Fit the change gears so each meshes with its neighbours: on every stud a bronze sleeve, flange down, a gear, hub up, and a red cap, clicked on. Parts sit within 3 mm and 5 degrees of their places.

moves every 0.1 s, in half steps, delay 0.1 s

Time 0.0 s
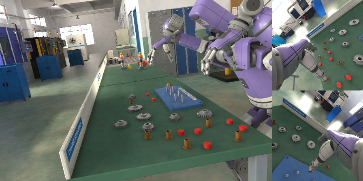C513 R527530535500600500400500491096t515488623i521606624m504606625r487607622e560500611 L568531440500600500600500509096t515512623i521394624m504394625r487393622e640536421

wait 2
Li501500500r500511501
Li502500500m501500500r500542494
Li502500500m502500500r502563467
Lr503550448
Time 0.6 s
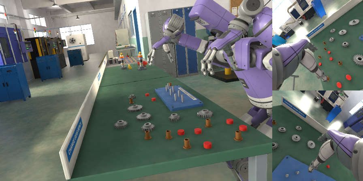C513 R527531535500600500400500491096t515488623i521606624m504606625r487607622e560500611 L568531440500600500600500509096t515512623i523395624m505394625r488450602e640536421

Lr502522456
Lr501502478
Lr500500492
hold
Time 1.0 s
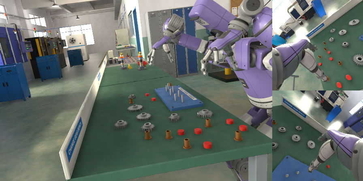C513 R527531535500600500400500491096t515488623i521606624m504606625r487607622e560500611 L568531440500600500600500509096t515512623i523394624m506394625r490460567e640536421

Lr500500498
L497500501
L495502503
L493504502500498500500
L491504503
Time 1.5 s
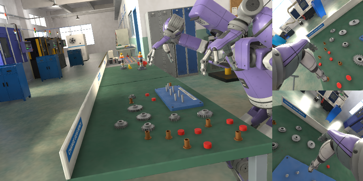C513 R527531535500600500400500491096t515488623i521606624m504606625r487607622e560500611 L567532441500600500600500509096t515512623i523394624m506394625r490460566e640536421

Re500500500 L488504504e492498499
L485506506498498499500e492496499
L484506505497496501500e492498499
L481508506499496502500e492496499
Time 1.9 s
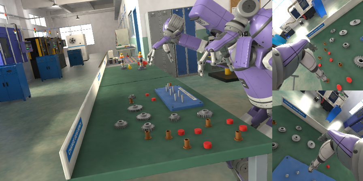C513 R527531535500600500400500491096t515488623i521606624m504606625r487607622e560501611 L564533441500600499599500511096t515512623i523394624m506394625r490460566e638535421

L481508506499496502500e496494499
Re500500500 L482510504498494499500e496492501
L482512504497494501500e496494501
L482512502499494502500e498494499
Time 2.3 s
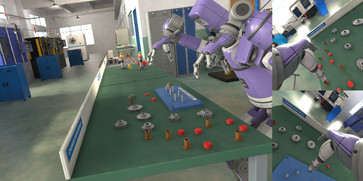C513 R527531535500600500400500491096t515488623i521606624m504606625r487607622e560500611 L560535443500600498599500514096t515512623i523394624m506394625r490460566e637533421

Re502496501 L481514500499492502500e498494499
L484514499499492502500e498494499
Re502500501 L484514499499492502500e500494500
L486516497497492501500e504494501
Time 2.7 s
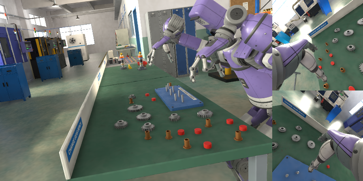C513 R527531535500600500400500491096t515488623i521606624m504606625r487607622e560500611 L556538443499600497598502521096t515512623i523394624m506394625r490460566e637532421

L487514496499492502500e506496502
L489518494500492500500
L490518492499492502500
L492518493499492502500e508494501
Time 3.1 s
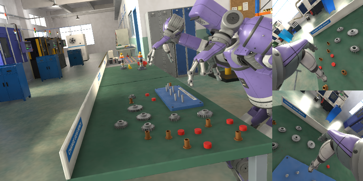C513 R527530535500600500400500491096t515488623i521606624m504606625r487607622e560500611 L554541442498600497597503526096t515512623i523394624m506394625r490460566e639530421

L494516494502492501500e503502499
L494516494502494501500e509496499
Re498500499 L496514492501494503500e508502501
L497512495501496503500e505506497
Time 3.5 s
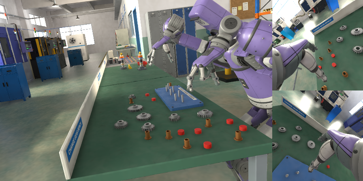C513 R527531535500600500400500491096t515488623i521606624m504606625r487607622e560500611 L553545440498600497595503531096t515512623i523394624m506394625r490460566e640530421

L495510496501496503500e504502499
L497512497502496501500e504496499
L499510497e504498499
L499506497500498500500e503500499
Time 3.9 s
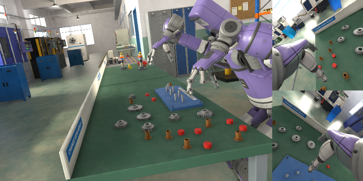C513 R527530535500600500400500491096t515488623i521606624m504606625r487607622e560500611 L552548439497600499594504534096t515512623i523394624m506394625r490460566e641530421

L499504497e501500498
Le503504499
hold
hold
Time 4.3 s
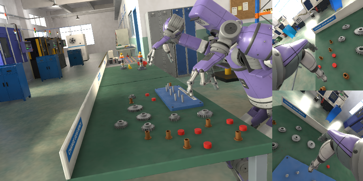C513 R527531535500600500400500491096t515488623i521606624m504606625r487607622e560500611 L552548439496600498594504534096t515512623i523394624m506394625r490460566e641530421

hold
R501500517499502504500 L505502497t500495501i500508501m500505500
R501500540499504508500 L510506495500502500500t500490501i500514501m500511500
R505500567500508506500 L513506494500504500500t500489501i501514501m500512500
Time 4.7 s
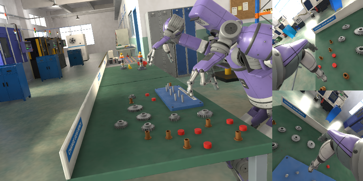C513 R527531537498600500400498492096t515488623i521606624m504606625r487607622e561500615 L552549438496600499594504534096t515509624i523400625m506397625r490460566e643530422

R504500588499510502500 L511506491500504500500t500487500i501511500m500512500
R502500600500510500500 L515508488500506500500t500488500i500511500m500512500
R502500606500512500500 L517512487500508500500t500488500i500511500m500512500
R504500607501512498500 L522514484502508501500t500488500i500504500m500512500
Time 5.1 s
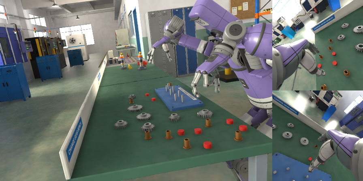C513 R528531559495600499400495501096t515488623i521606624m504606625r487607622e567504632 L556551436496600499596504529060t515492624i524418626m506415625r490460566e649527423

R505500609503512499500 L525516483500508500500t500496500i500505500m500505500
R506500608503512499500e550518576 L523516482500510500500t500497500m500504500
R506500608500512500500 L523518482500512500500i500502500
R509500606500512500500 L523518480500512500500t500491499i500504499m500506499r500500498
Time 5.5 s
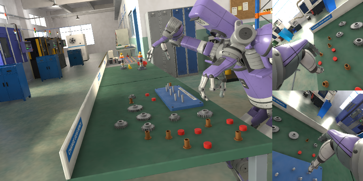C513 R530531580496600500400496508096t515488623i521606624m504606625r487607622e578509649 L560554433496600499597504523049t515486624i524422626m506422625r490460566e659524425

R510500607500514500500 L523520482500514500500t499500500i500501500m501500500r500501500
R513500606503514499500 L523520482500514500500t499500500m501499500r500500501
R515500606503512499500 L523522482500514500500t500502500i500498500r500500501
R516500604500512500500 L522526484500514500500i500499500
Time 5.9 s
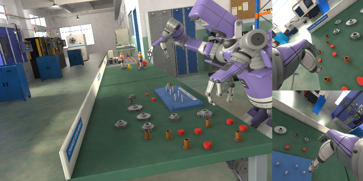C513 R532531603496600501402496518096t515488623i521606624m504606625r487607622e591516661 L565558429496600500599504513045t515484624i524424626m507423625r490460566e666522428

R517500607500514500500 L522530484500514500500
R519500606500514500500 L520530484500512500500
R522500604501512498500 L520532484500512500500
R524500605503512499500 L517532487500512500500
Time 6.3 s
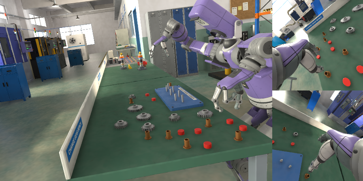C513 R537531629496600500404496528096t515488623i521606624m504606625r487607622e605524669 L570565425496600500600504502046t515483624i524423625m507423625r490460566e670522430

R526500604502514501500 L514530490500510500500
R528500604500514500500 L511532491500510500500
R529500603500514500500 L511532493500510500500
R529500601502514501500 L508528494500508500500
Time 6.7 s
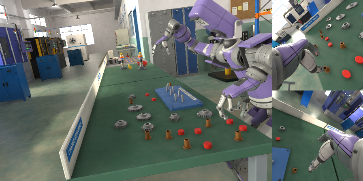C513 R544531651496600501407496538096t515488623i521606624m504606625r487607622e618530673 L573572423496600501600505494046t515483624i524423625m507423625r490460566e672523430

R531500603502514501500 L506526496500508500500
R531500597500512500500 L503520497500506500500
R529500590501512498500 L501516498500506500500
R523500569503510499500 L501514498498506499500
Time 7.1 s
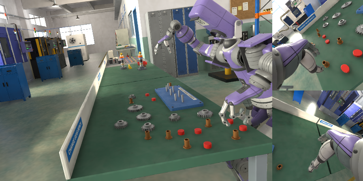C513 R551531672496600501411496546096t515488623i521606624m504606625r487607622e627534674 L574577422495600501599505489046t515483624i524423625m507423625r490460566e672524430

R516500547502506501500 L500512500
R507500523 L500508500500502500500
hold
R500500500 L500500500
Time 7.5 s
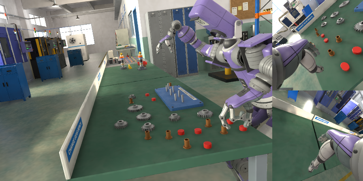C513 R553531679496600502413496548096t515488623i521606624m504606625r487607622e629535674 L574579422496600500599504487046t515483624i524423625m507423625r490460566e672524430

hold
L499500502
L496500511501506498500
L490500524501510498500
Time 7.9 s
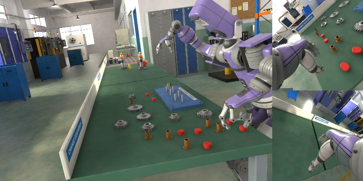C513 R553531678496600502413496548096t515488623i521606624m504606625r487607622e629535674 L573579424496600501599504484046t515483624i524423625m507423625r490460566e671524430

L482500542500518500500e484512490
L475500555500522500500
L473498561500526500500
L476500559500524500500
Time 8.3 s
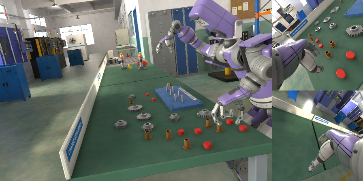C513 R553531678496600502413496548096t515488623i521606624m504606625r487607622e629535674 L568578435496600501595504468046t515483624i524423625m507423625r490460566e667526427

L480506548500520500500
L485508531502512501500
L493506515502506501500
hold
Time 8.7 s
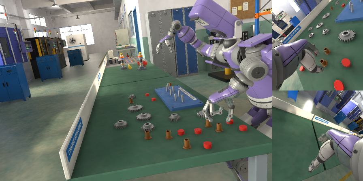C513 R553531678496600502413496548096t515488623i521606624m504606625r487607622e629535674 L566580441496600502592504461046t515483624i524423625m507423625r490460566e662527426

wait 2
L500502500
L500506500
L500510500
L500512500
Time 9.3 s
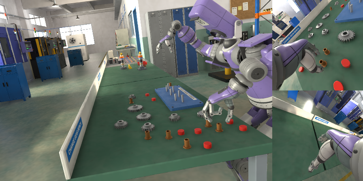C513 R553531678496600502413496548096t515488623i521606624m504606625r487607622e629535674 L566580441496600502592504461046t515483624i524423625m507423625r490460566e662527426

L500512500
L500510500
L500510500
L500510500
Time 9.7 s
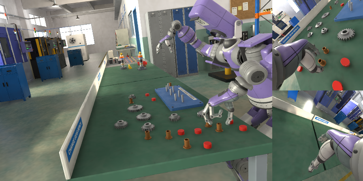C513 R553531678496600502413496548096t515488623i521606624m504606625r487607622e629535674 L566583441496600502592504461046t515483624i524423625m507423625r490460566e662527426

L500510500
L500510500
L500512500
L500512500
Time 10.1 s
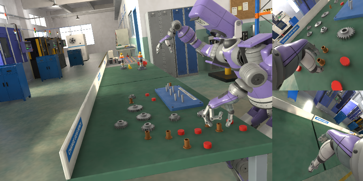C513 R553531678496600502413496548096t515488623i521606624m504606625r487607622e629535674 L566585441496600502592504461046t515483624i524423625m507423625r490460566e662527425

L500510500
L500510500
L500510500
L500512500
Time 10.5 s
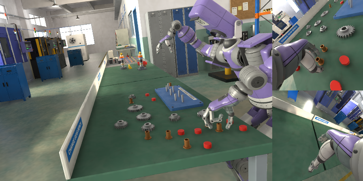C513 R553531678496600502413496548096t515488623i521606624m504606625r487607622e629535674 L566588441496600502592504461046t515483624i524423625m507423625r490460566e661527425

L500512500
L500510500
L500500500
hold
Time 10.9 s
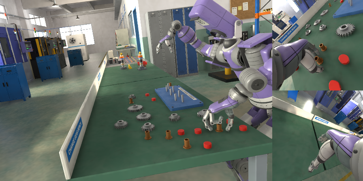C513 R553531678496600502413496548096t515488623i521606624m504606625r487607622e629535674 L566589441497600502592504461046t515483624i524423625m507423625r490460566e661527425

Lt500500501
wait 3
L498500499t500498500i500502500m500502500
L497496501t500494500i500505500m500505500
L496494501i500505500
L497494501t500494500i500505500m500505500
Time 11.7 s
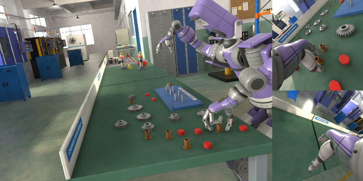C513 R553531678496600502413496548096t515488623i521606624m504606625r487607622e629535674 L565588442496600502592504461037t515479625i524427625m507427625r490460566e661527425

Lt500495500i500505500m500505500
L500498500t500495500i500505500m500505500
Lt500495500i500505500m500505500
Lt500494500i500505500m500505500
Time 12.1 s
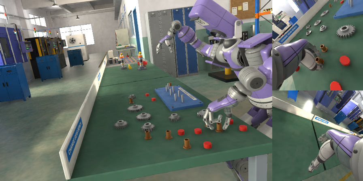C513 R553531678496600502413496548096t515488623i521606624m504606625r487607622e629535674 L565588442496600502592504461025t515473625i524433626m507433625r490460566e661527425

Lt500494500i500505500m500505500
Lt500494500i500506500m500505500
Lt500494499i500506500m500505500
Li500506500m500505500
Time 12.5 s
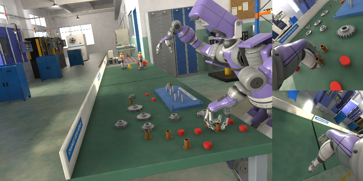C513 R553531678496600502413496548096t515488623i521606624m504606625r487607622e629535674 L565588442496600502592504461014t515467625i524438626m507438625r490460566e661527425

Lt500499499i500500499m500505500
Lt500497499i499503499m500501500
Lt501492498i499505499m499501499r500500499
Lt501487497i499507499m499503498r500500497
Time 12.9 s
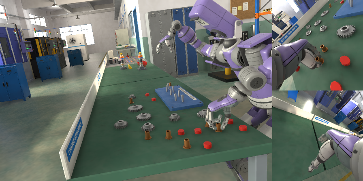C513 R553531678496600502413496548096t515488623i521606624m504606625r487607622e629535674 L565588442496600502592504461011t515467625i524440626m506441626r490460566e661527425

Lt501490497i499506498m500503498
Lr500500497
L500498500i498507497r500500497
L500494500t502491497
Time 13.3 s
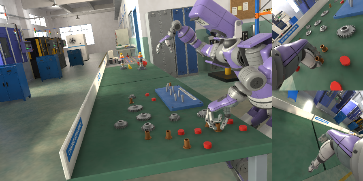C513 R553531678496600502413496548096t515488623i521606624m504606625r487607622e629535674 L565588442496600502592504461010t514466624i524440626m506442625r490460562e661527425

L499480502t502490497r500500497
L498464506498502499500
L496446526498510499500i499507498r500499497
L492438550500520500500t502489497
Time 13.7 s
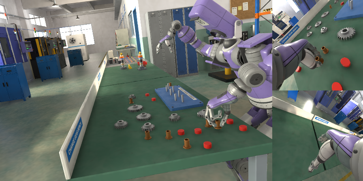C513 R553531678496600502413496548096t515488623i521606624m504606625r487607622e629535674 L565580444497600501591504458010t515466624i524440626m507442625r490460559e661527425

L487446570500528500500r500499498
L484458585500534500500t502488497i498508498m499504499r500499498
L483474589500536500500r500499499
L483484587502536501500i498509497m500504498r500499499
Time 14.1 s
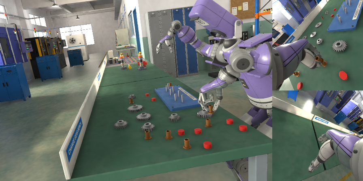C513 R553531678496600502413496548096t515488623i521606624m504606625r487607622e629535674 L562571459497600502580504440009t515465624i524440626m506442625r490458556e651530423

L485494588502536501500r500499499
L484498592500536500500
L485500590500536500500
L483500587502534501500
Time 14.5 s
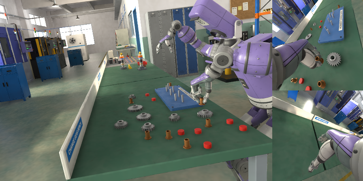C513 R553531678496600502413496548096t515488623i521606624m504606625r487607622e629535674 L559570478497600502561504421009t515465625i524440626m506442624r490457555e635534421

L483500587502534501500e408520509
L482500591500536500500e402516516
L485500590500536500500
L485500590502536501500
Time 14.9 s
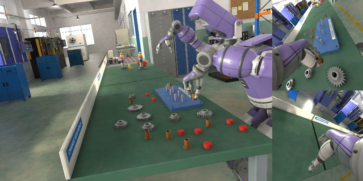C513 R553531678496600502413496548096t515488623i521606624m504606625r487607622e629535674 L556570498498600503538504408009t515465625i524440626m506442624r490457555e614538425

L485500590500536500500
L483500589500536500500
L484500585500534500500
L486500580502532501500e421504554
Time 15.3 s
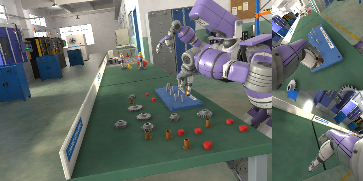C513 R553531678496600502413496548096t515488623i521606624m504606625r487607622e629535674 L553570517499600504512504401009t515465625i524440626m506442624r490457555e593542435

L490498562502524501500
L493498540500516500500
L497500520
hold
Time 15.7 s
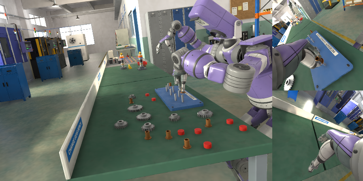C513 R553531678496600502413496548096t515488623i521606624m504606625r487607622e629535674 L551570529500600504496504400009t515465625i524440626m506442624r490457555e584542443

hold
hold
L499508497
L497516495
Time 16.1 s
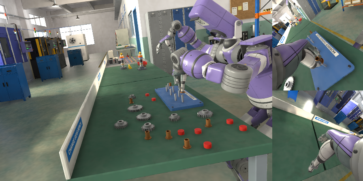C513 R553531678496600502413496548096t515488623i521606624m504606625r487607622e629535674 L551570529500600504496504400009t515465625i524440626m506442624r490457555e584543443

L497524495
L499526497
L499532502m500503499
L500536500
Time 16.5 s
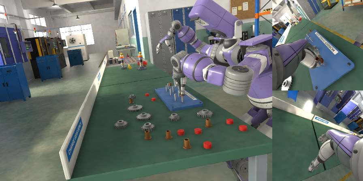C513 R553531679496600502413496548096t515488623i521606624m504606625r487607622e629535674 L550576529500600504496504400009t514465625i524440626m506441625r490457555e585545442

L500536500
L500532500
L500524500
L500516500
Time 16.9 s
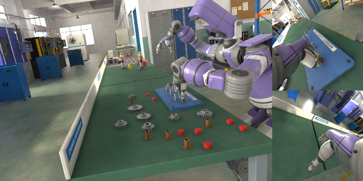C513 R553531678496600502413496548096t515488623i521606624m504606625r487607622e629535674 L550583529500600504496504400009t514465625i524440626m507441625r490457555e586549442

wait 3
Lt502491497i499506498m500503499
L500500500t501497499i500502499m500501499
L500498500t500501500i500499500m500499500
Lt500501500m500499500
Lt500502500i499498500m500498500
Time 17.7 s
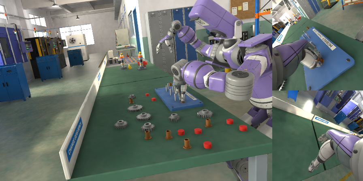C513 R553531678496600502413496548096t515488623i521606624m504606625r487607622e629535674 L550584529500600504496504400012t514467625i525439626m507440625r490457555e586549442

L500496500t500502500i500498500m500497500
L500480500t500506500i500495500m500494500r500501502
L501460498t501510500i500491500m500489500r500501505
L502434488t501509499i499492499r500502508e500464494
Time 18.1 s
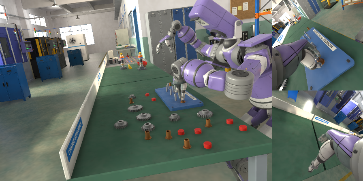C513 R553531678496600502413496548096t515488623i521606624m504606625r487607622e629535674 L551578528500600504496504400028t515475625i524431626m507431625r490458559e585547442

L503420472500496500500r500502506e509456486
L507432441500490500500t500503500r500501505e534466469
L512460413501488498500i500499500e563480451
L515482398501486498500r500500502
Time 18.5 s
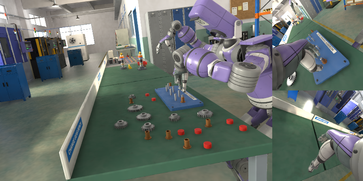C513 R553531678496600502413496548096t515488623i521606624m504606625r487607622e629535674 L552565514500600504503504400036t515479624i524428625m507428625r490460565e593540435

L515498393500484500500
L515506391500484500500t500499500
L515508391498484499500
L515510391498484499500
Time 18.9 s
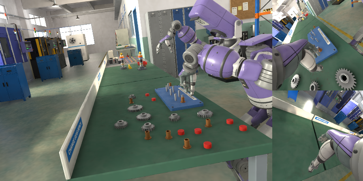C513 R553531678496600502413496548096t515488623i521606624m504606625r487607622e629535674 L555566493499600504514504401036t515478624i524428625m507428625r490460566e612539425

L515514393500484500500
L514518395500484500500
L515522393498484499500
L514528397498484499500
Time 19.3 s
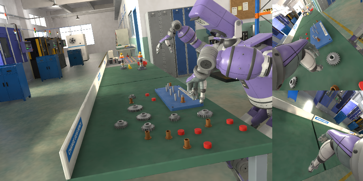C513 R553531678496600502413496548096t515488623i521606624m504606625r487607622e629535674 L558570467498600504527504404035t515478624i524428625m507428625r490460566e630536422

L512532409498486499500
L508534437500490500500
L505534461
L503520484498498499500
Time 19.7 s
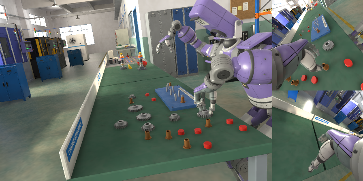C513 R553531678496600502413496548096t515488623i521606624m504606625r487607622e629535674 L559577455498600504533505406035t515478624i524428625m507428625r490460566e637534421

hold
hold
hold
L497516503t500495500i500504500m500505500
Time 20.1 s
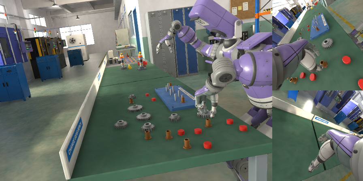C513 R553531678496600502413496548096t515488623i521606624m504606625r487607622e629535674 L560578454498600504534504406035t515478624i524428625m507428625r490460566e638534421

L496532505
L496538505t500495500i500504500m500505500
L497536503t500496500i500504500m500505500
L499528502t500496500i500504500m500505500
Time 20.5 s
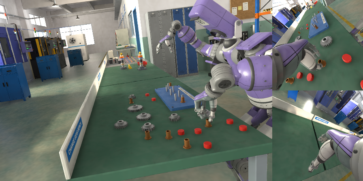C513 R553531678496600502413496548096t515488623i521606624m504606625r487607622e629535674 L559586455498600504534504406023t515472624i524434625m507435625r490460566e637535421

L500520500t500496500i500504500m500505500
Lt500496500i500504500m500505500
Lt500496500i500504500m500505500
Lt500495500i500504500m500505500
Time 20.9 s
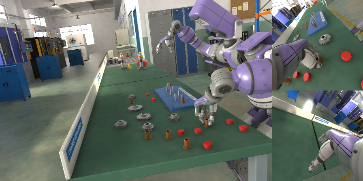C513 R553531678496600502413496548096t515488623i521606624m504606625r487607622e629535674 L559588455498600504534504406014t515468625i524438625m507440625r490460566e637535421

Lt500498500i500504500m500505500
Li500501500m500501500
Lt501493498i499502499m499502498
Lt501488496i499503498m499504497r500500497
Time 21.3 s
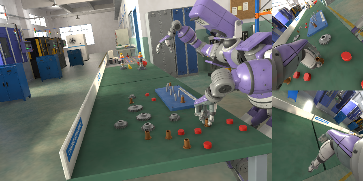C513 R553531678496600502413496548096t515488623i521606624m504606625r487607622e629535674 L559587455498600504534504406011t515467625i524439625m506442625r490460566e637535421

Lt501487496i499505498m499505497
Li499506498r500500497
Li499507498r500500497
L500498500t501490497
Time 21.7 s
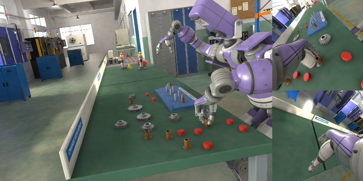C513 R553531678496600502413496548096t515488623i521606624m504606625r487607622e629535674 L559587455498600504534504406009t515465624i524439625m505443624r490460561e637535421

L500494500r500500497
L499478504
L500464513t501492497m501503499r500499497
L496454543t500493498i499505499m501502500
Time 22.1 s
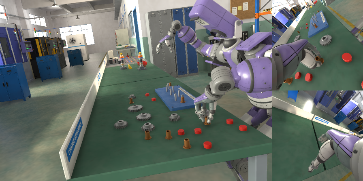C513 R553531678496600502413496548096t515488623i521606624m504606625r487607622e629535674 L559582457498600503534504406009t515465624i524439625m506443624r490459558e637535421

L492452573501502498500r500499498
L491460596r500499499
L492470605500502500500t501491497i499506498m500504498r500499499e455510502
L491476609t501490497i499507498r500499499e446508505
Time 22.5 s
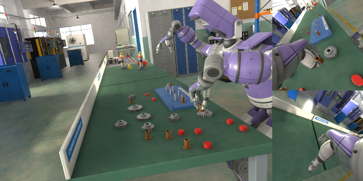C513 R553531678496600502413496548096t515488623i521606624m504606625r487607622e629535674 L557575475499600503532503405010t515465624i524439625m507443625r490458557e630537422

L488480610502502501500t501489497r500499499e436508508
L490486611e428514514
L490488611502502501500e419514521
L491490609
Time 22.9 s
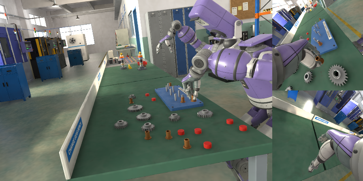C513 R553531678496600502413496548096t515488623i521606624m504606625r487607622e629535674 L556571499499600503531504405009t515465624i524439626m507443625r490457556e614539425

L491492609
L490494611502502501500
L490496611
L490498613500502500500e408498562
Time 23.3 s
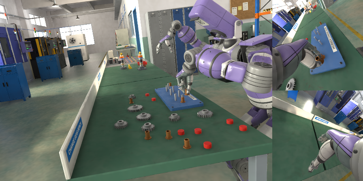C513 R553531678496600502413496548096t515488623i521606624m504606625r487607622e629535674 L554570524499600504530504405009t515465624i524439626m507443625r490457556e593542435

L489498608e414494568
L490498604502502501500e423496571
L491500596
L493500576
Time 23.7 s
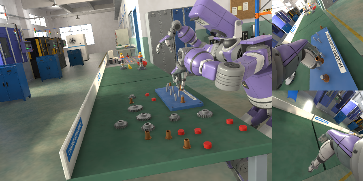C513 R553531678496600502413496548096t515488623i521606624m504606625r487607622e629535674 L552570548499600504529504404009t515465624i524439626m507443625r490457556e576541451

L495500553
L497500527t502490497
L499500508
Li498508498
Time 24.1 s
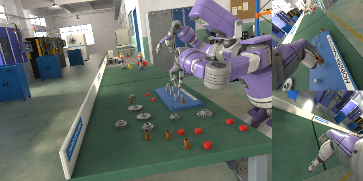C513 R553531678496600502413496548096t515488623i521606624m504606625r487607622e629535674 L551570554499600504529504404009t515465624i524439626m507443625r490457556e572541457

hold
L501502498
L499508496
L498516493
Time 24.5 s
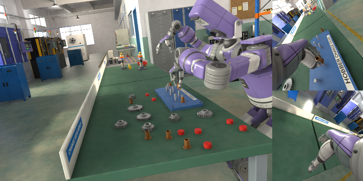C513 R553531678496600502413496548096t515488623i521606624m504606625r487607622e629535674 L551571553499600504529504404009t515465624i524439626m507443625r490457556e572541457

L497524495
L499528497
L500532500
L501536498
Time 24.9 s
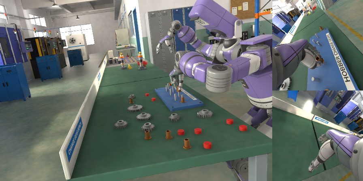C513 R553531678496600502413496548096t515488623i521606624m504606625r487607622e629535674 L551577553499600504529505404009t515465624i524439626m507443625r490457556e573545456

L501536498
L501534498
L501526498
L501518498
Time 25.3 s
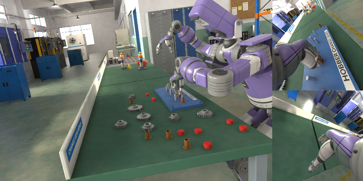C513 R553531678496600502413496548096t515488623i521606624m504606625r487607622e629535674 L551583553499600505529505404009t515465624i524439626m507443625r490457556e574548456

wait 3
Lt501495499i499504499m500502500
L501500498t500499500i500501500m500500501
Lt500501500i500499500m500499500
Lt500502500i500499500m500498499
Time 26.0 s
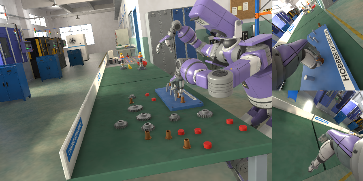C513 R553531678496600502413496548096t515488623i521606624m504606625r487607622e629535674 L551583553499600504529505404011t515466624i524438626m507442626r490457556e574549456

Lt500502500i500498500m500498499
L500496500t500503500i500498500m500497500
L500480500t500508500i499493499m500490500r500501504e496480501
L501460498t500510500i499490499m500486500r500501505
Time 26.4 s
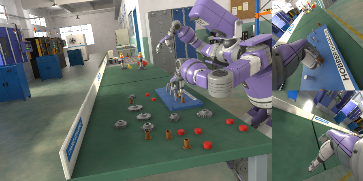C513 R553531678496600502413496548096t515488623i521606624m504606625r487607622e629535674 L551582553499600504529504404020t515470624i524434626m507437625r490457556e574547456

L499436489i499493499m500490500r500501505
L495422471500498500500i500498500m500497500r500501505
L491436440500492500500t500502500r500501505
L486458411500488500500r500501504
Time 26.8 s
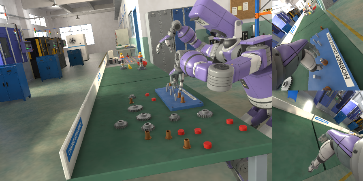C513 R553531679496600502413496548096t515488623i521606624m504606625r487607622e629535674 L550568546498600504531504405035t515478624i524428626m507428625r490459564e576540451

L483476393498488499500
L484490391498488499500e568496436
L483498393500488500500e573496440
L482500391500488500500e575496445
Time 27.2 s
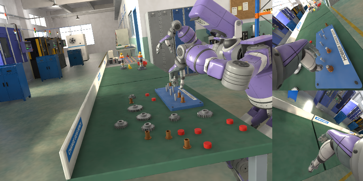C513 R553531678496600502413496548096t515488623i521606624m504606625r487607622e629535674 L546565526498600504539504408035t515478624i524428626m507428625r490460566e591539437

L483502393498486499500
L484502391498486499500
L483500393500488500500
L482500391500488500500
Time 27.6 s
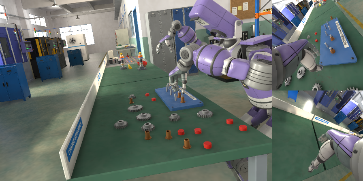C513 R553531678496600502413496548096t515488623i521606624m504606625r487607622e629535674 L542565499498600504549505413035t515478624i524428626m507428625r490460566e605539428

L482500391498486499500
L483502393498486499500
L484504391500488500500
L482506391500488500500e533490490
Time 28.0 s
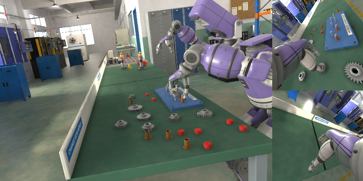C513 R553531678496600502413496548096t515488623i521606624m504606625r487607622e629535674 L538565476497600504557505418035t515478624i524428626m507428625r490460566e615538425

L483506393498486499500
L483508393498486499500
L484512391500486500500
L483514395500488500500
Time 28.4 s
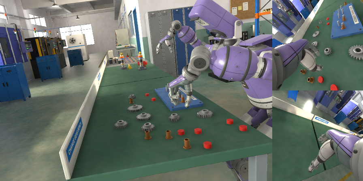C513 R553531678496600502413496548096t515488623i521606624m504606625r487607622e629535674 L534567455497600504564504423035t515478624i524428626m507428625r490460566e619538423

L483516395498488499500
L483520393498488499500
L484526398498488499500
L486532411497488501500
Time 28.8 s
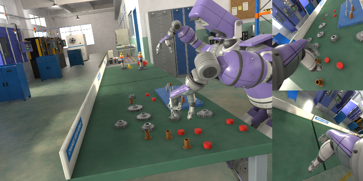C513 R553531678496600502413496548096t515488623i521606624m504606625r487607622e629535674 L530571429497600504571504430035t515478624i524428626m507428625r490460566e616539424

L489534437497492501500
L494530462498494499500
L497520484
hold
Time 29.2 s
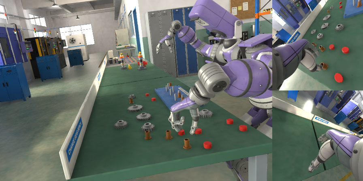C513 R553531678496600502413496548096t515488623i521606624m504606625r487607622e629535674 L528577420497600503575504433035t515478624i524428626m507428625r490460566e613541425

L500500500
hold
L498502499t500497500i500504500m500502500
L497516501t500495500i500506500m500504500e502500501
L497532503t500495500i500506500m500504500e504500499
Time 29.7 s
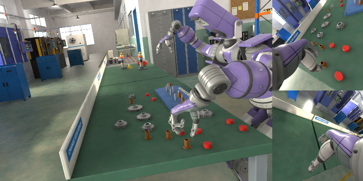C513 R553531678496600502413496548096t515488623i521606624m504606625r487607622e629535674 L528579419497600502575504433030t515476624i524432626m507430625r490460566e613541426

L497538501t500495500i500506500m500504500e502508501
L498536499t500496500i500506500m500504500e499514502
L498528499t500496500i500506500m500504500e504506501
L499518502t500496500i500506500m500504500e502506501
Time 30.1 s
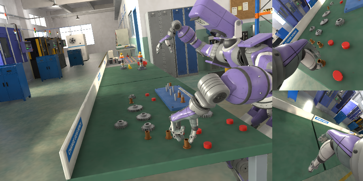C513 R553531678496600502413496548096t515488623i521606624m504606625r487607622e629535674 L528587420497600503575504433018t515470624i524439626m507435625r490460566e613542426

L500506500t500496500i500506500m500504500e502504501
Lt500500499i500502499m500504500
L500502500m500505500
Lm500505500
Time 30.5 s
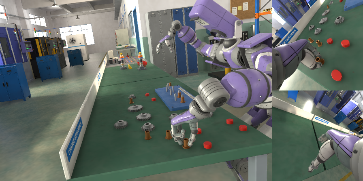C513 R553531678496600502413496548096t515488623i521606624m504606625r487607622e629535674 L528587420497600502575504433014t515470624i524441626m507440625r490460566e613543426

Lm500505500
Lt500501500m500505500
Lm500505500
Lt501497500m500500499
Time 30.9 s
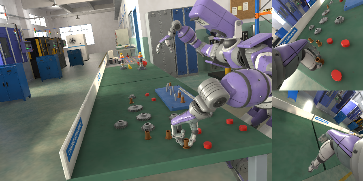C513 R553531678496600502413496548096t515488623i521606624m504606625r487607622e629535674 L528587420497600502575504433013t515471624i524442625m507445626r490460566e613543426

Lt501492499i499503500m499500499r500500498
Lt501493499i499502499r500500497
L500498500i499503499m500502499
L500494500t501494498i499505498r500500497
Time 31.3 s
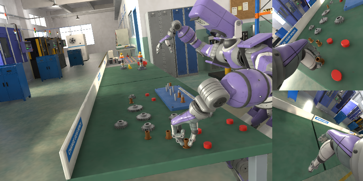C513 R553531678496600502413496548096t515488623i521606624m504606625r487607622e629535674 L528587420497600502575504433011t515469624i524441625m506445625r490460563e613543426

L499478504t501493498m500503499r500500497
L498462512499498502500
L495454540500492500500i499506498r500499497
L491454571502488501500t500492498
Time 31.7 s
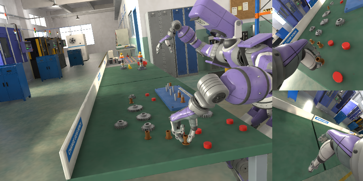C513 R553531678496600502413496548096t515488623i521606624m504606625r487607622e629535674 L527582422497600502575504434010t515469624i524441625m506446625r490459560e614541425

L487458595502484501500r500499497
L490468606500482500500t501490498i499507498m500503499
L493476609500482500500t501490497m500504498r500499498
L497480609502482501500t502489497i499507498e503492499
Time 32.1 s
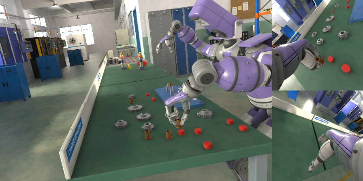C513 R553531678496600502413496548096t515488623i521606624m504606625r487607622e629535674 L525574443497600502583504444009t514468624i524442625m506446625r490458557e618539424

L499484609502482501500r500499499e496490501
L501488610502482501500
L503492611502482501500
L507492612503480499500
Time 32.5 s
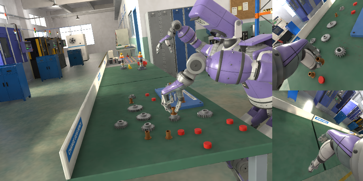C513 R553531678496600502413496548096t515488623i521606624m504606625r487607622e629535674 L526571466496600501589504456009t514468624i524442626m506447624r490457556e614538425

L512494609503480499500
L514496608500480500500
L516498609500480500500e436498527
L519500608503482499500i498508497m500503499
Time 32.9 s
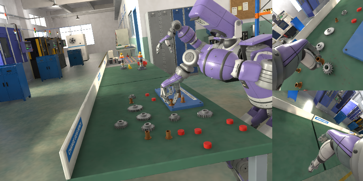C513 R553531678496600502413496548096t515488623i521606624m504606625r487607622e629535674 L529570490496600501595504469009t514468624i524442626m506447624r490457556e603539430

L522498609503480499500
L525498608500480500500
L529500609500480500500
L529500607500480500500e412492580
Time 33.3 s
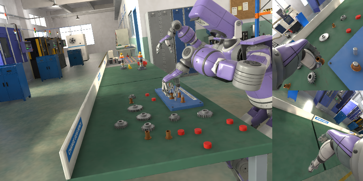C513 R553531678496600502413496548096t515488623i521606624m504606625r487607622e629535674 L534570514496600500598504483009t514468624i524442625m507447625r490457556e584540442

L531500601500480500500e417488590
L533500596501482498500e426488595
L526500572501486498500e448482573
L519500551500490500500e467470554
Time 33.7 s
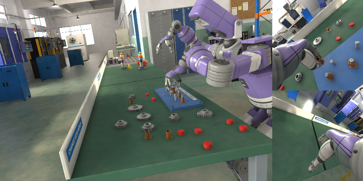C513 R553531679496600502413496548096t515488623i521606624m504606625r487607622e629535674 L542570536496600500600504498009t514468624i524442625m507447625r490457556e569536461

L511500525500494500500e485478527
L504500508e496492505
hold
hold
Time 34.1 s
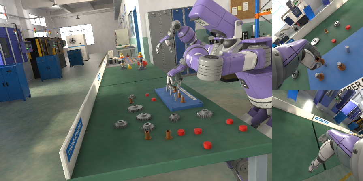C513 R553531678496600502413496548096t515488623i521606624m504606625r487607622e629535674 L543570539496600500600504501009t514468624i524442625m507447625r490457556e567533464

L499508497
L497518495
L497524495
L501528498i498508497m500502499
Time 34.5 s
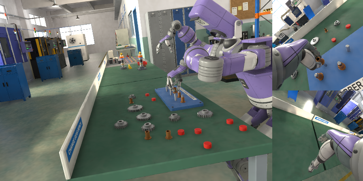C513 R553531678496600502413496548096t515488623i521606624m504606625r487607622e629535674 L543573538496600500600504501009t514468624i524442625m507447625r490457556e568535463

L500532500
L498534499
L498534499
L500532500
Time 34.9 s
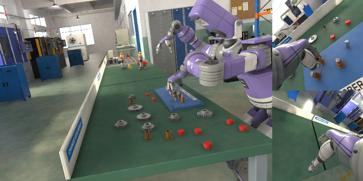C513 R553531678496600502413496548096t515488623i521606624m504606625r487607622e629535674 L543580538496600500600504501009t514468624i524442625m507446625r490457556e568540463

L500526500
L500514500
L500508500
hold
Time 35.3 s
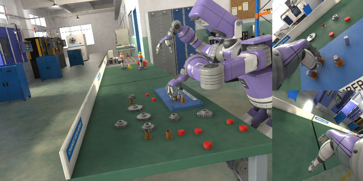C513 R553531678496600502413496548096t515488623i521606624m504606625r487607622e629535674 L543584538496600500600504501009t514468624i524442625m507446625r490457556e569542463

hold
L500502500t502492498i499506498m500501500
L500500500t501497499i500502499
Lt500501500i500499500m500499500
L500500500t500501500i500499500m500499500
Lt500502500i500498500m500498500
L500496500t500502500i500498500m500497500e499490502
L500482500t500505500i500493500m500492500r500501502
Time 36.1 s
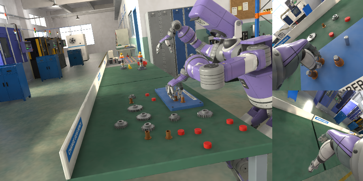C513 R553531678496600502413496548096t515488623i521606624m504606625r487607622e629535674 L543583538496600500600504501015t514471624i524439625m507443625r490457556e568542463

L501464498t501510500i500489500m500484500r500501505
L500440494t501508500r500501505
L495424484t501503500r500501506
L487430456r500501505e524458461
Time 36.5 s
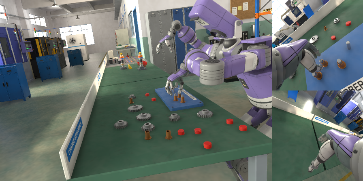C513 R553531678496600502413496548096t515488623i521606624m504606625r487607622e629535674 L542571537496600500600504501035t515479624i524429625m507429625r490459561e569535462

L481452426r500501504
L476474408502502501500
L474492401500504500500
L473500398r500500501
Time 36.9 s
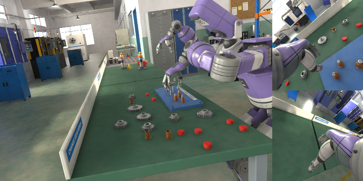C513 R553531678496600502413496548096t515488623i521606624m504606625r487607622e629535674 L536565516496600500600504499035t515478624i524429625m507428625r490460565e581533446

L473500398500502500500
L475502399500502500500e577504441
L475502399500502500500e573500451
L474504401500502500500e569506458
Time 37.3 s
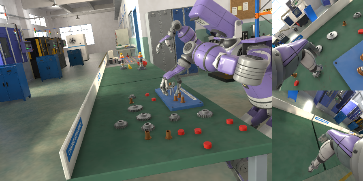C513 R553531678496600502413496548096t515488623i521606624m504606625r487607622e629535674 L531565497496600500600504497035t515478624i524429625m507428625r490460566e596534433

L473506398500502500500e561506468
L475508399500502500500e558506473
L475510399499502502500e549502481
L473514398499502502500
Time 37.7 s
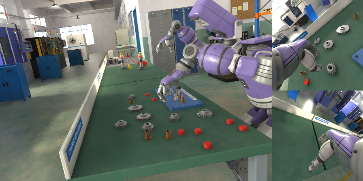C513 R553531678496600502413496548096t515488623i521606624m504606625r487607622e629535674 L525567473496600501600504496035t515478624i524429625m507428625r490460566e609536427

L474514401500502500500
L474516401500502500500
L474520403
L474526407497502501500
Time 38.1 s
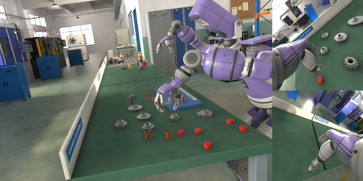C513 R553531678496600502413496548096t515488623i521606624m504606625r487607622e629535674 L518571451496600501600504494035t515478624i524429625m507428625r490460566e614537425

L479532419
L486532442500502500500
L492530466
L497518489
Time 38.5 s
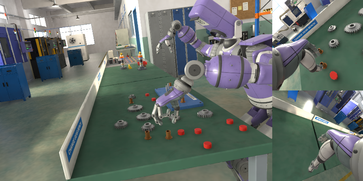C513 R553531678496600502413496548096t515488623i521606624m504606625r487607622e629535674 L516577441496600501600504493035t515478624i524429625m507428625r490460566e614539425

L499506497
hold
hold
L497516501t500498500i499503500m500502500
L496532501t500496500i499505500m500504500
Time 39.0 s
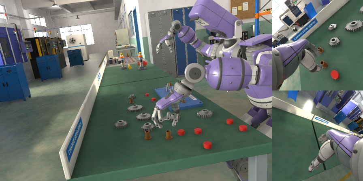C513 R553531678496600502413496548096t515488623i521606624m504606625r487607622e629535674 L515578440496600501600504493035t515478624i524429625m507428625r490460566e614539425

L497538501i500505500m500504500
L498534499t500497500i500505500m500504500e500502500
L498526499t500497500i500505500m500504500
L500518500t500497500i500505500m500504500
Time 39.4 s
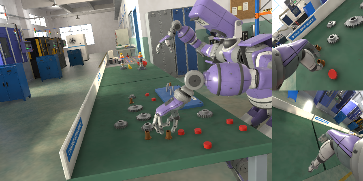C513 R553531678496600502413496548096t515488623i521606624m504606625r487607622e629535674 L515586440496600501600504493024t515474624i524436625m507434625r490460566e614540425

Lt500497500i500505500m500504500
Lt500497500i500505500m500504500
L500500500t500496500i500505500m500505500
Lt500496500i500505500m500505500
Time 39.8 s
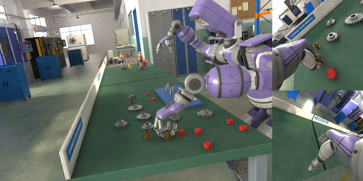C513 R553531678496600502413496548096t515488623i521606624m504606625r487607622e629535674 L515587440496600501600504493015t515470624i524442626m507439625r490460566e614541425

Lt500501500i500506500m500505500
Li500500499m500505500
Lt500498500i499503499m499500500
Lt501492499i499503499m499500499r500500499
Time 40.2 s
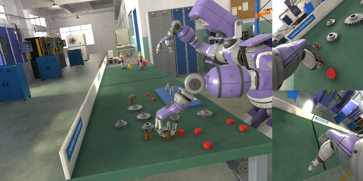C513 R553531678496600502413496548096t515488623i521606624m504606625r487607622e629535674 L515587440496600501600504493013t515472624i524444625m507444625r490460566e614541425

Lt501488498i499505499m500501499r500500497
Lm500503498
L500498500i499506498m500505498r500500497
L500494500i499507498r500500497
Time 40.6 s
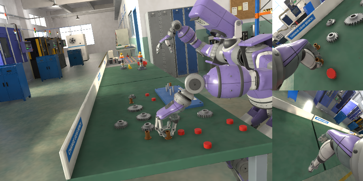C513 R553531678496600502413496548096t515488623i521606624m504606625r487607622e629535674 L515587440496600501600504493010t515469625i524444626m506442625r490460563e614541425

L499480502
L501464511t501491497r500500497
L507454540500502500500
L514454570498506499500i498505498r500499497
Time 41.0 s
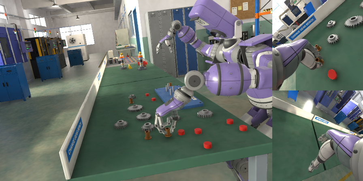C513 R553531678496600502413496548096t515488623i521606624m504606625r487607622e629535674 L516581444496600501600504492010t515469624i525446626m506443625r490459559e614539425

L518460590500506500500t501490497
L519470599500506500500t501489497i498506498m500505498r500499498
L519476606500506500500t501487497r500499498e477492507
L519480606500508500500e472490509
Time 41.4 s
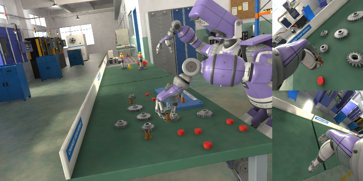C513 R553531678496600502413496548096t515488623i521606624m504606625r487607622e629535674 L520573465495600500599505488009t515469624i524445626m506443625r490458557e611538426

L520486604501508498500m499506498r500499499
L521488606501508498500i498507497
L521492608500506500500
L521492608502506501500
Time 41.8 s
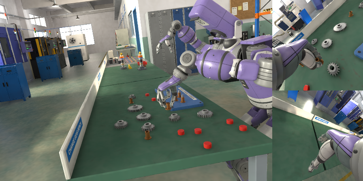C513 R553531678496600502413496548096t515488623i521606624m504606625r487607622e629535674 L524571485496600500598504483009t515468625i524445626m506443625r490457556e602538430

L519494606503508499500e443496531
L519496606501508498500e436494540
L519498606500508500500e434496545
L521498608500508500500e432498553
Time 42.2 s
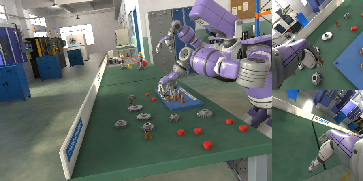C513 R553531678496600502413496548096t515488623i521606624m504606625r487607622e629535674 L529570508496600501597504478009t515468625i524445626m506443625r490457556e589537438

L521498606500508500500e430500563
L519500606500506500500e433496568
L519500606500506500500e435496575
L519500606502506501500e440492583
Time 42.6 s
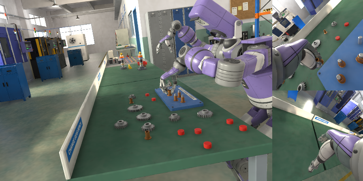C513 R553531678496600502413496548096t515488623i521606624m504606625r487607622e629535674 L534570531496600501596504473009t515468625i524445626m506443625r490457556e574536453

L521500606502508501500
L521498606500508500500
L520500604500508500500
L518500597502506501500
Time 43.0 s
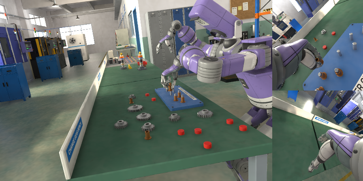C513 R553531678496600502413496548096t515488623i521606624m504606625r487607622e629535674 L538570554496600501595504468009t515468625i524445626m506443625r490457556e564535473

L514500572502504501500e480490567
L511500550500504500500e488488549
L506500525e494496523
Le498502506
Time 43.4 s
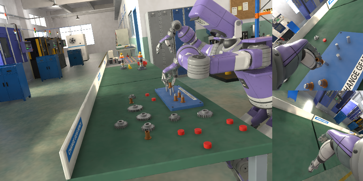C513 R553531678496600502413496548096t515488623i521606624m504606625r487607622e629535674 L541570568496600501593504465009t515468625i524445626m506443625r490457556e561534484

hold
hold
L497508501
L495516503
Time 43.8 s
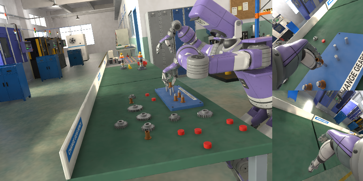C513 R553531678496600502413496548096t515488623i521606624m504606625r487607622e629535674 L541570569496600501593504465009t515468625i524445626m506443625r490457556e561534484

L496524501
L498528499
L500532500
L500534500
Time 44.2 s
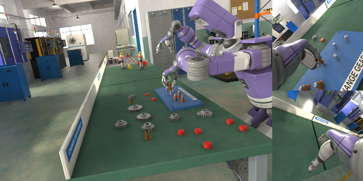C513 R553531678496600502413496548096t515488623i521606624m504606625r487607622e629535674 L541576569496600502593504464009t515469625i524445626m506444625r490457556e561538484

L498534499t501487496i499506498m500506497
L499532497
L498524499
L498516499
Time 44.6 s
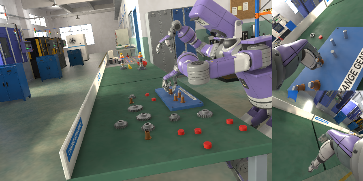C513 R553531678496600502413496548096t515488623i521606624m504606625r487607622e629535674 L541582569496600502593504464009t516469625i524445626m506444625r490457556e561542484

L498508499
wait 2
Lt500493498i499503499m500502499
Lt500500501i500501500m500501500
L500500500t500501500i500499500m500499500
Lt500501500i500498500m500498500
Lt500501499i500497500m500497500
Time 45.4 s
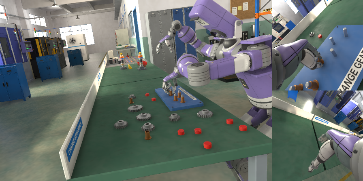C513 R553531678496600502413496548096t515488623i521606624m504606625r487607622e629535674 L541583569496600502593504465013t515471625i525444626m506443625r490457556e561543484

L500496500t500502500i500497500m500497500
L500480500t500507499i500488499m500491500r500501504
L499462497t500510499i499487499m500487500r500502506e498472499
L500440487t500506500i499488500r500503507e500458487
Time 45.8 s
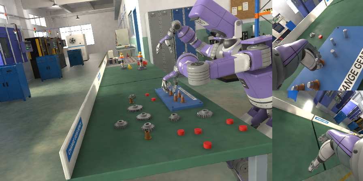C513 R553531678496600502413496548096t515488623i521606624m504606625r487607622e629535674 L541578569496600501593504465032t515479624i524432625m506431625r490459560e561540484

L498426470500498500500t500501500r500501505
L495442439500496500500r500500504
L492466411500496500500
L491488396500496500500r500500502
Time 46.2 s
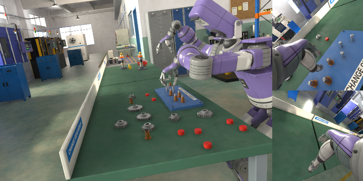C513 R553531678496600502413496548096t515488623i521606624m504606625r487607622e629535674 L540567557496600502594505467036t515478624i524428626m506428625r490460565e564534473

L492496392500496500500e549504398
L492500392498496499500e556504403
L491500396498496499500e561504413
L490502391499496497500e571504414
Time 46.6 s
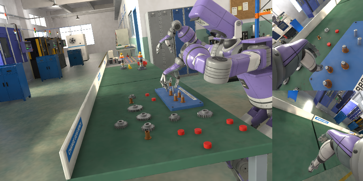C513 R553531678496600502413496548096t515488623i521606624m504606625r487607622e629535674 L537567533496600501595505469035t516478624i524428626m506428625r490460566e576535451

L490500393501496498500
L491500394500494500500
L491500394
L490500393500496500500
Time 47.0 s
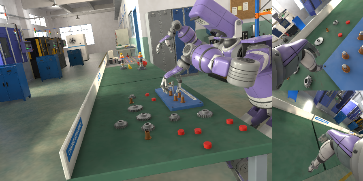C513 R553531678496600502413496548096t515488623i521606624m504606625r487607622e630535674 L535567510496600501596504472035t516478624i524428626m506428625r490460566e592537436

L490500393500494500500
L491500394
L490500391498496499500
L491500394498494499500
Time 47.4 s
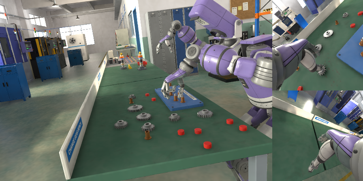C513 R553531678496600502413496548096t515488623i521606624m504606625r487607622e630535674 L533567487496600501597504476035t516478624i524428626m506428625r490460566e609537427

L491500394500494500500
L490500393500496500500
L490502393500496500500
L490500391500496500500
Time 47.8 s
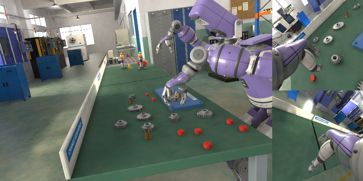C513 R553531678496600502413496548096t515488623i521606624m504606625r487607622e630535674 L530567463496600501598504479035t516478624i524428626m506428625r490460566e620536423

L491502396500496500500
L492502392498494499500
L491502394497494501500
L491502396499496502500e505494497
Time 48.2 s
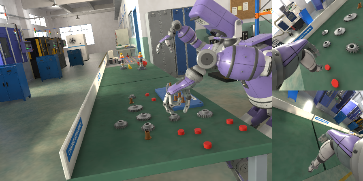C513 R553531678496600502413496548096t515488623i521606624m504606625r487607622e630535674 L528567438496600501598504483035t516478624i524428626m506428625r490460566e625536422

L491502394500496500500e498494499
L490500391500494500500
L491504396
L491506396498496499500
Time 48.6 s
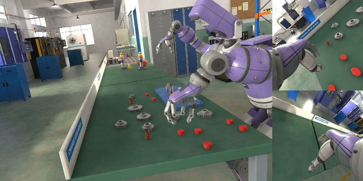C513 R553531678496600502413496548096t515488623i521606624m504606625r487607622e629535674 L525568414496600502599504486035t516478624i524428626m506428625r490460566e622536423

L492506404498496499500
L493506426498496499500
L496506450
L498504476497498501500
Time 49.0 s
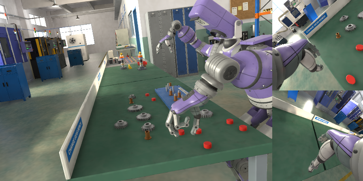C513 R553531678496600502413496548096t515488623i521606624m504606625r487607622e629535674 L524569401496600501599504488035t515478624i524428626m506428625r490460566e615536425

hold
L501500498
hold
B500500499
B500496489
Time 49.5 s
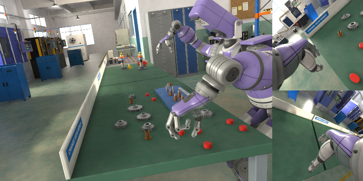C513 R553531678496600502413496548096t515488623i521606624m504606625r487607622e629535674 L524569400496600500599504488035t515478624i524428626m506428625r490460566e615536425

B499489472
B498481454
B497478446
B497477444
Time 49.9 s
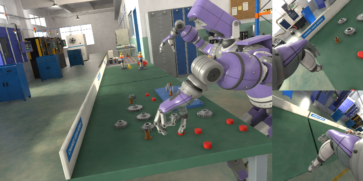C513 R566531693497600503418496557096t515488623i521606624m504606625r487607622e645535683 L510570419496600501598504479035t515478624i524428626m506428625r490460566e600536437

B497481452
B498487466
hold
hold
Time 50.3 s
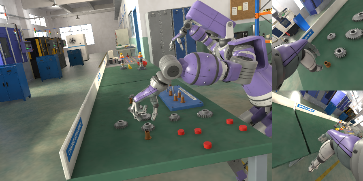C513 R586531711496600503426496567096t515488623i521606624m504606625r487607622e659535689 L495569446496600501594504466035t516478624i524428626m506428625r490460566e589536450

hold
hold
hold
hold
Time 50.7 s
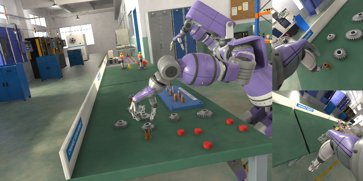C513 R585531710497600503425496566096t515488623i521606624m504606625r487607622e659535689 L496569445496600501594504467035t516478624i524428626m506428625r490460566e590536449

hold
hold
L497530501t499496500i500506500m501505500
L496558501
L496574501t500496500i500506500m500505500
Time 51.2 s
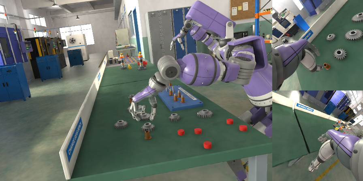C513 R585531710497600503425496566096t515488623i521606624m504606625r487607622e659535689 L495574445496600501594504467031t515476624i524431626m506430625r490460566e590538449

L496568499t500496500i500506500m500505500
L498552499i500506500m500505500
L500532500t500496500i500506500m500505500
L500516500t500496500i500506500m500505500
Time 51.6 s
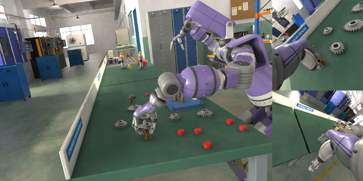C513 R585531710497600503425496566096t515488623i521606624m504606625r487607622e659535689 L495587445496600501594504467018t515472624i524439626m507437625r490460566e590542449

Lt500496500i500506500m500505500
Lt500496500i500507499m500505500
Lt500501500i500501499m500505500
Lm500505500
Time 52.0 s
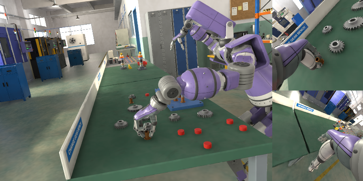C513 R585531710497600503425496566096t515488623i521606624m504606625r487607622e659535689 L495588445496600501594504467012t514470625i524443626m506443625r490460566e590542449

Lt501496499i499503499m500501499
Lt501490498i499506499m500501499r500500499
Lt501487497i499507498m499502498r500500497
Lt501489497i499506498
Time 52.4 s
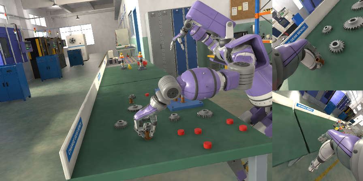C513 R585531710497600503425496566096t515488623i521606624m504606625r487607622e659535689 L495588445496600501594504467011t515470624i524444626m507444625r490460566e590542449

Lr500500497
L500498500t502491498i498506498m500503499r500500497
L499494502i498507498
L501480503t502491498r500500497
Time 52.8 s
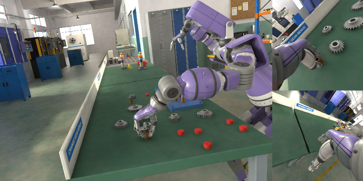C513 R585531710497600503425496566096t515488623i521606624m504606625r487607622e659535689 L494587445496600501594504467010t514469624i524444626m506444625r490460561e590542449

L503466509500502500500
L514456534500508500500t502490497r500499497
L521454562500514500500i498508497
L530460580501520498500t502489497r500499498
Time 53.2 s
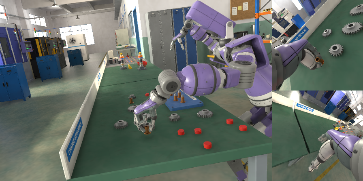C513 R585531710497600503425496566096t515488623i521606624m504606625r487607622e659535689 L497579452496600501592504462010t514469624i524444626m506444625r490459558e593539447

L533468589501522498500t502488497i498509497m500504498r500499498
L535476596500522500500
L536480599502522501500r500499499
L536484599503524499500e510490495
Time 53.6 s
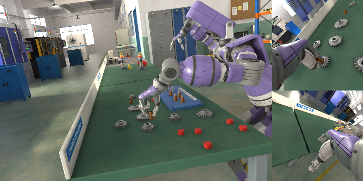C513 R585531710497600503425496566096t515488623i521606624m504606625r487607622e659535689 L505573472496600501585504447009t514469624i524444626m506445625r490458556e598538445

L535488596501524498500
L535490598501524498500
L536492599503522499500
L538494601502524501500
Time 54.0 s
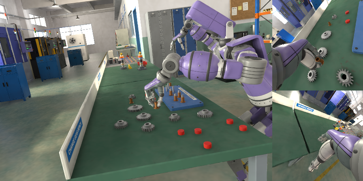C513 R585531710497600503425496566096t515488623i521606624m504606625r487607622e659535689 L512571490497600502576503435009t514469624i524444626m506445625r490457556e597537445

L536494599500524500500
L536496599501524498500
L535498598503522499500i498510496m500503499e473502512
L536500599502522501500
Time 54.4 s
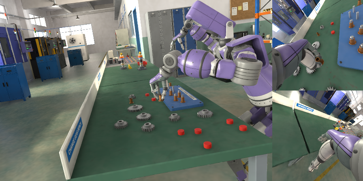C513 R585531710497600503425496566096t515488623i521606624m504606625r487607622e659535689 L521570514498600503562504422009t514469624i525444626m506445625r490457556e592538448

L536500599500524500500
L535500596501524498500
L535500598501524498500
L535500596502522501500t504487496
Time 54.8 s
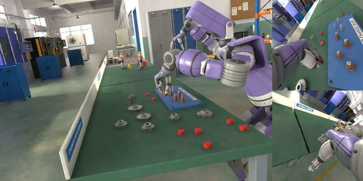C513 R585531710497600503425496566096t515488623i521606624m504606625r487607622e658535689 L530570536499600503547503412009t513469624i525445626m506444625r490457556e582540454

L535500596502522501500e448502542
L537500597500522500500
L535498596500522500500
L536500601500524500500
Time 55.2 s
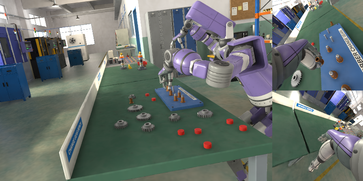C513 R585531710497600503425496566096t515488623i521606624m504606625r487607622e659535689 L538570557499600503532504405009t514468624i525445626m506444625r490457556e570541465

L535500596502522501500
L535500592502522501500e452498568
L532500587500520500500
L524498567500516500500
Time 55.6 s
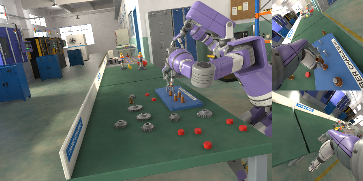C513 R585531710497600503425496566096t515488623i521606624m504606625r487607622e659535689 L545570576499600503516503401009t514468624i525445626m506444625r490457556e560541480

L518500546503512499500t504488497i496510496
L509500524
hold
hold
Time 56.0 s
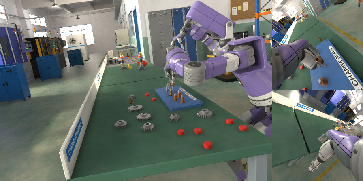C513 R585531710497600503425496566096t515488623i521606624m504606625r487607622e659535689 L548570583500600504511504401009t515469624i523444626m506445625r490457556e557542485

hold
hold
L499508502
L501516504
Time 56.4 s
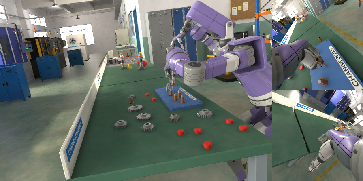C513 R585531710497600503425496566096t515488623i521606624m504606625r487607622e659535689 L548570583500600505511505401010t515469625i523444626m506445625r490457556e557542485

L501522503
L500528500
L500532500
L500534500
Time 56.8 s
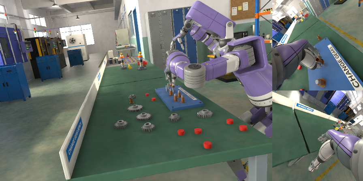C513 R585531710497600503425496566096t515488623i521606624m504606625r487607622e659535689 L548576584500600505511505401009t515469625i523444626m506445625r490457556e557545485

L500534500
L500532500
L500526500
L500516500
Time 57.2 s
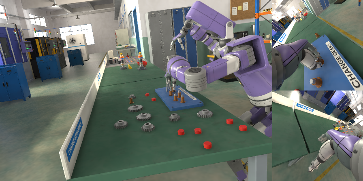C513 R585531710497600503425496566096t515488623i521606624m504606625r487607622e659535689 L548583584500600504511504401010t515469625i523444626m506445625r490457556e558549485

hold
hold
Lt502490497i499508497m500501499
L500500500t501497499i500503499m500501500
Lt500501500i500499500m500499500
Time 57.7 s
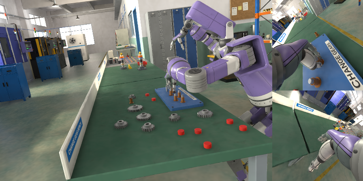C513 R585531710497600503425496566096t515488623i521606624m504606625r487607622e659535689 L548584584500600505511505401010t515469624i524444626m506445625r490457556e558549485

Lt500501500i499499500m500499500
L500498500t500502500i499498500m500498500
L500496500t500502500i499498500m500497500
L500482500499500502500t501505500i500493500m500492500r500501502e497484503
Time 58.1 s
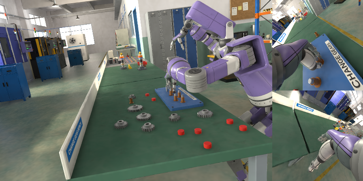C513 R585531710497600503425496566096t515488623i521606624m504606625r487607622e659535689 L548583584500600504511504401014t514472625i523442626m506443625r490457556e558549485

L498464499t501509500i500487499m500487500r500501505e495472503
L492444497498498499500i500488499m500488500r500501505
L480434496500496500500t500503500r500501506
L449456487500488500500t500499500r500501505
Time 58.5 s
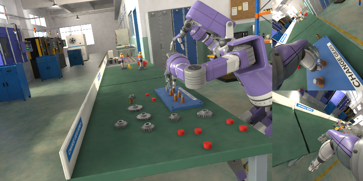C513 R585531710497600503425496566096t515488623i521606624m504606625r487607622e659535689 L547574583499600504512504401035t515480625i523429625m506430625r490459561e557542485

L416486480500480500500i501499500r500501504
L401500475500476500500
L401502475500478500500r500500501
L396504476500476500500r500500501e495492509
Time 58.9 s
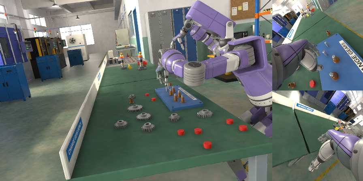C513 R585531710497600503425496566096t515488623i521606624m504606625r487607622e659535689 L526571578499600504528504404035t515478625i524428625m506428625r490460565e557542486

L398506476500476500500
L401506475499476502500
L399506474499476502500
L398508476499476502500
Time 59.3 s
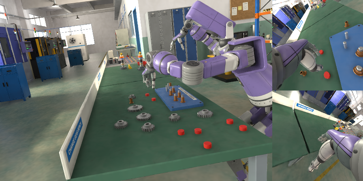C513 R585531710497600503425496566096t515488623i521606624m504606625r487607622e659535689 L507572574499600503542503409035t515478625i524428625m506428625r490460566e555541490

L400512477499476502500
L404514478499478502500
L412516479499480502500e487492544
L436518485501484503500e491496533
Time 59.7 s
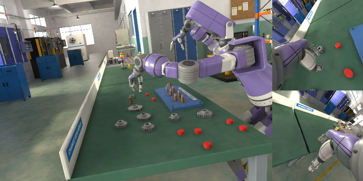C513 R585531710497600503425496566096t515488623i521606624m504606625r487607622e659535689 L486574569499600503557503418035t515478625i524428625m506428625r490460566e552540500

L459520490501490503500e495500521
L480514497499494502500e498502512
hold
L499500502499500502500
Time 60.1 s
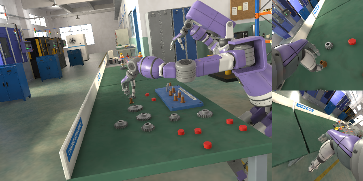C513 R585531710497600503425496566096t515488623i521606624m504606625r487607622e659535689 L478578568498600503562504422035t515478625i524428625m506428625r490460566e551540503

hold
L500502500t500497500i500502500m500502500
L497516501t500494500i500504500m500505500
L497530503i500504500
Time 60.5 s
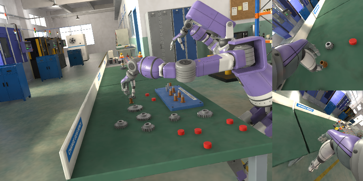C513 R585531710497600503425496566096t515488623i521606624m504606625r487607622e659535689 L478579568497600503562504422031t515476625i524430625m506430625r490460566e551541503

L497538503t500495500i500504500m500505500
L497538501t500495500i500504500m500505500
L498528499t499495500i500504500m500505500
L500518500t499496500i500504500m500505500
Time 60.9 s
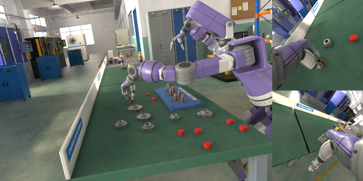C513 R585531710497600503425496566096t515488623i521606624m504606625r487607622e659535689 L477586568498600503562504422020t516470625i524434625m506436625r490460566e552545504

L500508500t500495500i500504500m500505500
Lt500495500i500504500m500505500
Lt500499500i500505500m500502500
Lt500500499i500505500m500500499
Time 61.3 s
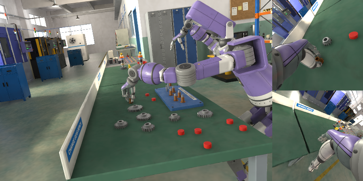C513 R585531710497600503425496566096t515488623i521606624m504606625r487607622e659535689 L477587568497600503562504422012t515467625i524439625m506440626r490460566e552545504

Lt500494498i499501499m500503498
Lt501488497i499501499m500505498r500500498
Lr500500497
Li499503499r500500497
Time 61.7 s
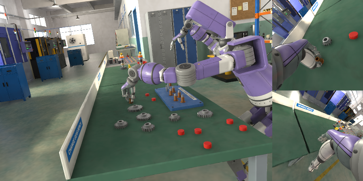C513 R585531710497600503425496566096t515488623i521606624m504606625r487607622e659535689 L477587568498600503562504422010t515465624i524439625m506441625r490460565e552545504

Li499505498r500500497
Lr500500497
L500498500r500500497
L500494500t501490497i499504499r500500497
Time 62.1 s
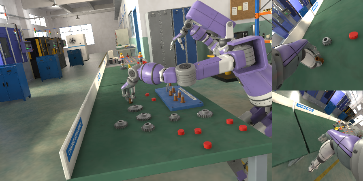C513 R585531710497600503425496566096t515488623i521606624m504606625r487607622e659535689 L477587568497600503562504422010t515465625i524439625m506441625r490460561e552545504

L502480501m500506498r500499497
L507468504r500499497
L528456516500502500500i499505499
L551454530500504500500t501489497r500499498
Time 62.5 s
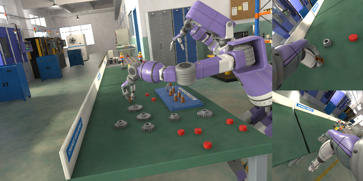C513 R585531710497600503425496566096t515488623i521606624m504606625r487607622e659535689 L479583569497600503562504422010t515465625i524439625m507441626r490459557e552543502

L572460543500506500500e505482472
L579470548500506500500t501488496i499506498r499498499e503482478
L586474552500508500500m499507497
L585480550501508498500
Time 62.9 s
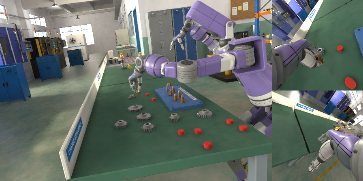C513 R585531710497600503425496566096t515488623i521606624m504606625r487607622e659535689 L494575578497600503559504419010t515465625i524439625m507441626r490457556e553540497

L588482551501506498500
L587486550500506500500
L590490553500508500500
L586494552501508498500
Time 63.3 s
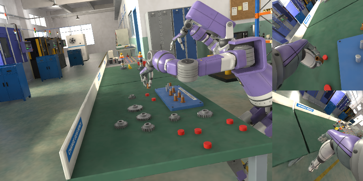C513 R585531710497600503425496566096t515488623i521606624m504606625r487607622e659535689 L513571589497600503554504416009t515465624i524439625m506442625r489456556e552539498

L586494552501506498500e494490523
L585496550501506498500e494486525
L585496550500508500500
L576498544498506499500
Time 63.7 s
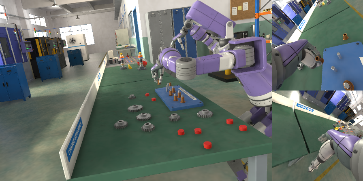C513 R585531710497600503425496566096t515488623i521606624m504606625r487607622e659535689 L532570599498600504550504414009t515464624i524439625m506442625r489456556e551537504

L559500537499506497500
L539500524501504498500
L521500511
Lt500489496m500505498
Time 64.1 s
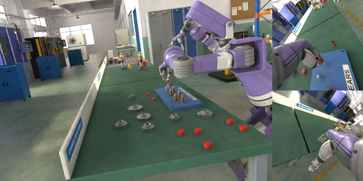C513 R585531710497600503425496566096t515488623i521606624m504606625r487607622e659535689 L544570606498600503547504412009t515464624i524439625m506442625r489456556e550537509

hold
hold
L499508497
L499518496
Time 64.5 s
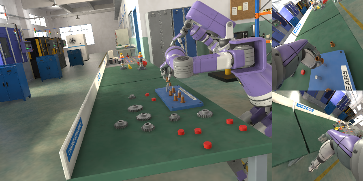C513 R585531710497600503425496566096t515488623i521606624m504606625r487607622e659535689 L544570606498600503547504412009t515465624i524439625m506442625r489456556e550537509

L499524497
L498528499
L498532499
L500534500
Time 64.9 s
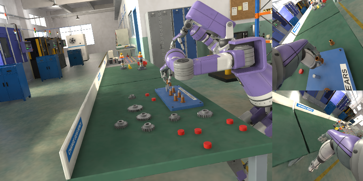C513 R585531710497600503425496566096t515488623i521606624m504606625r487607622e659535689 L544576606498600503547504412009t515465624i524439625m506442625r489456556e551541508

L500534500
L498532499
L498524499
L500516500
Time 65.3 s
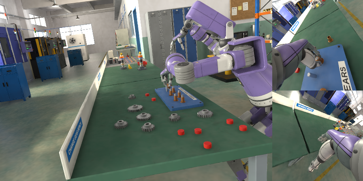C513 R585531710497600503425496566096t515488623i521606624m504606625r487607622e659535689 L544583606498600503547504412009t515465624i524439625m506442625r489456556e551545507

L500508500
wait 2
Lt500494499i499503499m500502499
L498500499t500499500i500500501m500501500
Lt500501500i500499500m500499500
Lt500501500i500499500m500498500
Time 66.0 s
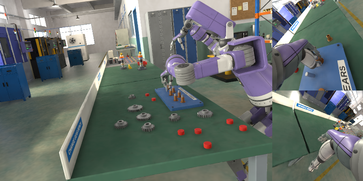C513 R585531710497600503425496566096t515488623i521606624m504606625r487607622e659535689 L544584606498600504547504412011t515466625i524438626m506442625r489456556e551545507

L500500500t500502499i500498499m500497499
L500496500t500503500i500497500m500497500
L502484501t500509500i500491500m500491501r500502504e498484499
L501468503t500510500i500490500m500489500r501503506
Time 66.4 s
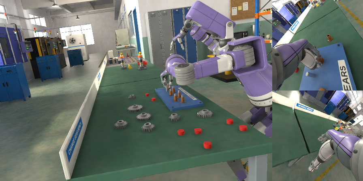C513 R585531710497600503425496566096t515488623i521606624m504606625r487607622e659535689 L544582606498600503547504412020t515470624i524433626m506437625r489457556e551544507

L502448507t500508500i500495500m500491500r501503507
L504436518r500501506
L513454549r500500504
L519482576500498500500
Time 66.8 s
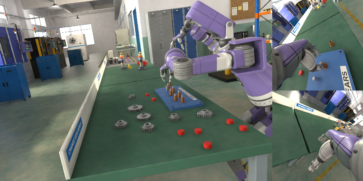C513 R585531710497600503425496566096t515488623i521606624m504606625r487607622e659535689 L545571611498600503547504412035t514478624i524428626m506428625r490460565e550538513

L523500590r500500501e500488587
L523510590r500500501
L522518585
L519522574e512494570
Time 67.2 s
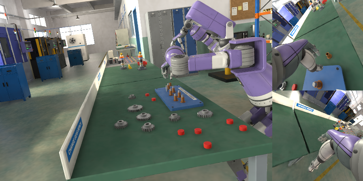C513 R585531710497600503425496566096t515488623i521606624m504606625r487607622e659535689 L551574632499600503548503412035t514478624i524428626m506428625r490460566e551537533

L513526551e510484546
L507524530502498501500e506490525
L503514511e503500511
hold
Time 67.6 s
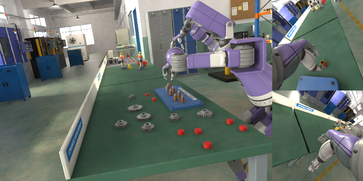C513 R585531710497600503425496566096t515488623i521606624m504606625r487607622e659535689 L552578637498600503549504413035t515478624i524428626m506428625r490460566e553535539

L500500500
hold
L500504500t500497500i500504500m501503500
L497516501t500495500i500506500m501505500
L497530503i500506500m500505500
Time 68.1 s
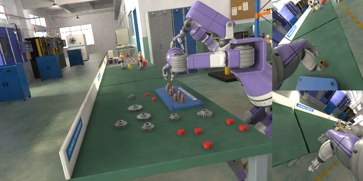C513 R585531710497600503425496566096t515488623i521606624m504606625r487607622e658535689 L552580637498600504549504413028t515475624i524433626m507432625r490460566e553536539

L499538504t500496500i500506500m500505500
L499538502t500496500i500506500m500505500
L498530499t500496500i500506500m500505500
L498520499t500496500i499506500m500505500
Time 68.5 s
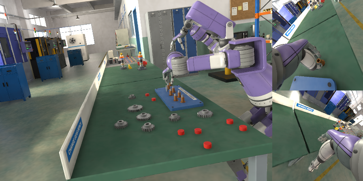C513 R585531710497600503425496566096t515488623i521606624m504606625r487607622e658535689 L551587638498600504549504413016t515470624i524440626m506438625r490460566e553540540

Lt500496500i499506500m500505500
Lt501500500i500503500m500505500
Lt500501500i500501499m500505500
L500502500m500505500
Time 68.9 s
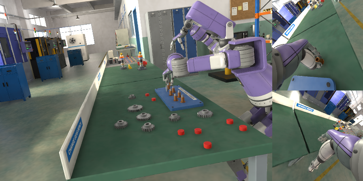C513 R585531710497600503425496566096t515488623i521606624m504606625r487607622e658535689 L551587638498600504549504413013t515471625i524442626m506444626r490460566e553541540

Lm500505500
Lt501495499i499503499m500501499
Lt501489497i499505499m500501498r500500498
Lt501486497i499506499m499502498r500500497
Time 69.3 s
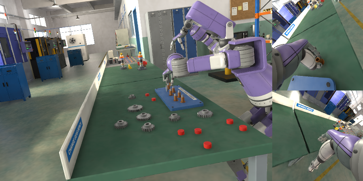C513 R585531710497600503425496566096t515488623i521606624m504606625r487607622e658535689 L551588638498600504549504413011t515469624i524442626m507445625r490460565e553541540

Lt501490498
Lt501492498i499506498r500500497
L500498500r500500497
L500492500
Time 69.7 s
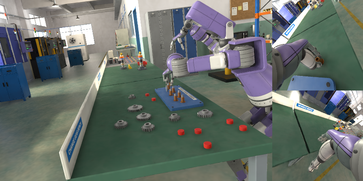C513 R585531710497600503425496566096t515488623i521606624m504606625r487607622e658535689 L551587638498600504549504413010t514469624i524443626m506445625r490460561e553541540

L498478499r500500497
L496462492499502502500
L485446470499506502500
L472440444500510500500r500499498e487464445
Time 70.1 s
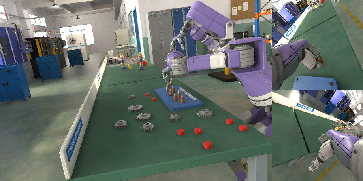C513 R585531710497600503425496566096t515488623i521606624m504606625r487607622e658535689 L550580635497600504547504412010t514469624i524443626m506445625r490460559e552537537

L465448423499512497500
L462458407500516500500
L466476400500518500500t502490497i498507497r500499499
L472484396498518499500t502489497i498508497m500504498
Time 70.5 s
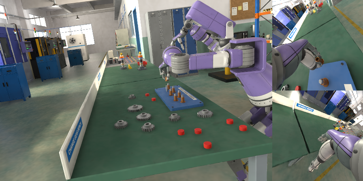C513 R585531710497600503425496566096t515488623i521606624m504606625r487607622e659535689 L542571617498600504537505407010t514468624i524443626m506445625r490458557e550534517

L479490394498518499500r500499499e509502398
L487496401498518499500r500499499e515504406
L495500422501514498500e516506427
L497502446501508498500
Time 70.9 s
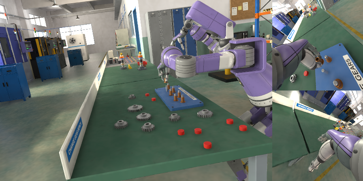C513 R585531710497600503425496566096t515488623i521606624m504606625r487607622e659535689 L539570595499600504525505403009t515468624i524443626m506445625r490457556e552535497

L498502474498504499500t501491497m500502499
L500500494t501492498i499507498
hold
hold
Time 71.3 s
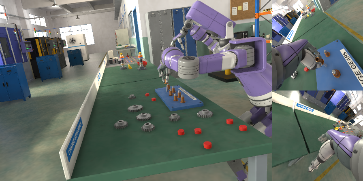C513 R585531710497600503425496566096t515488623i521606624m504606625r487607622e659535689 L539570593499600504523504403010t514469624i524443626m506445625r490457556e553535495

L500508500m500501500
L499518502
L499524502
L499526502
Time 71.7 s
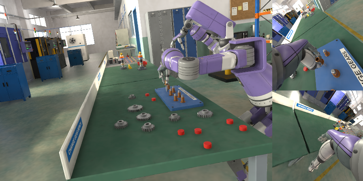C513 R585531710497600503425496566096t515488623i521606624m504606625r487607622e659535689 L539574593499600504524504403010t514469624i524443626m506445625r490457556e553537495

L500532500
L498536499
L498536499
L500532500
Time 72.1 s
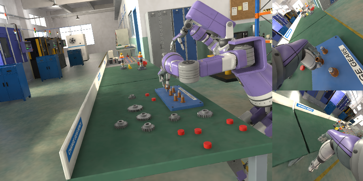C513 R585531710497600503425496566096t515488623i521606624m504606625r487607622e659535689 L538581593499600504524504403010t514469624i525443626m506445625r490457556e553541494

L500524500
L500516500
hold
hold
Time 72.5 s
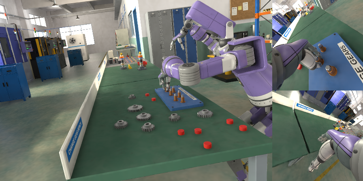C513 R585531710497600503425496566096t515488623i521606624m504606625r487607622e659535689 L538584593499600504524504403010t514469624i525443626m506445625r490457556e554543494

hold
Lt501496499i499503499
Lt500499500i500501500m500501500
L500498500t500501500i500499500m500499500
Lt500502500i500498500m500498500
Lt500502500i500498500m500497500
L500496500t500503500i500497500m500497500
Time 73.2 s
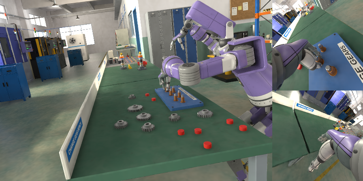C513 R585531710497600503425496566096t515488623i521606624m504606625r487607622e659535689 L538583593499600504524504403015t514471624i525441626m506442625r490457556e554543494

L500480500496500499500t501507500i500490500m500489500r500502504
L498462499492500497500t501512500i499486500m500484500r500501505
L494440492494498498500t501514500i499484500m500483500r500501506e496456505
L486426478498492499500t501508500i499490499r500501506
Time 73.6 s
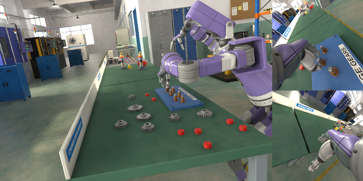C513 R585531710497600503425496566096t515488623i521606624m504606625r487607622e659535689 L537573592500600500525500403045t515484625i524425626m506425626r490459562e553538496

L470432452500482500500t500502500
L455456428500476500500r500501503
L444476416500472500500t500499500
L441490411500468500500r500500501
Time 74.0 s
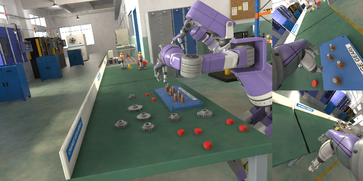C513 R585531710497600503425496566096t515488623i521606624m504606625r487607622e659535689 L529565579500600500540500408047t515485625i524422625m506422626r490460565e556533486

L441496411500468500500e531494441
L443500411498468499500
L443500411498468499500
L443500411500470500500
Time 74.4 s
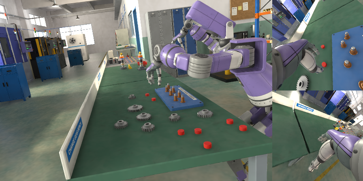C513 R585531710497600503425496566096t515488623i521606624m504606625r487607622e659535689 L516565559500600500561500421047t515485624i524422625m506422626r490460566e562532475

L442500409500470500500
L442500409499468502500e523498470
L441502411499468502500e522494473
L441502411500468500500
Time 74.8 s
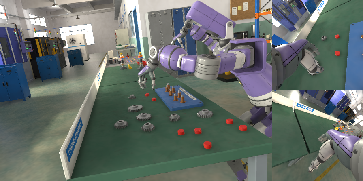C513 R585531710497600503425496566096t515488623i521606624m504606625r487607622e659535689 L503565540500600500578500437047t515485624i524422625m506422626r490460566e568533467

L443504411498468499500
L440506408498468499500
L441506411499468502500
L443508411499468502500
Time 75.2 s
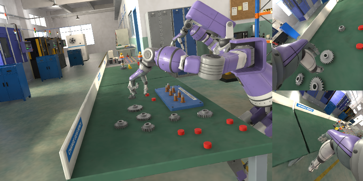C513 R585531710497600503425496566096t515488623i521606624m504606625r487607622e659535689 L489566518500600500592500460047t515485624i524422625m506422626r490460566e570533465

L443508411499468502500e500496500
L441512411499468502500e494496506
L443514413500470500500e489500513
L445518414500470500500e484502518
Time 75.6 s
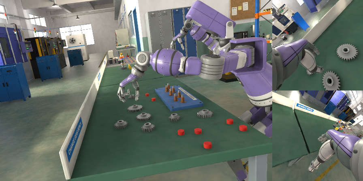C513 R585531710497600503425496566096t515488623i521606624m504606625r487607622e659535689 L476569499501600501598500482047t515484624i524422625m506422626r490460566e568533467

L447524419497472501500e482502521
L451528427497474501500
L463528446499480502500
L477528467499488502500
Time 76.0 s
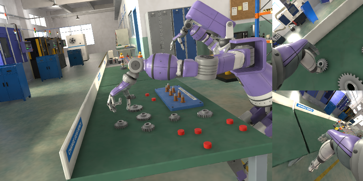C513 R585531710497600503425496566096t515488623i521606624m504606625r487607622e659535689 L467574486500600501600500498047t515484624i524422625m506422626r490460566e564534472

L490518486
L497506497
hold
hold
L500518500500498500500t500495500i500505500m500505500
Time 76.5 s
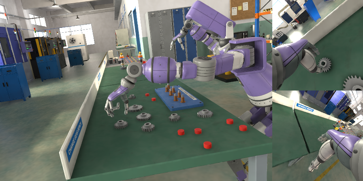C513 R585531710497600503425496566096t515488623i521606624m504606625r487607622e659535689 L466576484500600500600500500047t515484624i524422625m506422626r490460566e564535473

L500534500
L500540500t500495500m501505500
L500538500t500495500i500504500m501505500
L500530500t500496500i500504500m500505500
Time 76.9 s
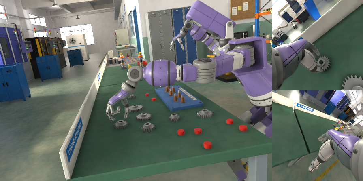C513 R585531710497600503425496566096t515488623i521606624m504606625r487607622e659535689 L466584484500600500600500501036t515479625i523428625m507428626r490460566e564539472

L500520500t500496500i500504500m500506500
Lt500495500i500504500m500506500
Lt500495500i500504501m500506500
L500502500t500500499i500504501m500501500
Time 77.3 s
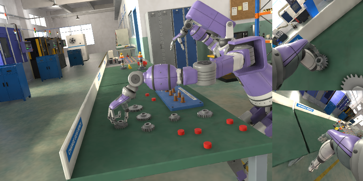C513 R585531710497600503425496566096t515488623i521606624m504606625r487607622e659535689 L466586484500600500600500501027t515475625i524433625m507434626r490460566e564540472

Lt500500499i500505500
Li500505499
Lt501488498i500506498m500506498r500500499
L500502500t502478495i499509497m499510496r500500497
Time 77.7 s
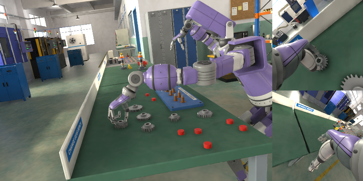C513 R585531710497600503425496566096t515488623i521606624m504606625r487607622e659535689 L466586484500600500600500501027t515476624i524436626m507434626r490460566e564540472

Lt503471491i498512496m499513495
L500500500r500500497
Lt502474491i498513496r500500497
L500496500
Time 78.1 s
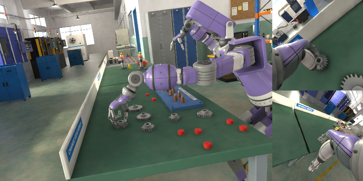C513 R585531710497600503425496566096t515488623i521606624m504606625r487607622e659535689 L466586484500600500600500501022t515473624i524436625m506436625r490459562e564540472

L500492500r500500497
L501478503500502500500
L506462508500504500500m500513495r500499497
L522454529500512500500
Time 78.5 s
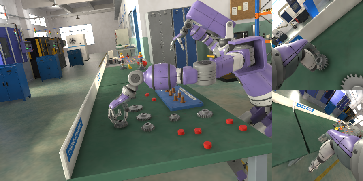C513 R585531710497600503425496566096t515488623i521606624m504606625r487607622e659535689 L466584485500600500600500500022t515473624i525436626m506436625r490459559e564538472

L542452550500520500500
L558460566500526500500t503475492i497514495r500499499e534486461
L564468572500530500500e531484464
L567476577500532500500
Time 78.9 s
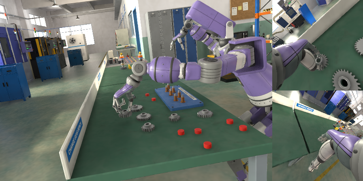C513 R585531710497600503425496566096t515488623i521606624m504606625r487607622e659535689 L476575495500600499599500485022t514473624i525436626m506435626r490458557e570535464

L568482580501532498500
L568482580501532498500
L567488577501532498500
L568488580503534499500
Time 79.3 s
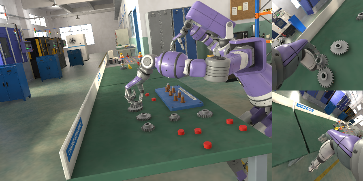C513 R585531710497600503425496566096t515488623i521606624m504606625r487607622e658535689 L491571512500600499592500462022t514473624i524436625m506436626r490458557e574535460

L569490582503534499500
L568492580501532498500e500494500
L566494579500532500500e497492503
L568496580500532500500t504474491r500499499e490496509
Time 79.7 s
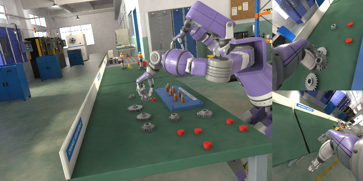C513 R585531710497600503425496566096t515488623i521606624m504606625r487607622e659535689 L508569531499600499578500438022t514473624i524436625m506436626r490458557e574534460

L567498577501532498500e487500513
L568498580501532498500e485498514
L568498580501532498500
L566500579501532498500
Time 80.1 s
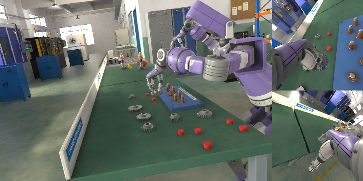C513 R585531710497600503425496566096t515488623i521606624m504606625r487607622e659535689 L523569548500600499562500421022t515473624i524436625m506436626r490457556e571534464

L567500577500532500500
L566500575500532500500
L559498568501528498500
L545498553503522499500
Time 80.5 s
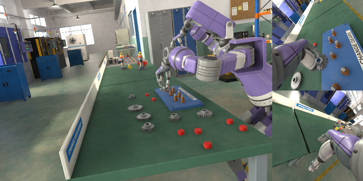C513 R585531710497600503425496566096t515488623i521606624m504606625r487607622e659535689 L535570562500600499544499410022t515473624i524436625m506436626r490457556e565535471

L532498538502516501500e485496520
L515498518500508500500e492492510
hold
hold
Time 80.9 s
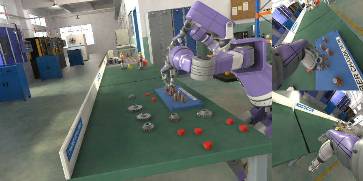C513 R585531710497600503425496566096t515488623i521606624m504606625r487607622e658535689 L541569569500600499535500406022t515473624i524436625m506436626r490457556e563534474

hold
L501508498500490500500
L501520498500484500500
L500526500500488500500
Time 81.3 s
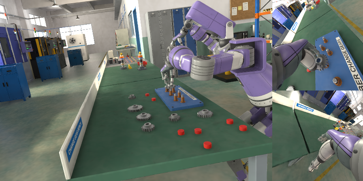C513 R585531710497600503425496566096t515488623i521606624m504606625r487607622e659535689 L541572568500600499541500409022t515473624i524436625m506436626r490457556e563535474

L500526500
L502526501
L502526501
L500524500
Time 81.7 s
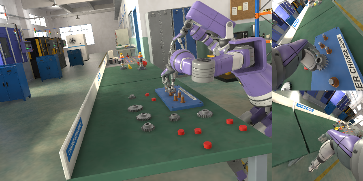C513 R585531710497600503425496566096t515488623i521606624m504606625r487607622e659535689 L541577569500600500542500409022t515473624i524436625m506436626r490457556e563538473

L500520500
L500516500
L500510500
L500506500
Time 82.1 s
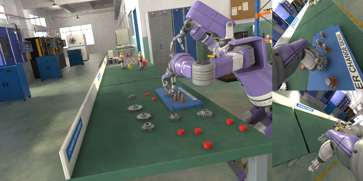C513 R585531710497600503425496566096t515488623i521606624m504606625r487607622e659535689 L541581569500600500542500409022t515473624i524436625m506436626r490457556e564540473

hold
hold
Lt502486497i498507498m500506498
L500502500t500501500i500501500m500501500
Li500499500m500499500
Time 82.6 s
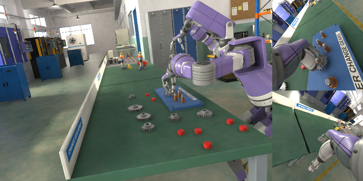C513 R585531710497600503425496566096t515488623i521606624m504606625r487607622e659535689 L541581569500600500542500409025t515475625i524436626m506436626r490457556e563540473

Lt500501500i500498500m500498500
L501502498t500501500i500497500m500497500
L501498498t500502500i500497500m500497500
L500482500t500507500i500491500m500490500r500502504
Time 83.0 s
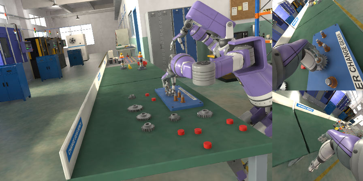C513 R585531710497600503425496566096t515488623i521606624m504606625r487607622e659535689 L541581568500600500542500409030t515477625i524432626m506432626r490457556e564540473

L494460500500498500500t500509500i499487500m500487500r500503506
L473440493500494500500t500507500i499491500m500491500r500503507e497466501
L448434485500492500500t500503500r500501506
L422452476500486500500r500500504
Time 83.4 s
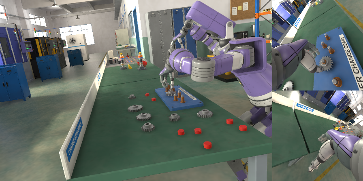C513 R585531710497600503425496566096t515488623i521606624m504606625r487607622e659535689 L535570567500600500546500411048t515485625i523422626m506421626r490460563e563534474

L404478472500484500500
L396494469500482500500r500500501
L393500466500482500500r500500501e491498514
L393502468499482502500e486496523
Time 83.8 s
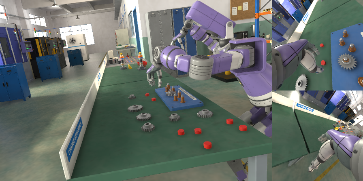C513 R585531710497600503425496566096t515488623i521606624m504606625r487607622e659535689 L510567560501600500558499419049t515485625i523422626m506421626r490460566e561534477

L393502468499482502500e484498528
L394504469499482502500e482502534
L394506469501480503500e478498541
L396508469499482502500
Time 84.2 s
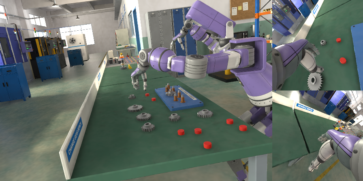C513 R585531710497600503425496566096t515488623i521606624m504606625r487607622e659535689 L488568553501600500569500427049t515485625i523422626m506421626r490460566e557533484

L402506471499482502500
L425506479499486502500
L448508485499490502500
L473506493
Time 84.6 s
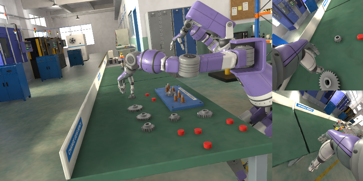C513 R585531710497600503425496566096t515488623i521606624m504606625r487607622e658535689 L473569549501600500575499434049t515485625i523422626m506421626r490460566e553533495

hold
hold
hold
hold
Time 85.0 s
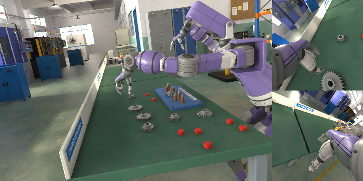C513 R585531710497600503425496566096t515488623i521606624m504606625r487607622e659535689 L473569549500600500575500434049t515485625i523422626m506421626r490460566e553533496

B499496505
B499489514
B498481523
B497474530
B497470536
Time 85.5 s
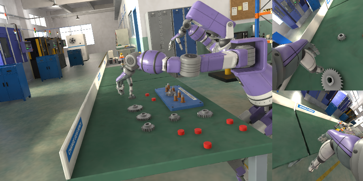C513 R579531712497600503422496563096t515488623i521606624m504606625r487607622e652535696 L475570546500600500578500437049t515485625i523422626m506421626r490460566e559533497

B497468538
L500500500 B497469537
B497471535
B498477529
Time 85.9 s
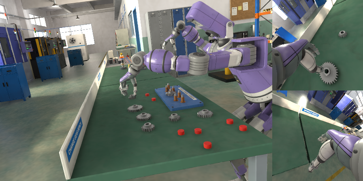C513 R564531716496600502415496552096t515488623i521606624m504606625r487607622e640535708 L482569538500600500585500448049t515485625i523422626m506421626r490460566e570533499

B498484520
B499491511
hold
hold
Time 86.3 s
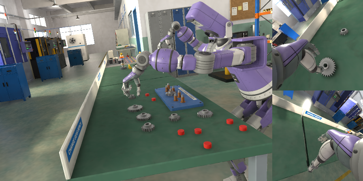C513 R559531717496600502413496549096t515488623i521606624m504606625r487607622e635535712 L484569536500600500587500451049t515485625i523422626m506421626r490460566e573533501

hold
hold
hold
L500528500t500497500i500503500m500503500
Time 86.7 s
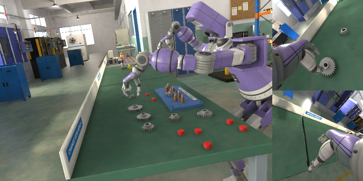C513 R559531717496600502413496549096t515488623i521606624m504606625r487607622e635535712 L484569536500600500587500451049t515485625i523422626m506421626r490460566e573533501

L500556500t500495500i500505500m500506500
L499568497t500495500i500505500
L498562499t500495500i500505500m500506500
L500548500t500495500i500505500m500506500
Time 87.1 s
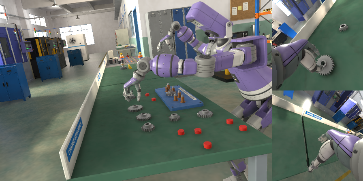C513 R559531717496600502413496549096t515488623i521606624m504606625r487607622e635535712 L483582536500600500587500451037t515480625i523427626m506428626r490460566e574540500

L502532501t500495500i500505500m500506500
Lt500495500i500506500m500506500
L500504500t500495500i500506500m500506500
Lt500495500i500506500m500503500
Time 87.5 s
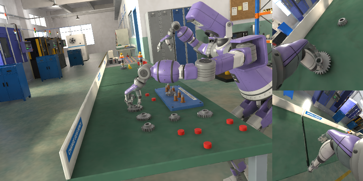C513 R559531717496600502413496549096t515488623i521606624m504606625r487607622e636535712 L484586536500600500587500451027t515475625i523433626m506434626r490460566e574542500

Lt500494498i500503499m500503498
Lt501484496i499506498m500507497r500500498
Lt502475492i498511496m499511495r500500497
Lt503474491i498512496m499512495r500500497
Lt503473491i498513496m500513495r500500497
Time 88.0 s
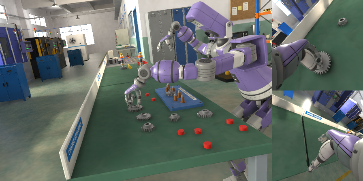C513 R559531717496600502413496549096t515488623i521606624m504606625r487607622e635535712 L484586536500600500587500451023t515473624i524435625m506435625r490460564e574542500

Lt503474491m500513495r500500497
L500498500r500500497
L500496500r500500497
L500490500
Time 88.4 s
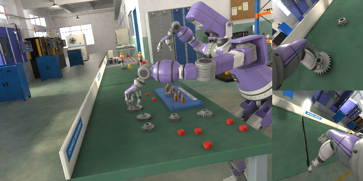C513 R559531717496600502413496549096t515488623i521606624m504606625r487607622e635535712 L484586536500600500587500451022t515473624i524435625m506436625r490460560e574542500

L502476501r500499497
L508458503500502500500
L532444511500510500500e518472472
L561438518502520501500r500499499
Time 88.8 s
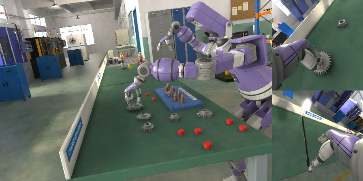C513 R559531717496600502413496549096t515488623i521606624m504606625r487607622e635535712 L487579537500600500586500448022t515472624i524435625m506435625r490459557e575539497

L583448522502526501500
L595458526500530500500
L600472529500532500500
L604480531501534498500e546496452
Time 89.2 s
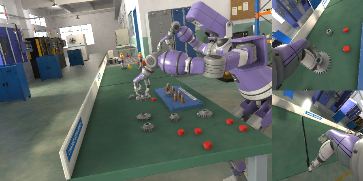C513 R559531717496600502413496549096t515488623i521606624m504606625r487607622e635535712 L503571541500600500575500434022t515472624i524435625m506435625r490458556e584537485

L604486529501532498500e541496459
L604490529501532498500e537500466
L604494529501534498500e535504470
L604496531501534498500e532504475
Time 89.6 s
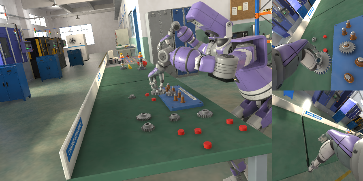C513 R559531717496600502413496549096t515488623i521606624m504606625r487607622e635535712 L529569548500600500554500416022t515472624i524435625m506435625r490458556e593537477

L600498529501532498500e531502477
L592498527501530498500e528502480
L575498521501524498500e519500487
L548498514501516498500e511500493
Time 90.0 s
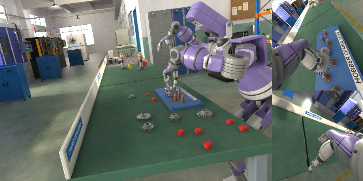C513 R559531717496600502413496549096t515488623i521606624m504606625r487607622e636535712 L548569553500600500535500406022t515472624i524435625m506436625r490458556e598538473

L525496508
L508496503
hold
hold
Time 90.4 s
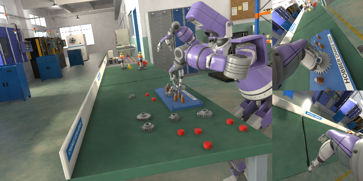C513 R559531717496600502413496549096t515488623i521606624m504606625r487607622e636535712 L551569554500600500532500405022t515472624i524435625m506436625r490458556e599538472

L500508500500504500500
L499520497500506500500
L499526497
L500526500
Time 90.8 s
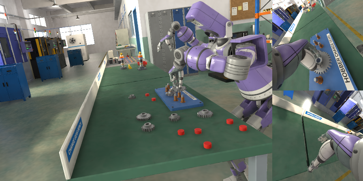C513 R559531717496600502413496549096t515488623i521606624m504606625r487607622e636535712 L551572553500600500530500405022t515472624i524435625m506436625r490458556e599539472

L502524501t501475491i498514495r500499500
L502524501
L500522500
L500518500
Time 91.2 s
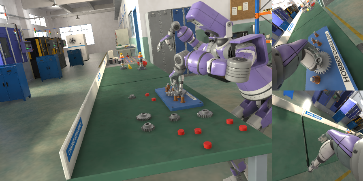C513 R559531717496600502413496549096t515488623i521606624m504606625r487607622e636535712 L551578553500600500530500405022t515472624i524435625m506435626r490457556e600542472

L500514500
L500510500
L500504500
hold
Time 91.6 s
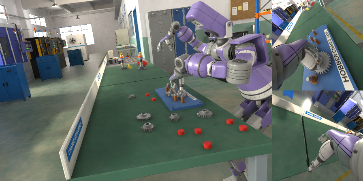C513 R559531717496600502413496549096t515488623i521606624m504606625r487607622e636535712 L551581554500600500530500405022t514473624i524435625m506435625r490457556e600543472

hold
L500502500t501487497i499507499m500507498
Lt501500500i500500501m500501500
L500500500t500501500i500499500m500499500
Lt500501500i500498500m500498500
Lt500501499i500498499m500498499
L500498500t500502500i500497500m500497500
L500484500t500507500i500491500m500491500r500501504
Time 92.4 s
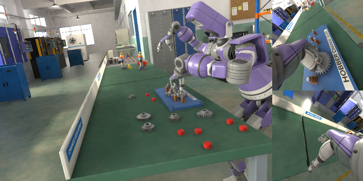C513 R559531717496600502413496549096t515488623i521606624m504606625r487607622e636535712 L551581554500600500530500405030t515476624i524431626m506432625r490457556e600543472

L499466497t500510500i500490500m500489500r500502506
L502450488t500507500r500502507
L507446473r500501505e517472487
L515466442500498500500r500501504
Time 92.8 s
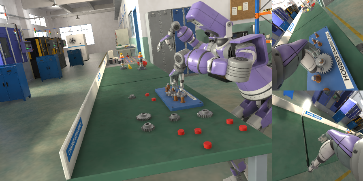C513 R559531717496600502413496549096t515488623i521606624m504606625r487607622e636535712 L552571549500600500530500405048t514484624i524422625m506422625r490459564e601539471

L520490414500496500500
L523500400500494500500
L523502400500494500500
L522504402500494500500
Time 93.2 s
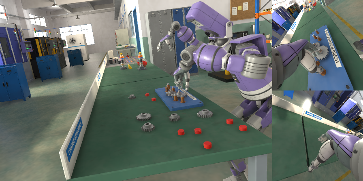C513 R559531717496600502413496549096t515488623i521606624m504606625r487607622e636535712 L556570528499600500534501406048t514485624i524422625m506421625r490460566e618538463

L522506402499494497500
L523506400499494497500
L523506400
L522508402500496500500
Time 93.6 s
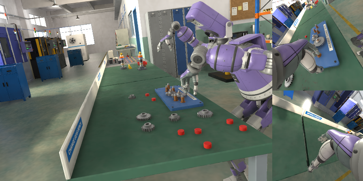C513 R559531717496600502413496549096t515488623i521606624m504606625r487607622e636535712 L561572509500600501537500407048t514485624i524422625m506421625r490460566e634536460

L522510402500494500500
L522512408498494499500
L519514418498496499500
L514516439
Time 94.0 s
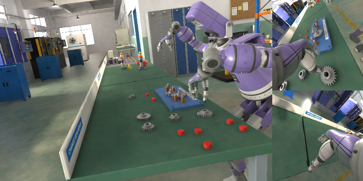C513 R559531717496600502413496549096t515488623i521606624m504606625r487607622e636535712 L565574490500600501540501409048t514485624i524422625m506421625r490460566e644533459

L510518459498498499500
L504512480
hold
hold
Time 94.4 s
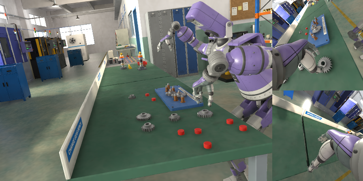C513 R559531717496600502413496549096t515488623i521606624m504606625r487607622e636535712 L566576484500600500541500409048t514485624i524422625m506421625r490460566e646533459

hold
hold
L500516500t501497500i500503500m500503500
L500532500t501495500i500505500m500505500
L501538498t500495500i500505500m500505500
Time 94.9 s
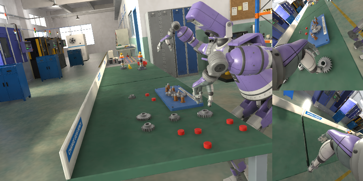C513 R559531717496600502413496549096t515488623i521606624m504606625r487607622e636535712 L566580484500600500541500409043t515482624i524425625m506424625r490460566e646533459

L501538498t500496500i500505500m500505500
L500528500t500496500i500505500m500505500
L499518502t500496500i500505500m500505500
L500508500t500496500i500505500m500505500
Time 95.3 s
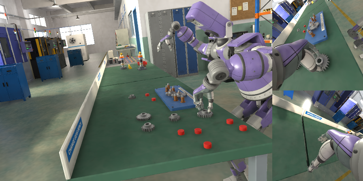C513 R559531717496600502413496549096t515488623i521606624m504606625r487607622e636535712 L566586484500600500541500409033t515478624i524430625m506430625r490460566e646533459

Lt500496500i500505500m501505500
Lt500496500i500505500m501505500
L500500500t500495500i499500500m500502500
Lt500494499i499503499m500503499
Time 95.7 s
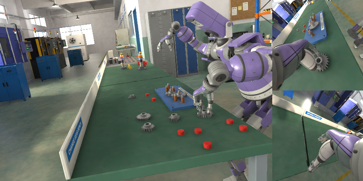C513 R559531717496600502413496549096t515488623i521606624m504606625r487607622e636535712 L566586484500600500541500409025t515474625i524434626m506435626r490460566e646533459

Lt501485496i499508498m499507497r500499498
Lt502476492i498513496m499511495r500500497
Lt502475492i498514496m499512495r500500497
Lt503474491i498515495m500513495r500500497
L500498500r500500497
L500496500r500500497
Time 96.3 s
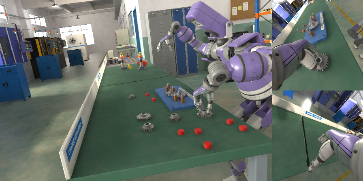C513 R559531717496600502413496549096t515488623i521606624m504606625r487607622e636535712 L566586484500600500541500409022t515472624i524435625m506436625r490460561e646533459

L500490500r500499497
L499476502
L497462509r500499497
L492452535500504500500
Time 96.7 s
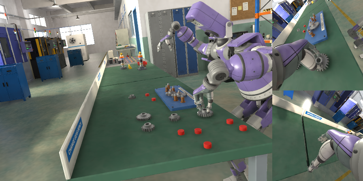C513 R559531717496600502413496549096t515488623i521606624m504606625r487607622e636535712 L566582484500600500541500409022t515472624i524435625m506436625r490459558e646533459

L487448563500508500500
L483456583500510500500r500499499
L481466593502512501500
L482474597502512501500e444508502
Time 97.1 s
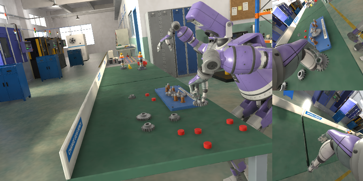C513 R559531717496600502413496549096t515488623i521606624m504606625r487607622e636535712 L563574499500600500536500407022t515472624i524435625m506436625r490458556e638535459

L481478599500512500500e437506504
L480482599500512500500e432506509
L479486601500514500500e423506514
L481488601502514501500
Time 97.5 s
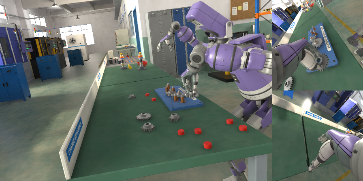C513 R559531717496600502413496549096t515488623i521606624m504606625r487607622e636535712 L559569520500600499527499404022t515472624i524435625m506436625r490457556e623536462

L480490603502514501500
L479492601502512501500
L480492603502512501500
L480494603500512500500e415498545
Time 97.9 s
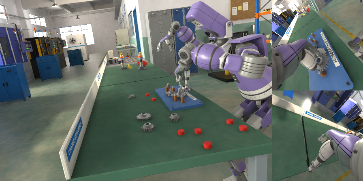C513 R559531717496600502413496549096t515488623i521606624m504606625r487607622e636535712 L555568542500600500517500401022t515472624i524435625m506436625r490457556e604538469

L481498599500512500500e420494551
L481500601502514501500e421498560
L479500601502514501500e426500564
L480502597499512502500e431498567
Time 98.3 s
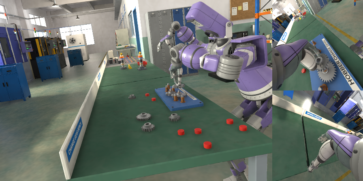C513 R559530717496600502413496549096t515488623i521606624m504606625r487607622e636535712 L551568564501600500507500400022t515472624i524435625m506436625r490457556e587538482

L483502587499510502500e442500565
L488502568502508501500e460500550
L491504546502506501500
L495502521
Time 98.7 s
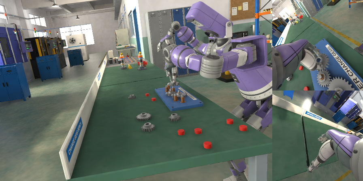C513 R559531717496600502413496549096t515488623i521606624m504606625r487607622e635535712 L548569582500600500500500400022t515472624i524435625m506436625r490457556e577537494

hold
hold
hold
hold
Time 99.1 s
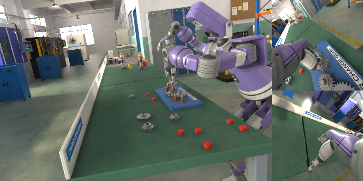C513 R559531717496600502413496549096t515488623i521606624m504606625r487607622e635535712 L548569583500600500499500400022t515472624i524435625m506436625r490457556e577538495

L501510498
L501520498
L501526498
L500526500
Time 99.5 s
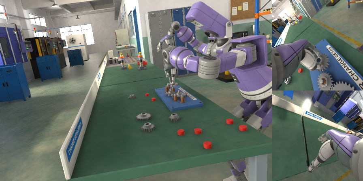C513 R559531717496600502413496549096t515488623i521606624m504606625r487607622e635535712 L548573583500600500499500400022t515472624i524435625m506436625r490457556e577540494

L500526500
L502526501
L502524501
L500520500
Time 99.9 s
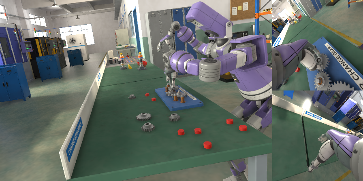C513 R559531717496600502413496549096t515488623i521606624m504606625r487607622e635535712 L548578583500600500499500400022t515472624i524435625m506436625r490457556e578543494

L500514500
L500510500
L500504500
L500502500
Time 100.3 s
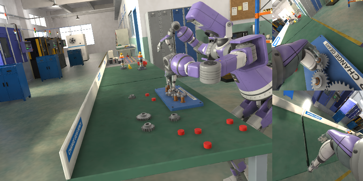C513 R559531717496600502413496549096t515488623i521606624m504606625r487607622e635535712 L548581583500600500499500400022t515472624i524435625m506436625r490457556e578544494

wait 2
Lt501487496i499507498m500507497
Lt500501500i500501500m500501500
L500500500i500499500m500499500
Lt500501500i500498500m500498500
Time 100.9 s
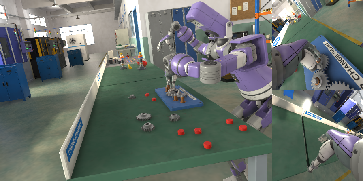C513 R559531717496600502413496549096t515488623i521606624m504606625r487607622e636535712 L548581583500600500499500400027t515475625i525433626m506434625r490457556e578544494

Lt500501500i500497500m500498500
L500498500t500502500i500497500m500497500
L500482500t500507500i499492500m500492500r500501504
L497466501t500510500i499490500m500489500r500501505
L489450503500496500500t500508500r500501505e491468508
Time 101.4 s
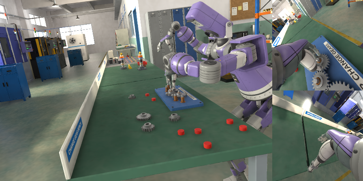C513 R559531717496600502413496549096t515488623i521606624m504606625r487607622e635535712 L548577583500600500499500400040t515481625i524426626m506426626r490458559e577543494

L476448502501490498500t500504500r500501505e490464509
L452466505500480500500r500501505
L427488509500470500500
L418500512500466500500
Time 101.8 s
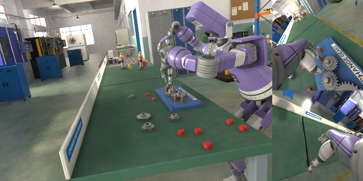C513 R559531717496600502413496549096t515488623i521606624m504606625r487607622e635535712 L536570585501600500516500401048t515485625i524422626m507422626r490460565e575537498

L414502511500464500500r500500501
L415502509499464502500
L416504510499464502500e484486535
L416504512499464502500
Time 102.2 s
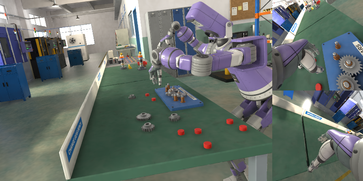C513 R559531717496600502413496549096t515488623i521606624m504606625r487607622e635535712 L519571587501600500539500408049t515485625i524422626m506422626r490460566e570535506

L416504512499466502500
L414506511499464502500
L415508509501464503500
L416508510501464503500
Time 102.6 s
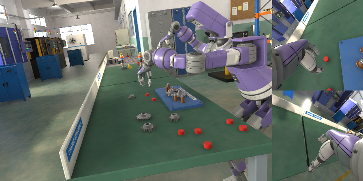C513 R559531717496600502413496549096t515488623i521606624m504606625r487607622e636535712 L499572590501600500564500423049t515485625i524422626m506422626r490460566e566534518

L416510512499464502500
L420512513499466502500
L425514511499470502500
L442516508499476502500
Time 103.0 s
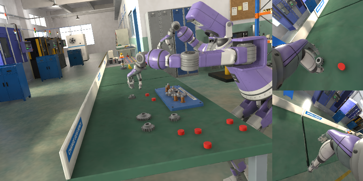C513 R559531717496600502413496549096t515488623i521606624m504606625r487607622e636535712 L484574592501600500579499439049t515485625i524422626m506422626r490460566e564533536

L463514504499484502500
L480510502
L493504502499498502500
hold
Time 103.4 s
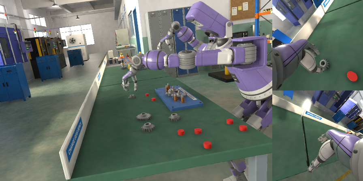C513 R559531717496600502413496549096t515488623i521606624m504606625r487607622e636535712 L479576593500600500583500444049t515485625i524422626m506422626r490460566e564533545

hold
L498516499t500497500i500503500m500503500
L499534497t500495500i500506500m500506500
L501540498t500495500
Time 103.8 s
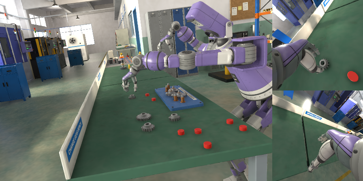C513 R559531717496600502413496549096t515488623i521606624m504606625r487607622e636535712 L479581593500600500583500444041t515482625i524426626m506426626r490460566e564535545

L500538500t500495500i500506500m500506500
L500528500t500495500i500506500m500506500
L500520500t500495500i500506500m500506500
L498510499t500495500i500506500m500506500
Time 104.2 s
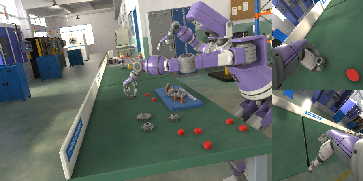C513 R559531717496600502413496549096t515488623i521606624m504606625r487607622e636535712 L479586593500600500583500444030t515477625i524432626m506432626r490460566e564539545

Lt500495500i500501500m500506500
Lt500498500m500506500
Lt500494499i499505499m500503499
Lt501484496i499510498m499507497r500500498
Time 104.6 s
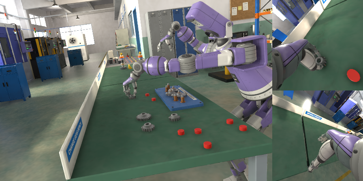C513 R559531717496600502413496549096t515488623i521606624m504606625r487607622e636535712 L479586593500600500583500444026t515475625i524434626m507436626r490460566e564539545

Lt502475492i498513496m499511495r500500497
Lt503473491i498513496m499511495r500500497
Lt503473491i498514496m500513495r500500497
L500500500r500500497
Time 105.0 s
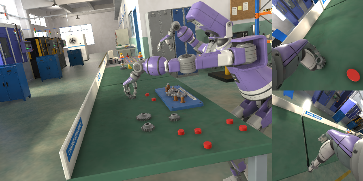C513 R559531717496600502413496549096t515488623i521606624m504606625r487607622e636535712 L479586593500600500583500444022t515473624i524435626m506436625r490460563e564539545

Lr500500497
L500498500t502473491r500500497
L500492500
L504476501r500499497
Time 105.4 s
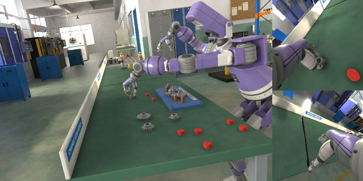C513 R559531717496600502413496549096t515488623i521606624m504606625r487607622e636535712 L479586593500600500583500444022t515473625i524436626m506437626r490460559e564538545

L508462501500498500500e499474477
L527456501500494500500
L551456500500492500500r500499499
L568460500500490500500
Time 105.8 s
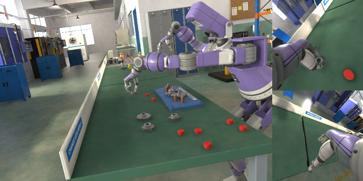C513 R559531717496600502413496549096t515488623i521606624m504606625r487607622e635535712 L487576593500600500586500448022t515473625i524436626m506437626r490458556e564533534

L584468501500486500500
L601472502501482498500
L609478503501482498500e517468438
L609482503501482498500e516468453
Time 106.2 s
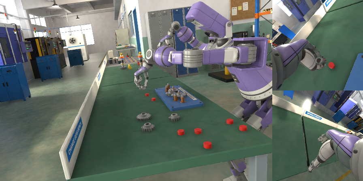C513 R559531717496600502413496549096t515488623i521606624m504606625r487607622e635535712 L508571593499600500591501460022t515473625i524436626m506437626r490458556e567527518

L609486503501482498500e515470463
L606490504500482500500
L602492505500484500500
L590496503499486497500
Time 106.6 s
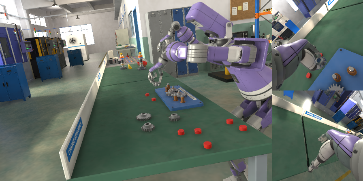C513 R559531717496600502413496549096t515488623i521606624m504606625r487607622e635536712 L528570593499600500595501470022t515473625i524436626m506437626r490458556e570522511

L567496501499488497500
L544498502501492498500
L520498503
hold
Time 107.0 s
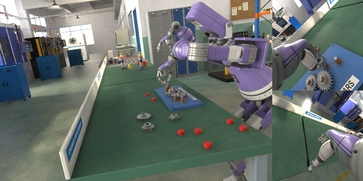C513 R559531717496600502413496549096t515488623i521606624m504606625r487607622e635536712 L539569593500600501597501476022t515473625i524436626m506437626r490458556e570521511

hold
L497512501498502499500
L498524499498504499500e499506496
L498528499500504500500
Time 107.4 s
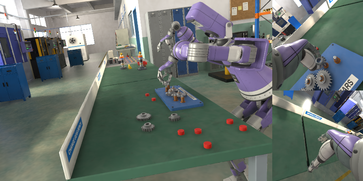C513 R559531717496600502413496549096t515488623i521606624m504606625r487607622e635536712 L538572593500600500597500475022t515473625i524436626m506437626r490458556e570522511

L500526500
L500528500
L500526500
L500522500
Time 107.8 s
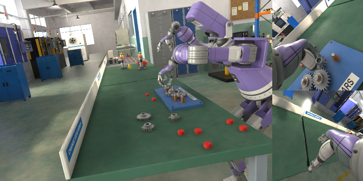C513 R559531717496600502413496549096t515488623i521606624m504606625r487607622e636535712 L538578593500600500597500474022t515473625i524436626m506437626r490458556e569525510

L500520500
L500518500
L500512500
L500506500
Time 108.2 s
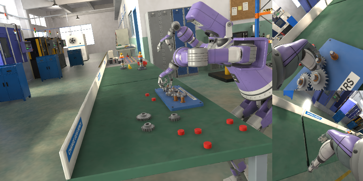C513 R559531717496600502413496549096t515488623i521606624m504606625r487607622e636535712 L538581593500600500597500474022t515473625i524436626m506437626r490458556e569527511

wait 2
Lt502486497i499507498m500506498
L501502498t500499500i500500501m500501500
Lt500501500i500499500m500499500
Lt500501500i500498500m500498500
L500502500t500501499i500498499m500498499
L500498500t500502500i500497500m500497500
L498482499t500507500i500490500m500490500r500501504
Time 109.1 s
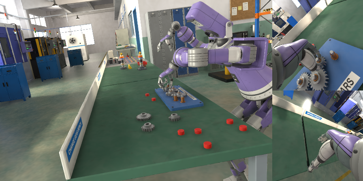C513 R559531717496600502413496549096t515488623i521606624m504606625r487607622e636535712 L538581593500600500597500474029t515477625i525433626m507434625r490458556e569527510

L497460495t500510500i499487500m500487500r500501505e505472497
Re503498499 L491440478t500507500i499491500m500491500r500501505e513462481
L479426457t500503500r500501505e523462463
L469440430r500501505e532478441
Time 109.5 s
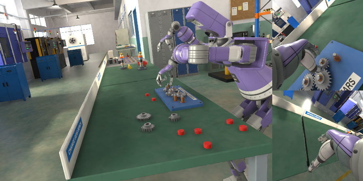C513 R559531717496600502413496549096t515488623i521606624m504606625r487607622e636535712 L536570588500600500597500474049t515485625i524421626m507422626r490459562e572521506

L460462411e537496434
L455484401e539508433
L453496400e539514439
L454502398e543512441
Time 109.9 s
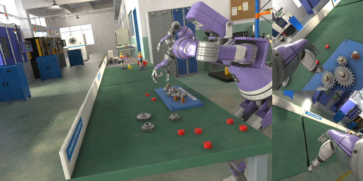C513 R559530717496600502413496549096t515488623i521606624m504606625r487607622e636535712 L528564571500600500597500474049t515485625i524421626m507422626r490460566e580521492

L454504398
L454502398
L454506398
L454506398
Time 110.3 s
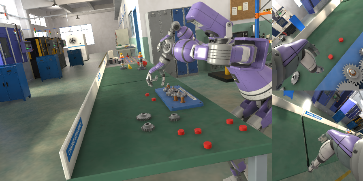C513 R559531717496600502413496549096t515488623i521606624m504606625r487607622e635535712 L516565546500600500597500474049t515485625i524421626m507422626r490460566e588525482

L455508401e522510478
L455508401e518506483
L454512398
L453516400
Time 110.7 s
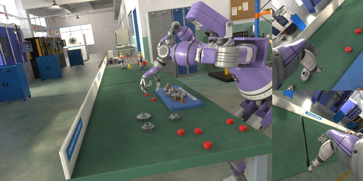C513 R559531717496600502413496549096t515488623i521606624m504606625r487607622e636535712 L506567524500600500597500474049t515485625i524421626m507422626r490460566e592528478

L455518402
L456524405
L462528413
L472532438
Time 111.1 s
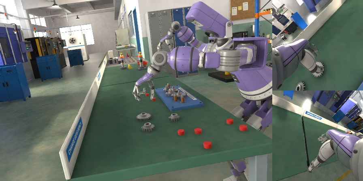C513 R559531717496600502413496549096t515488623i521606624m504606625r487607622e636535712 L497571506500600501597500474049t515485625i524421626m507422626r490460566e591532478

L483528463
L492518485
L497506495
hold
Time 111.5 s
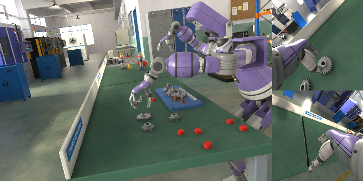C513 R559531717496600502413496549096t515488623i521606624m504606625r487607622e636535712 L494576499500600500597500474049t515485625i524421626m507422626r490460566e590534479

hold
L499516502t500496500i500504500m500504500e503498499
L499532502t500494500i500506500m500506500
L500540500i500506500m500506500
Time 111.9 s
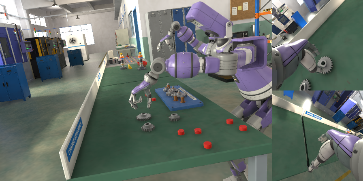C513 R559531717496600502413496549096t515488623i521606624m504606625r487607622e635535712 L494579499500600500597500474045t515483625i524423626m507424626r490460566e590534479

L500538500t500495500i500507500m500506500
L500530500t500495500i500507500m500506500
L500518500t500495500i500507500m500506500
L500508500t500495499i500507499m500506499
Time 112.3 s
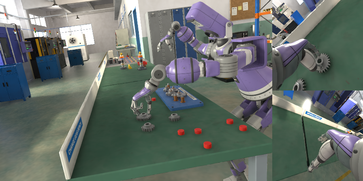C513 R559531717496600502413496549096t515488623i521606624m504606625r487607622e635535712 L494586499500600500597500474030t515477625i524432626m507432626r490460566e590537479

Lt500494499i500507499m500506499
Lt500495499i500504499m500503499
Lt501486497i499508498m499506498r500500498
Lt502476493i498512496m499510495r500500497
Lt502474491i498513495m499512494r500500497
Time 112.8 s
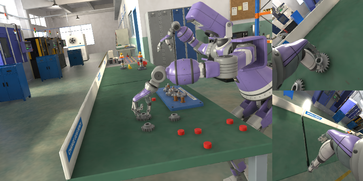C513 R559531717496600502413496549096t515488623i521606624m504606625r487607622e635535712 L494586499500600500597500474023t515474624i524436626m506436625r490460564e590537479

Lt503474491i497515495m500513495r500500497
Lr500500497
L500498500r500500497
Lr500500497
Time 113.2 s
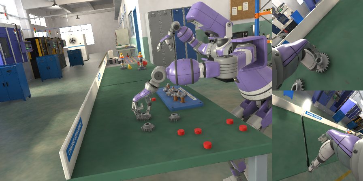C513 R559531717496600502413496549096t515488623i521606624m504606625r487607622e635535712 L494586499500600500597500474022t515473624i524436626m506436625r490460560e590537479

L500496500
L500490500t502474491r500499498
L501476503
L504460512
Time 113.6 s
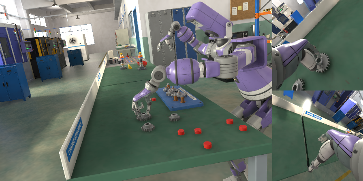C513 R559531717496600502413496549096t515488623i521606624m504606625r487607622e635535712 L494584499500600500597500474022t515473624i524436626m507436625r490459558e590537479

L516452539500502500500r500499499
L529452565498506499500
L538458582500506500500e509476492
L542468594500506500500r500499499e506478496
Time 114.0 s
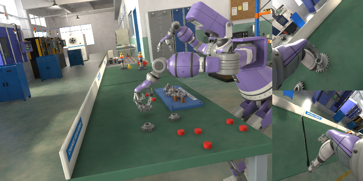C513 R559531717496600502413496549096t515488623i521606624m504606625r487607622e635535712 L500575511500600500596500471022t515473624i524436626m507436626r490458557e592532477

L543476597500506500500e499482502
L543480597501506498500e496484505
L541482596503506499500e490484509
L545490599501508498500
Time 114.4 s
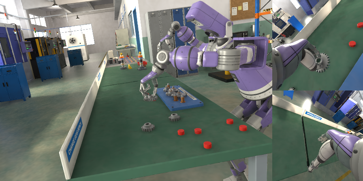C513 R559531717496600502413496549096t515488623i521606624m504606625r487607622e636535712 L511571535500600500594500466022t515473624i524436626m507436626r490457556e591529478

L543486597500508500500
L545490599500506500500
L543492599500506500500
L543494599500506500500e467486535
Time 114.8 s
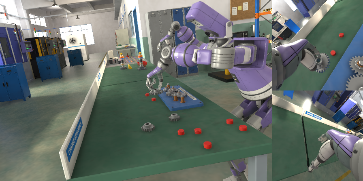C513 R559531717496600502413496549096t515488623i521606624m504606625r487607622e636535712 L520569556500600499592500462022t515473624i524436626m507436626r490457556e586527483

L543496599503508499500e465486541
L543496597501508498500e464484545
L543496597500506500500e461484552
L543498597500506500500e461488559
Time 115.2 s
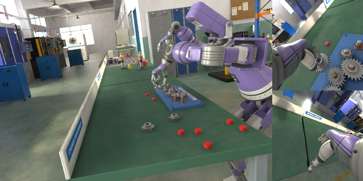C513 R559531717496600502413496549096t515488623i521606624m504606625r487607622e635535712 L530569577500600499590500457022t515473624i524436626m507436626r490457556e578524494

L545500598503506499500e462492563
L545498599500508500500e463488572
L542498594500508500500e468488571
L538498587500506500500e472492571
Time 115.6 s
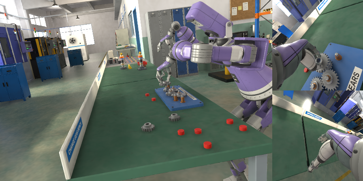C513 R559531717496600502413496549096t515488623i521606624m504606625r487607622e635535712 L539569596500600499588499453022t515473624i524436626m507436626r490457556e571522509

L530496569502504501500t504474491m499513494e480494559
L521498545e489494540
L511498523
hold
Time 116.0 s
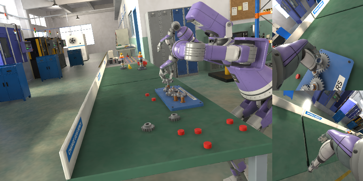C513 R559531717496600502413496549096t515488623i521606624m504606625r487607622e636535712 L544569606500600500587500452022t516473624i524436626m506436625r490457556e568521518

L500498500
hold
L500498500500502500500
L500508500
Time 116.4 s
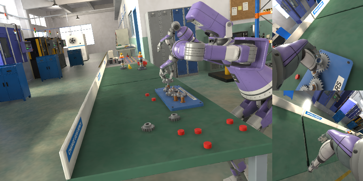C513 R559531717496600502413496549096t515488623i521606624m504606625r487607622e636535712 L544569606500600500587500451022t516473624i524436626m506436625r490457556e568521518

L499518497500504500500
L501524498
L501526498t502474491m500512495
L500526500
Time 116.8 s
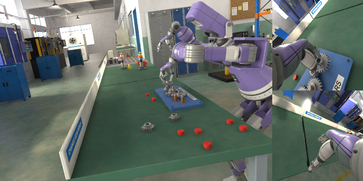C513 R559531717496600502413496549096t515488623i521606624m504606625r487607622e636535712 L544575606500600500586500450022t516473624i524436626m506436625r490457556e567524517

L500524500
L500522500
L500518500
L500516500
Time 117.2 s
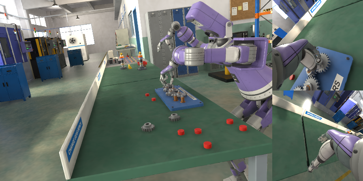C513 R559531717496600502413496549096t515488623i521606624m504606625r487607622e636535712 L544580606500600500586500449022t516473624i524436626m506436625r490457556e567527518

L500510500
L500504500
hold
hold
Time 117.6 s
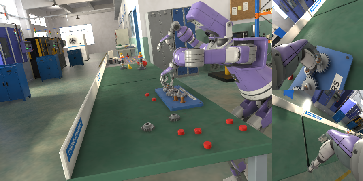C513 R559531717496600502413496549096t515488623i521606624m504606625r487607622e636535712 L544581606500600500586500449022t516473624i524436626m506436625r490457556e567528518

L500502500t500487497i499508498m500506498
L500500500t500499500i500500501m500501500
Lt500501500i500499500m500499500
Lt500501500i500498500m500498500
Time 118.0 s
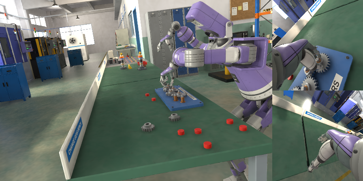C513 R559531717496600502413496549096t515488623i521606624m504606625r487607622e636535712 L543581606500600500586500449025t515475625i524435626m506435626r490457556e567528518

Lt500501499i500498499m500498499
L500496500t500502500i500497500m500497500
L500480500t500507500i499491500m500491500r500501504
L499460496t500509500i500488500m500489500r500502506e504470499
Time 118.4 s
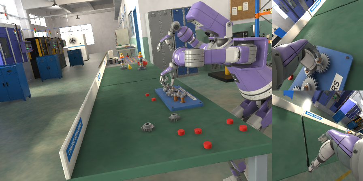C513 R559531717496600502413496549096t515488623i521606624m504606625r487607622e636535712 L544578606500600500586500449037t515480625i524428626m506428625r490458558e567528518

L498438480t500507500m500491500r500503507e510458482
L498426461t500503500i500496500r500501505e519458462
L495444433r500500504e527478437
L491466408e538490418
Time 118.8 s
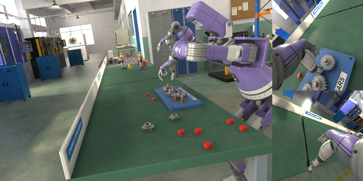C513 R559531717496600502413496549096t515488623i521606624m504606625r487607622e636535712 L542566595500600500586500450048t515485624i524422626m506422625r490460565e571520510

L490486393e547506404
L490496393e551514412
Re500500500 L488500392e558514414
L490504393e563518420
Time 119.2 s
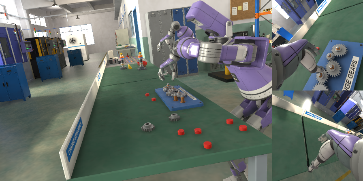C513 R559531717496600502413496549096t515488623i521606624m504606625r487607622e636535712 L540565575500600500586500450048t515485624i524422626m506422625r490459566e582522489

L490500393e567518427
L488498391e571514433
L489502389498500499500e570516441
L488502391e570514450
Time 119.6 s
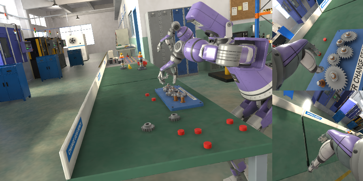C513 R559531717496600502413496549096t515488623i521606624m504606625r487607622e635535712 L537565549500600500586500449048t515485624i524422626m506422625r490459566e597526474

L490504393
L490504393
L490506391500502500500
L490508393
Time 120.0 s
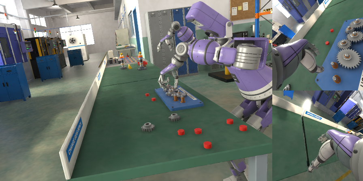C513 R559531717496600502413496549096t515488623i521606624m504606625r487607622e636535712 L535566528500600500586500449048t515485624i524422626m506422625r490459566e610530466

L490510393
L490512393
L488514392e531504489
L489518395e522500492
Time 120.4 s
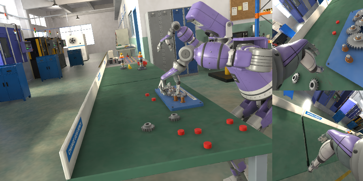C513 R559531717496600502413496549096t515488623i521606624m504606625r487607622e636535712 L532568505500600501586500449048t515485624i524422626m506422625r490459566e619532463

L490522398498500499500
L491530408
L494530435
L496528461
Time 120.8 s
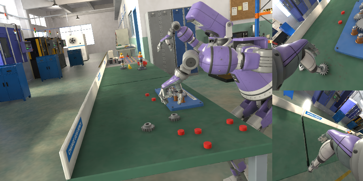C513 R559531717496600502413496549096t515488623i521606624m504606625r487607622e635535712 L530575485500600500586500448048t515485624i524422626m506422625r490459566e622534462

L498518482
hold
hold
hold
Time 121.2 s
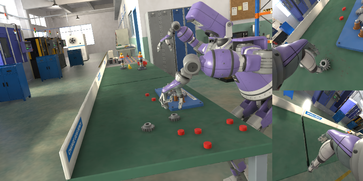C513 R559531717496600502413496549096t515488623i521606624m504606625r487607622e635535712 L530576484500600500586500449048t515485624i524422626m506422625r490459566e622534462

L500516500t500494500i500506500m500505500
L500532500
L503542499i500507500m500505500
L502538501t500496500i500507500m500505500
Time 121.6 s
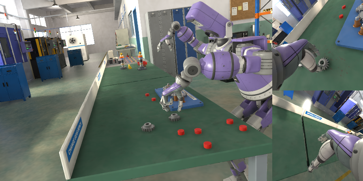C513 R559531717496600502413496549096t515488623i521606624m504606625r487607622e635535712 L530582483500600500586500449037t515480625i524428626m506427625r490459566e622535462

L500530500t500496500i500507500m500505500
L500520500t500496500i500507500m500505500
Lt500495500i500507500m500505500
Lt500495500i500502499m500505500
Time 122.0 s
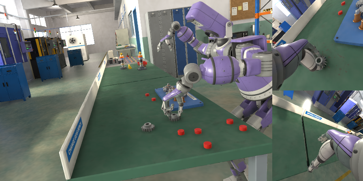C513 R559531717496600502413496549096t515488623i521606624m504606625r487607622e635535712 L530586484500600500586500449026t515476625i524435627m506434625r490459566e622537462

Lt499500500m500505500
Lt500497500i500505499m500501500
Lt501488497i499510498m500504498r500500499
Lt502479494i498512497m500507496r500500497
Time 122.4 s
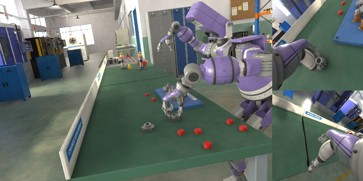C513 R559531717496600502413496549096t515488623i521606624m504606625r487607622e635535712 L530586484500600500586500449025t515475625i525436626m506435626r490459565e622537462

Lt502479494i498512497m500508497
Lt502479494i498513496m499508497r500500497
Lm499509497r500500497
L500498500t503478494
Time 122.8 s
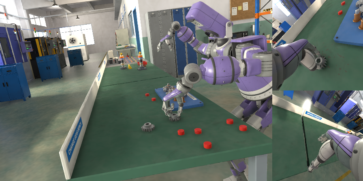C513 R559531717496600502413496549096t515488623i521606624m504606625r487607622e635535712 L530586483500600500586500449022t514474625i525437626m506436625r490459561e622537462

L500496500t504478493i497513496r500500497
L500492500t504477493
L499478502r500499497
L501462509i497515495m500509496
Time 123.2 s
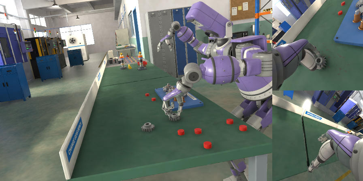C513 R559531717496600502413496549096t515488623i521606624m504606625r487607622e635535712 L530583484500600500586500449022t515474625i525437626m506436625r490459558e622536462

L507450536500496500500t504475492m500510496
L512448563500492500500i497516495r500499499
L519456582500490500500t504473491i497517494m500511495
L521466594500490500500r500499499e498486499
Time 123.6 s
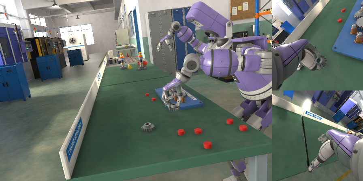C513 R559531717496600502413496549096t515488623i521606624m504606625r487607622e635535712 L533573498500600499589500454022t515474625i525437626m506436625r490458556e623534461

L521476600500490500500e489484503
L523482603502488501500i496516494
L523486603502488501500
L521488602502488501500
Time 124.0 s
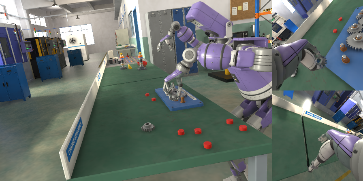C513 R559531717496600502413496549096t515488623i521606624m504606625r487607622e635535712 L538570517500600500592500460022t515474625i525437626m506437625r490457556e619532463

L520492597501490498500
L518496590501490498500e447488520
L514498570502492501500e458484518
L511498548502494501500
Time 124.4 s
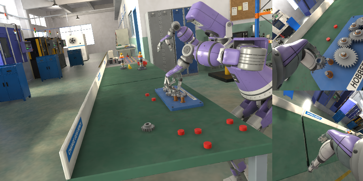C513 R559531717496600502413496549096t515488623i521606624m504606625r487607622e635535712 L542569536500600500594500467022t515474625i525437626m506437625r490457556e609529467

L507500523
hold
hold
L500498500
L500500500500498500500
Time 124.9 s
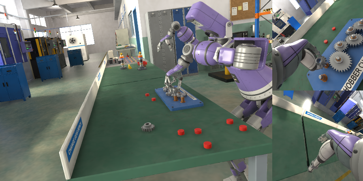C513 R559531717496600502413496549096t515488623i521606624m504606625r487607622e635535712 L543569539500600500595500468022t515474625i525437626m506437625r490457556e607529468

L499510502500490500500
L499522502500482500500t505472490m500510496
L500526500
L500528500
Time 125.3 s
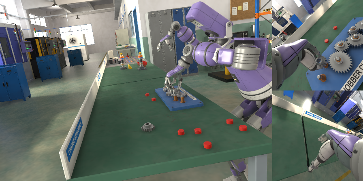C513 R559531717496600502413496549096t515488623i521606624m504606625r487607622e635535712 L543573540500600500597500477022t516474625i525437626m506436625r490457556e606530468

L500528500
L500526500
L499522497500498500500
L499520497
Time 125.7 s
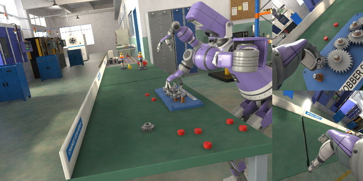C513 R559531717496600502413496549096t515488623i521606624m504606625r487607622e635535712 L543578539500600500597500477022t516473625i525437626m506436625r490457556e606532468

L500518500
L500514500
hold
hold
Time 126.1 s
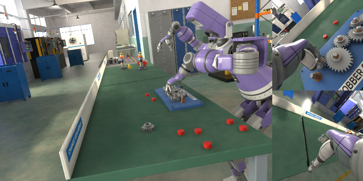C513 R559531717496600502413496549096t515488623i521606624m504606625r487607622e635535712 L543581539500600500597500477022t516474625i525437626m506436625r490457556e606534468

hold
Lt502486496i498509497m500505498
L500502500t500499500i500500501m500501500
Lt500501500i500499500m500499500
Lt500501500i500498500m500498500
L500502500t500501500i500498500m500498500
L500498500t500502500i500497500m500497500
L500482500t500507499i500488499m500491500r500501504
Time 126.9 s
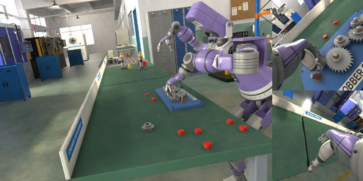C513 R559531717496600502413496549096t515488623i521606624m504606625r487607622e635535712 L542581539500600500597500477027t515477625i525435626m506434625r490457556e606534468

L499462497t500510500i499485499m500488500r500502506
L492442487t500506500i499489499m500491500r500503507
L480430470498496499500i499496500r500501505
L466442444500494500500r500500504e515478492
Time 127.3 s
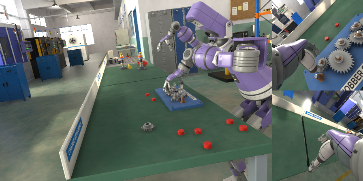C513 R559531717496600502413496549096t515488623i521606624m504606625r487607622e635535712 L541572537500600500597500478048t515485625i524421625m507422625r490460563e606530468

L454462423500492500500i500501500e520488490
L448482411500490500500e518498491
L446494410500490500500r500500501e511504493
L443500407500490500500e508506494
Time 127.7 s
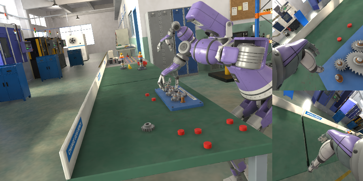C513 R559531717496600502413496549096t515488623i521606624m504606625r487607622e636535712 L531565521500600500599500484048t515485625i524421625m507422625r490460566e610529466

L446504410500490500500e501504498
L446506410499490502500e493500502
L445508408497490501500
L446510410497490501500
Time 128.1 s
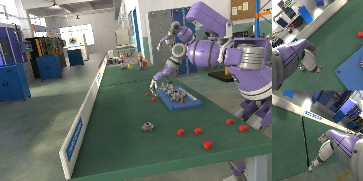C513 R559531717496600502413496549096t515488623i521606624m504606625r487607622e635535712 L519565501500600500600500491048t515485625i524422625m507422625r490460566e609529467

L444512409500490500500
L445514412499490502500
L447520413499490502500
L448526415497490501500
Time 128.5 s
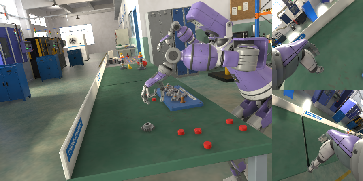C513 R559531717496600502413496549096t515488623i521606624m504606625r487607622e635535712 L507568482500600500600500498048t515485625i524422625m507422625r490460566e602531470

L452530423497492501500
L465532446499494502500
L480530470
L492518487
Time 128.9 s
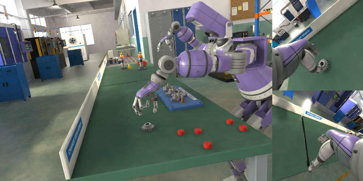C513 R559531717496600502413496549096t515488623i521606624m504606625r487607622e635535712 L497575467500600501600500504048t515485625i524422625m507422625r490460566e595534475

hold
hold
hold
L500516500t500495500i500505500m500505500
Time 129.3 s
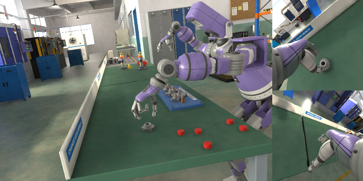C513 R559531717496600502413496549096t515488623i521606624m504606625r487607622e635535712 L497576467499600500600500504048t515485625i524422625m507422625r490460566e595534475

L500534500
L498540499t500495500i500505500m500505500e500508500
L498538499t500495500i500505500m500505500
L500528500i500505500m500505500
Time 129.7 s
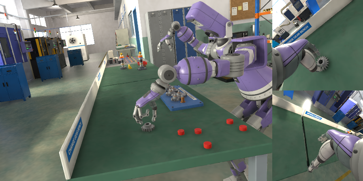C513 R559531717496600502413496549096t515488623i521606624m504606625r487607622e636535712 L497584466500600500600500504036t516479625i524428625m506428625r490460566e595536475

L502520501t499495500i500505500m500505500
Lt499495500i500505500m500505500
L500502500t500495500i500505500m500505500
Lt500497500i500505500m500501500
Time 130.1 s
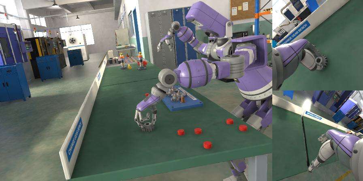C513 R559531717496600502413496549096t515488623i521606624m504606625r487607622e636535712 L497586467500600500600500504026t515475625i524434626m506433626r490460566e595537475

Lt500494499i499502500m500502499
Lt501484496i499506498m500507497r500500498
Lt502475492i498510497m499511496r500500497
Lt503473491i498512496m499512495r500500497
Lt503473491i498513496m499513495r500500497
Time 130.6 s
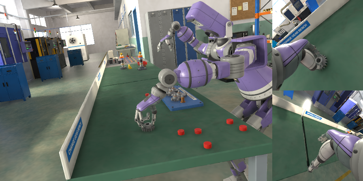C513 R559531717496600502413496549096t515488623i521606624m504606625r487607622e636535712 L497586467500600500600500504023t515473624i524435625m506435625r490460564e595537475

Lt503474491r500500497
L500498500r500500497
L500496500r500500497
L500490500
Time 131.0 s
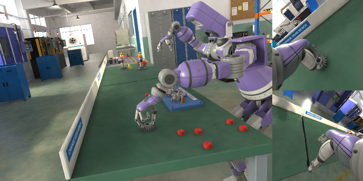C513 R559531717496600502413496549096t515488623i521606624m504606625r487607622e636535712 L497586467500600500600500504022t515472624i524435625m506435625r490460560e595537475

L501476503r500499497
L504464508500504500500
L514460520500516500500
L527462532500528500500r500499499
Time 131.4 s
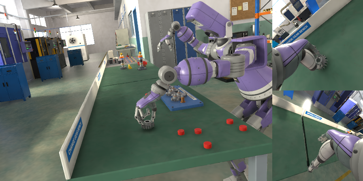C513 R559531717496600502413496549096t515488623i521606624m504606625r487607622e636535712 L499580469500600500600500499022t515472624i524435625m506435625r490459557e596535474

L535470539500534500500
L536476544501536498500
L537482546501536498500
L535484546500536500500
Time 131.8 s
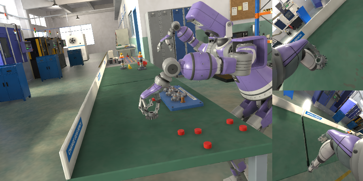C513 R559531717496600502413496549096t515488623i521606624m504606625r487607622e636535712 L506575478500600500596500473022t515472624i524435625m506435625r490458556e602534470

L536488544500536500500
L537488542501536498500
L538488544501536498500e515496492
L536490544501536498500e517492493
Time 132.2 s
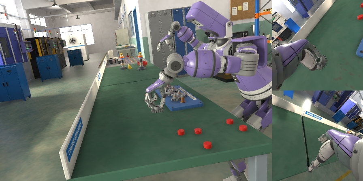C513 R559531717496600502413496549096t515488623i521606624m504606625r487607622e636535712 L513573486500600499587500451022t515472624i524435625m506435625r490458556e606535468

L536490544502536501500
L537492542502536501500
L536492544501536498500
L536494544501536498500
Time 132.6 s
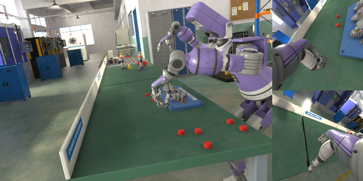C513 R559531717496600502413496549096t515488623i521606624m504606625r487607622e635536712 L522571495500600500571500429022t515472624i524435625m506435625r490458556e609534467

L536494544501536498500
L538496544500536500500
L536496544500534500500
L536496544501536498500
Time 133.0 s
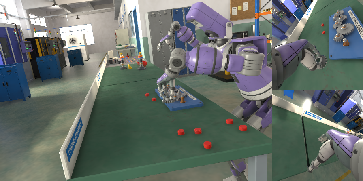C513 R559531717496600502413496549096t515488623i521606624m504606625r487607622e635536712 L529570504500600499549500413022t515472624i524435625m506435625r490458556e609535466

L536496544501536498500t502475491i498514495r500499499
L535496546501536498500
L536496544500536500500
L536496544500536500500e492496504
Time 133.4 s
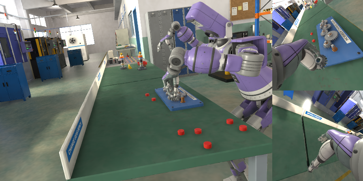C513 R559531717496600502413496549096t515488623i521606624m504606625r487607622e635536712 L537569514500600499524499403022t514472624i525436625m506435625r490457555e608536467

L536498544501536498500e487496506
L536498544501536498500e485498508
L536498544503534499500
L532498538502532501500
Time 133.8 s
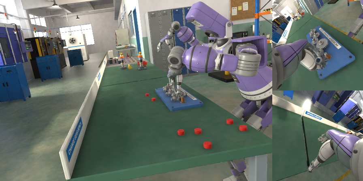C513 R559531717496600502413496549096t515488623i521606624m504606625r487607622e635535712 L546569524500600500495500400022t514472624i525436625m506435625r490457555e605535468

L526498530500524500500
L516500520500516500500
L509500511
L503500503501504498500
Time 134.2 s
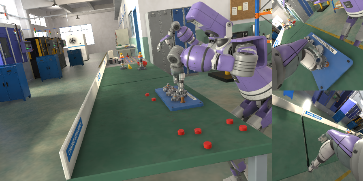C513 R559531717496600502413496549096t515488623i521606624m504606625r487607622e635535712 L550569529500600500481500402022t514472624i525436625m506435625r490457555e604536469

hold
hold
L500510500500490500500
L501522498500482500500
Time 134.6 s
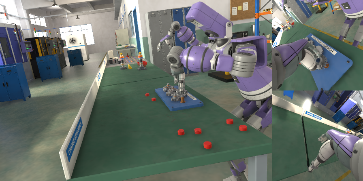C513 R559531717496600502413496549096t515488623i521606624m504606625r487607622e635535712 L550570529500600500483500401022t514472624i525436625m506435625r490457555e604536469

L501526498500486500500t504474491
L501526498
L500526500
L499526502
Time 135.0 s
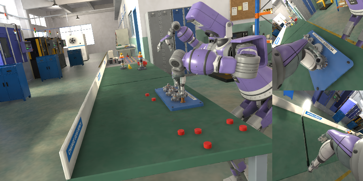C513 R559531717496600502413496549096t515488623i521606624m504606625r487607622e635535712 L551575529501600500489500401022t514472624i525436625m506435625r490457555e606538468

L500524500
L502520501
L500514500
L500512500
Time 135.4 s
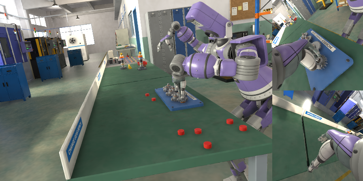C513 R559531717496600502413496549096t515488623i521606624m504606625r487607622e635535712 L551580529501600500489500401022t514472624i525436625m506435625r490457555e606540468

L500506500
hold
L500502500
Lt505474491i497514495
L500504500t504480494i497511497m500509497
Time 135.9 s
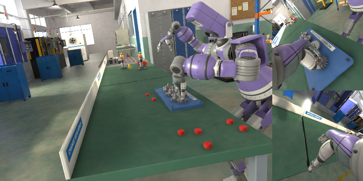C513 R559531717496600502413496549096t515488623i521606624m504606625r487607622e635535712 L551581529500600500489500401022t514472624i524436625m506435625r490457555e607540468

L500502500t501493498i499504499m500503499
Lt499500500i501500500m500499500
Lt499501500i501499500m500499500
L500500500t500501500i500498500m500498500
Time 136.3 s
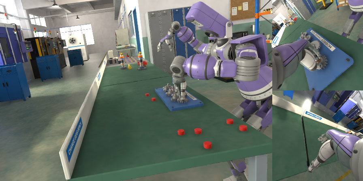C513 R559531717496600502413496549096t515488623i521606624m504606625r487607622e635535712 L551581529500600500489500401025t514474625i525435625m505434625r490457555e607540468

Lt500502500i500497500m500498500
L500498500t500505500i500494500m500494500r500501502
L500484500504500501500t501509500i500488500m500489500r500501505e503490499
L501464496508500501500i499491500m501492500r500501506e505486497
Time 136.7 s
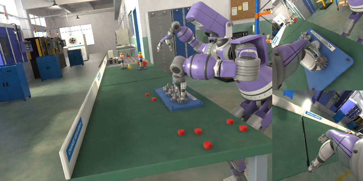C513 R559531717496600502413496549096t515488623i521606624m504606625r487607622e635535712 L551580529500600501489501401037t514480625i525427625m506427625r490458557e607539468

L506442483506496500500t501504500r500501505e515482492
L513432467503490499500r500501505e528478486
L525440443500482500500r500501504e549478479
L536460425500474500500r500501503
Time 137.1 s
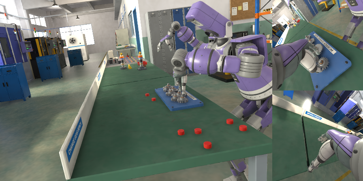C513 R559531717496600502413496549096t515488623i521606624m504606625r487607622e635535712 L553567522500600504496504400046t515484625i524422625m506423625r490459564e613535465

L541478410500470500500
L542496407501470498500
L543504405501470498500
L541506408500472500500
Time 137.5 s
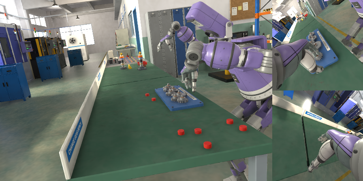C513 R559531717496600502413496549096t515488623i521606624m504606625r487607622e635535712 L562565502499600504519504402046t515484625i524422625m506423625r490460566e633534460

L541508408498470499500
L541510410498470499500
L542512407500470500500
L542514407500470500500
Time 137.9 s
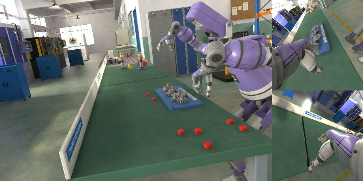C513 R559531717496600502413496549096t515488623i521606624m504606625r487607622e635535712 L571567482498600504540504409046t515484625i524422625m506423625r490460566e650533460

L541518410498472499500e554500508
L541524410498472499500e546502509
L537530415500474500500e541500510
L533536427500476500500e533498509
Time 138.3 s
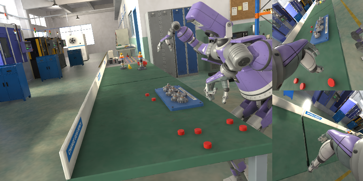C513 R559531717496600502413496549096t515488623i521606624m504606625r487607622e635536712 L579572463497600504559504419046t515484625i524422625m506423625r490460566e661532461

L520534452498484499500e518502504
L513532473498490499500
L504520489
hold
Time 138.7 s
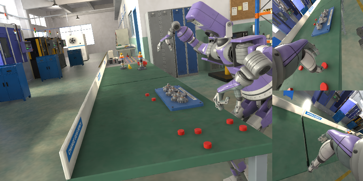C513 R559531717496600502413496549096t515488623i521606624m504606625r487607622e636535712 L582578455497600503565504424046t515484625i524422625m506423625r490460566e664533462

hold
hold
hold
L500516500t500497500i500503500m500503500
L498532499t500495500i500505500m500505500
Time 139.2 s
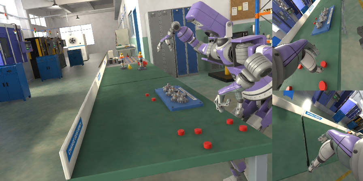C513 R559531717496600502413496549096t515488623i521606624m504606625r487607622e636535712 L582580455497600503565504424045t515483625i524423625m506424625r490460566e664533462

L499540497t500495500m500505500
L501538498t500495500i500505500m500505500
L500528500t500495500i500505500m500505500
L500518500t500495500i500505500m500505500
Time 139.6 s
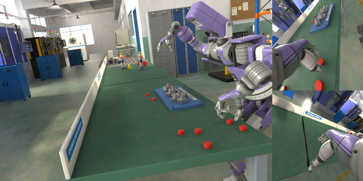C513 R559531717496600502413496549096t515488623i521606624m504606625r487607622e636535712 L582587455497600503565504424034t515478625i524429625m506430625r490460566e663533462

L500508500t500495500i500505500m500505500
L500502500t500495500i500505500m500505500
Lt500495500i500505500m500505500
Lt500495500i500505500m500505500
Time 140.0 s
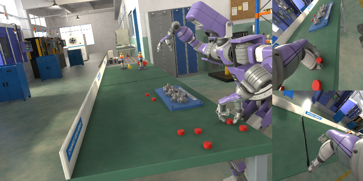C513 R559531717496600502413496549096t515488623i521606624m504606625r487607622e636535712 L582589455497600503565504424022t515472625i524435625m506436625r490460566e663533462

Lt500498500i500501500m500501500
Lt501493498i499502499m500502499r500500499
Lt501488496i499504498m500504497r500500497
L500498500t501487496i499505498m499506497
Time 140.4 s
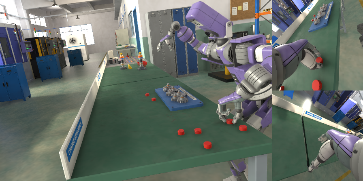C513 R559531717496600502413496549096t515488623i521606624m504606625r487607622e636535712 L582589455497600503565504424019t515470625i524436625m507437625r490460564e663533462

L499484502t501489497r500500497
L497466509t501489497i499507498r500500497
L484456535
L473456563501502498500r500500497
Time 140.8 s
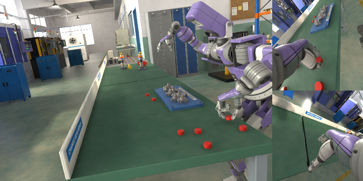C513 R559531717496600502413496549096t515488623i521606624m504606625r487607622e636535712 L580581460497600503565504424018t515470624i524436625m506438625r490460560e663532462

L464464581501504498500
L459470590t500489497r500499497
L459478592502502501500
L457482595
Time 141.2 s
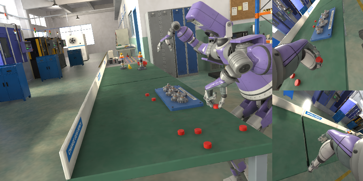C513 R559531717496600502413496549096t515488623i521606624m504606625r487607622e636535712 L573576477498600503564503423018t515470624i524436625m506438625r490459557e659532461

L457486597500504500500r500499499
L457488595
L457490597
L458492593502502501500t501489497r499499499
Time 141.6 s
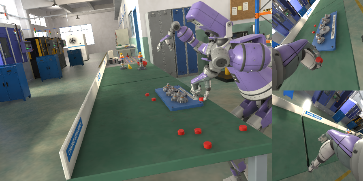C513 R559531717496600502413496549096t515488623i521606624m504606625r487607622e636535712 L563573501498600503562503422018t514470624i524436625m506438625r490458556e649533459

L457494595502504501500
L458496593
L459498592499502502500
L464498583501502503500e425502509
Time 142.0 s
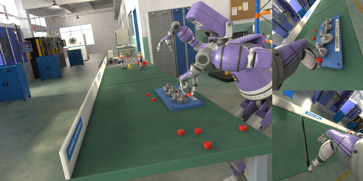C513 R559531717496600502413496549096t515488623i521606624m504606625r487607622e636535712 L555572519498600503561503421018t514470624i524436625m506438625r489457556e631536460

L472500564502502501500
L482498542500502500500
L490500522
hold
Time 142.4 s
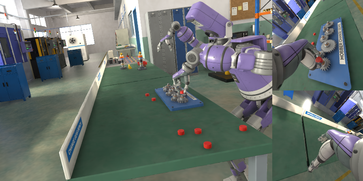C513 R559531717496600502413496549096t515488623i521606624m504606625r487607622e635535712 L551572529498600503559503420018t514470624i524436625m506438625r489457556e621535462

hold
hold
hold
L500508500
L501516498
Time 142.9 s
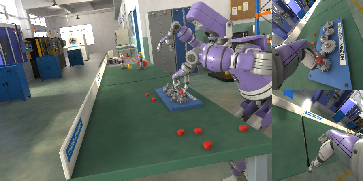C513 R559531717496600502413496549096t515488623i521606624m504606625r487607622e635535712 L551573529498600503560503420018t514470624i524436625m506438625r489457556e622536462

L501520498
L500518500
L500516500
L500512500
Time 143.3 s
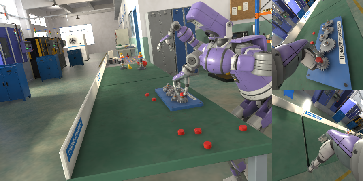C513 R559531717496600502413496549096t515488623i521606624m504606625r487607622e635535712 L551577529498600503560503420018t514470624i524436625m506438625r489457556e622537462

L500506500
L500504500
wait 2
L500500500t501492498i499505499m501503499
L500498500t500497500i500502500m500501500
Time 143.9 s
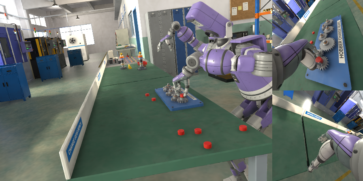C513 R559531717496600502413496549096t515488623i521606624m504606625r487607622e635535712 L551577529498600503560504420018t514470624i524436625m506438625r489457556e622537462

Lt500501500i500499500m500499500
L500496500t500501500i500499500
L500488500t500501500i500498500m500498500
L500478500t500502500i500498500m500498500
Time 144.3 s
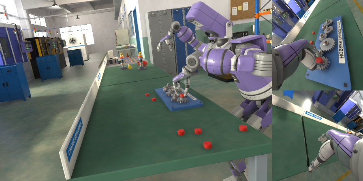C513 R559531717496600502413496549096t515488623i521606624m504606625r487607622e635535712 L551576529498600503560503420022t514472625i524435625m506436625r489457556e622536462

L501478496i500498500m500497500
L505482491t500502500r500500501
L512490483t501502500m500498500r500501505
L516498478
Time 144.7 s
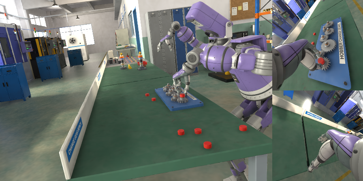C513 R559531717496600502413496549096t515488623i521606624m504606625r487607622e635535712 L552572527498600503560504420026t514474625i524433625m506433625r489457557e624536461

L512506483i500499500r500501505
L506512494m500499500r501501505
L503516499r501501505
L500518500
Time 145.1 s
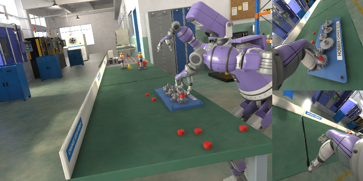C513 R559531717496600502413496549096t515488623i521606624m504606625r487607622e635535712 L554574525498600503560504420027t515475625i524432625m506432625r490459565e627536461

L501522498500500500500r500501502
L501528498m501499501
L501528496
Li500497502m501497502
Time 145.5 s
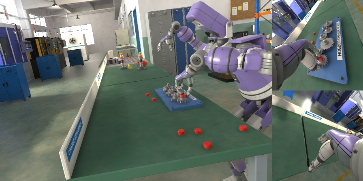C513 R560531717496600502413496549096t515488623i521606624m504606625r487607622e635535712 L553574525496600505559506420026t515475625i524434624m506434624r490460566e628536460

L501526496
Li499496502m500496502
L501524496t500502500i499493502m500493502
L501508496t500508500i499485502m500485502
L502490494t500508500i500483501m501483502
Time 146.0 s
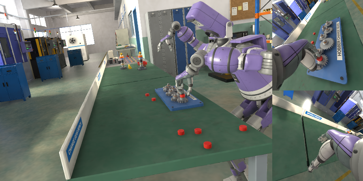C513 R559531717496600502413496549096t515488623i521606624m504606625r487607622e635535712 L554574524497600504559505420038t515479625i523427626m506425626r490460566e628536460

L502482488i500483501m501486501
L508478475498498499500i500496500m500497500
L522482448498496499500i500504499m499504499
L532486424500496500500i501506499m499506499
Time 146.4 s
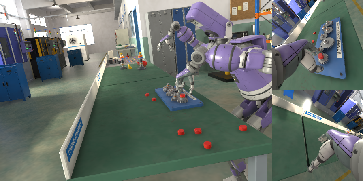C513 R559531717496600502413496549096t515488623i521606624m504606625r487607622e635535712 L556570519498600503561504420050t515483625i523419626m506418626r490460566e632535460

L537492409500494500500
L538496407500494500500i500502500
L539498403500494500500i500501500
L539500403
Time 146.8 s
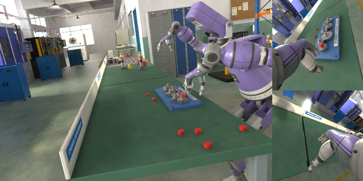C513 R559531717496600502413496549096t515488623i521606624m504606625r487607622e635535712 L564569498497600504564505423046t515483625i524423625m506422625r490460566e649533459

L537500403498494499500e549500506
L536504405499494497500
L539504403501494498500
L541508404500494500500
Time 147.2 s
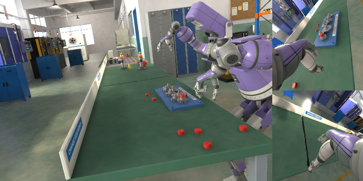C513 R559531717496600502413496549096t515488623i521606624m504606625r487607622e635535712 L573570475497600504567505426046t515483625i524423625m506422625r490460566e659532461

L538508405498494499500
L539510403498494499500
L538514405498494499500
L537516409498494499500e499508497
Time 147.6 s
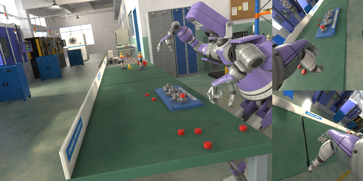C513 R559531717496600502413496549096t515488623i521606624m504606625r487607622e635535712 L580572456497600503570505429046t515483625i524423625m506422625r490460566e663532462

L534520410
L529524421500496500500
L524528443
L514526465499498497500
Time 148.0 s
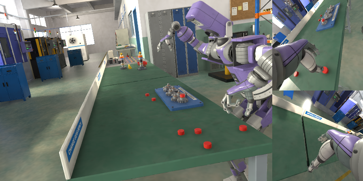C513 R559531717496600502413496549096t515488623i521606624m504606625r487607622e636535712 L587577439497600504572505431046t515483625i524423625m506422625r490460566e661533461

L506516483
L502506494498498499500
L500500500
hold
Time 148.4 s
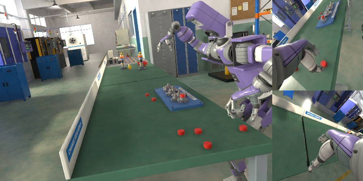C513 R559531717496600502413496549096t515488623i521606624m504606625r487607622e636535712 L587579437497600503573504432046t515483625i524423625m506422625r490460566e661533461

hold
hold
L500516500t500495500i500505500m500505500
L498534499
L498540499t500495500i500505500m500505500
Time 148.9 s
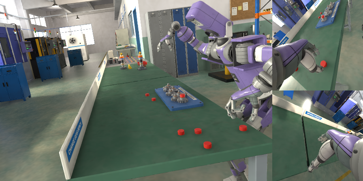C513 R559531717496600502413496549096t515488623i521606624m504606625r487607622e636535712 L587582437497600503573504432039t515480625i524426625m506426625r490460566e661533461

L498536499t500495500i500505500m500505500
L500528500t500496500i500505500m500505500
L500518500t500495500i500505500m500505500
L500510500t500495500i500505500m500505500
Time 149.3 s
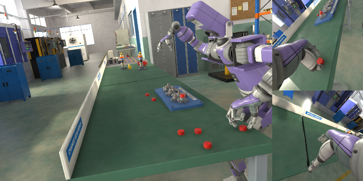C513 R559531717496600502413496549096t515488623i521606624m504606625r487607622e636535712 L587588437497600503573504432028t515475625i524432625m506432625r490460566e660533461

Lt500495500i500505500m500505500
Lt500495500i500505500m500505500
Lt500500499i499500500m500505500
Lt500498500i500501500m500501500
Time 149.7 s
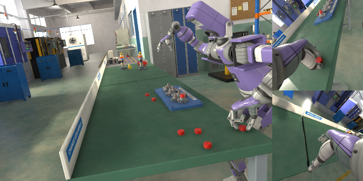C513 R559531717496600502413496549096t515488623i521606624m504606625r487607622e636535712 L587589437497600503573504432021t515472625i524436626m506437626r490460566e660533461

Lt501493498i499503499m500501499r500500499
Lt501488497i499506498m500503498r500500497
L500496500
L499482502t500491498r500500497
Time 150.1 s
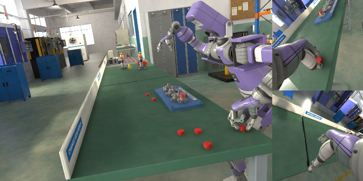C513 R559531717496600502413496549096t515488623i521606624m504606625r487607622e636535712 L587589437497600503573504432019t515470624i523436625m506437625r490460564e660533461

L496464511500502500500r500500497
L489452539500504500500r500500497
L479450569500504500500i500505499r500500497
L470458589500506500500
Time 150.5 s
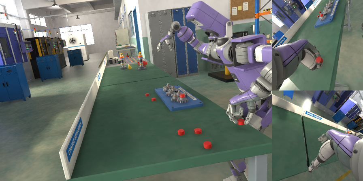C513 R559531717496600502413496549096t515488623i521606624m504606625r487607622e636535712 L584579445497600502572504430019t515471624i524436625m506437625r490460560e663532462

L467468597502508501500r500499497e508502503
L466476602502508501500e502506501
L467478605502506501500t501489497i499506498m500504498r500499498
L466482607502506501500t501488497m500505498r500499499
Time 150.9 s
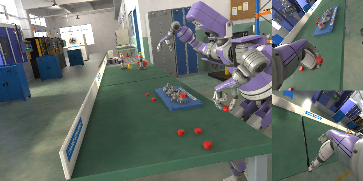C513 R559531717496600502413496549096t515488623i521606624m504606625r487607622e636535712 L578573467497600503568504427019t515471624i524437625m506437625r490459557e664532462

L467488605500508500500r500499499
L464490606502508501500t501487497r500499499
L465492604502508501500r500499499
L466494607502508501500
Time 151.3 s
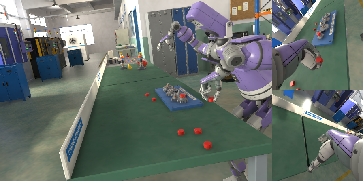C513 R559531717496600502413496549096t515488623i521606624m504606625r487607622e636535712 L571571490498600503563504423018t515470625i524436625m506438625r490458556e657532461

L467498605502508501500t501490497m500504499
L465498604500508500500t501492498i499505499m500503499
L464500606500506500500
L467500605502506501500
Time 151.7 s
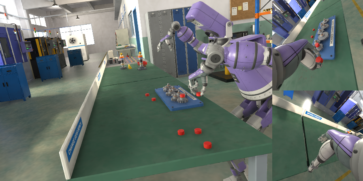C513 R559531717496600502413496549096t515488623i521606624m504606625r487607622e636535712 L564571510498600503559503420019t515470625i524436625m506437625r490457556e642534459

L467500605501508503500
L466502607502508501500e401504511
L465502604500506500500t501490497m500504498e398502521
L466502600499506502500e400506528
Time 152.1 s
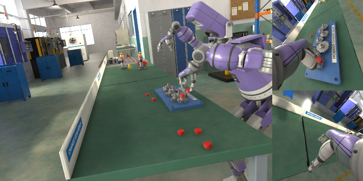C513 R559531717496600502413496549096t515488623i521606624m504606625r487607622e635535712 L556571536498600503555503416019t515470625i524436625m506437625r490457556e620535462

L471504594502506501500t501488497i499507498m500505498e409508533
L477506575502506501500t501490498i499506499m500504499e428504531
L483506549t501491498
L492502523t501492498i499505499m500503499
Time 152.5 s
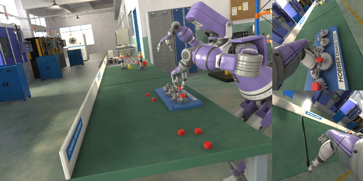C513 R559531717496600502413496549096t515488623i521606624m504606625r487607622e636535712 L552572552498600503551504414018t515470625i524436626m506437625r490457556e604536469

L498500506
L500500500
hold
hold
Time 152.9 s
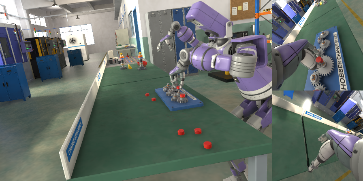C513 R559531717496600502413496549096t515488623i521606624m504606625r487607622e636535712 L551572554498600504551504414019t515471625i524436626m506437625r490457556e604536469

L499508497
L497516497
L497518497
L500516500
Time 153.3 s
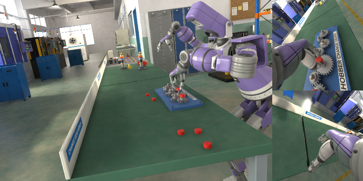C513 R559531717496600502413496549096t515488623i521606624m504606625r487607622e636535712 L551575553498600504551504414019t515471625i524436626m506437625r490457556e604538469

L500514500
L500514500
hold
hold
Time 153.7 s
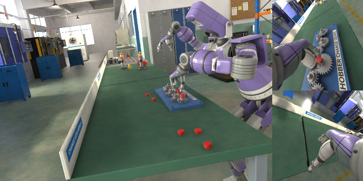C513 R559531717496600502413496549096t515488623i521606624m504606625r487607622e636535712 L551577553498600504551504414018t515470624i524436626m506438625r490457556e604538469

L500500500t500493498i499504498m500502499
Lt500498500i500501500m500501500
L500498500t500501500i500499500m500499500
L500496500t500501500i500499500
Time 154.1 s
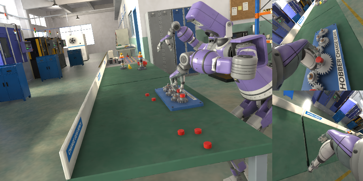C513 R559531717496600502413496549096t515488623i521606624m504606625r487607622e636535712 L551577553498600504551504414020t515472625i524435626m506437625r490457556e604538469

L500488500t500502500i500498500m500498500
L501478498t500502500i500497500m500497500
L504478495t500503500i500497500m500496500
L507482492i500497500r500501503
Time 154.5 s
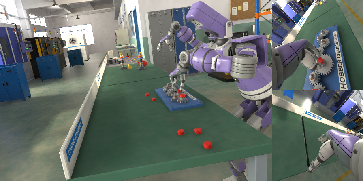C513 R559531717496600502413496549096t515488623i521606624m504606625r487607622e636535712 L551573552498600504551504414027t515475625i524432626m507433625r490457556e605537469

L511490485t500501500i500499500r500502506
L514498477r500502507
L512506483r500501506
L507512492r500501504
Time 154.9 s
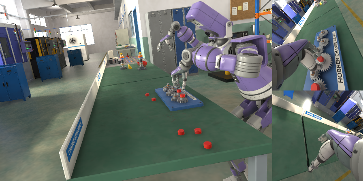C513 R559531717496600502413496549096t515488623i521606624m504606625r487607622e636535712 L554573549498600504551504414028t515475625i524431626m507432625r490460563e609537467

L501516498r500500503
L500518500
L501522498i499500500
L501528498m500499501
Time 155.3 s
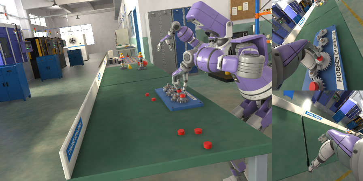C513 R559531717496600502413496549096t515488623i521606624m504606625r487607622e636535712 L554574549497600505551506414027t515475625i524433625m506433624r490460566e610538466

L501528496
Li500498501m500497502
Li500497501
L501526496
L501524496t500502500i500494502m500494502
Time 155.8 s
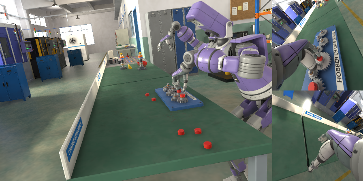C513 R560531717496600502413496549096t515488623i521606624m504606625r487607622e636535712 L554574549496600506551507414027t515475625i524433624m506433624r490460566e610538466

L501508496t500508500i499487502m500486502
L500490494i499485502m500484502
L496482486497496497500i500485500m501485501
L498480470498492499500i500496499m500497499e520484492
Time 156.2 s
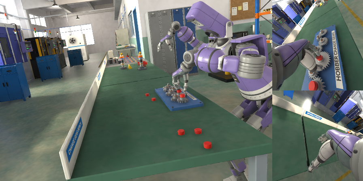C513 R559531717496600502413496549096t515488623i521606624m504606625r487607622e636535712 L554572548498600504552505415049t515482625i523419626m506418626r490460566e610537466

L499486441498484499500i501503499m500504499e544484483
L496488412498476499500i501505500
L495492397500470500500m500504500
L495494395500470500500
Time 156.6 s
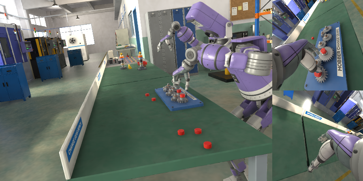C513 R559531717496600502413496549096t515488623i521606624m504606625r487607622e635536712 L553570534497600503563504422047t515483625i524422625m506421625r490460566e623535462

L495496391500470500500
L494498392498470499500
L495500391498468499500
L494498392500470500500
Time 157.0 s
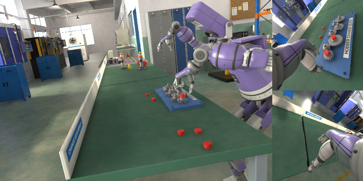C513 R559531717496600502413496549096t515488623i521606624m504606625r487607622e635536712 L551569510497600503579504439046t515483625i524423626m506423625r490460566e637535459

L494498392500470500500
L495500395498470499500
L495502395498470499500
L495502395500470500500
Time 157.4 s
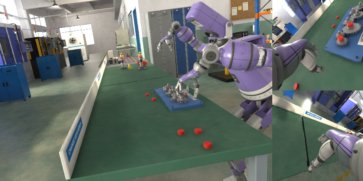C513 R559531717496600502413496549096t515488623i521606624m504606625r487607622e635536712 L550569484497600502592504461046t515483625i524423626m506423625r490460566e644534459

L494502392499470502500
L494504392497470501500
L493506394498468499500
L493506394498468499500
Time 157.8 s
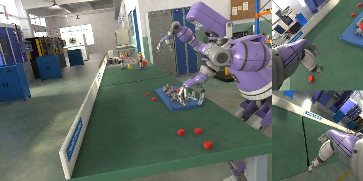C513 R559531717496600502413496549096t515488623i521606624m504606625r487607622e635536712 L548570460496600501599504483046t515483625i524423626m506423625r490460566e646533459

L493508394500470500500
L495510395500470500500
L495512395498470499500
L493516394497470501500
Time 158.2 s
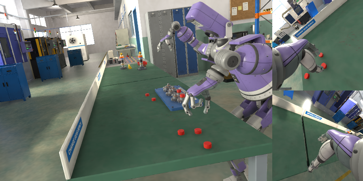C513 R559531717496600502413496549096t515488623i521606624m504606625r487607622e635536712 L547572437497600501600503506046t515483625i524423626m506423625r490460566e642534459

L493520401497472501500
L495524410498474499500e462504500
L495526433498480499500e468502500
L495524458497488501500e481502500
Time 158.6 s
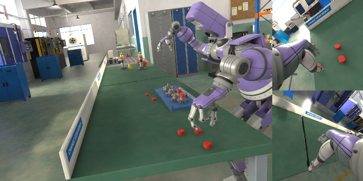C513 R559531717496600502413496549096t515488623i521606624m504606625r487607622e636535712 L545577418497600500597503525046t515483625i524423626m506423625r490460566e634535460

L496516482497494501500
hold
L500500500
L500500500500500500500
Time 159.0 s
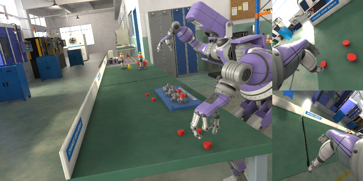C513 R559531717496600502413496549096t515488623i521606624m504606625r487607622e635535712 L545579416496600499596504527046t515483625i524423626m506423625r490460566e633536460

L500500500
L500502500t500497500i500503500m500503500
L500516500t500495500i500505500m500505500
L500530500i500506500m500505500
L501538498t500495500i500506500m500505500
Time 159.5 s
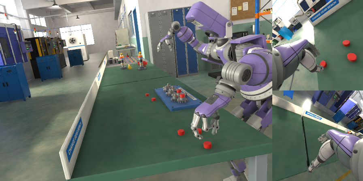C513 R559531717496600502413496549096t515488623i521606624m504606625r487607622e635535712 L545582416496600499596504527037t515479625i524427626m506427625r490460566e633536460

L501538498t500495500i500506500m500505500
L500528500t500495500i500506500m500505500
L499518502t500495500i500506500m500505500
Lt500494500i500506500m500505500
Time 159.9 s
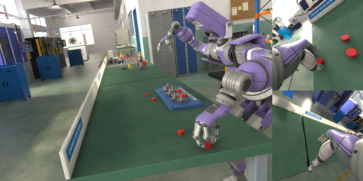C513 R559531717496600502413496549096t515488623i521606624m504606625r487607622e635535712 L545588415496600499596504527026t515474625i524434626m506433625r490460566e633537460

L500504500t500494500i500506500m500505500
Lt500499500i500501500m500505500
Lt500496499i499503499m500501499
Lt501491497i499504498m500502498r500500499
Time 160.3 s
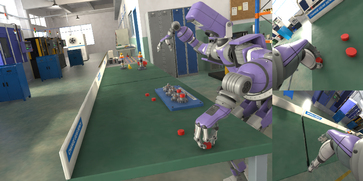C513 R559531717496600502413496549096t515488623i521606624m504606625r487607622e635535712 L545589415496600499596504527020t515472625i524437626m506437626r490460566e633538460

Lt501486496i499506498m500504498r500500497
Lt501486496i499507498m500505498
L500496500m500506498r500500497
L501480503t501488497r500500497
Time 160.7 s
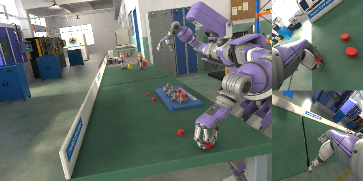C513 R559531717496600502413496549096t515488623i521606624m504606625r487607622e635535712 L545589415496600499596504527018t515470624i524438625m506436625r490459563e633538460

L501464511500502500500
L500456538500510500500t502488497r500500497
L496452568500516500500
L495456591500520500500r500499497
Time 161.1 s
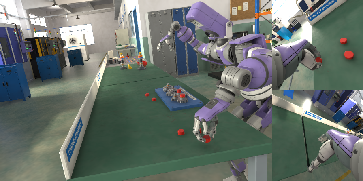C513 R559531717496600502413496549096t515488623i521606624m504606625r487607622e635535712 L545580424496600499598504521018t515470624i524438625m506436625r490459559e637536459

L496468600502522501500
L497476604503524499500
L497482604501524498500r500499498
L495484608500524500500
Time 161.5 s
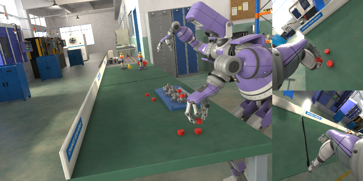C513 R559531717496600502413496549096t515488623i521606624m504606625r487607622e635535712 L544574443496600499600504506018t515470624i524438625m506437625r490458557e643534459

L495488608502524501500
L496490606503526499500
L495492610503526499500
L495494608502524501500
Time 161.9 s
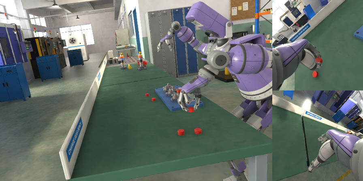C513 R559531717496600502413496549096t515488623i521606624m504606625r487607622e635535712 L544571469496600500599504486018t515470624i524438625m506437625r490458556e643534459

L495496608502524501500
L495498608500524500500
L495498610500526500500
L495500610503526499500
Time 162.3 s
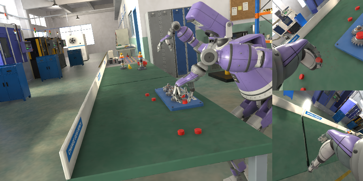C513 R559531717496600502413496549096t515488623i521606624m504606625r487607622e635535712 L543571490496600500595504470018t515470624i524438625m506437625r490458556e637535459

Re500502500 L496500606503524499500e454498504
L495500604500524500500e450494504
L494498606500524500500
L497500611500524500500
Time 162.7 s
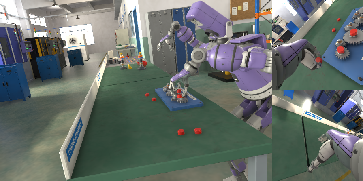C513 R559531717496600502413496549096t515488623i521606624m504606625r487607622e635536712 L543571513497600501588504453018t515470624i524438625m506437625r490458556e625535461

L496500606502524501500
L496500606502524501500
Re506494500 L495500608500524500500e423500529
L496502606500524500500e423496535
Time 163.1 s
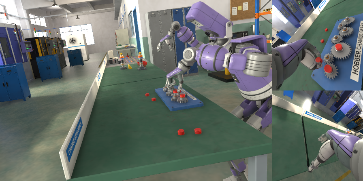C513 R559531717496600502413496549096t515488623i521606624m504606625r487607622e635536712 L542571539497600502577504436018t515470624i524438625m506437625r490458556e609536466

L495502608502524501500
L495502604502524501500
L496502594500522500500
L497506573500516500500
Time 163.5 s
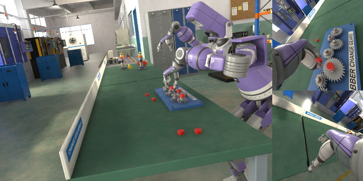C513 R559531717496600502413496549096t515488623i521606624m504606625r487607622e635535712 L541571562498600503565504424018t515470624i524438625m506437625r490458556e593537477

L497506552502512501500
L500504525502506501500
hold
L500500500
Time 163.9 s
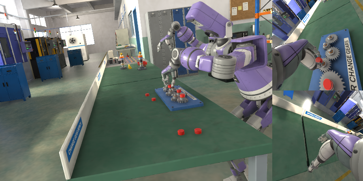C513 R559531717496600502413496549096t515488623i521606624m504606625r487607622e635535712 L541572569498600503560504420018t515470624i524438625m506437625r490458556e588538481

hold
hold
hold
L503508499
L503516499
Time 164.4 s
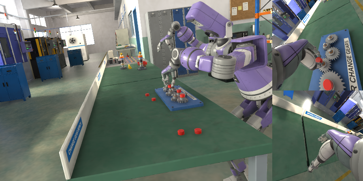C513 R559531717496600502413496549096t515488623i521606624m504606625r487607622e635535712 L542573569498600503560504420018t515470624i524438625m506437625r490458556e588538481

L502520501
L500518500e503502497
L500516500
L500512500
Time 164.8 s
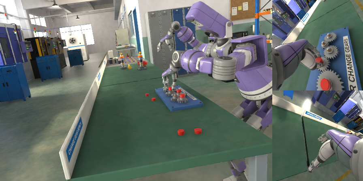C513 R559531717496600502413496549096t515488623i521606624m504606625r487607622e635535712 L542577569498600503560504420018t515470624i524438625m506437625r490458556e589539480

L500508500
hold
hold
L500500500t500494498i499503499m500503499
Lt499500500i500501500m500501500
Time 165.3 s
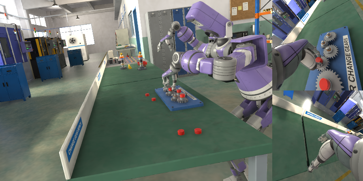C513 R559531717496600502413496549096t515488623i521606624m504606625r487607622e635535712 L542577569498600503560504420018t515471624i524438625m507437625r490458556e589539480

L500500500t500501500i500499500m500499500
L500496500t500501500i500498500m500498500
L500488500t500502500i500498500m500497500
L501480498t500502500i500497500m500497500
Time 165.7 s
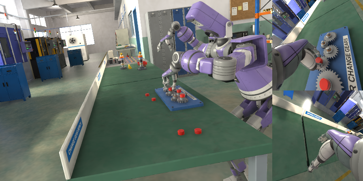C513 R559531717496600502413496549096t515488623i521606624m504606625r487607622e635535712 L542576569498600503560504420022t515473625i524436626m507434625r490458556e589539480

L504478495t501503500i500497500m500497500
L505480491t501502500i500496500m500499500r500501504
L510490484t500501500r500502506
L514500477i499499500r500502508
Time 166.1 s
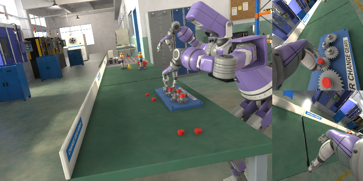C513 R559531717496600502413496549096t515488623i521606624m504606625r487607622e635535712 L543572566498600503560504420028t515475625i524432626m507432625r490459560e590537479

L510508482
L505512491r500500504
L503516499m500499500
L500518500
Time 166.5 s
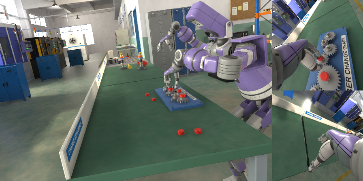C513 R559531717496600502413496549096t515488623i521606624m504606625r487607622e635535712 L544574564497600504560505420028t515475625i523433625m506433625r490460566e593538477

L501524498
L501530498i501498500
hold
Li501497501m500497502
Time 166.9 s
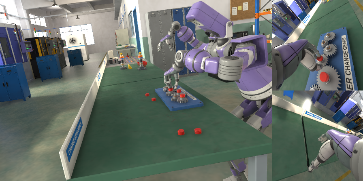C513 R560531717496600502413496549096t515488623i521606624m504606625r487607622e636535712 L544575565496600505560507420027t515475625i523434624m506434624r490460566e593539477

hold
Li501496502m500496503
L501524496t500503500i501493502m499492503
L501506496t500508500i501485502m499485503
L501488496i501483502m499483502
L499476491i500485501m500485501
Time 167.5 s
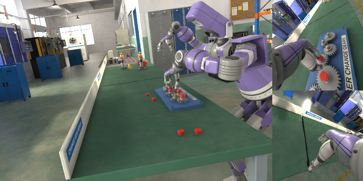C513 R559531717496600502413496549096t515488623i521606624m504606625r487607622e635535712 L545574564497600504560505420040t515480625i524425626m506426626r490460566e593539477

L499472478498498499500i499499500m500497500e512480489
L501480446498496499500i499505499m501504499e537484472
L503490417498494499500i500506499m501506499e560494459
L503496398500492500500e573500457
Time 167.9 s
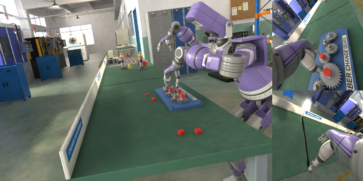C513 R559531717496600502413496549096t515488623i521606624m504606625r487607622e635536712 L544569553497600503563504422047t515483625i523421626m506421626r490460566e601536471

L504500394500490500500m500502500e579502459
L502500393500490500500e577498467
L501500391500492500500
L502500393501492498500
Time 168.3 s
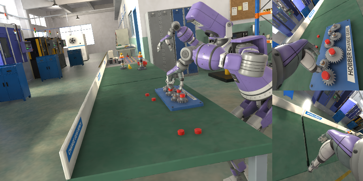C513 R559530717496600502413496549096t515488623i521606624m504606625r487607622e635535712 L545569532497600503567505426046t515483625i524422625m506422626r490460566e618536463

L503500391499492497500
L503500391498492499500
L501502391498490499500
L501504391500490500500
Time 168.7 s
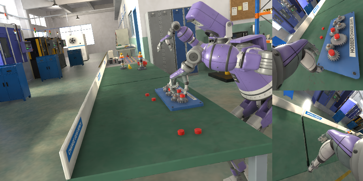C513 R559531717496600502413496549096t515488623i521606624m504606625r487607622e635535712 L545569509497600503572504430046t515483625i524422625m506423626r490460566e629535460

L502504393500492500500
L503506391498492499500
L501506391498490499500
L502508395500490500500
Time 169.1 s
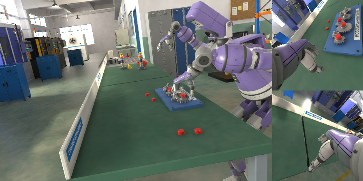C513 R559531717496600502413496549096t515488623i521606624m504606625r487607622e635535712 L545570482497600503577504436046t515483625i524422625m506423626r490460566e635535459

L502510393500490500500
L503512391498492499500
L503516391498492499500
L502520401498492499500
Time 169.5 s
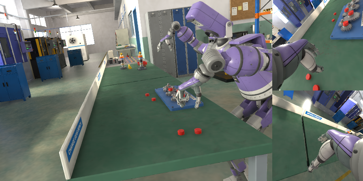C513 R559531717496600502413496549096t515488623i521606624m504606625r487607622e635535712 L545573459497600503581504441046t515483625i524422625m506423626r490460566e634536460

L502524408498492499500e474502502
L501526433498494499500e478498501
L499524458499496502500
L500516481
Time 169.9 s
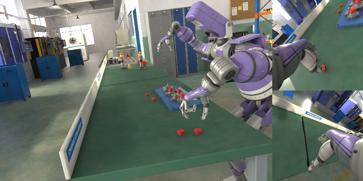C513 R559531717496600502413496549096t515488623i521606624m504606625r487607622e635535712 L545577445497600503583504444046t515483625i524422625m506423626r490460566e629536460

hold
hold
hold
L500516500t500495500i500505500m500505500
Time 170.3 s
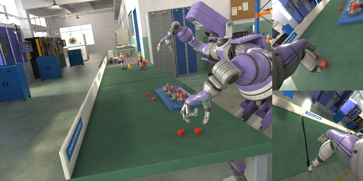C513 R559531717496600502413496549096t515488623i521606624m504606625r487607622e635535712 L545579443496600503583505445046t515483625i524422625m506423626r490460566e629536460

L498532499
L500540500t500495500i500505500m500506500
L500536500t500495500i500505500m500506500
L501528498t500496500i500505500m500506500
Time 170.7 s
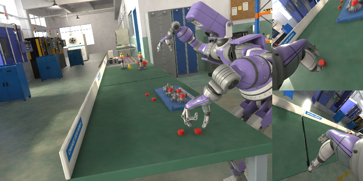C513 R559531717496600502413496549096t515488623i521606624m504606625r487607622e635535712 L545585443496600503583504445035t515478625i524428625m506429626r490460566e629538460

L500518500t500495500i500505500m500506500
L500510500t500495500i500505500m500506500
Lt500495500i500505500m500506500
Lt500495500i500505500m500506500
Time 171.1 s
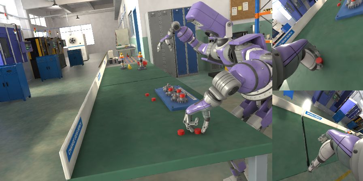C513 R559531717496600502413496549096t515488623i521606624m504606625r487607622e635535712 L545589443496600503583504445022t515473625i524434625m506436626r490460566e629539460

Lt500500499i500505500m500501500
Lt500495498i499501499m500502498
Lt501490497i499502498m500504497r500500498
Lt501487497i499503499m500505498r500500497
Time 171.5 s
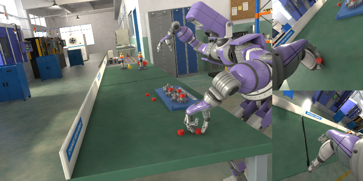C513 R559531717496600502413496549096t515488623i521606624m504606625r487607622e635535712 L545589443496600503583504445020t515472624i524437625m506438625r490460566e629539460

L500496500t501491498m500504499
L499482504t500492498r500500497
L498464512498498499500r500500497
L495450539498496499500m499505498
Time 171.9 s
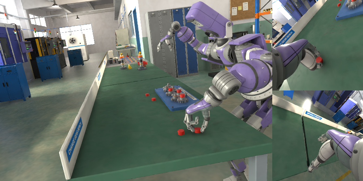C513 R559531717496600502413496549096t515488623i521606624m504606625r487607622e635535712 L545585444497600502584504445019t516471624i524436626m507438625r490460561e630538460

L490444568500494500500r500500497
L488454591500492500500t500491498i499505498
L487464601500490500500t500490497m500505498r500499497
L490472606502490501500t500489497i499505498
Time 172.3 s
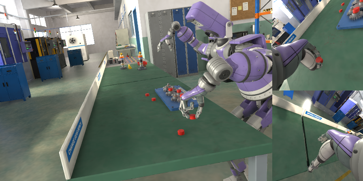C513 R559531717496600502413496549096t515488623i521606624m504606625r487607622e635535712 L543576459497600501586503449018t515471624i523437625m506438625r490460558e636535459

L491478609502490501500m500505498
L492482611503490499500r500499499
L491486613503490499500
L494488612502490501500
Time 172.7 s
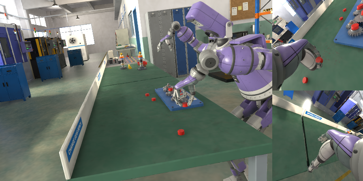C513 R559531717496600502413496549096t515488623i521606624m504606625r487607622e635535712 L542571483497600501590503456018t515470624i523436625m506438625r490458556e635535459

L497492609500490500500
L499494609500490500500e461500504
L498494613502490501500e451496507
L499496609502488501500
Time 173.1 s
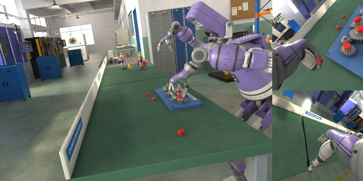C513 R559531717496600502413496549096t515488623i521606624m504606625r487607622e635536712 L541569506496600501593504463018t515470624i523436625m506438625r490458556e628535461

L502500613503488499500
L504504607503490499500
L505508599502490501500
L504514575500492500500
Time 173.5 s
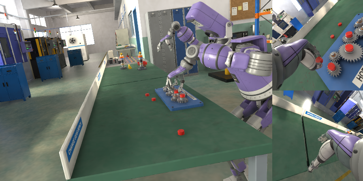C513 R559531717496600502413496549096t515488623i521606624m504606625r487607622e635536712 L542570533496600501596504471018t515470624i523436625m506438625r490458556e612536465

L502516549500496500500
L501510522
L500504506
hold
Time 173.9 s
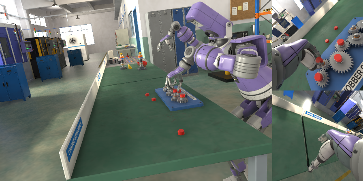C513 R559531717496600502413496549096t515488623i521606624m504606625r487607622e635536712 L543572539496600501596504473018t515470624i523436625m506438625r490458556e606537468

L500500500
L501502498
L503508499
L503514497
L501518496t499489497i500505499r500499499
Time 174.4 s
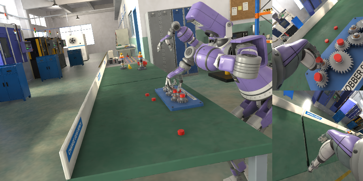C513 R559531717496600502413496549096t515488623i521606624m504606625r487607622e635536712 L543574539496600501596504473018t515470624i523436625m506438625r490458556e607538467

L501518498500498500500
L500514500e499498502
L500512500
L500508500
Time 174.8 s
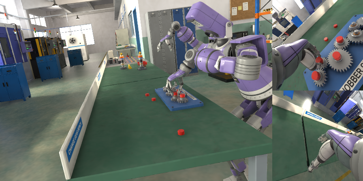C513 R559531717496600502413496549096t515488623i521606624m504606625r487607622e635536712 L543577539496600501596504474018t514470624i524437625m506438625r490457555e608538467

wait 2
L500500500t500495499i499503499m500503499
Lt501500500i500500501m500501500
L500498500t500501500i500499500m500499500
L500496500t500501500i500498500m500498500
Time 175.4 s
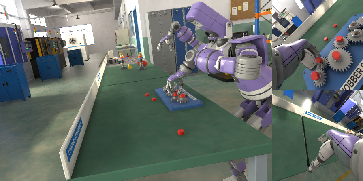C513 R559531717496600502413496549096t515488623i521606624m504606625r487607622e635536712 L543577539496600501596504474020t514472624i524436626m506437625r490457555e608538467

L500488500t500502500i500498500m500498500
L501480498t500502500i500497500m500497500
L504478499
L511482497m500497500r500501503
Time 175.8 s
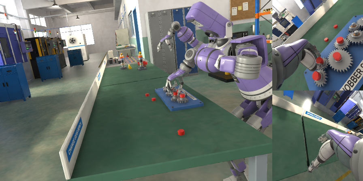C513 R559531717496600502413496549096t515488623i521606624m504606625r487607622e635536712 L543574539496600501596504474025t514474624i524433626m506435625r490457555e608537467

L518488496r500502506
L523498493m500498500r500502508
L518506496t501501500r500502506
L509512499r500501504
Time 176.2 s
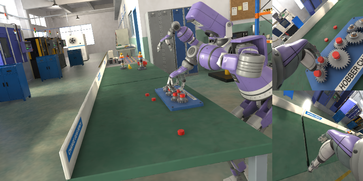C513 R559531717496600502413496549096t515488623i521606624m504606625r487607622e635536712 L548573538496600501596504474027t514474624i524432625m506432625r490460563e611537466

L504516501r500500502
L502518501r500500502
L503524499i500499500
L503528499
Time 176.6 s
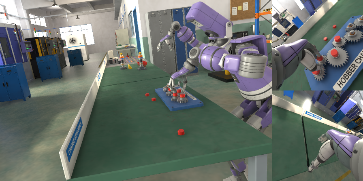C513 R559531717496600502413496549096t515488623i521606624m504606625r487607622e635536712 L548574538494600501596506474027t515475624i524433625m506432625r490460566e612538465

L503528499i500498501
Li500497501
Lm501498502
L503526497i500496502m501497502
L503524497t500503500i500492502m501493502
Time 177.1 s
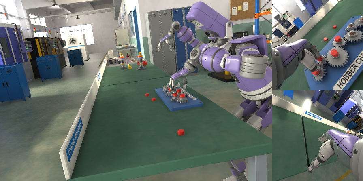C513 R560531717496600502413496549096t515488623i521606624m504606625r487607622e635536712 L548574538493600502596507474026t515475624i524434624m506433624r490460566e612538465

L503510499t500509500i500485501m501486502
L501492498i500483501m501485502
L492478493i500484501m501486501
L482468485i500497500m500495500
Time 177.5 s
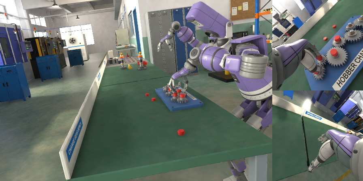C513 R559531717496600502413496549096t515488623i521606624m504606625r487607622e635536712 L548573537495600501596505474048t515483624i524419626m507420626r490460566e611537465

L464478463i500504499m499503499
L443490439i500506499m499506499e509494497
L436498420i500504500e517494493
L440498410m500502500
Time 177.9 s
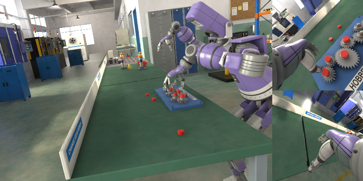C513 R559531717496600502413496549096t515488623i521606624m504606625r487607622e635536712 L537569526496600501596504474047t515484624i524422625m506422625r490460566e613536465

L447500400
L457502397
L464504395500498500500
L471502393
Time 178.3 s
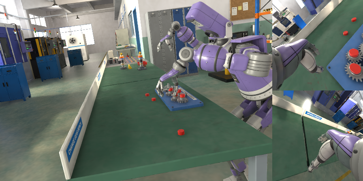C513 R559531717496600502413496549096t515488623i521606624m504606625r487607622e635536712 L527569507496600501596504474046t515484624i524423625m506422625r490460566e617536463

L480504390
L488508391
L495508389e512494496
L504510387
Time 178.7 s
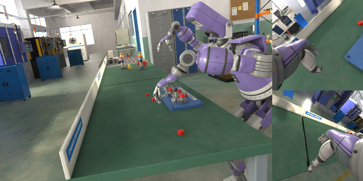C513 R559531717496600502413496549096t515488623i521606624m504606625r487607622e635536712 L523571483497600502597504475046t515484624i524423625m506423625r490460566e620537462

L511510392
L515516391
L520520397
L525524407
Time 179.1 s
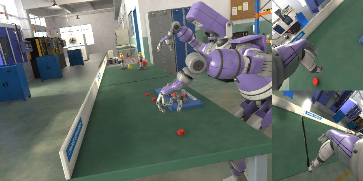C513 R559531717496600502413496549096t515488623i521606624m504606625r487607622e635536712 L526574456496600502597504475046t515484624i524423625m506423625r490460566e621537462

L522524429498498499500
L513524456
L507518479
hold
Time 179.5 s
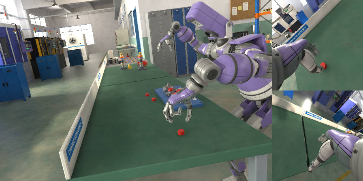C513 R559531717496600502413496549096t515488623i521606624m504606625r487607622e635536712 L529579445497600501597504475046t515484624i524423625m506423625r490460566e622538462

L501500498
hold
L499502502t500499500i500502500m500502500
L497514501t500496500i500505500m500505500
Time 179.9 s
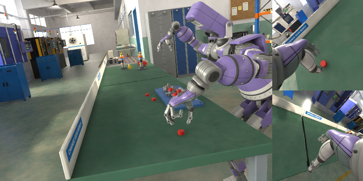C513 R559531717496600502413496549096t515488623i521606624m504606625r487607622e635536712 L529579445497600501597504475046t515484624i524423625m506423625r490460566e622538462

L498530499i500505500
L498538499t500496500i500505500m500505500
L500538500t500496500i500505500m500505500
L500530500i500505500m500505500
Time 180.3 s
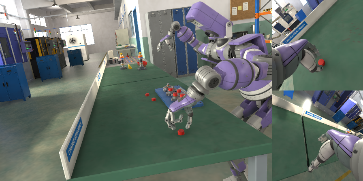C513 R559531717496600502413496549096t515488623i521606624m504606625r487607622e635536712 L529587445497600501597503475033t515478624i524431625m506430625r490460566e622540462

L500518500t500497500i500505500m500505500
L500510500t500496500i500505500m500505500
Li500505500m500505500
Lt500496500i500505500m500505500
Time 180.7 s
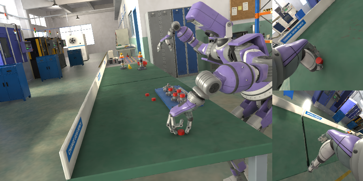C513 R559531717496600502413496549096t515488623i521606624m504606625r487607622e635536712 L529589445497600501597504476023t515475624i524437625m506437625r490460566e622541462

Lt500496500i500505500m500505500
Lt500501500i500501500m500505500
Lt500498500i500502500m500501500
Lt500493499i499503499m500501499r500500499
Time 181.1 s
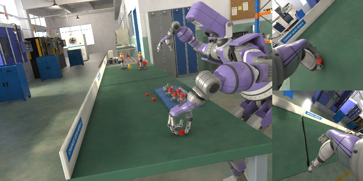C513 R559531717496600502413496549096t515488623i521606624m504606625r487607622e635536712 L529589445497600501597504475021t515476625i524438626m506440626r490460566e622541462

L500498500t501489497i499505498m500502498r500500497
L499484502t501492498i499504498
L501466509500502500500t501492498m500504498r500500497
L506456534500506500500i499505499r500500497
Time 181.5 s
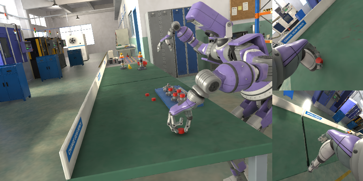C513 R559531717496600502413496549096t515488623i521606624m504606625r487607622e635536712 L529584447496600501597504474019t515473624i523439625m506439625r490460562e622540462

L509452562500510500500m500503499r500500497e523480493
L509458585500512500500r500500497e525482494
L511466599500514500500t501491498m500504499r500499497e523490495
L513474606500516500500t501489498i499506498e518492496
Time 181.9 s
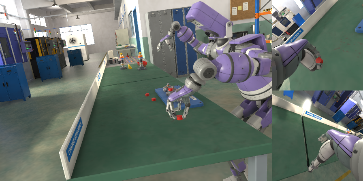C513 R559531717496600502413496549096t515488623i521606624m504606625r487607622e635535712 L532576466496600501594504465019t515473624i523439626m507439625r490459558e627537461

L512480603502516501500m499505498r500499498
L512484603502514501500r500499498
L514488604501514498500
L513490606501516498500
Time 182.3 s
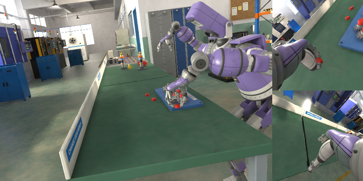C513 R559531717496600502413496549096t515488623i521606624m504606625r487607622e635536712 L535572488497600501589503455018t515473624i523439626m506440625r490458556e629536460

L513490606502516501500t501489497r499499499
L513492606502516501500
L512496603503516499500
L511498605501516498500e461496508
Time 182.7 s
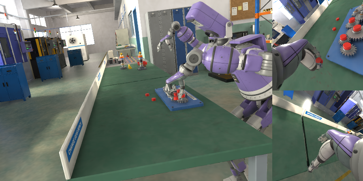C513 R559531717496600502413496549096t515488623i521606624m504606625r487607622e635536712 L538571511497600502583504445018t515472624i523439626m506440625r489457556e624537461

L513498606500516500500
L513498606500516500500
L512500608502516501500
L512500603502516501500
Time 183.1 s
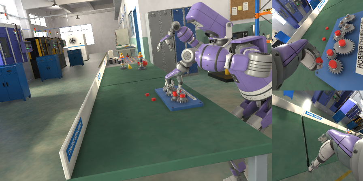C513 R559531717496600502413496549096t515488623i521606624m504606625r487607622e635536712 L541571534497600502576504435018t515472624i523439626m506440625r489457556e614537464

L513500606500516500500
L513500606500516500500
L513500606502516501500
L514500604502514501500e432498547
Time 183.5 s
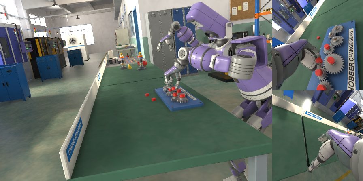C513 R559531717496600502413496549096t515488623i521606624m504606625r487607622e635536712 L544571557497600503568504427018t515472624i523439626m506440625r489457556e599538472

L514500608500514500500e426496555
L512502603500516500500e429498561
L511506592503514499500e440502558
L509506573502510501500
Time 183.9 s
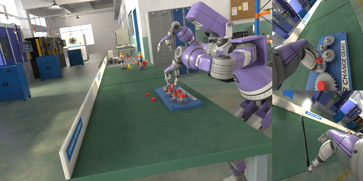C513 R559531717496600502413496549096t515488623i521606624m504606625r487607622e635536712 L547571576498600503561503421018t515472624i523439626m506440625r489457556e584538485

L508506551500508500500
L502506524500504500500
L501502509
hold
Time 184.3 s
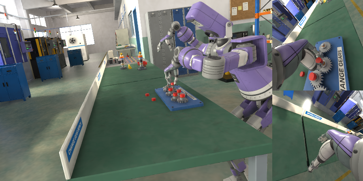C513 R559531717496600502413496549096t515488623i521606624m504606625r487607622e635536712 L548572583498600503558504419018t515472624i523439626m506440625r489457556e580538490

hold
L498508499
L497514501
L499518502
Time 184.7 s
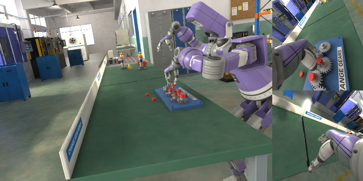C513 R559531717496600502413496549096t515488623i521606624m504606625r487607622e635536712 L548574583498600503558504419018t515472624i523439626m506440625r489457556e580539490

L500518500t500490498i499507498
L500516500
L500512500
L501508498
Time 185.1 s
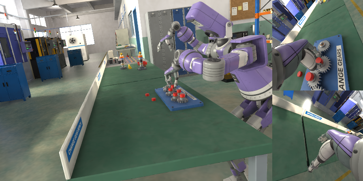C513 R559531717496600502413496549096t515488623i521606624m504606625r487607622e635536712 L548577583498600503558504419018t515473624i523439626m506440625r489457556e580541490

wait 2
L498500499t500492498i499505498m500503499
Lt500497500i500502500m500501500
L500498500t500501500i500499500m500499500
L501496498t500501500i500499500m500499500
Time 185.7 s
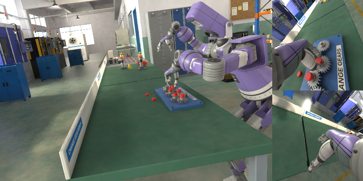C513 R559531717496600502413496549096t515488623i521606624m504606625r487607622e635536712 L548577583498600503558504419019t515473625i524438626m506439625r489457556e580541490

L501488498t500502500i500498500m500498500
L501480498t500502500i500498500m500498500
L503478497t500503500i500496500m500496500
L507480492m500496500r500500501
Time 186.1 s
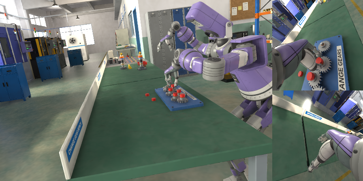C513 R559531717496600502413496549096t515488623i521606624m504606625r487607622e635536712 L548574583498600503558504419024t514476625i524436626m506437625r489457556e580539489

L510488482t500499500i500496500m500496500r500501505
L515500475
L513508481r501501505
L508512490r501501505
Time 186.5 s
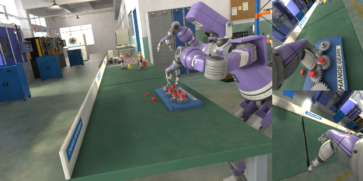C513 R559531717496600502413496549096t515488623i521606624m504606625r487607622e635536712 L550572579498600503558504419029t515476625i524431626m506432625r489458560e584539486

L503516499r500501505
L500518500m501500500
L500524500m501499500
L501528498e503506499
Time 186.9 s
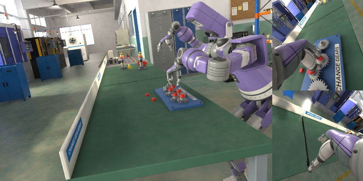C513 R559531717496600502413496549096t515488623i521606624m504606625r487607622e635536712 L551574579497600504558506419027t515475625i524433625m506433624r490459565e584541485

L501528498
Lm500497502
hold
Li500497501m500496502
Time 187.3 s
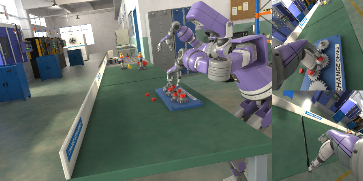C513 R560531717496600502413496549096t515488623i521606624m504606625r487607622e636535712 L551574579496600505558507419027t515475625i523433625m506434624r490459566e585540485

L501524496t500502500i500494501m500492502
L501508496t500508500i500487501m500485502
L499490497i500485501m500483502
L490478499i501485501m500485501
L482472496498498499500i500497500m500496500
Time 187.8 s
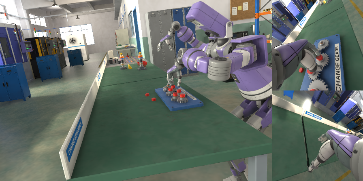C513 R559531717496600502413496549096t515488623i521606624m504606625r487607622e635535712 L550572578498600503558504419049t515482625i524418626m506417626r490459566e584539485

L461480485500492500500i500504500m500504500
L436488476500488500500m500506500
L422498474500488500500
L415506471500486500500e490498511
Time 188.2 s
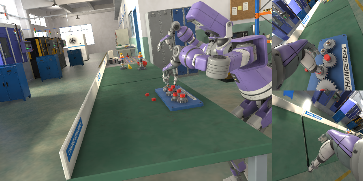C513 R559531717496600502413496549096t515488623i521606624m504606625r487607622e635535712 L540569575498600503563504422047t515483625i524422626m506421626r490459566e583538486

L413514469500486500500e490500511
L413518469499486502500
L421526471499486502500
L434532478499488502500
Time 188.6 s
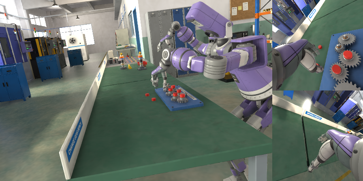C513 R559531717496600502413496549096t515488623i521606624m504606625r487607622e635536712 L522572569498600503570504429046t515483625i524422626m506422626r490459566e580539490

L455532485499492502500
L475526492
L491516497
hold
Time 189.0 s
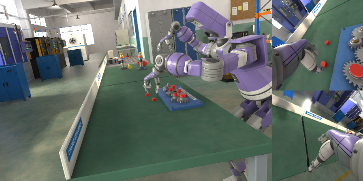C513 R559531717496600502413496549096t515488623i521606624m504606625r487607622e635536712 L513579566497600503574504432046t515483625i524422626m506422626r490459566e579542491

L500500500
hold
L500502500t500498500i500503500m500504500
L500516500t500496500i500505500m500506500
L500532500t500496500i500505500m500506500
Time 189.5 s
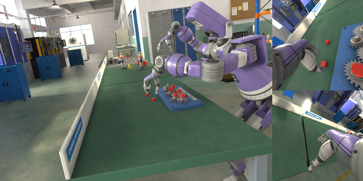C513 R559531717496600502413496549096t515488623i521606624m504606625r487607622e635536712 L513579566497600503574504432043t515482625i524424626m506424626r490459566e579543491

L500538500t500495500i500506500m500506500
L500538500t500495500i500506500m500506500
L501530498t500495500i500506500m500506500e503506499
L501518498t500495500i500506500m500506500
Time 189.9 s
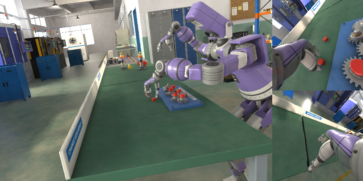C513 R559531717496600502413496549096t515488623i521606624m504606625r487607622e635535712 L513588566497600502574504432028t515476625i524432626m506433626r490459566e580546491

L500506500t500495500i500506500m500506500
Lt500495500i500506500m500506500
Lt500499500m500506500
Lt501495499i500502499m500502499
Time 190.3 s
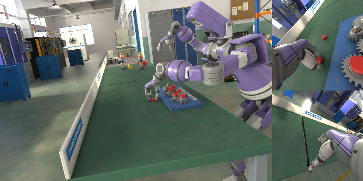C513 R559531717496600502413496549096t515488623i521606624m504606625r487607622e635535712 L513589566497600503574504432020t515473625i524437626m506438626r490459566e580546491

Lt501490497i499503498m500503497r500500498
L500502500t502485496i499505498m500504497r500500497
Lm500506497
L500498500t501488497i499507499r500500497
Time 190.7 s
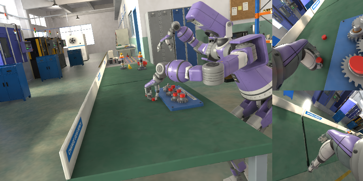C513 R559531717496600502413496549096t515488623i521606624m504606625r487607622e635535712 L513589566497600503574504432019t515471624i524437625m506438625r490459563e580546491

L500484500i499507498r500500497
L503466503500498500500
L517448518501490498500r500499497
L532438536500480500500
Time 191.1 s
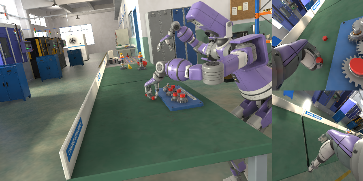C513 R559531717496600502413496549096t515488623i521606624m504606625r487607622e635535712 L514584566497600503575504434018t515472624i524438625m506439625r490459560e580543491

L546446551500472500500
L554462560500468500500r500499498
L557476563500466500500
L558484566500466500500e469478549
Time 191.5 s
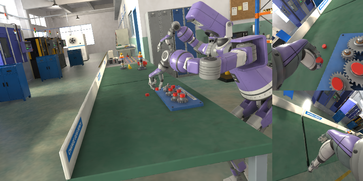C513 R559531717496600502413496549096t515488623i521606624m504606625r487607622e635535712 L526573579496600502588504454018t515472624i524438625m506439625r489458557e575538497

L559492564500468500500e468480559
L552498558501470498500e470488557
L540500545501476498500e476492553
L528502530500484500500e483496537
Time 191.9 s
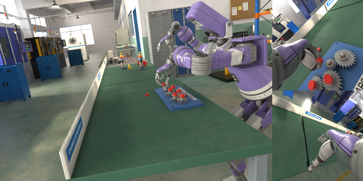C513 R559531717496600502413496549096t515488623i521606624m504606625r487607622e635535712 L537572591496600501596504474018t515472624i524438625m506439625r489457557e569535509

L514500515500492500500
hold
hold
hold
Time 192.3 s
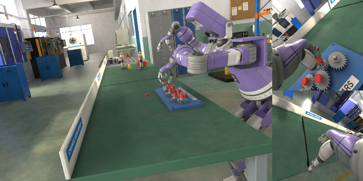C513 R559531717496600502413496549096t515488623i521606624m504606625r487607622e635536712 L539572593496600501597504477018t515472624i524438625m506439625r489457557e568535511

L499508497
L499514497
L499518497
L501518498
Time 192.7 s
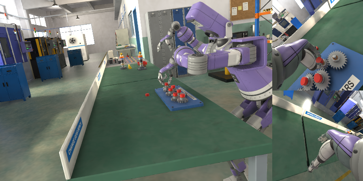C513 R559531717496600502413496549096t515488623i521606624m504606625r487607622e635536712 L538575593496600501597504477018t515472624i524438625m506439625r489457557e569536511

L500516500
L500512500
L500508500
hold
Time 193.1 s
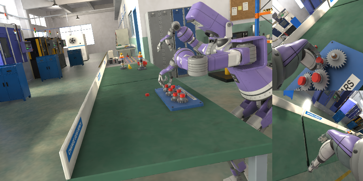C513 R559531717496600502413496549096t515488623i521606624m504606625r487607622e635536712 L538577593496600501597504477018t515472624i524438625m506439625r489457557e569538511

hold
L500502500t501494498i499503499m500502499
L500500500t500499500i500500501m500500501
L500498500t500501500i500499500m500499500
L500496500t500502500i500499500m500499500
L500490500t500502500i500498499m500498499
L500480500t500502500i500497500m500497500
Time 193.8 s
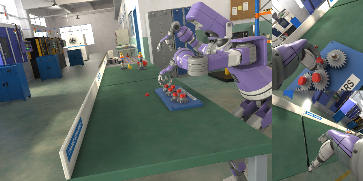C513 R559531717496600502413496549096t515488623i521606624m504606625r487607622e635536712 L538576593496600501597504477023t515474624i524436626m506437625r489457557e569537511

L504478499t500503500i500497500m500496500
L511482497t500501500i500497500m500496500r500501503
L520490496m500497500r500502506
L527498496t500499500r501502506
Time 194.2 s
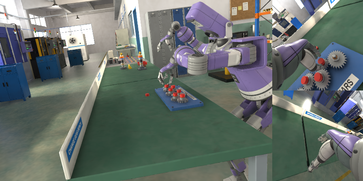C513 R559531717496600502413496549096t515488623i521606624m504606625r487607622e635536712 L540572592496600501597504477028t515476624i524433625m506433625r490458558e569535510

L520506496i499499500r500501505
L511512497r500500504e502502494
L503516499e501502496
L500518500
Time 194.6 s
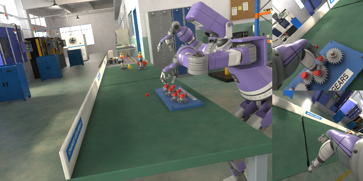C513 R559531717496600502413496549096t515488623i521606624m504606625r487607622e635536712 L544574592496600501597505477028t515475624i523432625m506432625r490460565e569536510

L500522500
L502528501m500498501
L503528499i501499501
Li501498501
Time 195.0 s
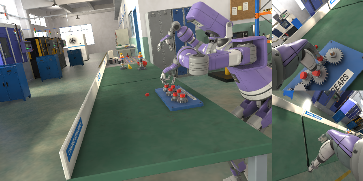C513 R559531717496600502413496549096t515488623i521606624m504606625r487607622e635536712 L543574592494600502597507478027t515475624i523433625m506434624r490460566e569537509

Lm500497502
Li501497501m500496502
L503524499t500503500i501494502m500492503
L502508501t500508500i501487501m500485502
L500490500i501485501m500483502
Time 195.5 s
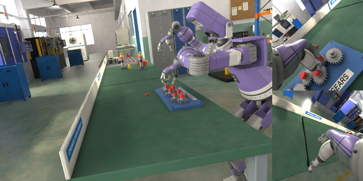C513 R560531717496600502413496549096t515488623i521606624m504606625r487607622e635536712 L544574591494600502597506477033t514478624i523430625m506430625r490460566e569536509

L489476503499504496500i501485501m500485502
L473468504499508497500i500497500m500496500
L443480506498518499500i499503500m500504499
L412494511500528500500i499505500m500506499e501500496
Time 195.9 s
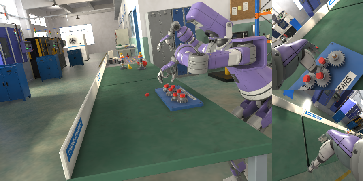C513 R559531717496600502413496549096t515488623i521606624m504606625r487607622e635536712 L538569592496600501596504471050t515483624i524419626m506418626r490460566e569534510

L393506510500534500500e499506504
L391514510500536500500m500502500e495512515
L393524510502536501500m500501500e492522525
L406534511502530501500e488524536
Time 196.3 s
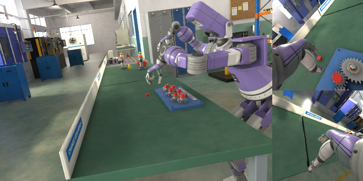C513 R559531717496600502413496549096t515488623i521606624m504606625r487607622e635535712 L515572595498600502585503447046t515483624i523422626m506422625r490460566e568536513

L432538507501522503500e490522530
L460536506501514503500
L482520502
hold
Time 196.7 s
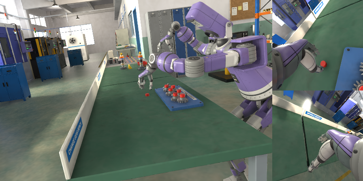C513 R559531717496600502413496549096t515488623i521606624m504606625r487607622e635536712 L505579596497600503578504438046t515483624i523422626m506422625r490460566e567540518

L500502500
hold
hold
hold
L500516500t500495500i500506500m500505500
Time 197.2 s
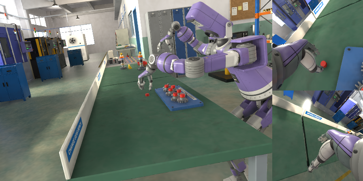C513 R559531717496600502413496549096t515488623i521606624m504606625r487607622e635536712 L505579597497600503578504438046t515483624i523422626m506422625r490460566e567540518

L501532498
L501540498i500507500m500505500
L498536499t500496500i500507500m500505500
L500528500t500496500i500507500m500505500
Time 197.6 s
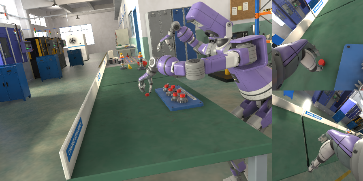C513 R559531717496600502413496549096t515488623i521606624m504606625r487607622e635536712 L505586596497600503579504438034t515478624i523431626m506429625r490460566e567545518

L500518500t500496500i500507500m500505500
Lt500495500i500507500m500505500
Lt500495500i500507500m500505500
L500500500t500495500i500507499m500505500
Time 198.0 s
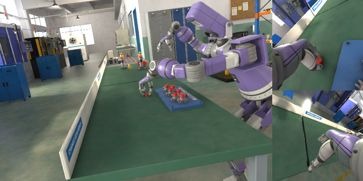C513 R559531717496600502413496549096t515488623i521606624m504606625r487607622e635536712 L505589596497600503578504438022t515474625i524438626m506435626r490460566e567546518

Lt501500500i500502499m500505500
Lm500505500
Lt501500499
Lt500491498i499505499m500501499
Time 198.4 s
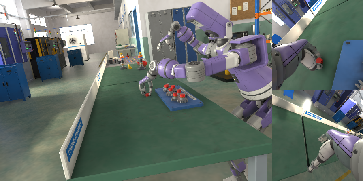C513 R559531717496600502413496549096t515488623i521606624m504606625r487607622e635536712 L505589596497600503579504438021t515475625i524439626m506440626r490460566e567546518

L500498500t500486497i499507498m500502498r500500497
L500484500
L506468502t501489498r500500497
L523452506t502490498i499507498r500500497
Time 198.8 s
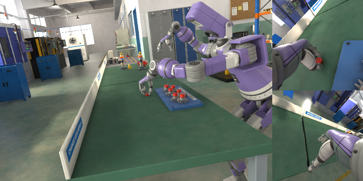C513 R559531717496600502413496549096t515488623i521606624m504606625r487607622e635536712 L505585596497600503579504438018t513473624i524440626m506439625r490459563e567544518

L542442512m500504498e503466484
L566446518r500500497e504468482
L583458524e503474484
L591472524t502488497i498508498r500499497
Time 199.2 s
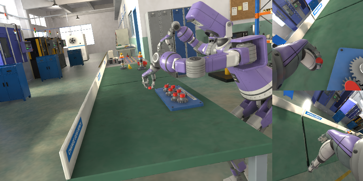C513 R559531717496600502413496549096t515488623i521606624m504606625r487607622e635535712 L516575599497600503579504438018t514473625i525440626m506440625r490459560e568538514

L593484525t502486497m500504499
L590492526i498509497r500499498
L583498524r500499498
L565500520m499505498e497492508
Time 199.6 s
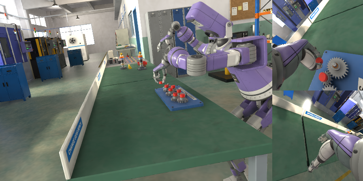C513 R559531717496600502413496549096t515488623i521606624m504606625r487607622e635536712 L538572605497600503579504438018t514473625i524440626m507439625r490458557e568537514

L542502512t503486496r500499499
L521500505
hold
hold
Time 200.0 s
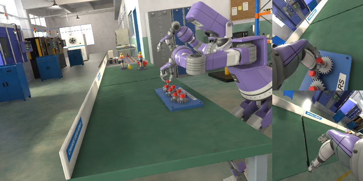C513 R559531717496600502413496549096t515488623i521606624m504606625r487607622e635536712 L544572606497600503579504438017t514472624i524440626m506440625r490457556e567536514

hold
L499508504
L498514506
L499518504
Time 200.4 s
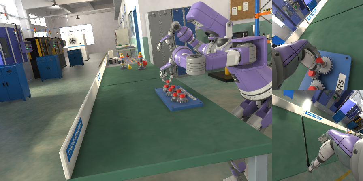C513 R559531717496600502413496549096t515488623i521606624m504606625r487607622e635536712 L543574607497600503579504438017t514472624i524440626m506440625r490457556e567537515

L500518500
L501516498
L499516497
Lt502488497i498508497m500503499
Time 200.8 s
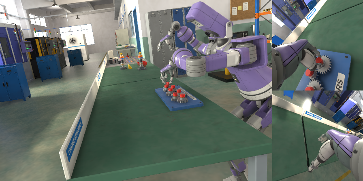C513 R559531717496600502413496549096t515488623i521606624m504606625r487607622e635536712 L543577607497600503578504438017t514472624i524440626m506440625r490457556e567539515

L500502500
Lt503487497i498509497
Lt503486497
Lt502490498i499507498
Lt501497499i500502499m500501499
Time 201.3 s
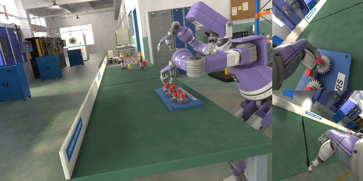C513 R559531717496600502413496549096t515488623i521606624m504606625r487607622e635536712 L543577607497600503578504438018t514473624i524440626m506440625r490457556e567539515

Lt500501500i500499500m500499500
L500500500t500501500i500499500m500498500
L500498500t500502500i500498500m500498500
L500488500t500502500i500498500m500497500
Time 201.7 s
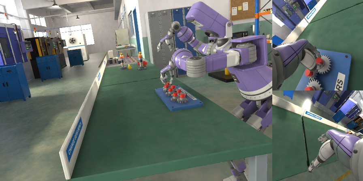C513 R559531717496600502413496549096t515488623i521606624m504606625r487607622e635536712 L543577607497600503579504438021t514474624i524438626m506438625r490457556e567539515

L500480500t500504500i499494500m500494500r500501502
L503478497t501502500i499494500r500501505
L509480492t501499500r500501505
L518488485r500501506
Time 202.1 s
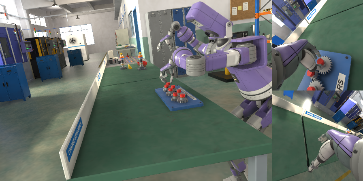C513 R559531717496600502413496549096t515488623i521606624m504606625r487607622e635536712 L544573606497600503578504438030t514477624i524432626m506433625r490458559e568537514

L523500482r500501505
L517508487m501499500r500501504
L509512492t500499500
L503516497
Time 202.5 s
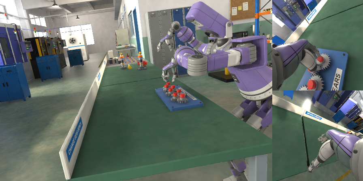C513 R559531717496600502413496549096t515488623i521606624m504606625r487607622e635536712 L548574603497600503579504438029t515475624i523431626m506432625r490460565e569538511

L500518500r500500501
L500524500
L501530498e501508498
L503530499i501499500m500499501
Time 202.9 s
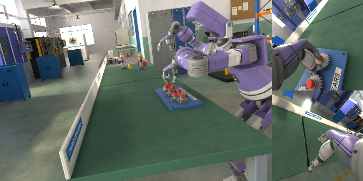C513 R559531717496600502413496549096t515488623i521606624m504606625r487607622e635536712 L547574603495600505578507438027t515475624i523433625m506433624r490460566e569539511

hold
L503528499m500498502
hold
L503524499t500503500i501494502m500493503
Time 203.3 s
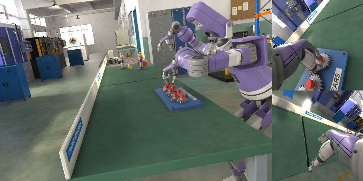C513 R559531717496600502413496549096t515488623i521606624m504606625r487607622e635536712 L547575603495600505578507438027t515475624i523433624m506433624r490460566e569539510

L503508499t500509500i501487502m499486503
L503488499t500511500i501482501m499481502
L500474500i501481500m499481501
L498460499i500494500m500492500
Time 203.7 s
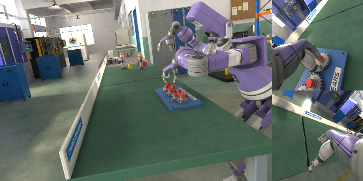C513 R559531717496600502413496549096t515488623i521606624m504606625r487607622e635536712 L548573603497600503579505438050t515484624i524419626m506418626r490460566e568537511

L498446487498502499500i499503500m501502499
L497434472500504500500m501506499
L492436449500510500500t500501500i500504500e523466451
L490446429500514500500
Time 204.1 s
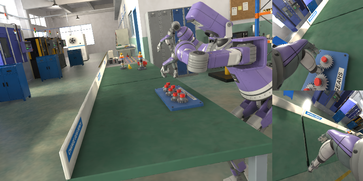C513 R559531717496600502413496549096t515488623i521606624m504606625r487607622e635536712 L547561599497600503577504436053t515486624i523418626m506418625r490460566e571530506

L488454416500516500500m500501500
L488462411500516500500
L486466409500516500500
L486470411498516499500
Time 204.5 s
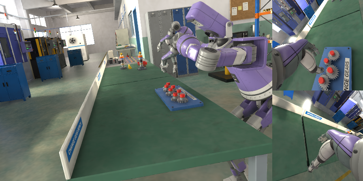C513 R559531717496600502413496549096t515488623i521606624m504606625r487607622e635535712 L544550578497600503568505427052t515487624i524420626m506419625r490460566e580530490

L488474416498516499500
L489478420500516500500
L491484438500512500500
L493490458499508497500
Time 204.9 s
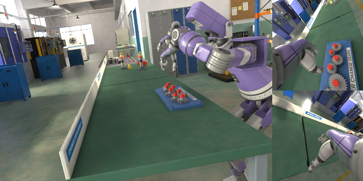C513 R559531717496600502413496549096t515488623i521606624m504606625r487607622e635535712 L542546563497600504560505420052t515487624i524420626m506419625r490460566e588531481

L496494480
hold
hold
hold
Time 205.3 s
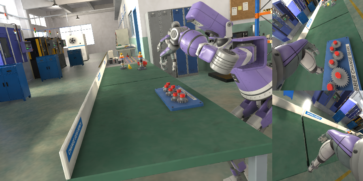C513 R559531717496600502413496549096t515488623i521606624m504606625r487607622e635535712 L541545559498600503558504419052t515487624i524420626m506419625r490460566e589531481

hold
hold
hold
hold
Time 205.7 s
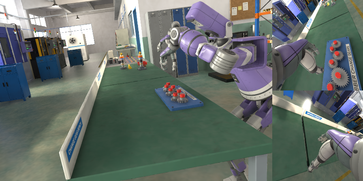C513 R559531717496600502413496549096t515488623i521606624m504606625r487607622e635535712 L541545559498600503558504419052t515487624i524420626m506419625r490460566e589531481

hold
hold
hold
hold
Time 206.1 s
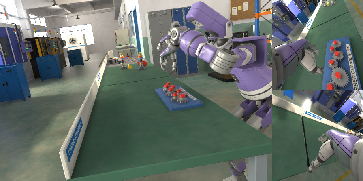C513 R559531717496600502413496549096t515488623i521606624m504606625r487607622e635535712 L541545559498600503558504419052t515487624i524420626m506419625r490460566e589531481

done
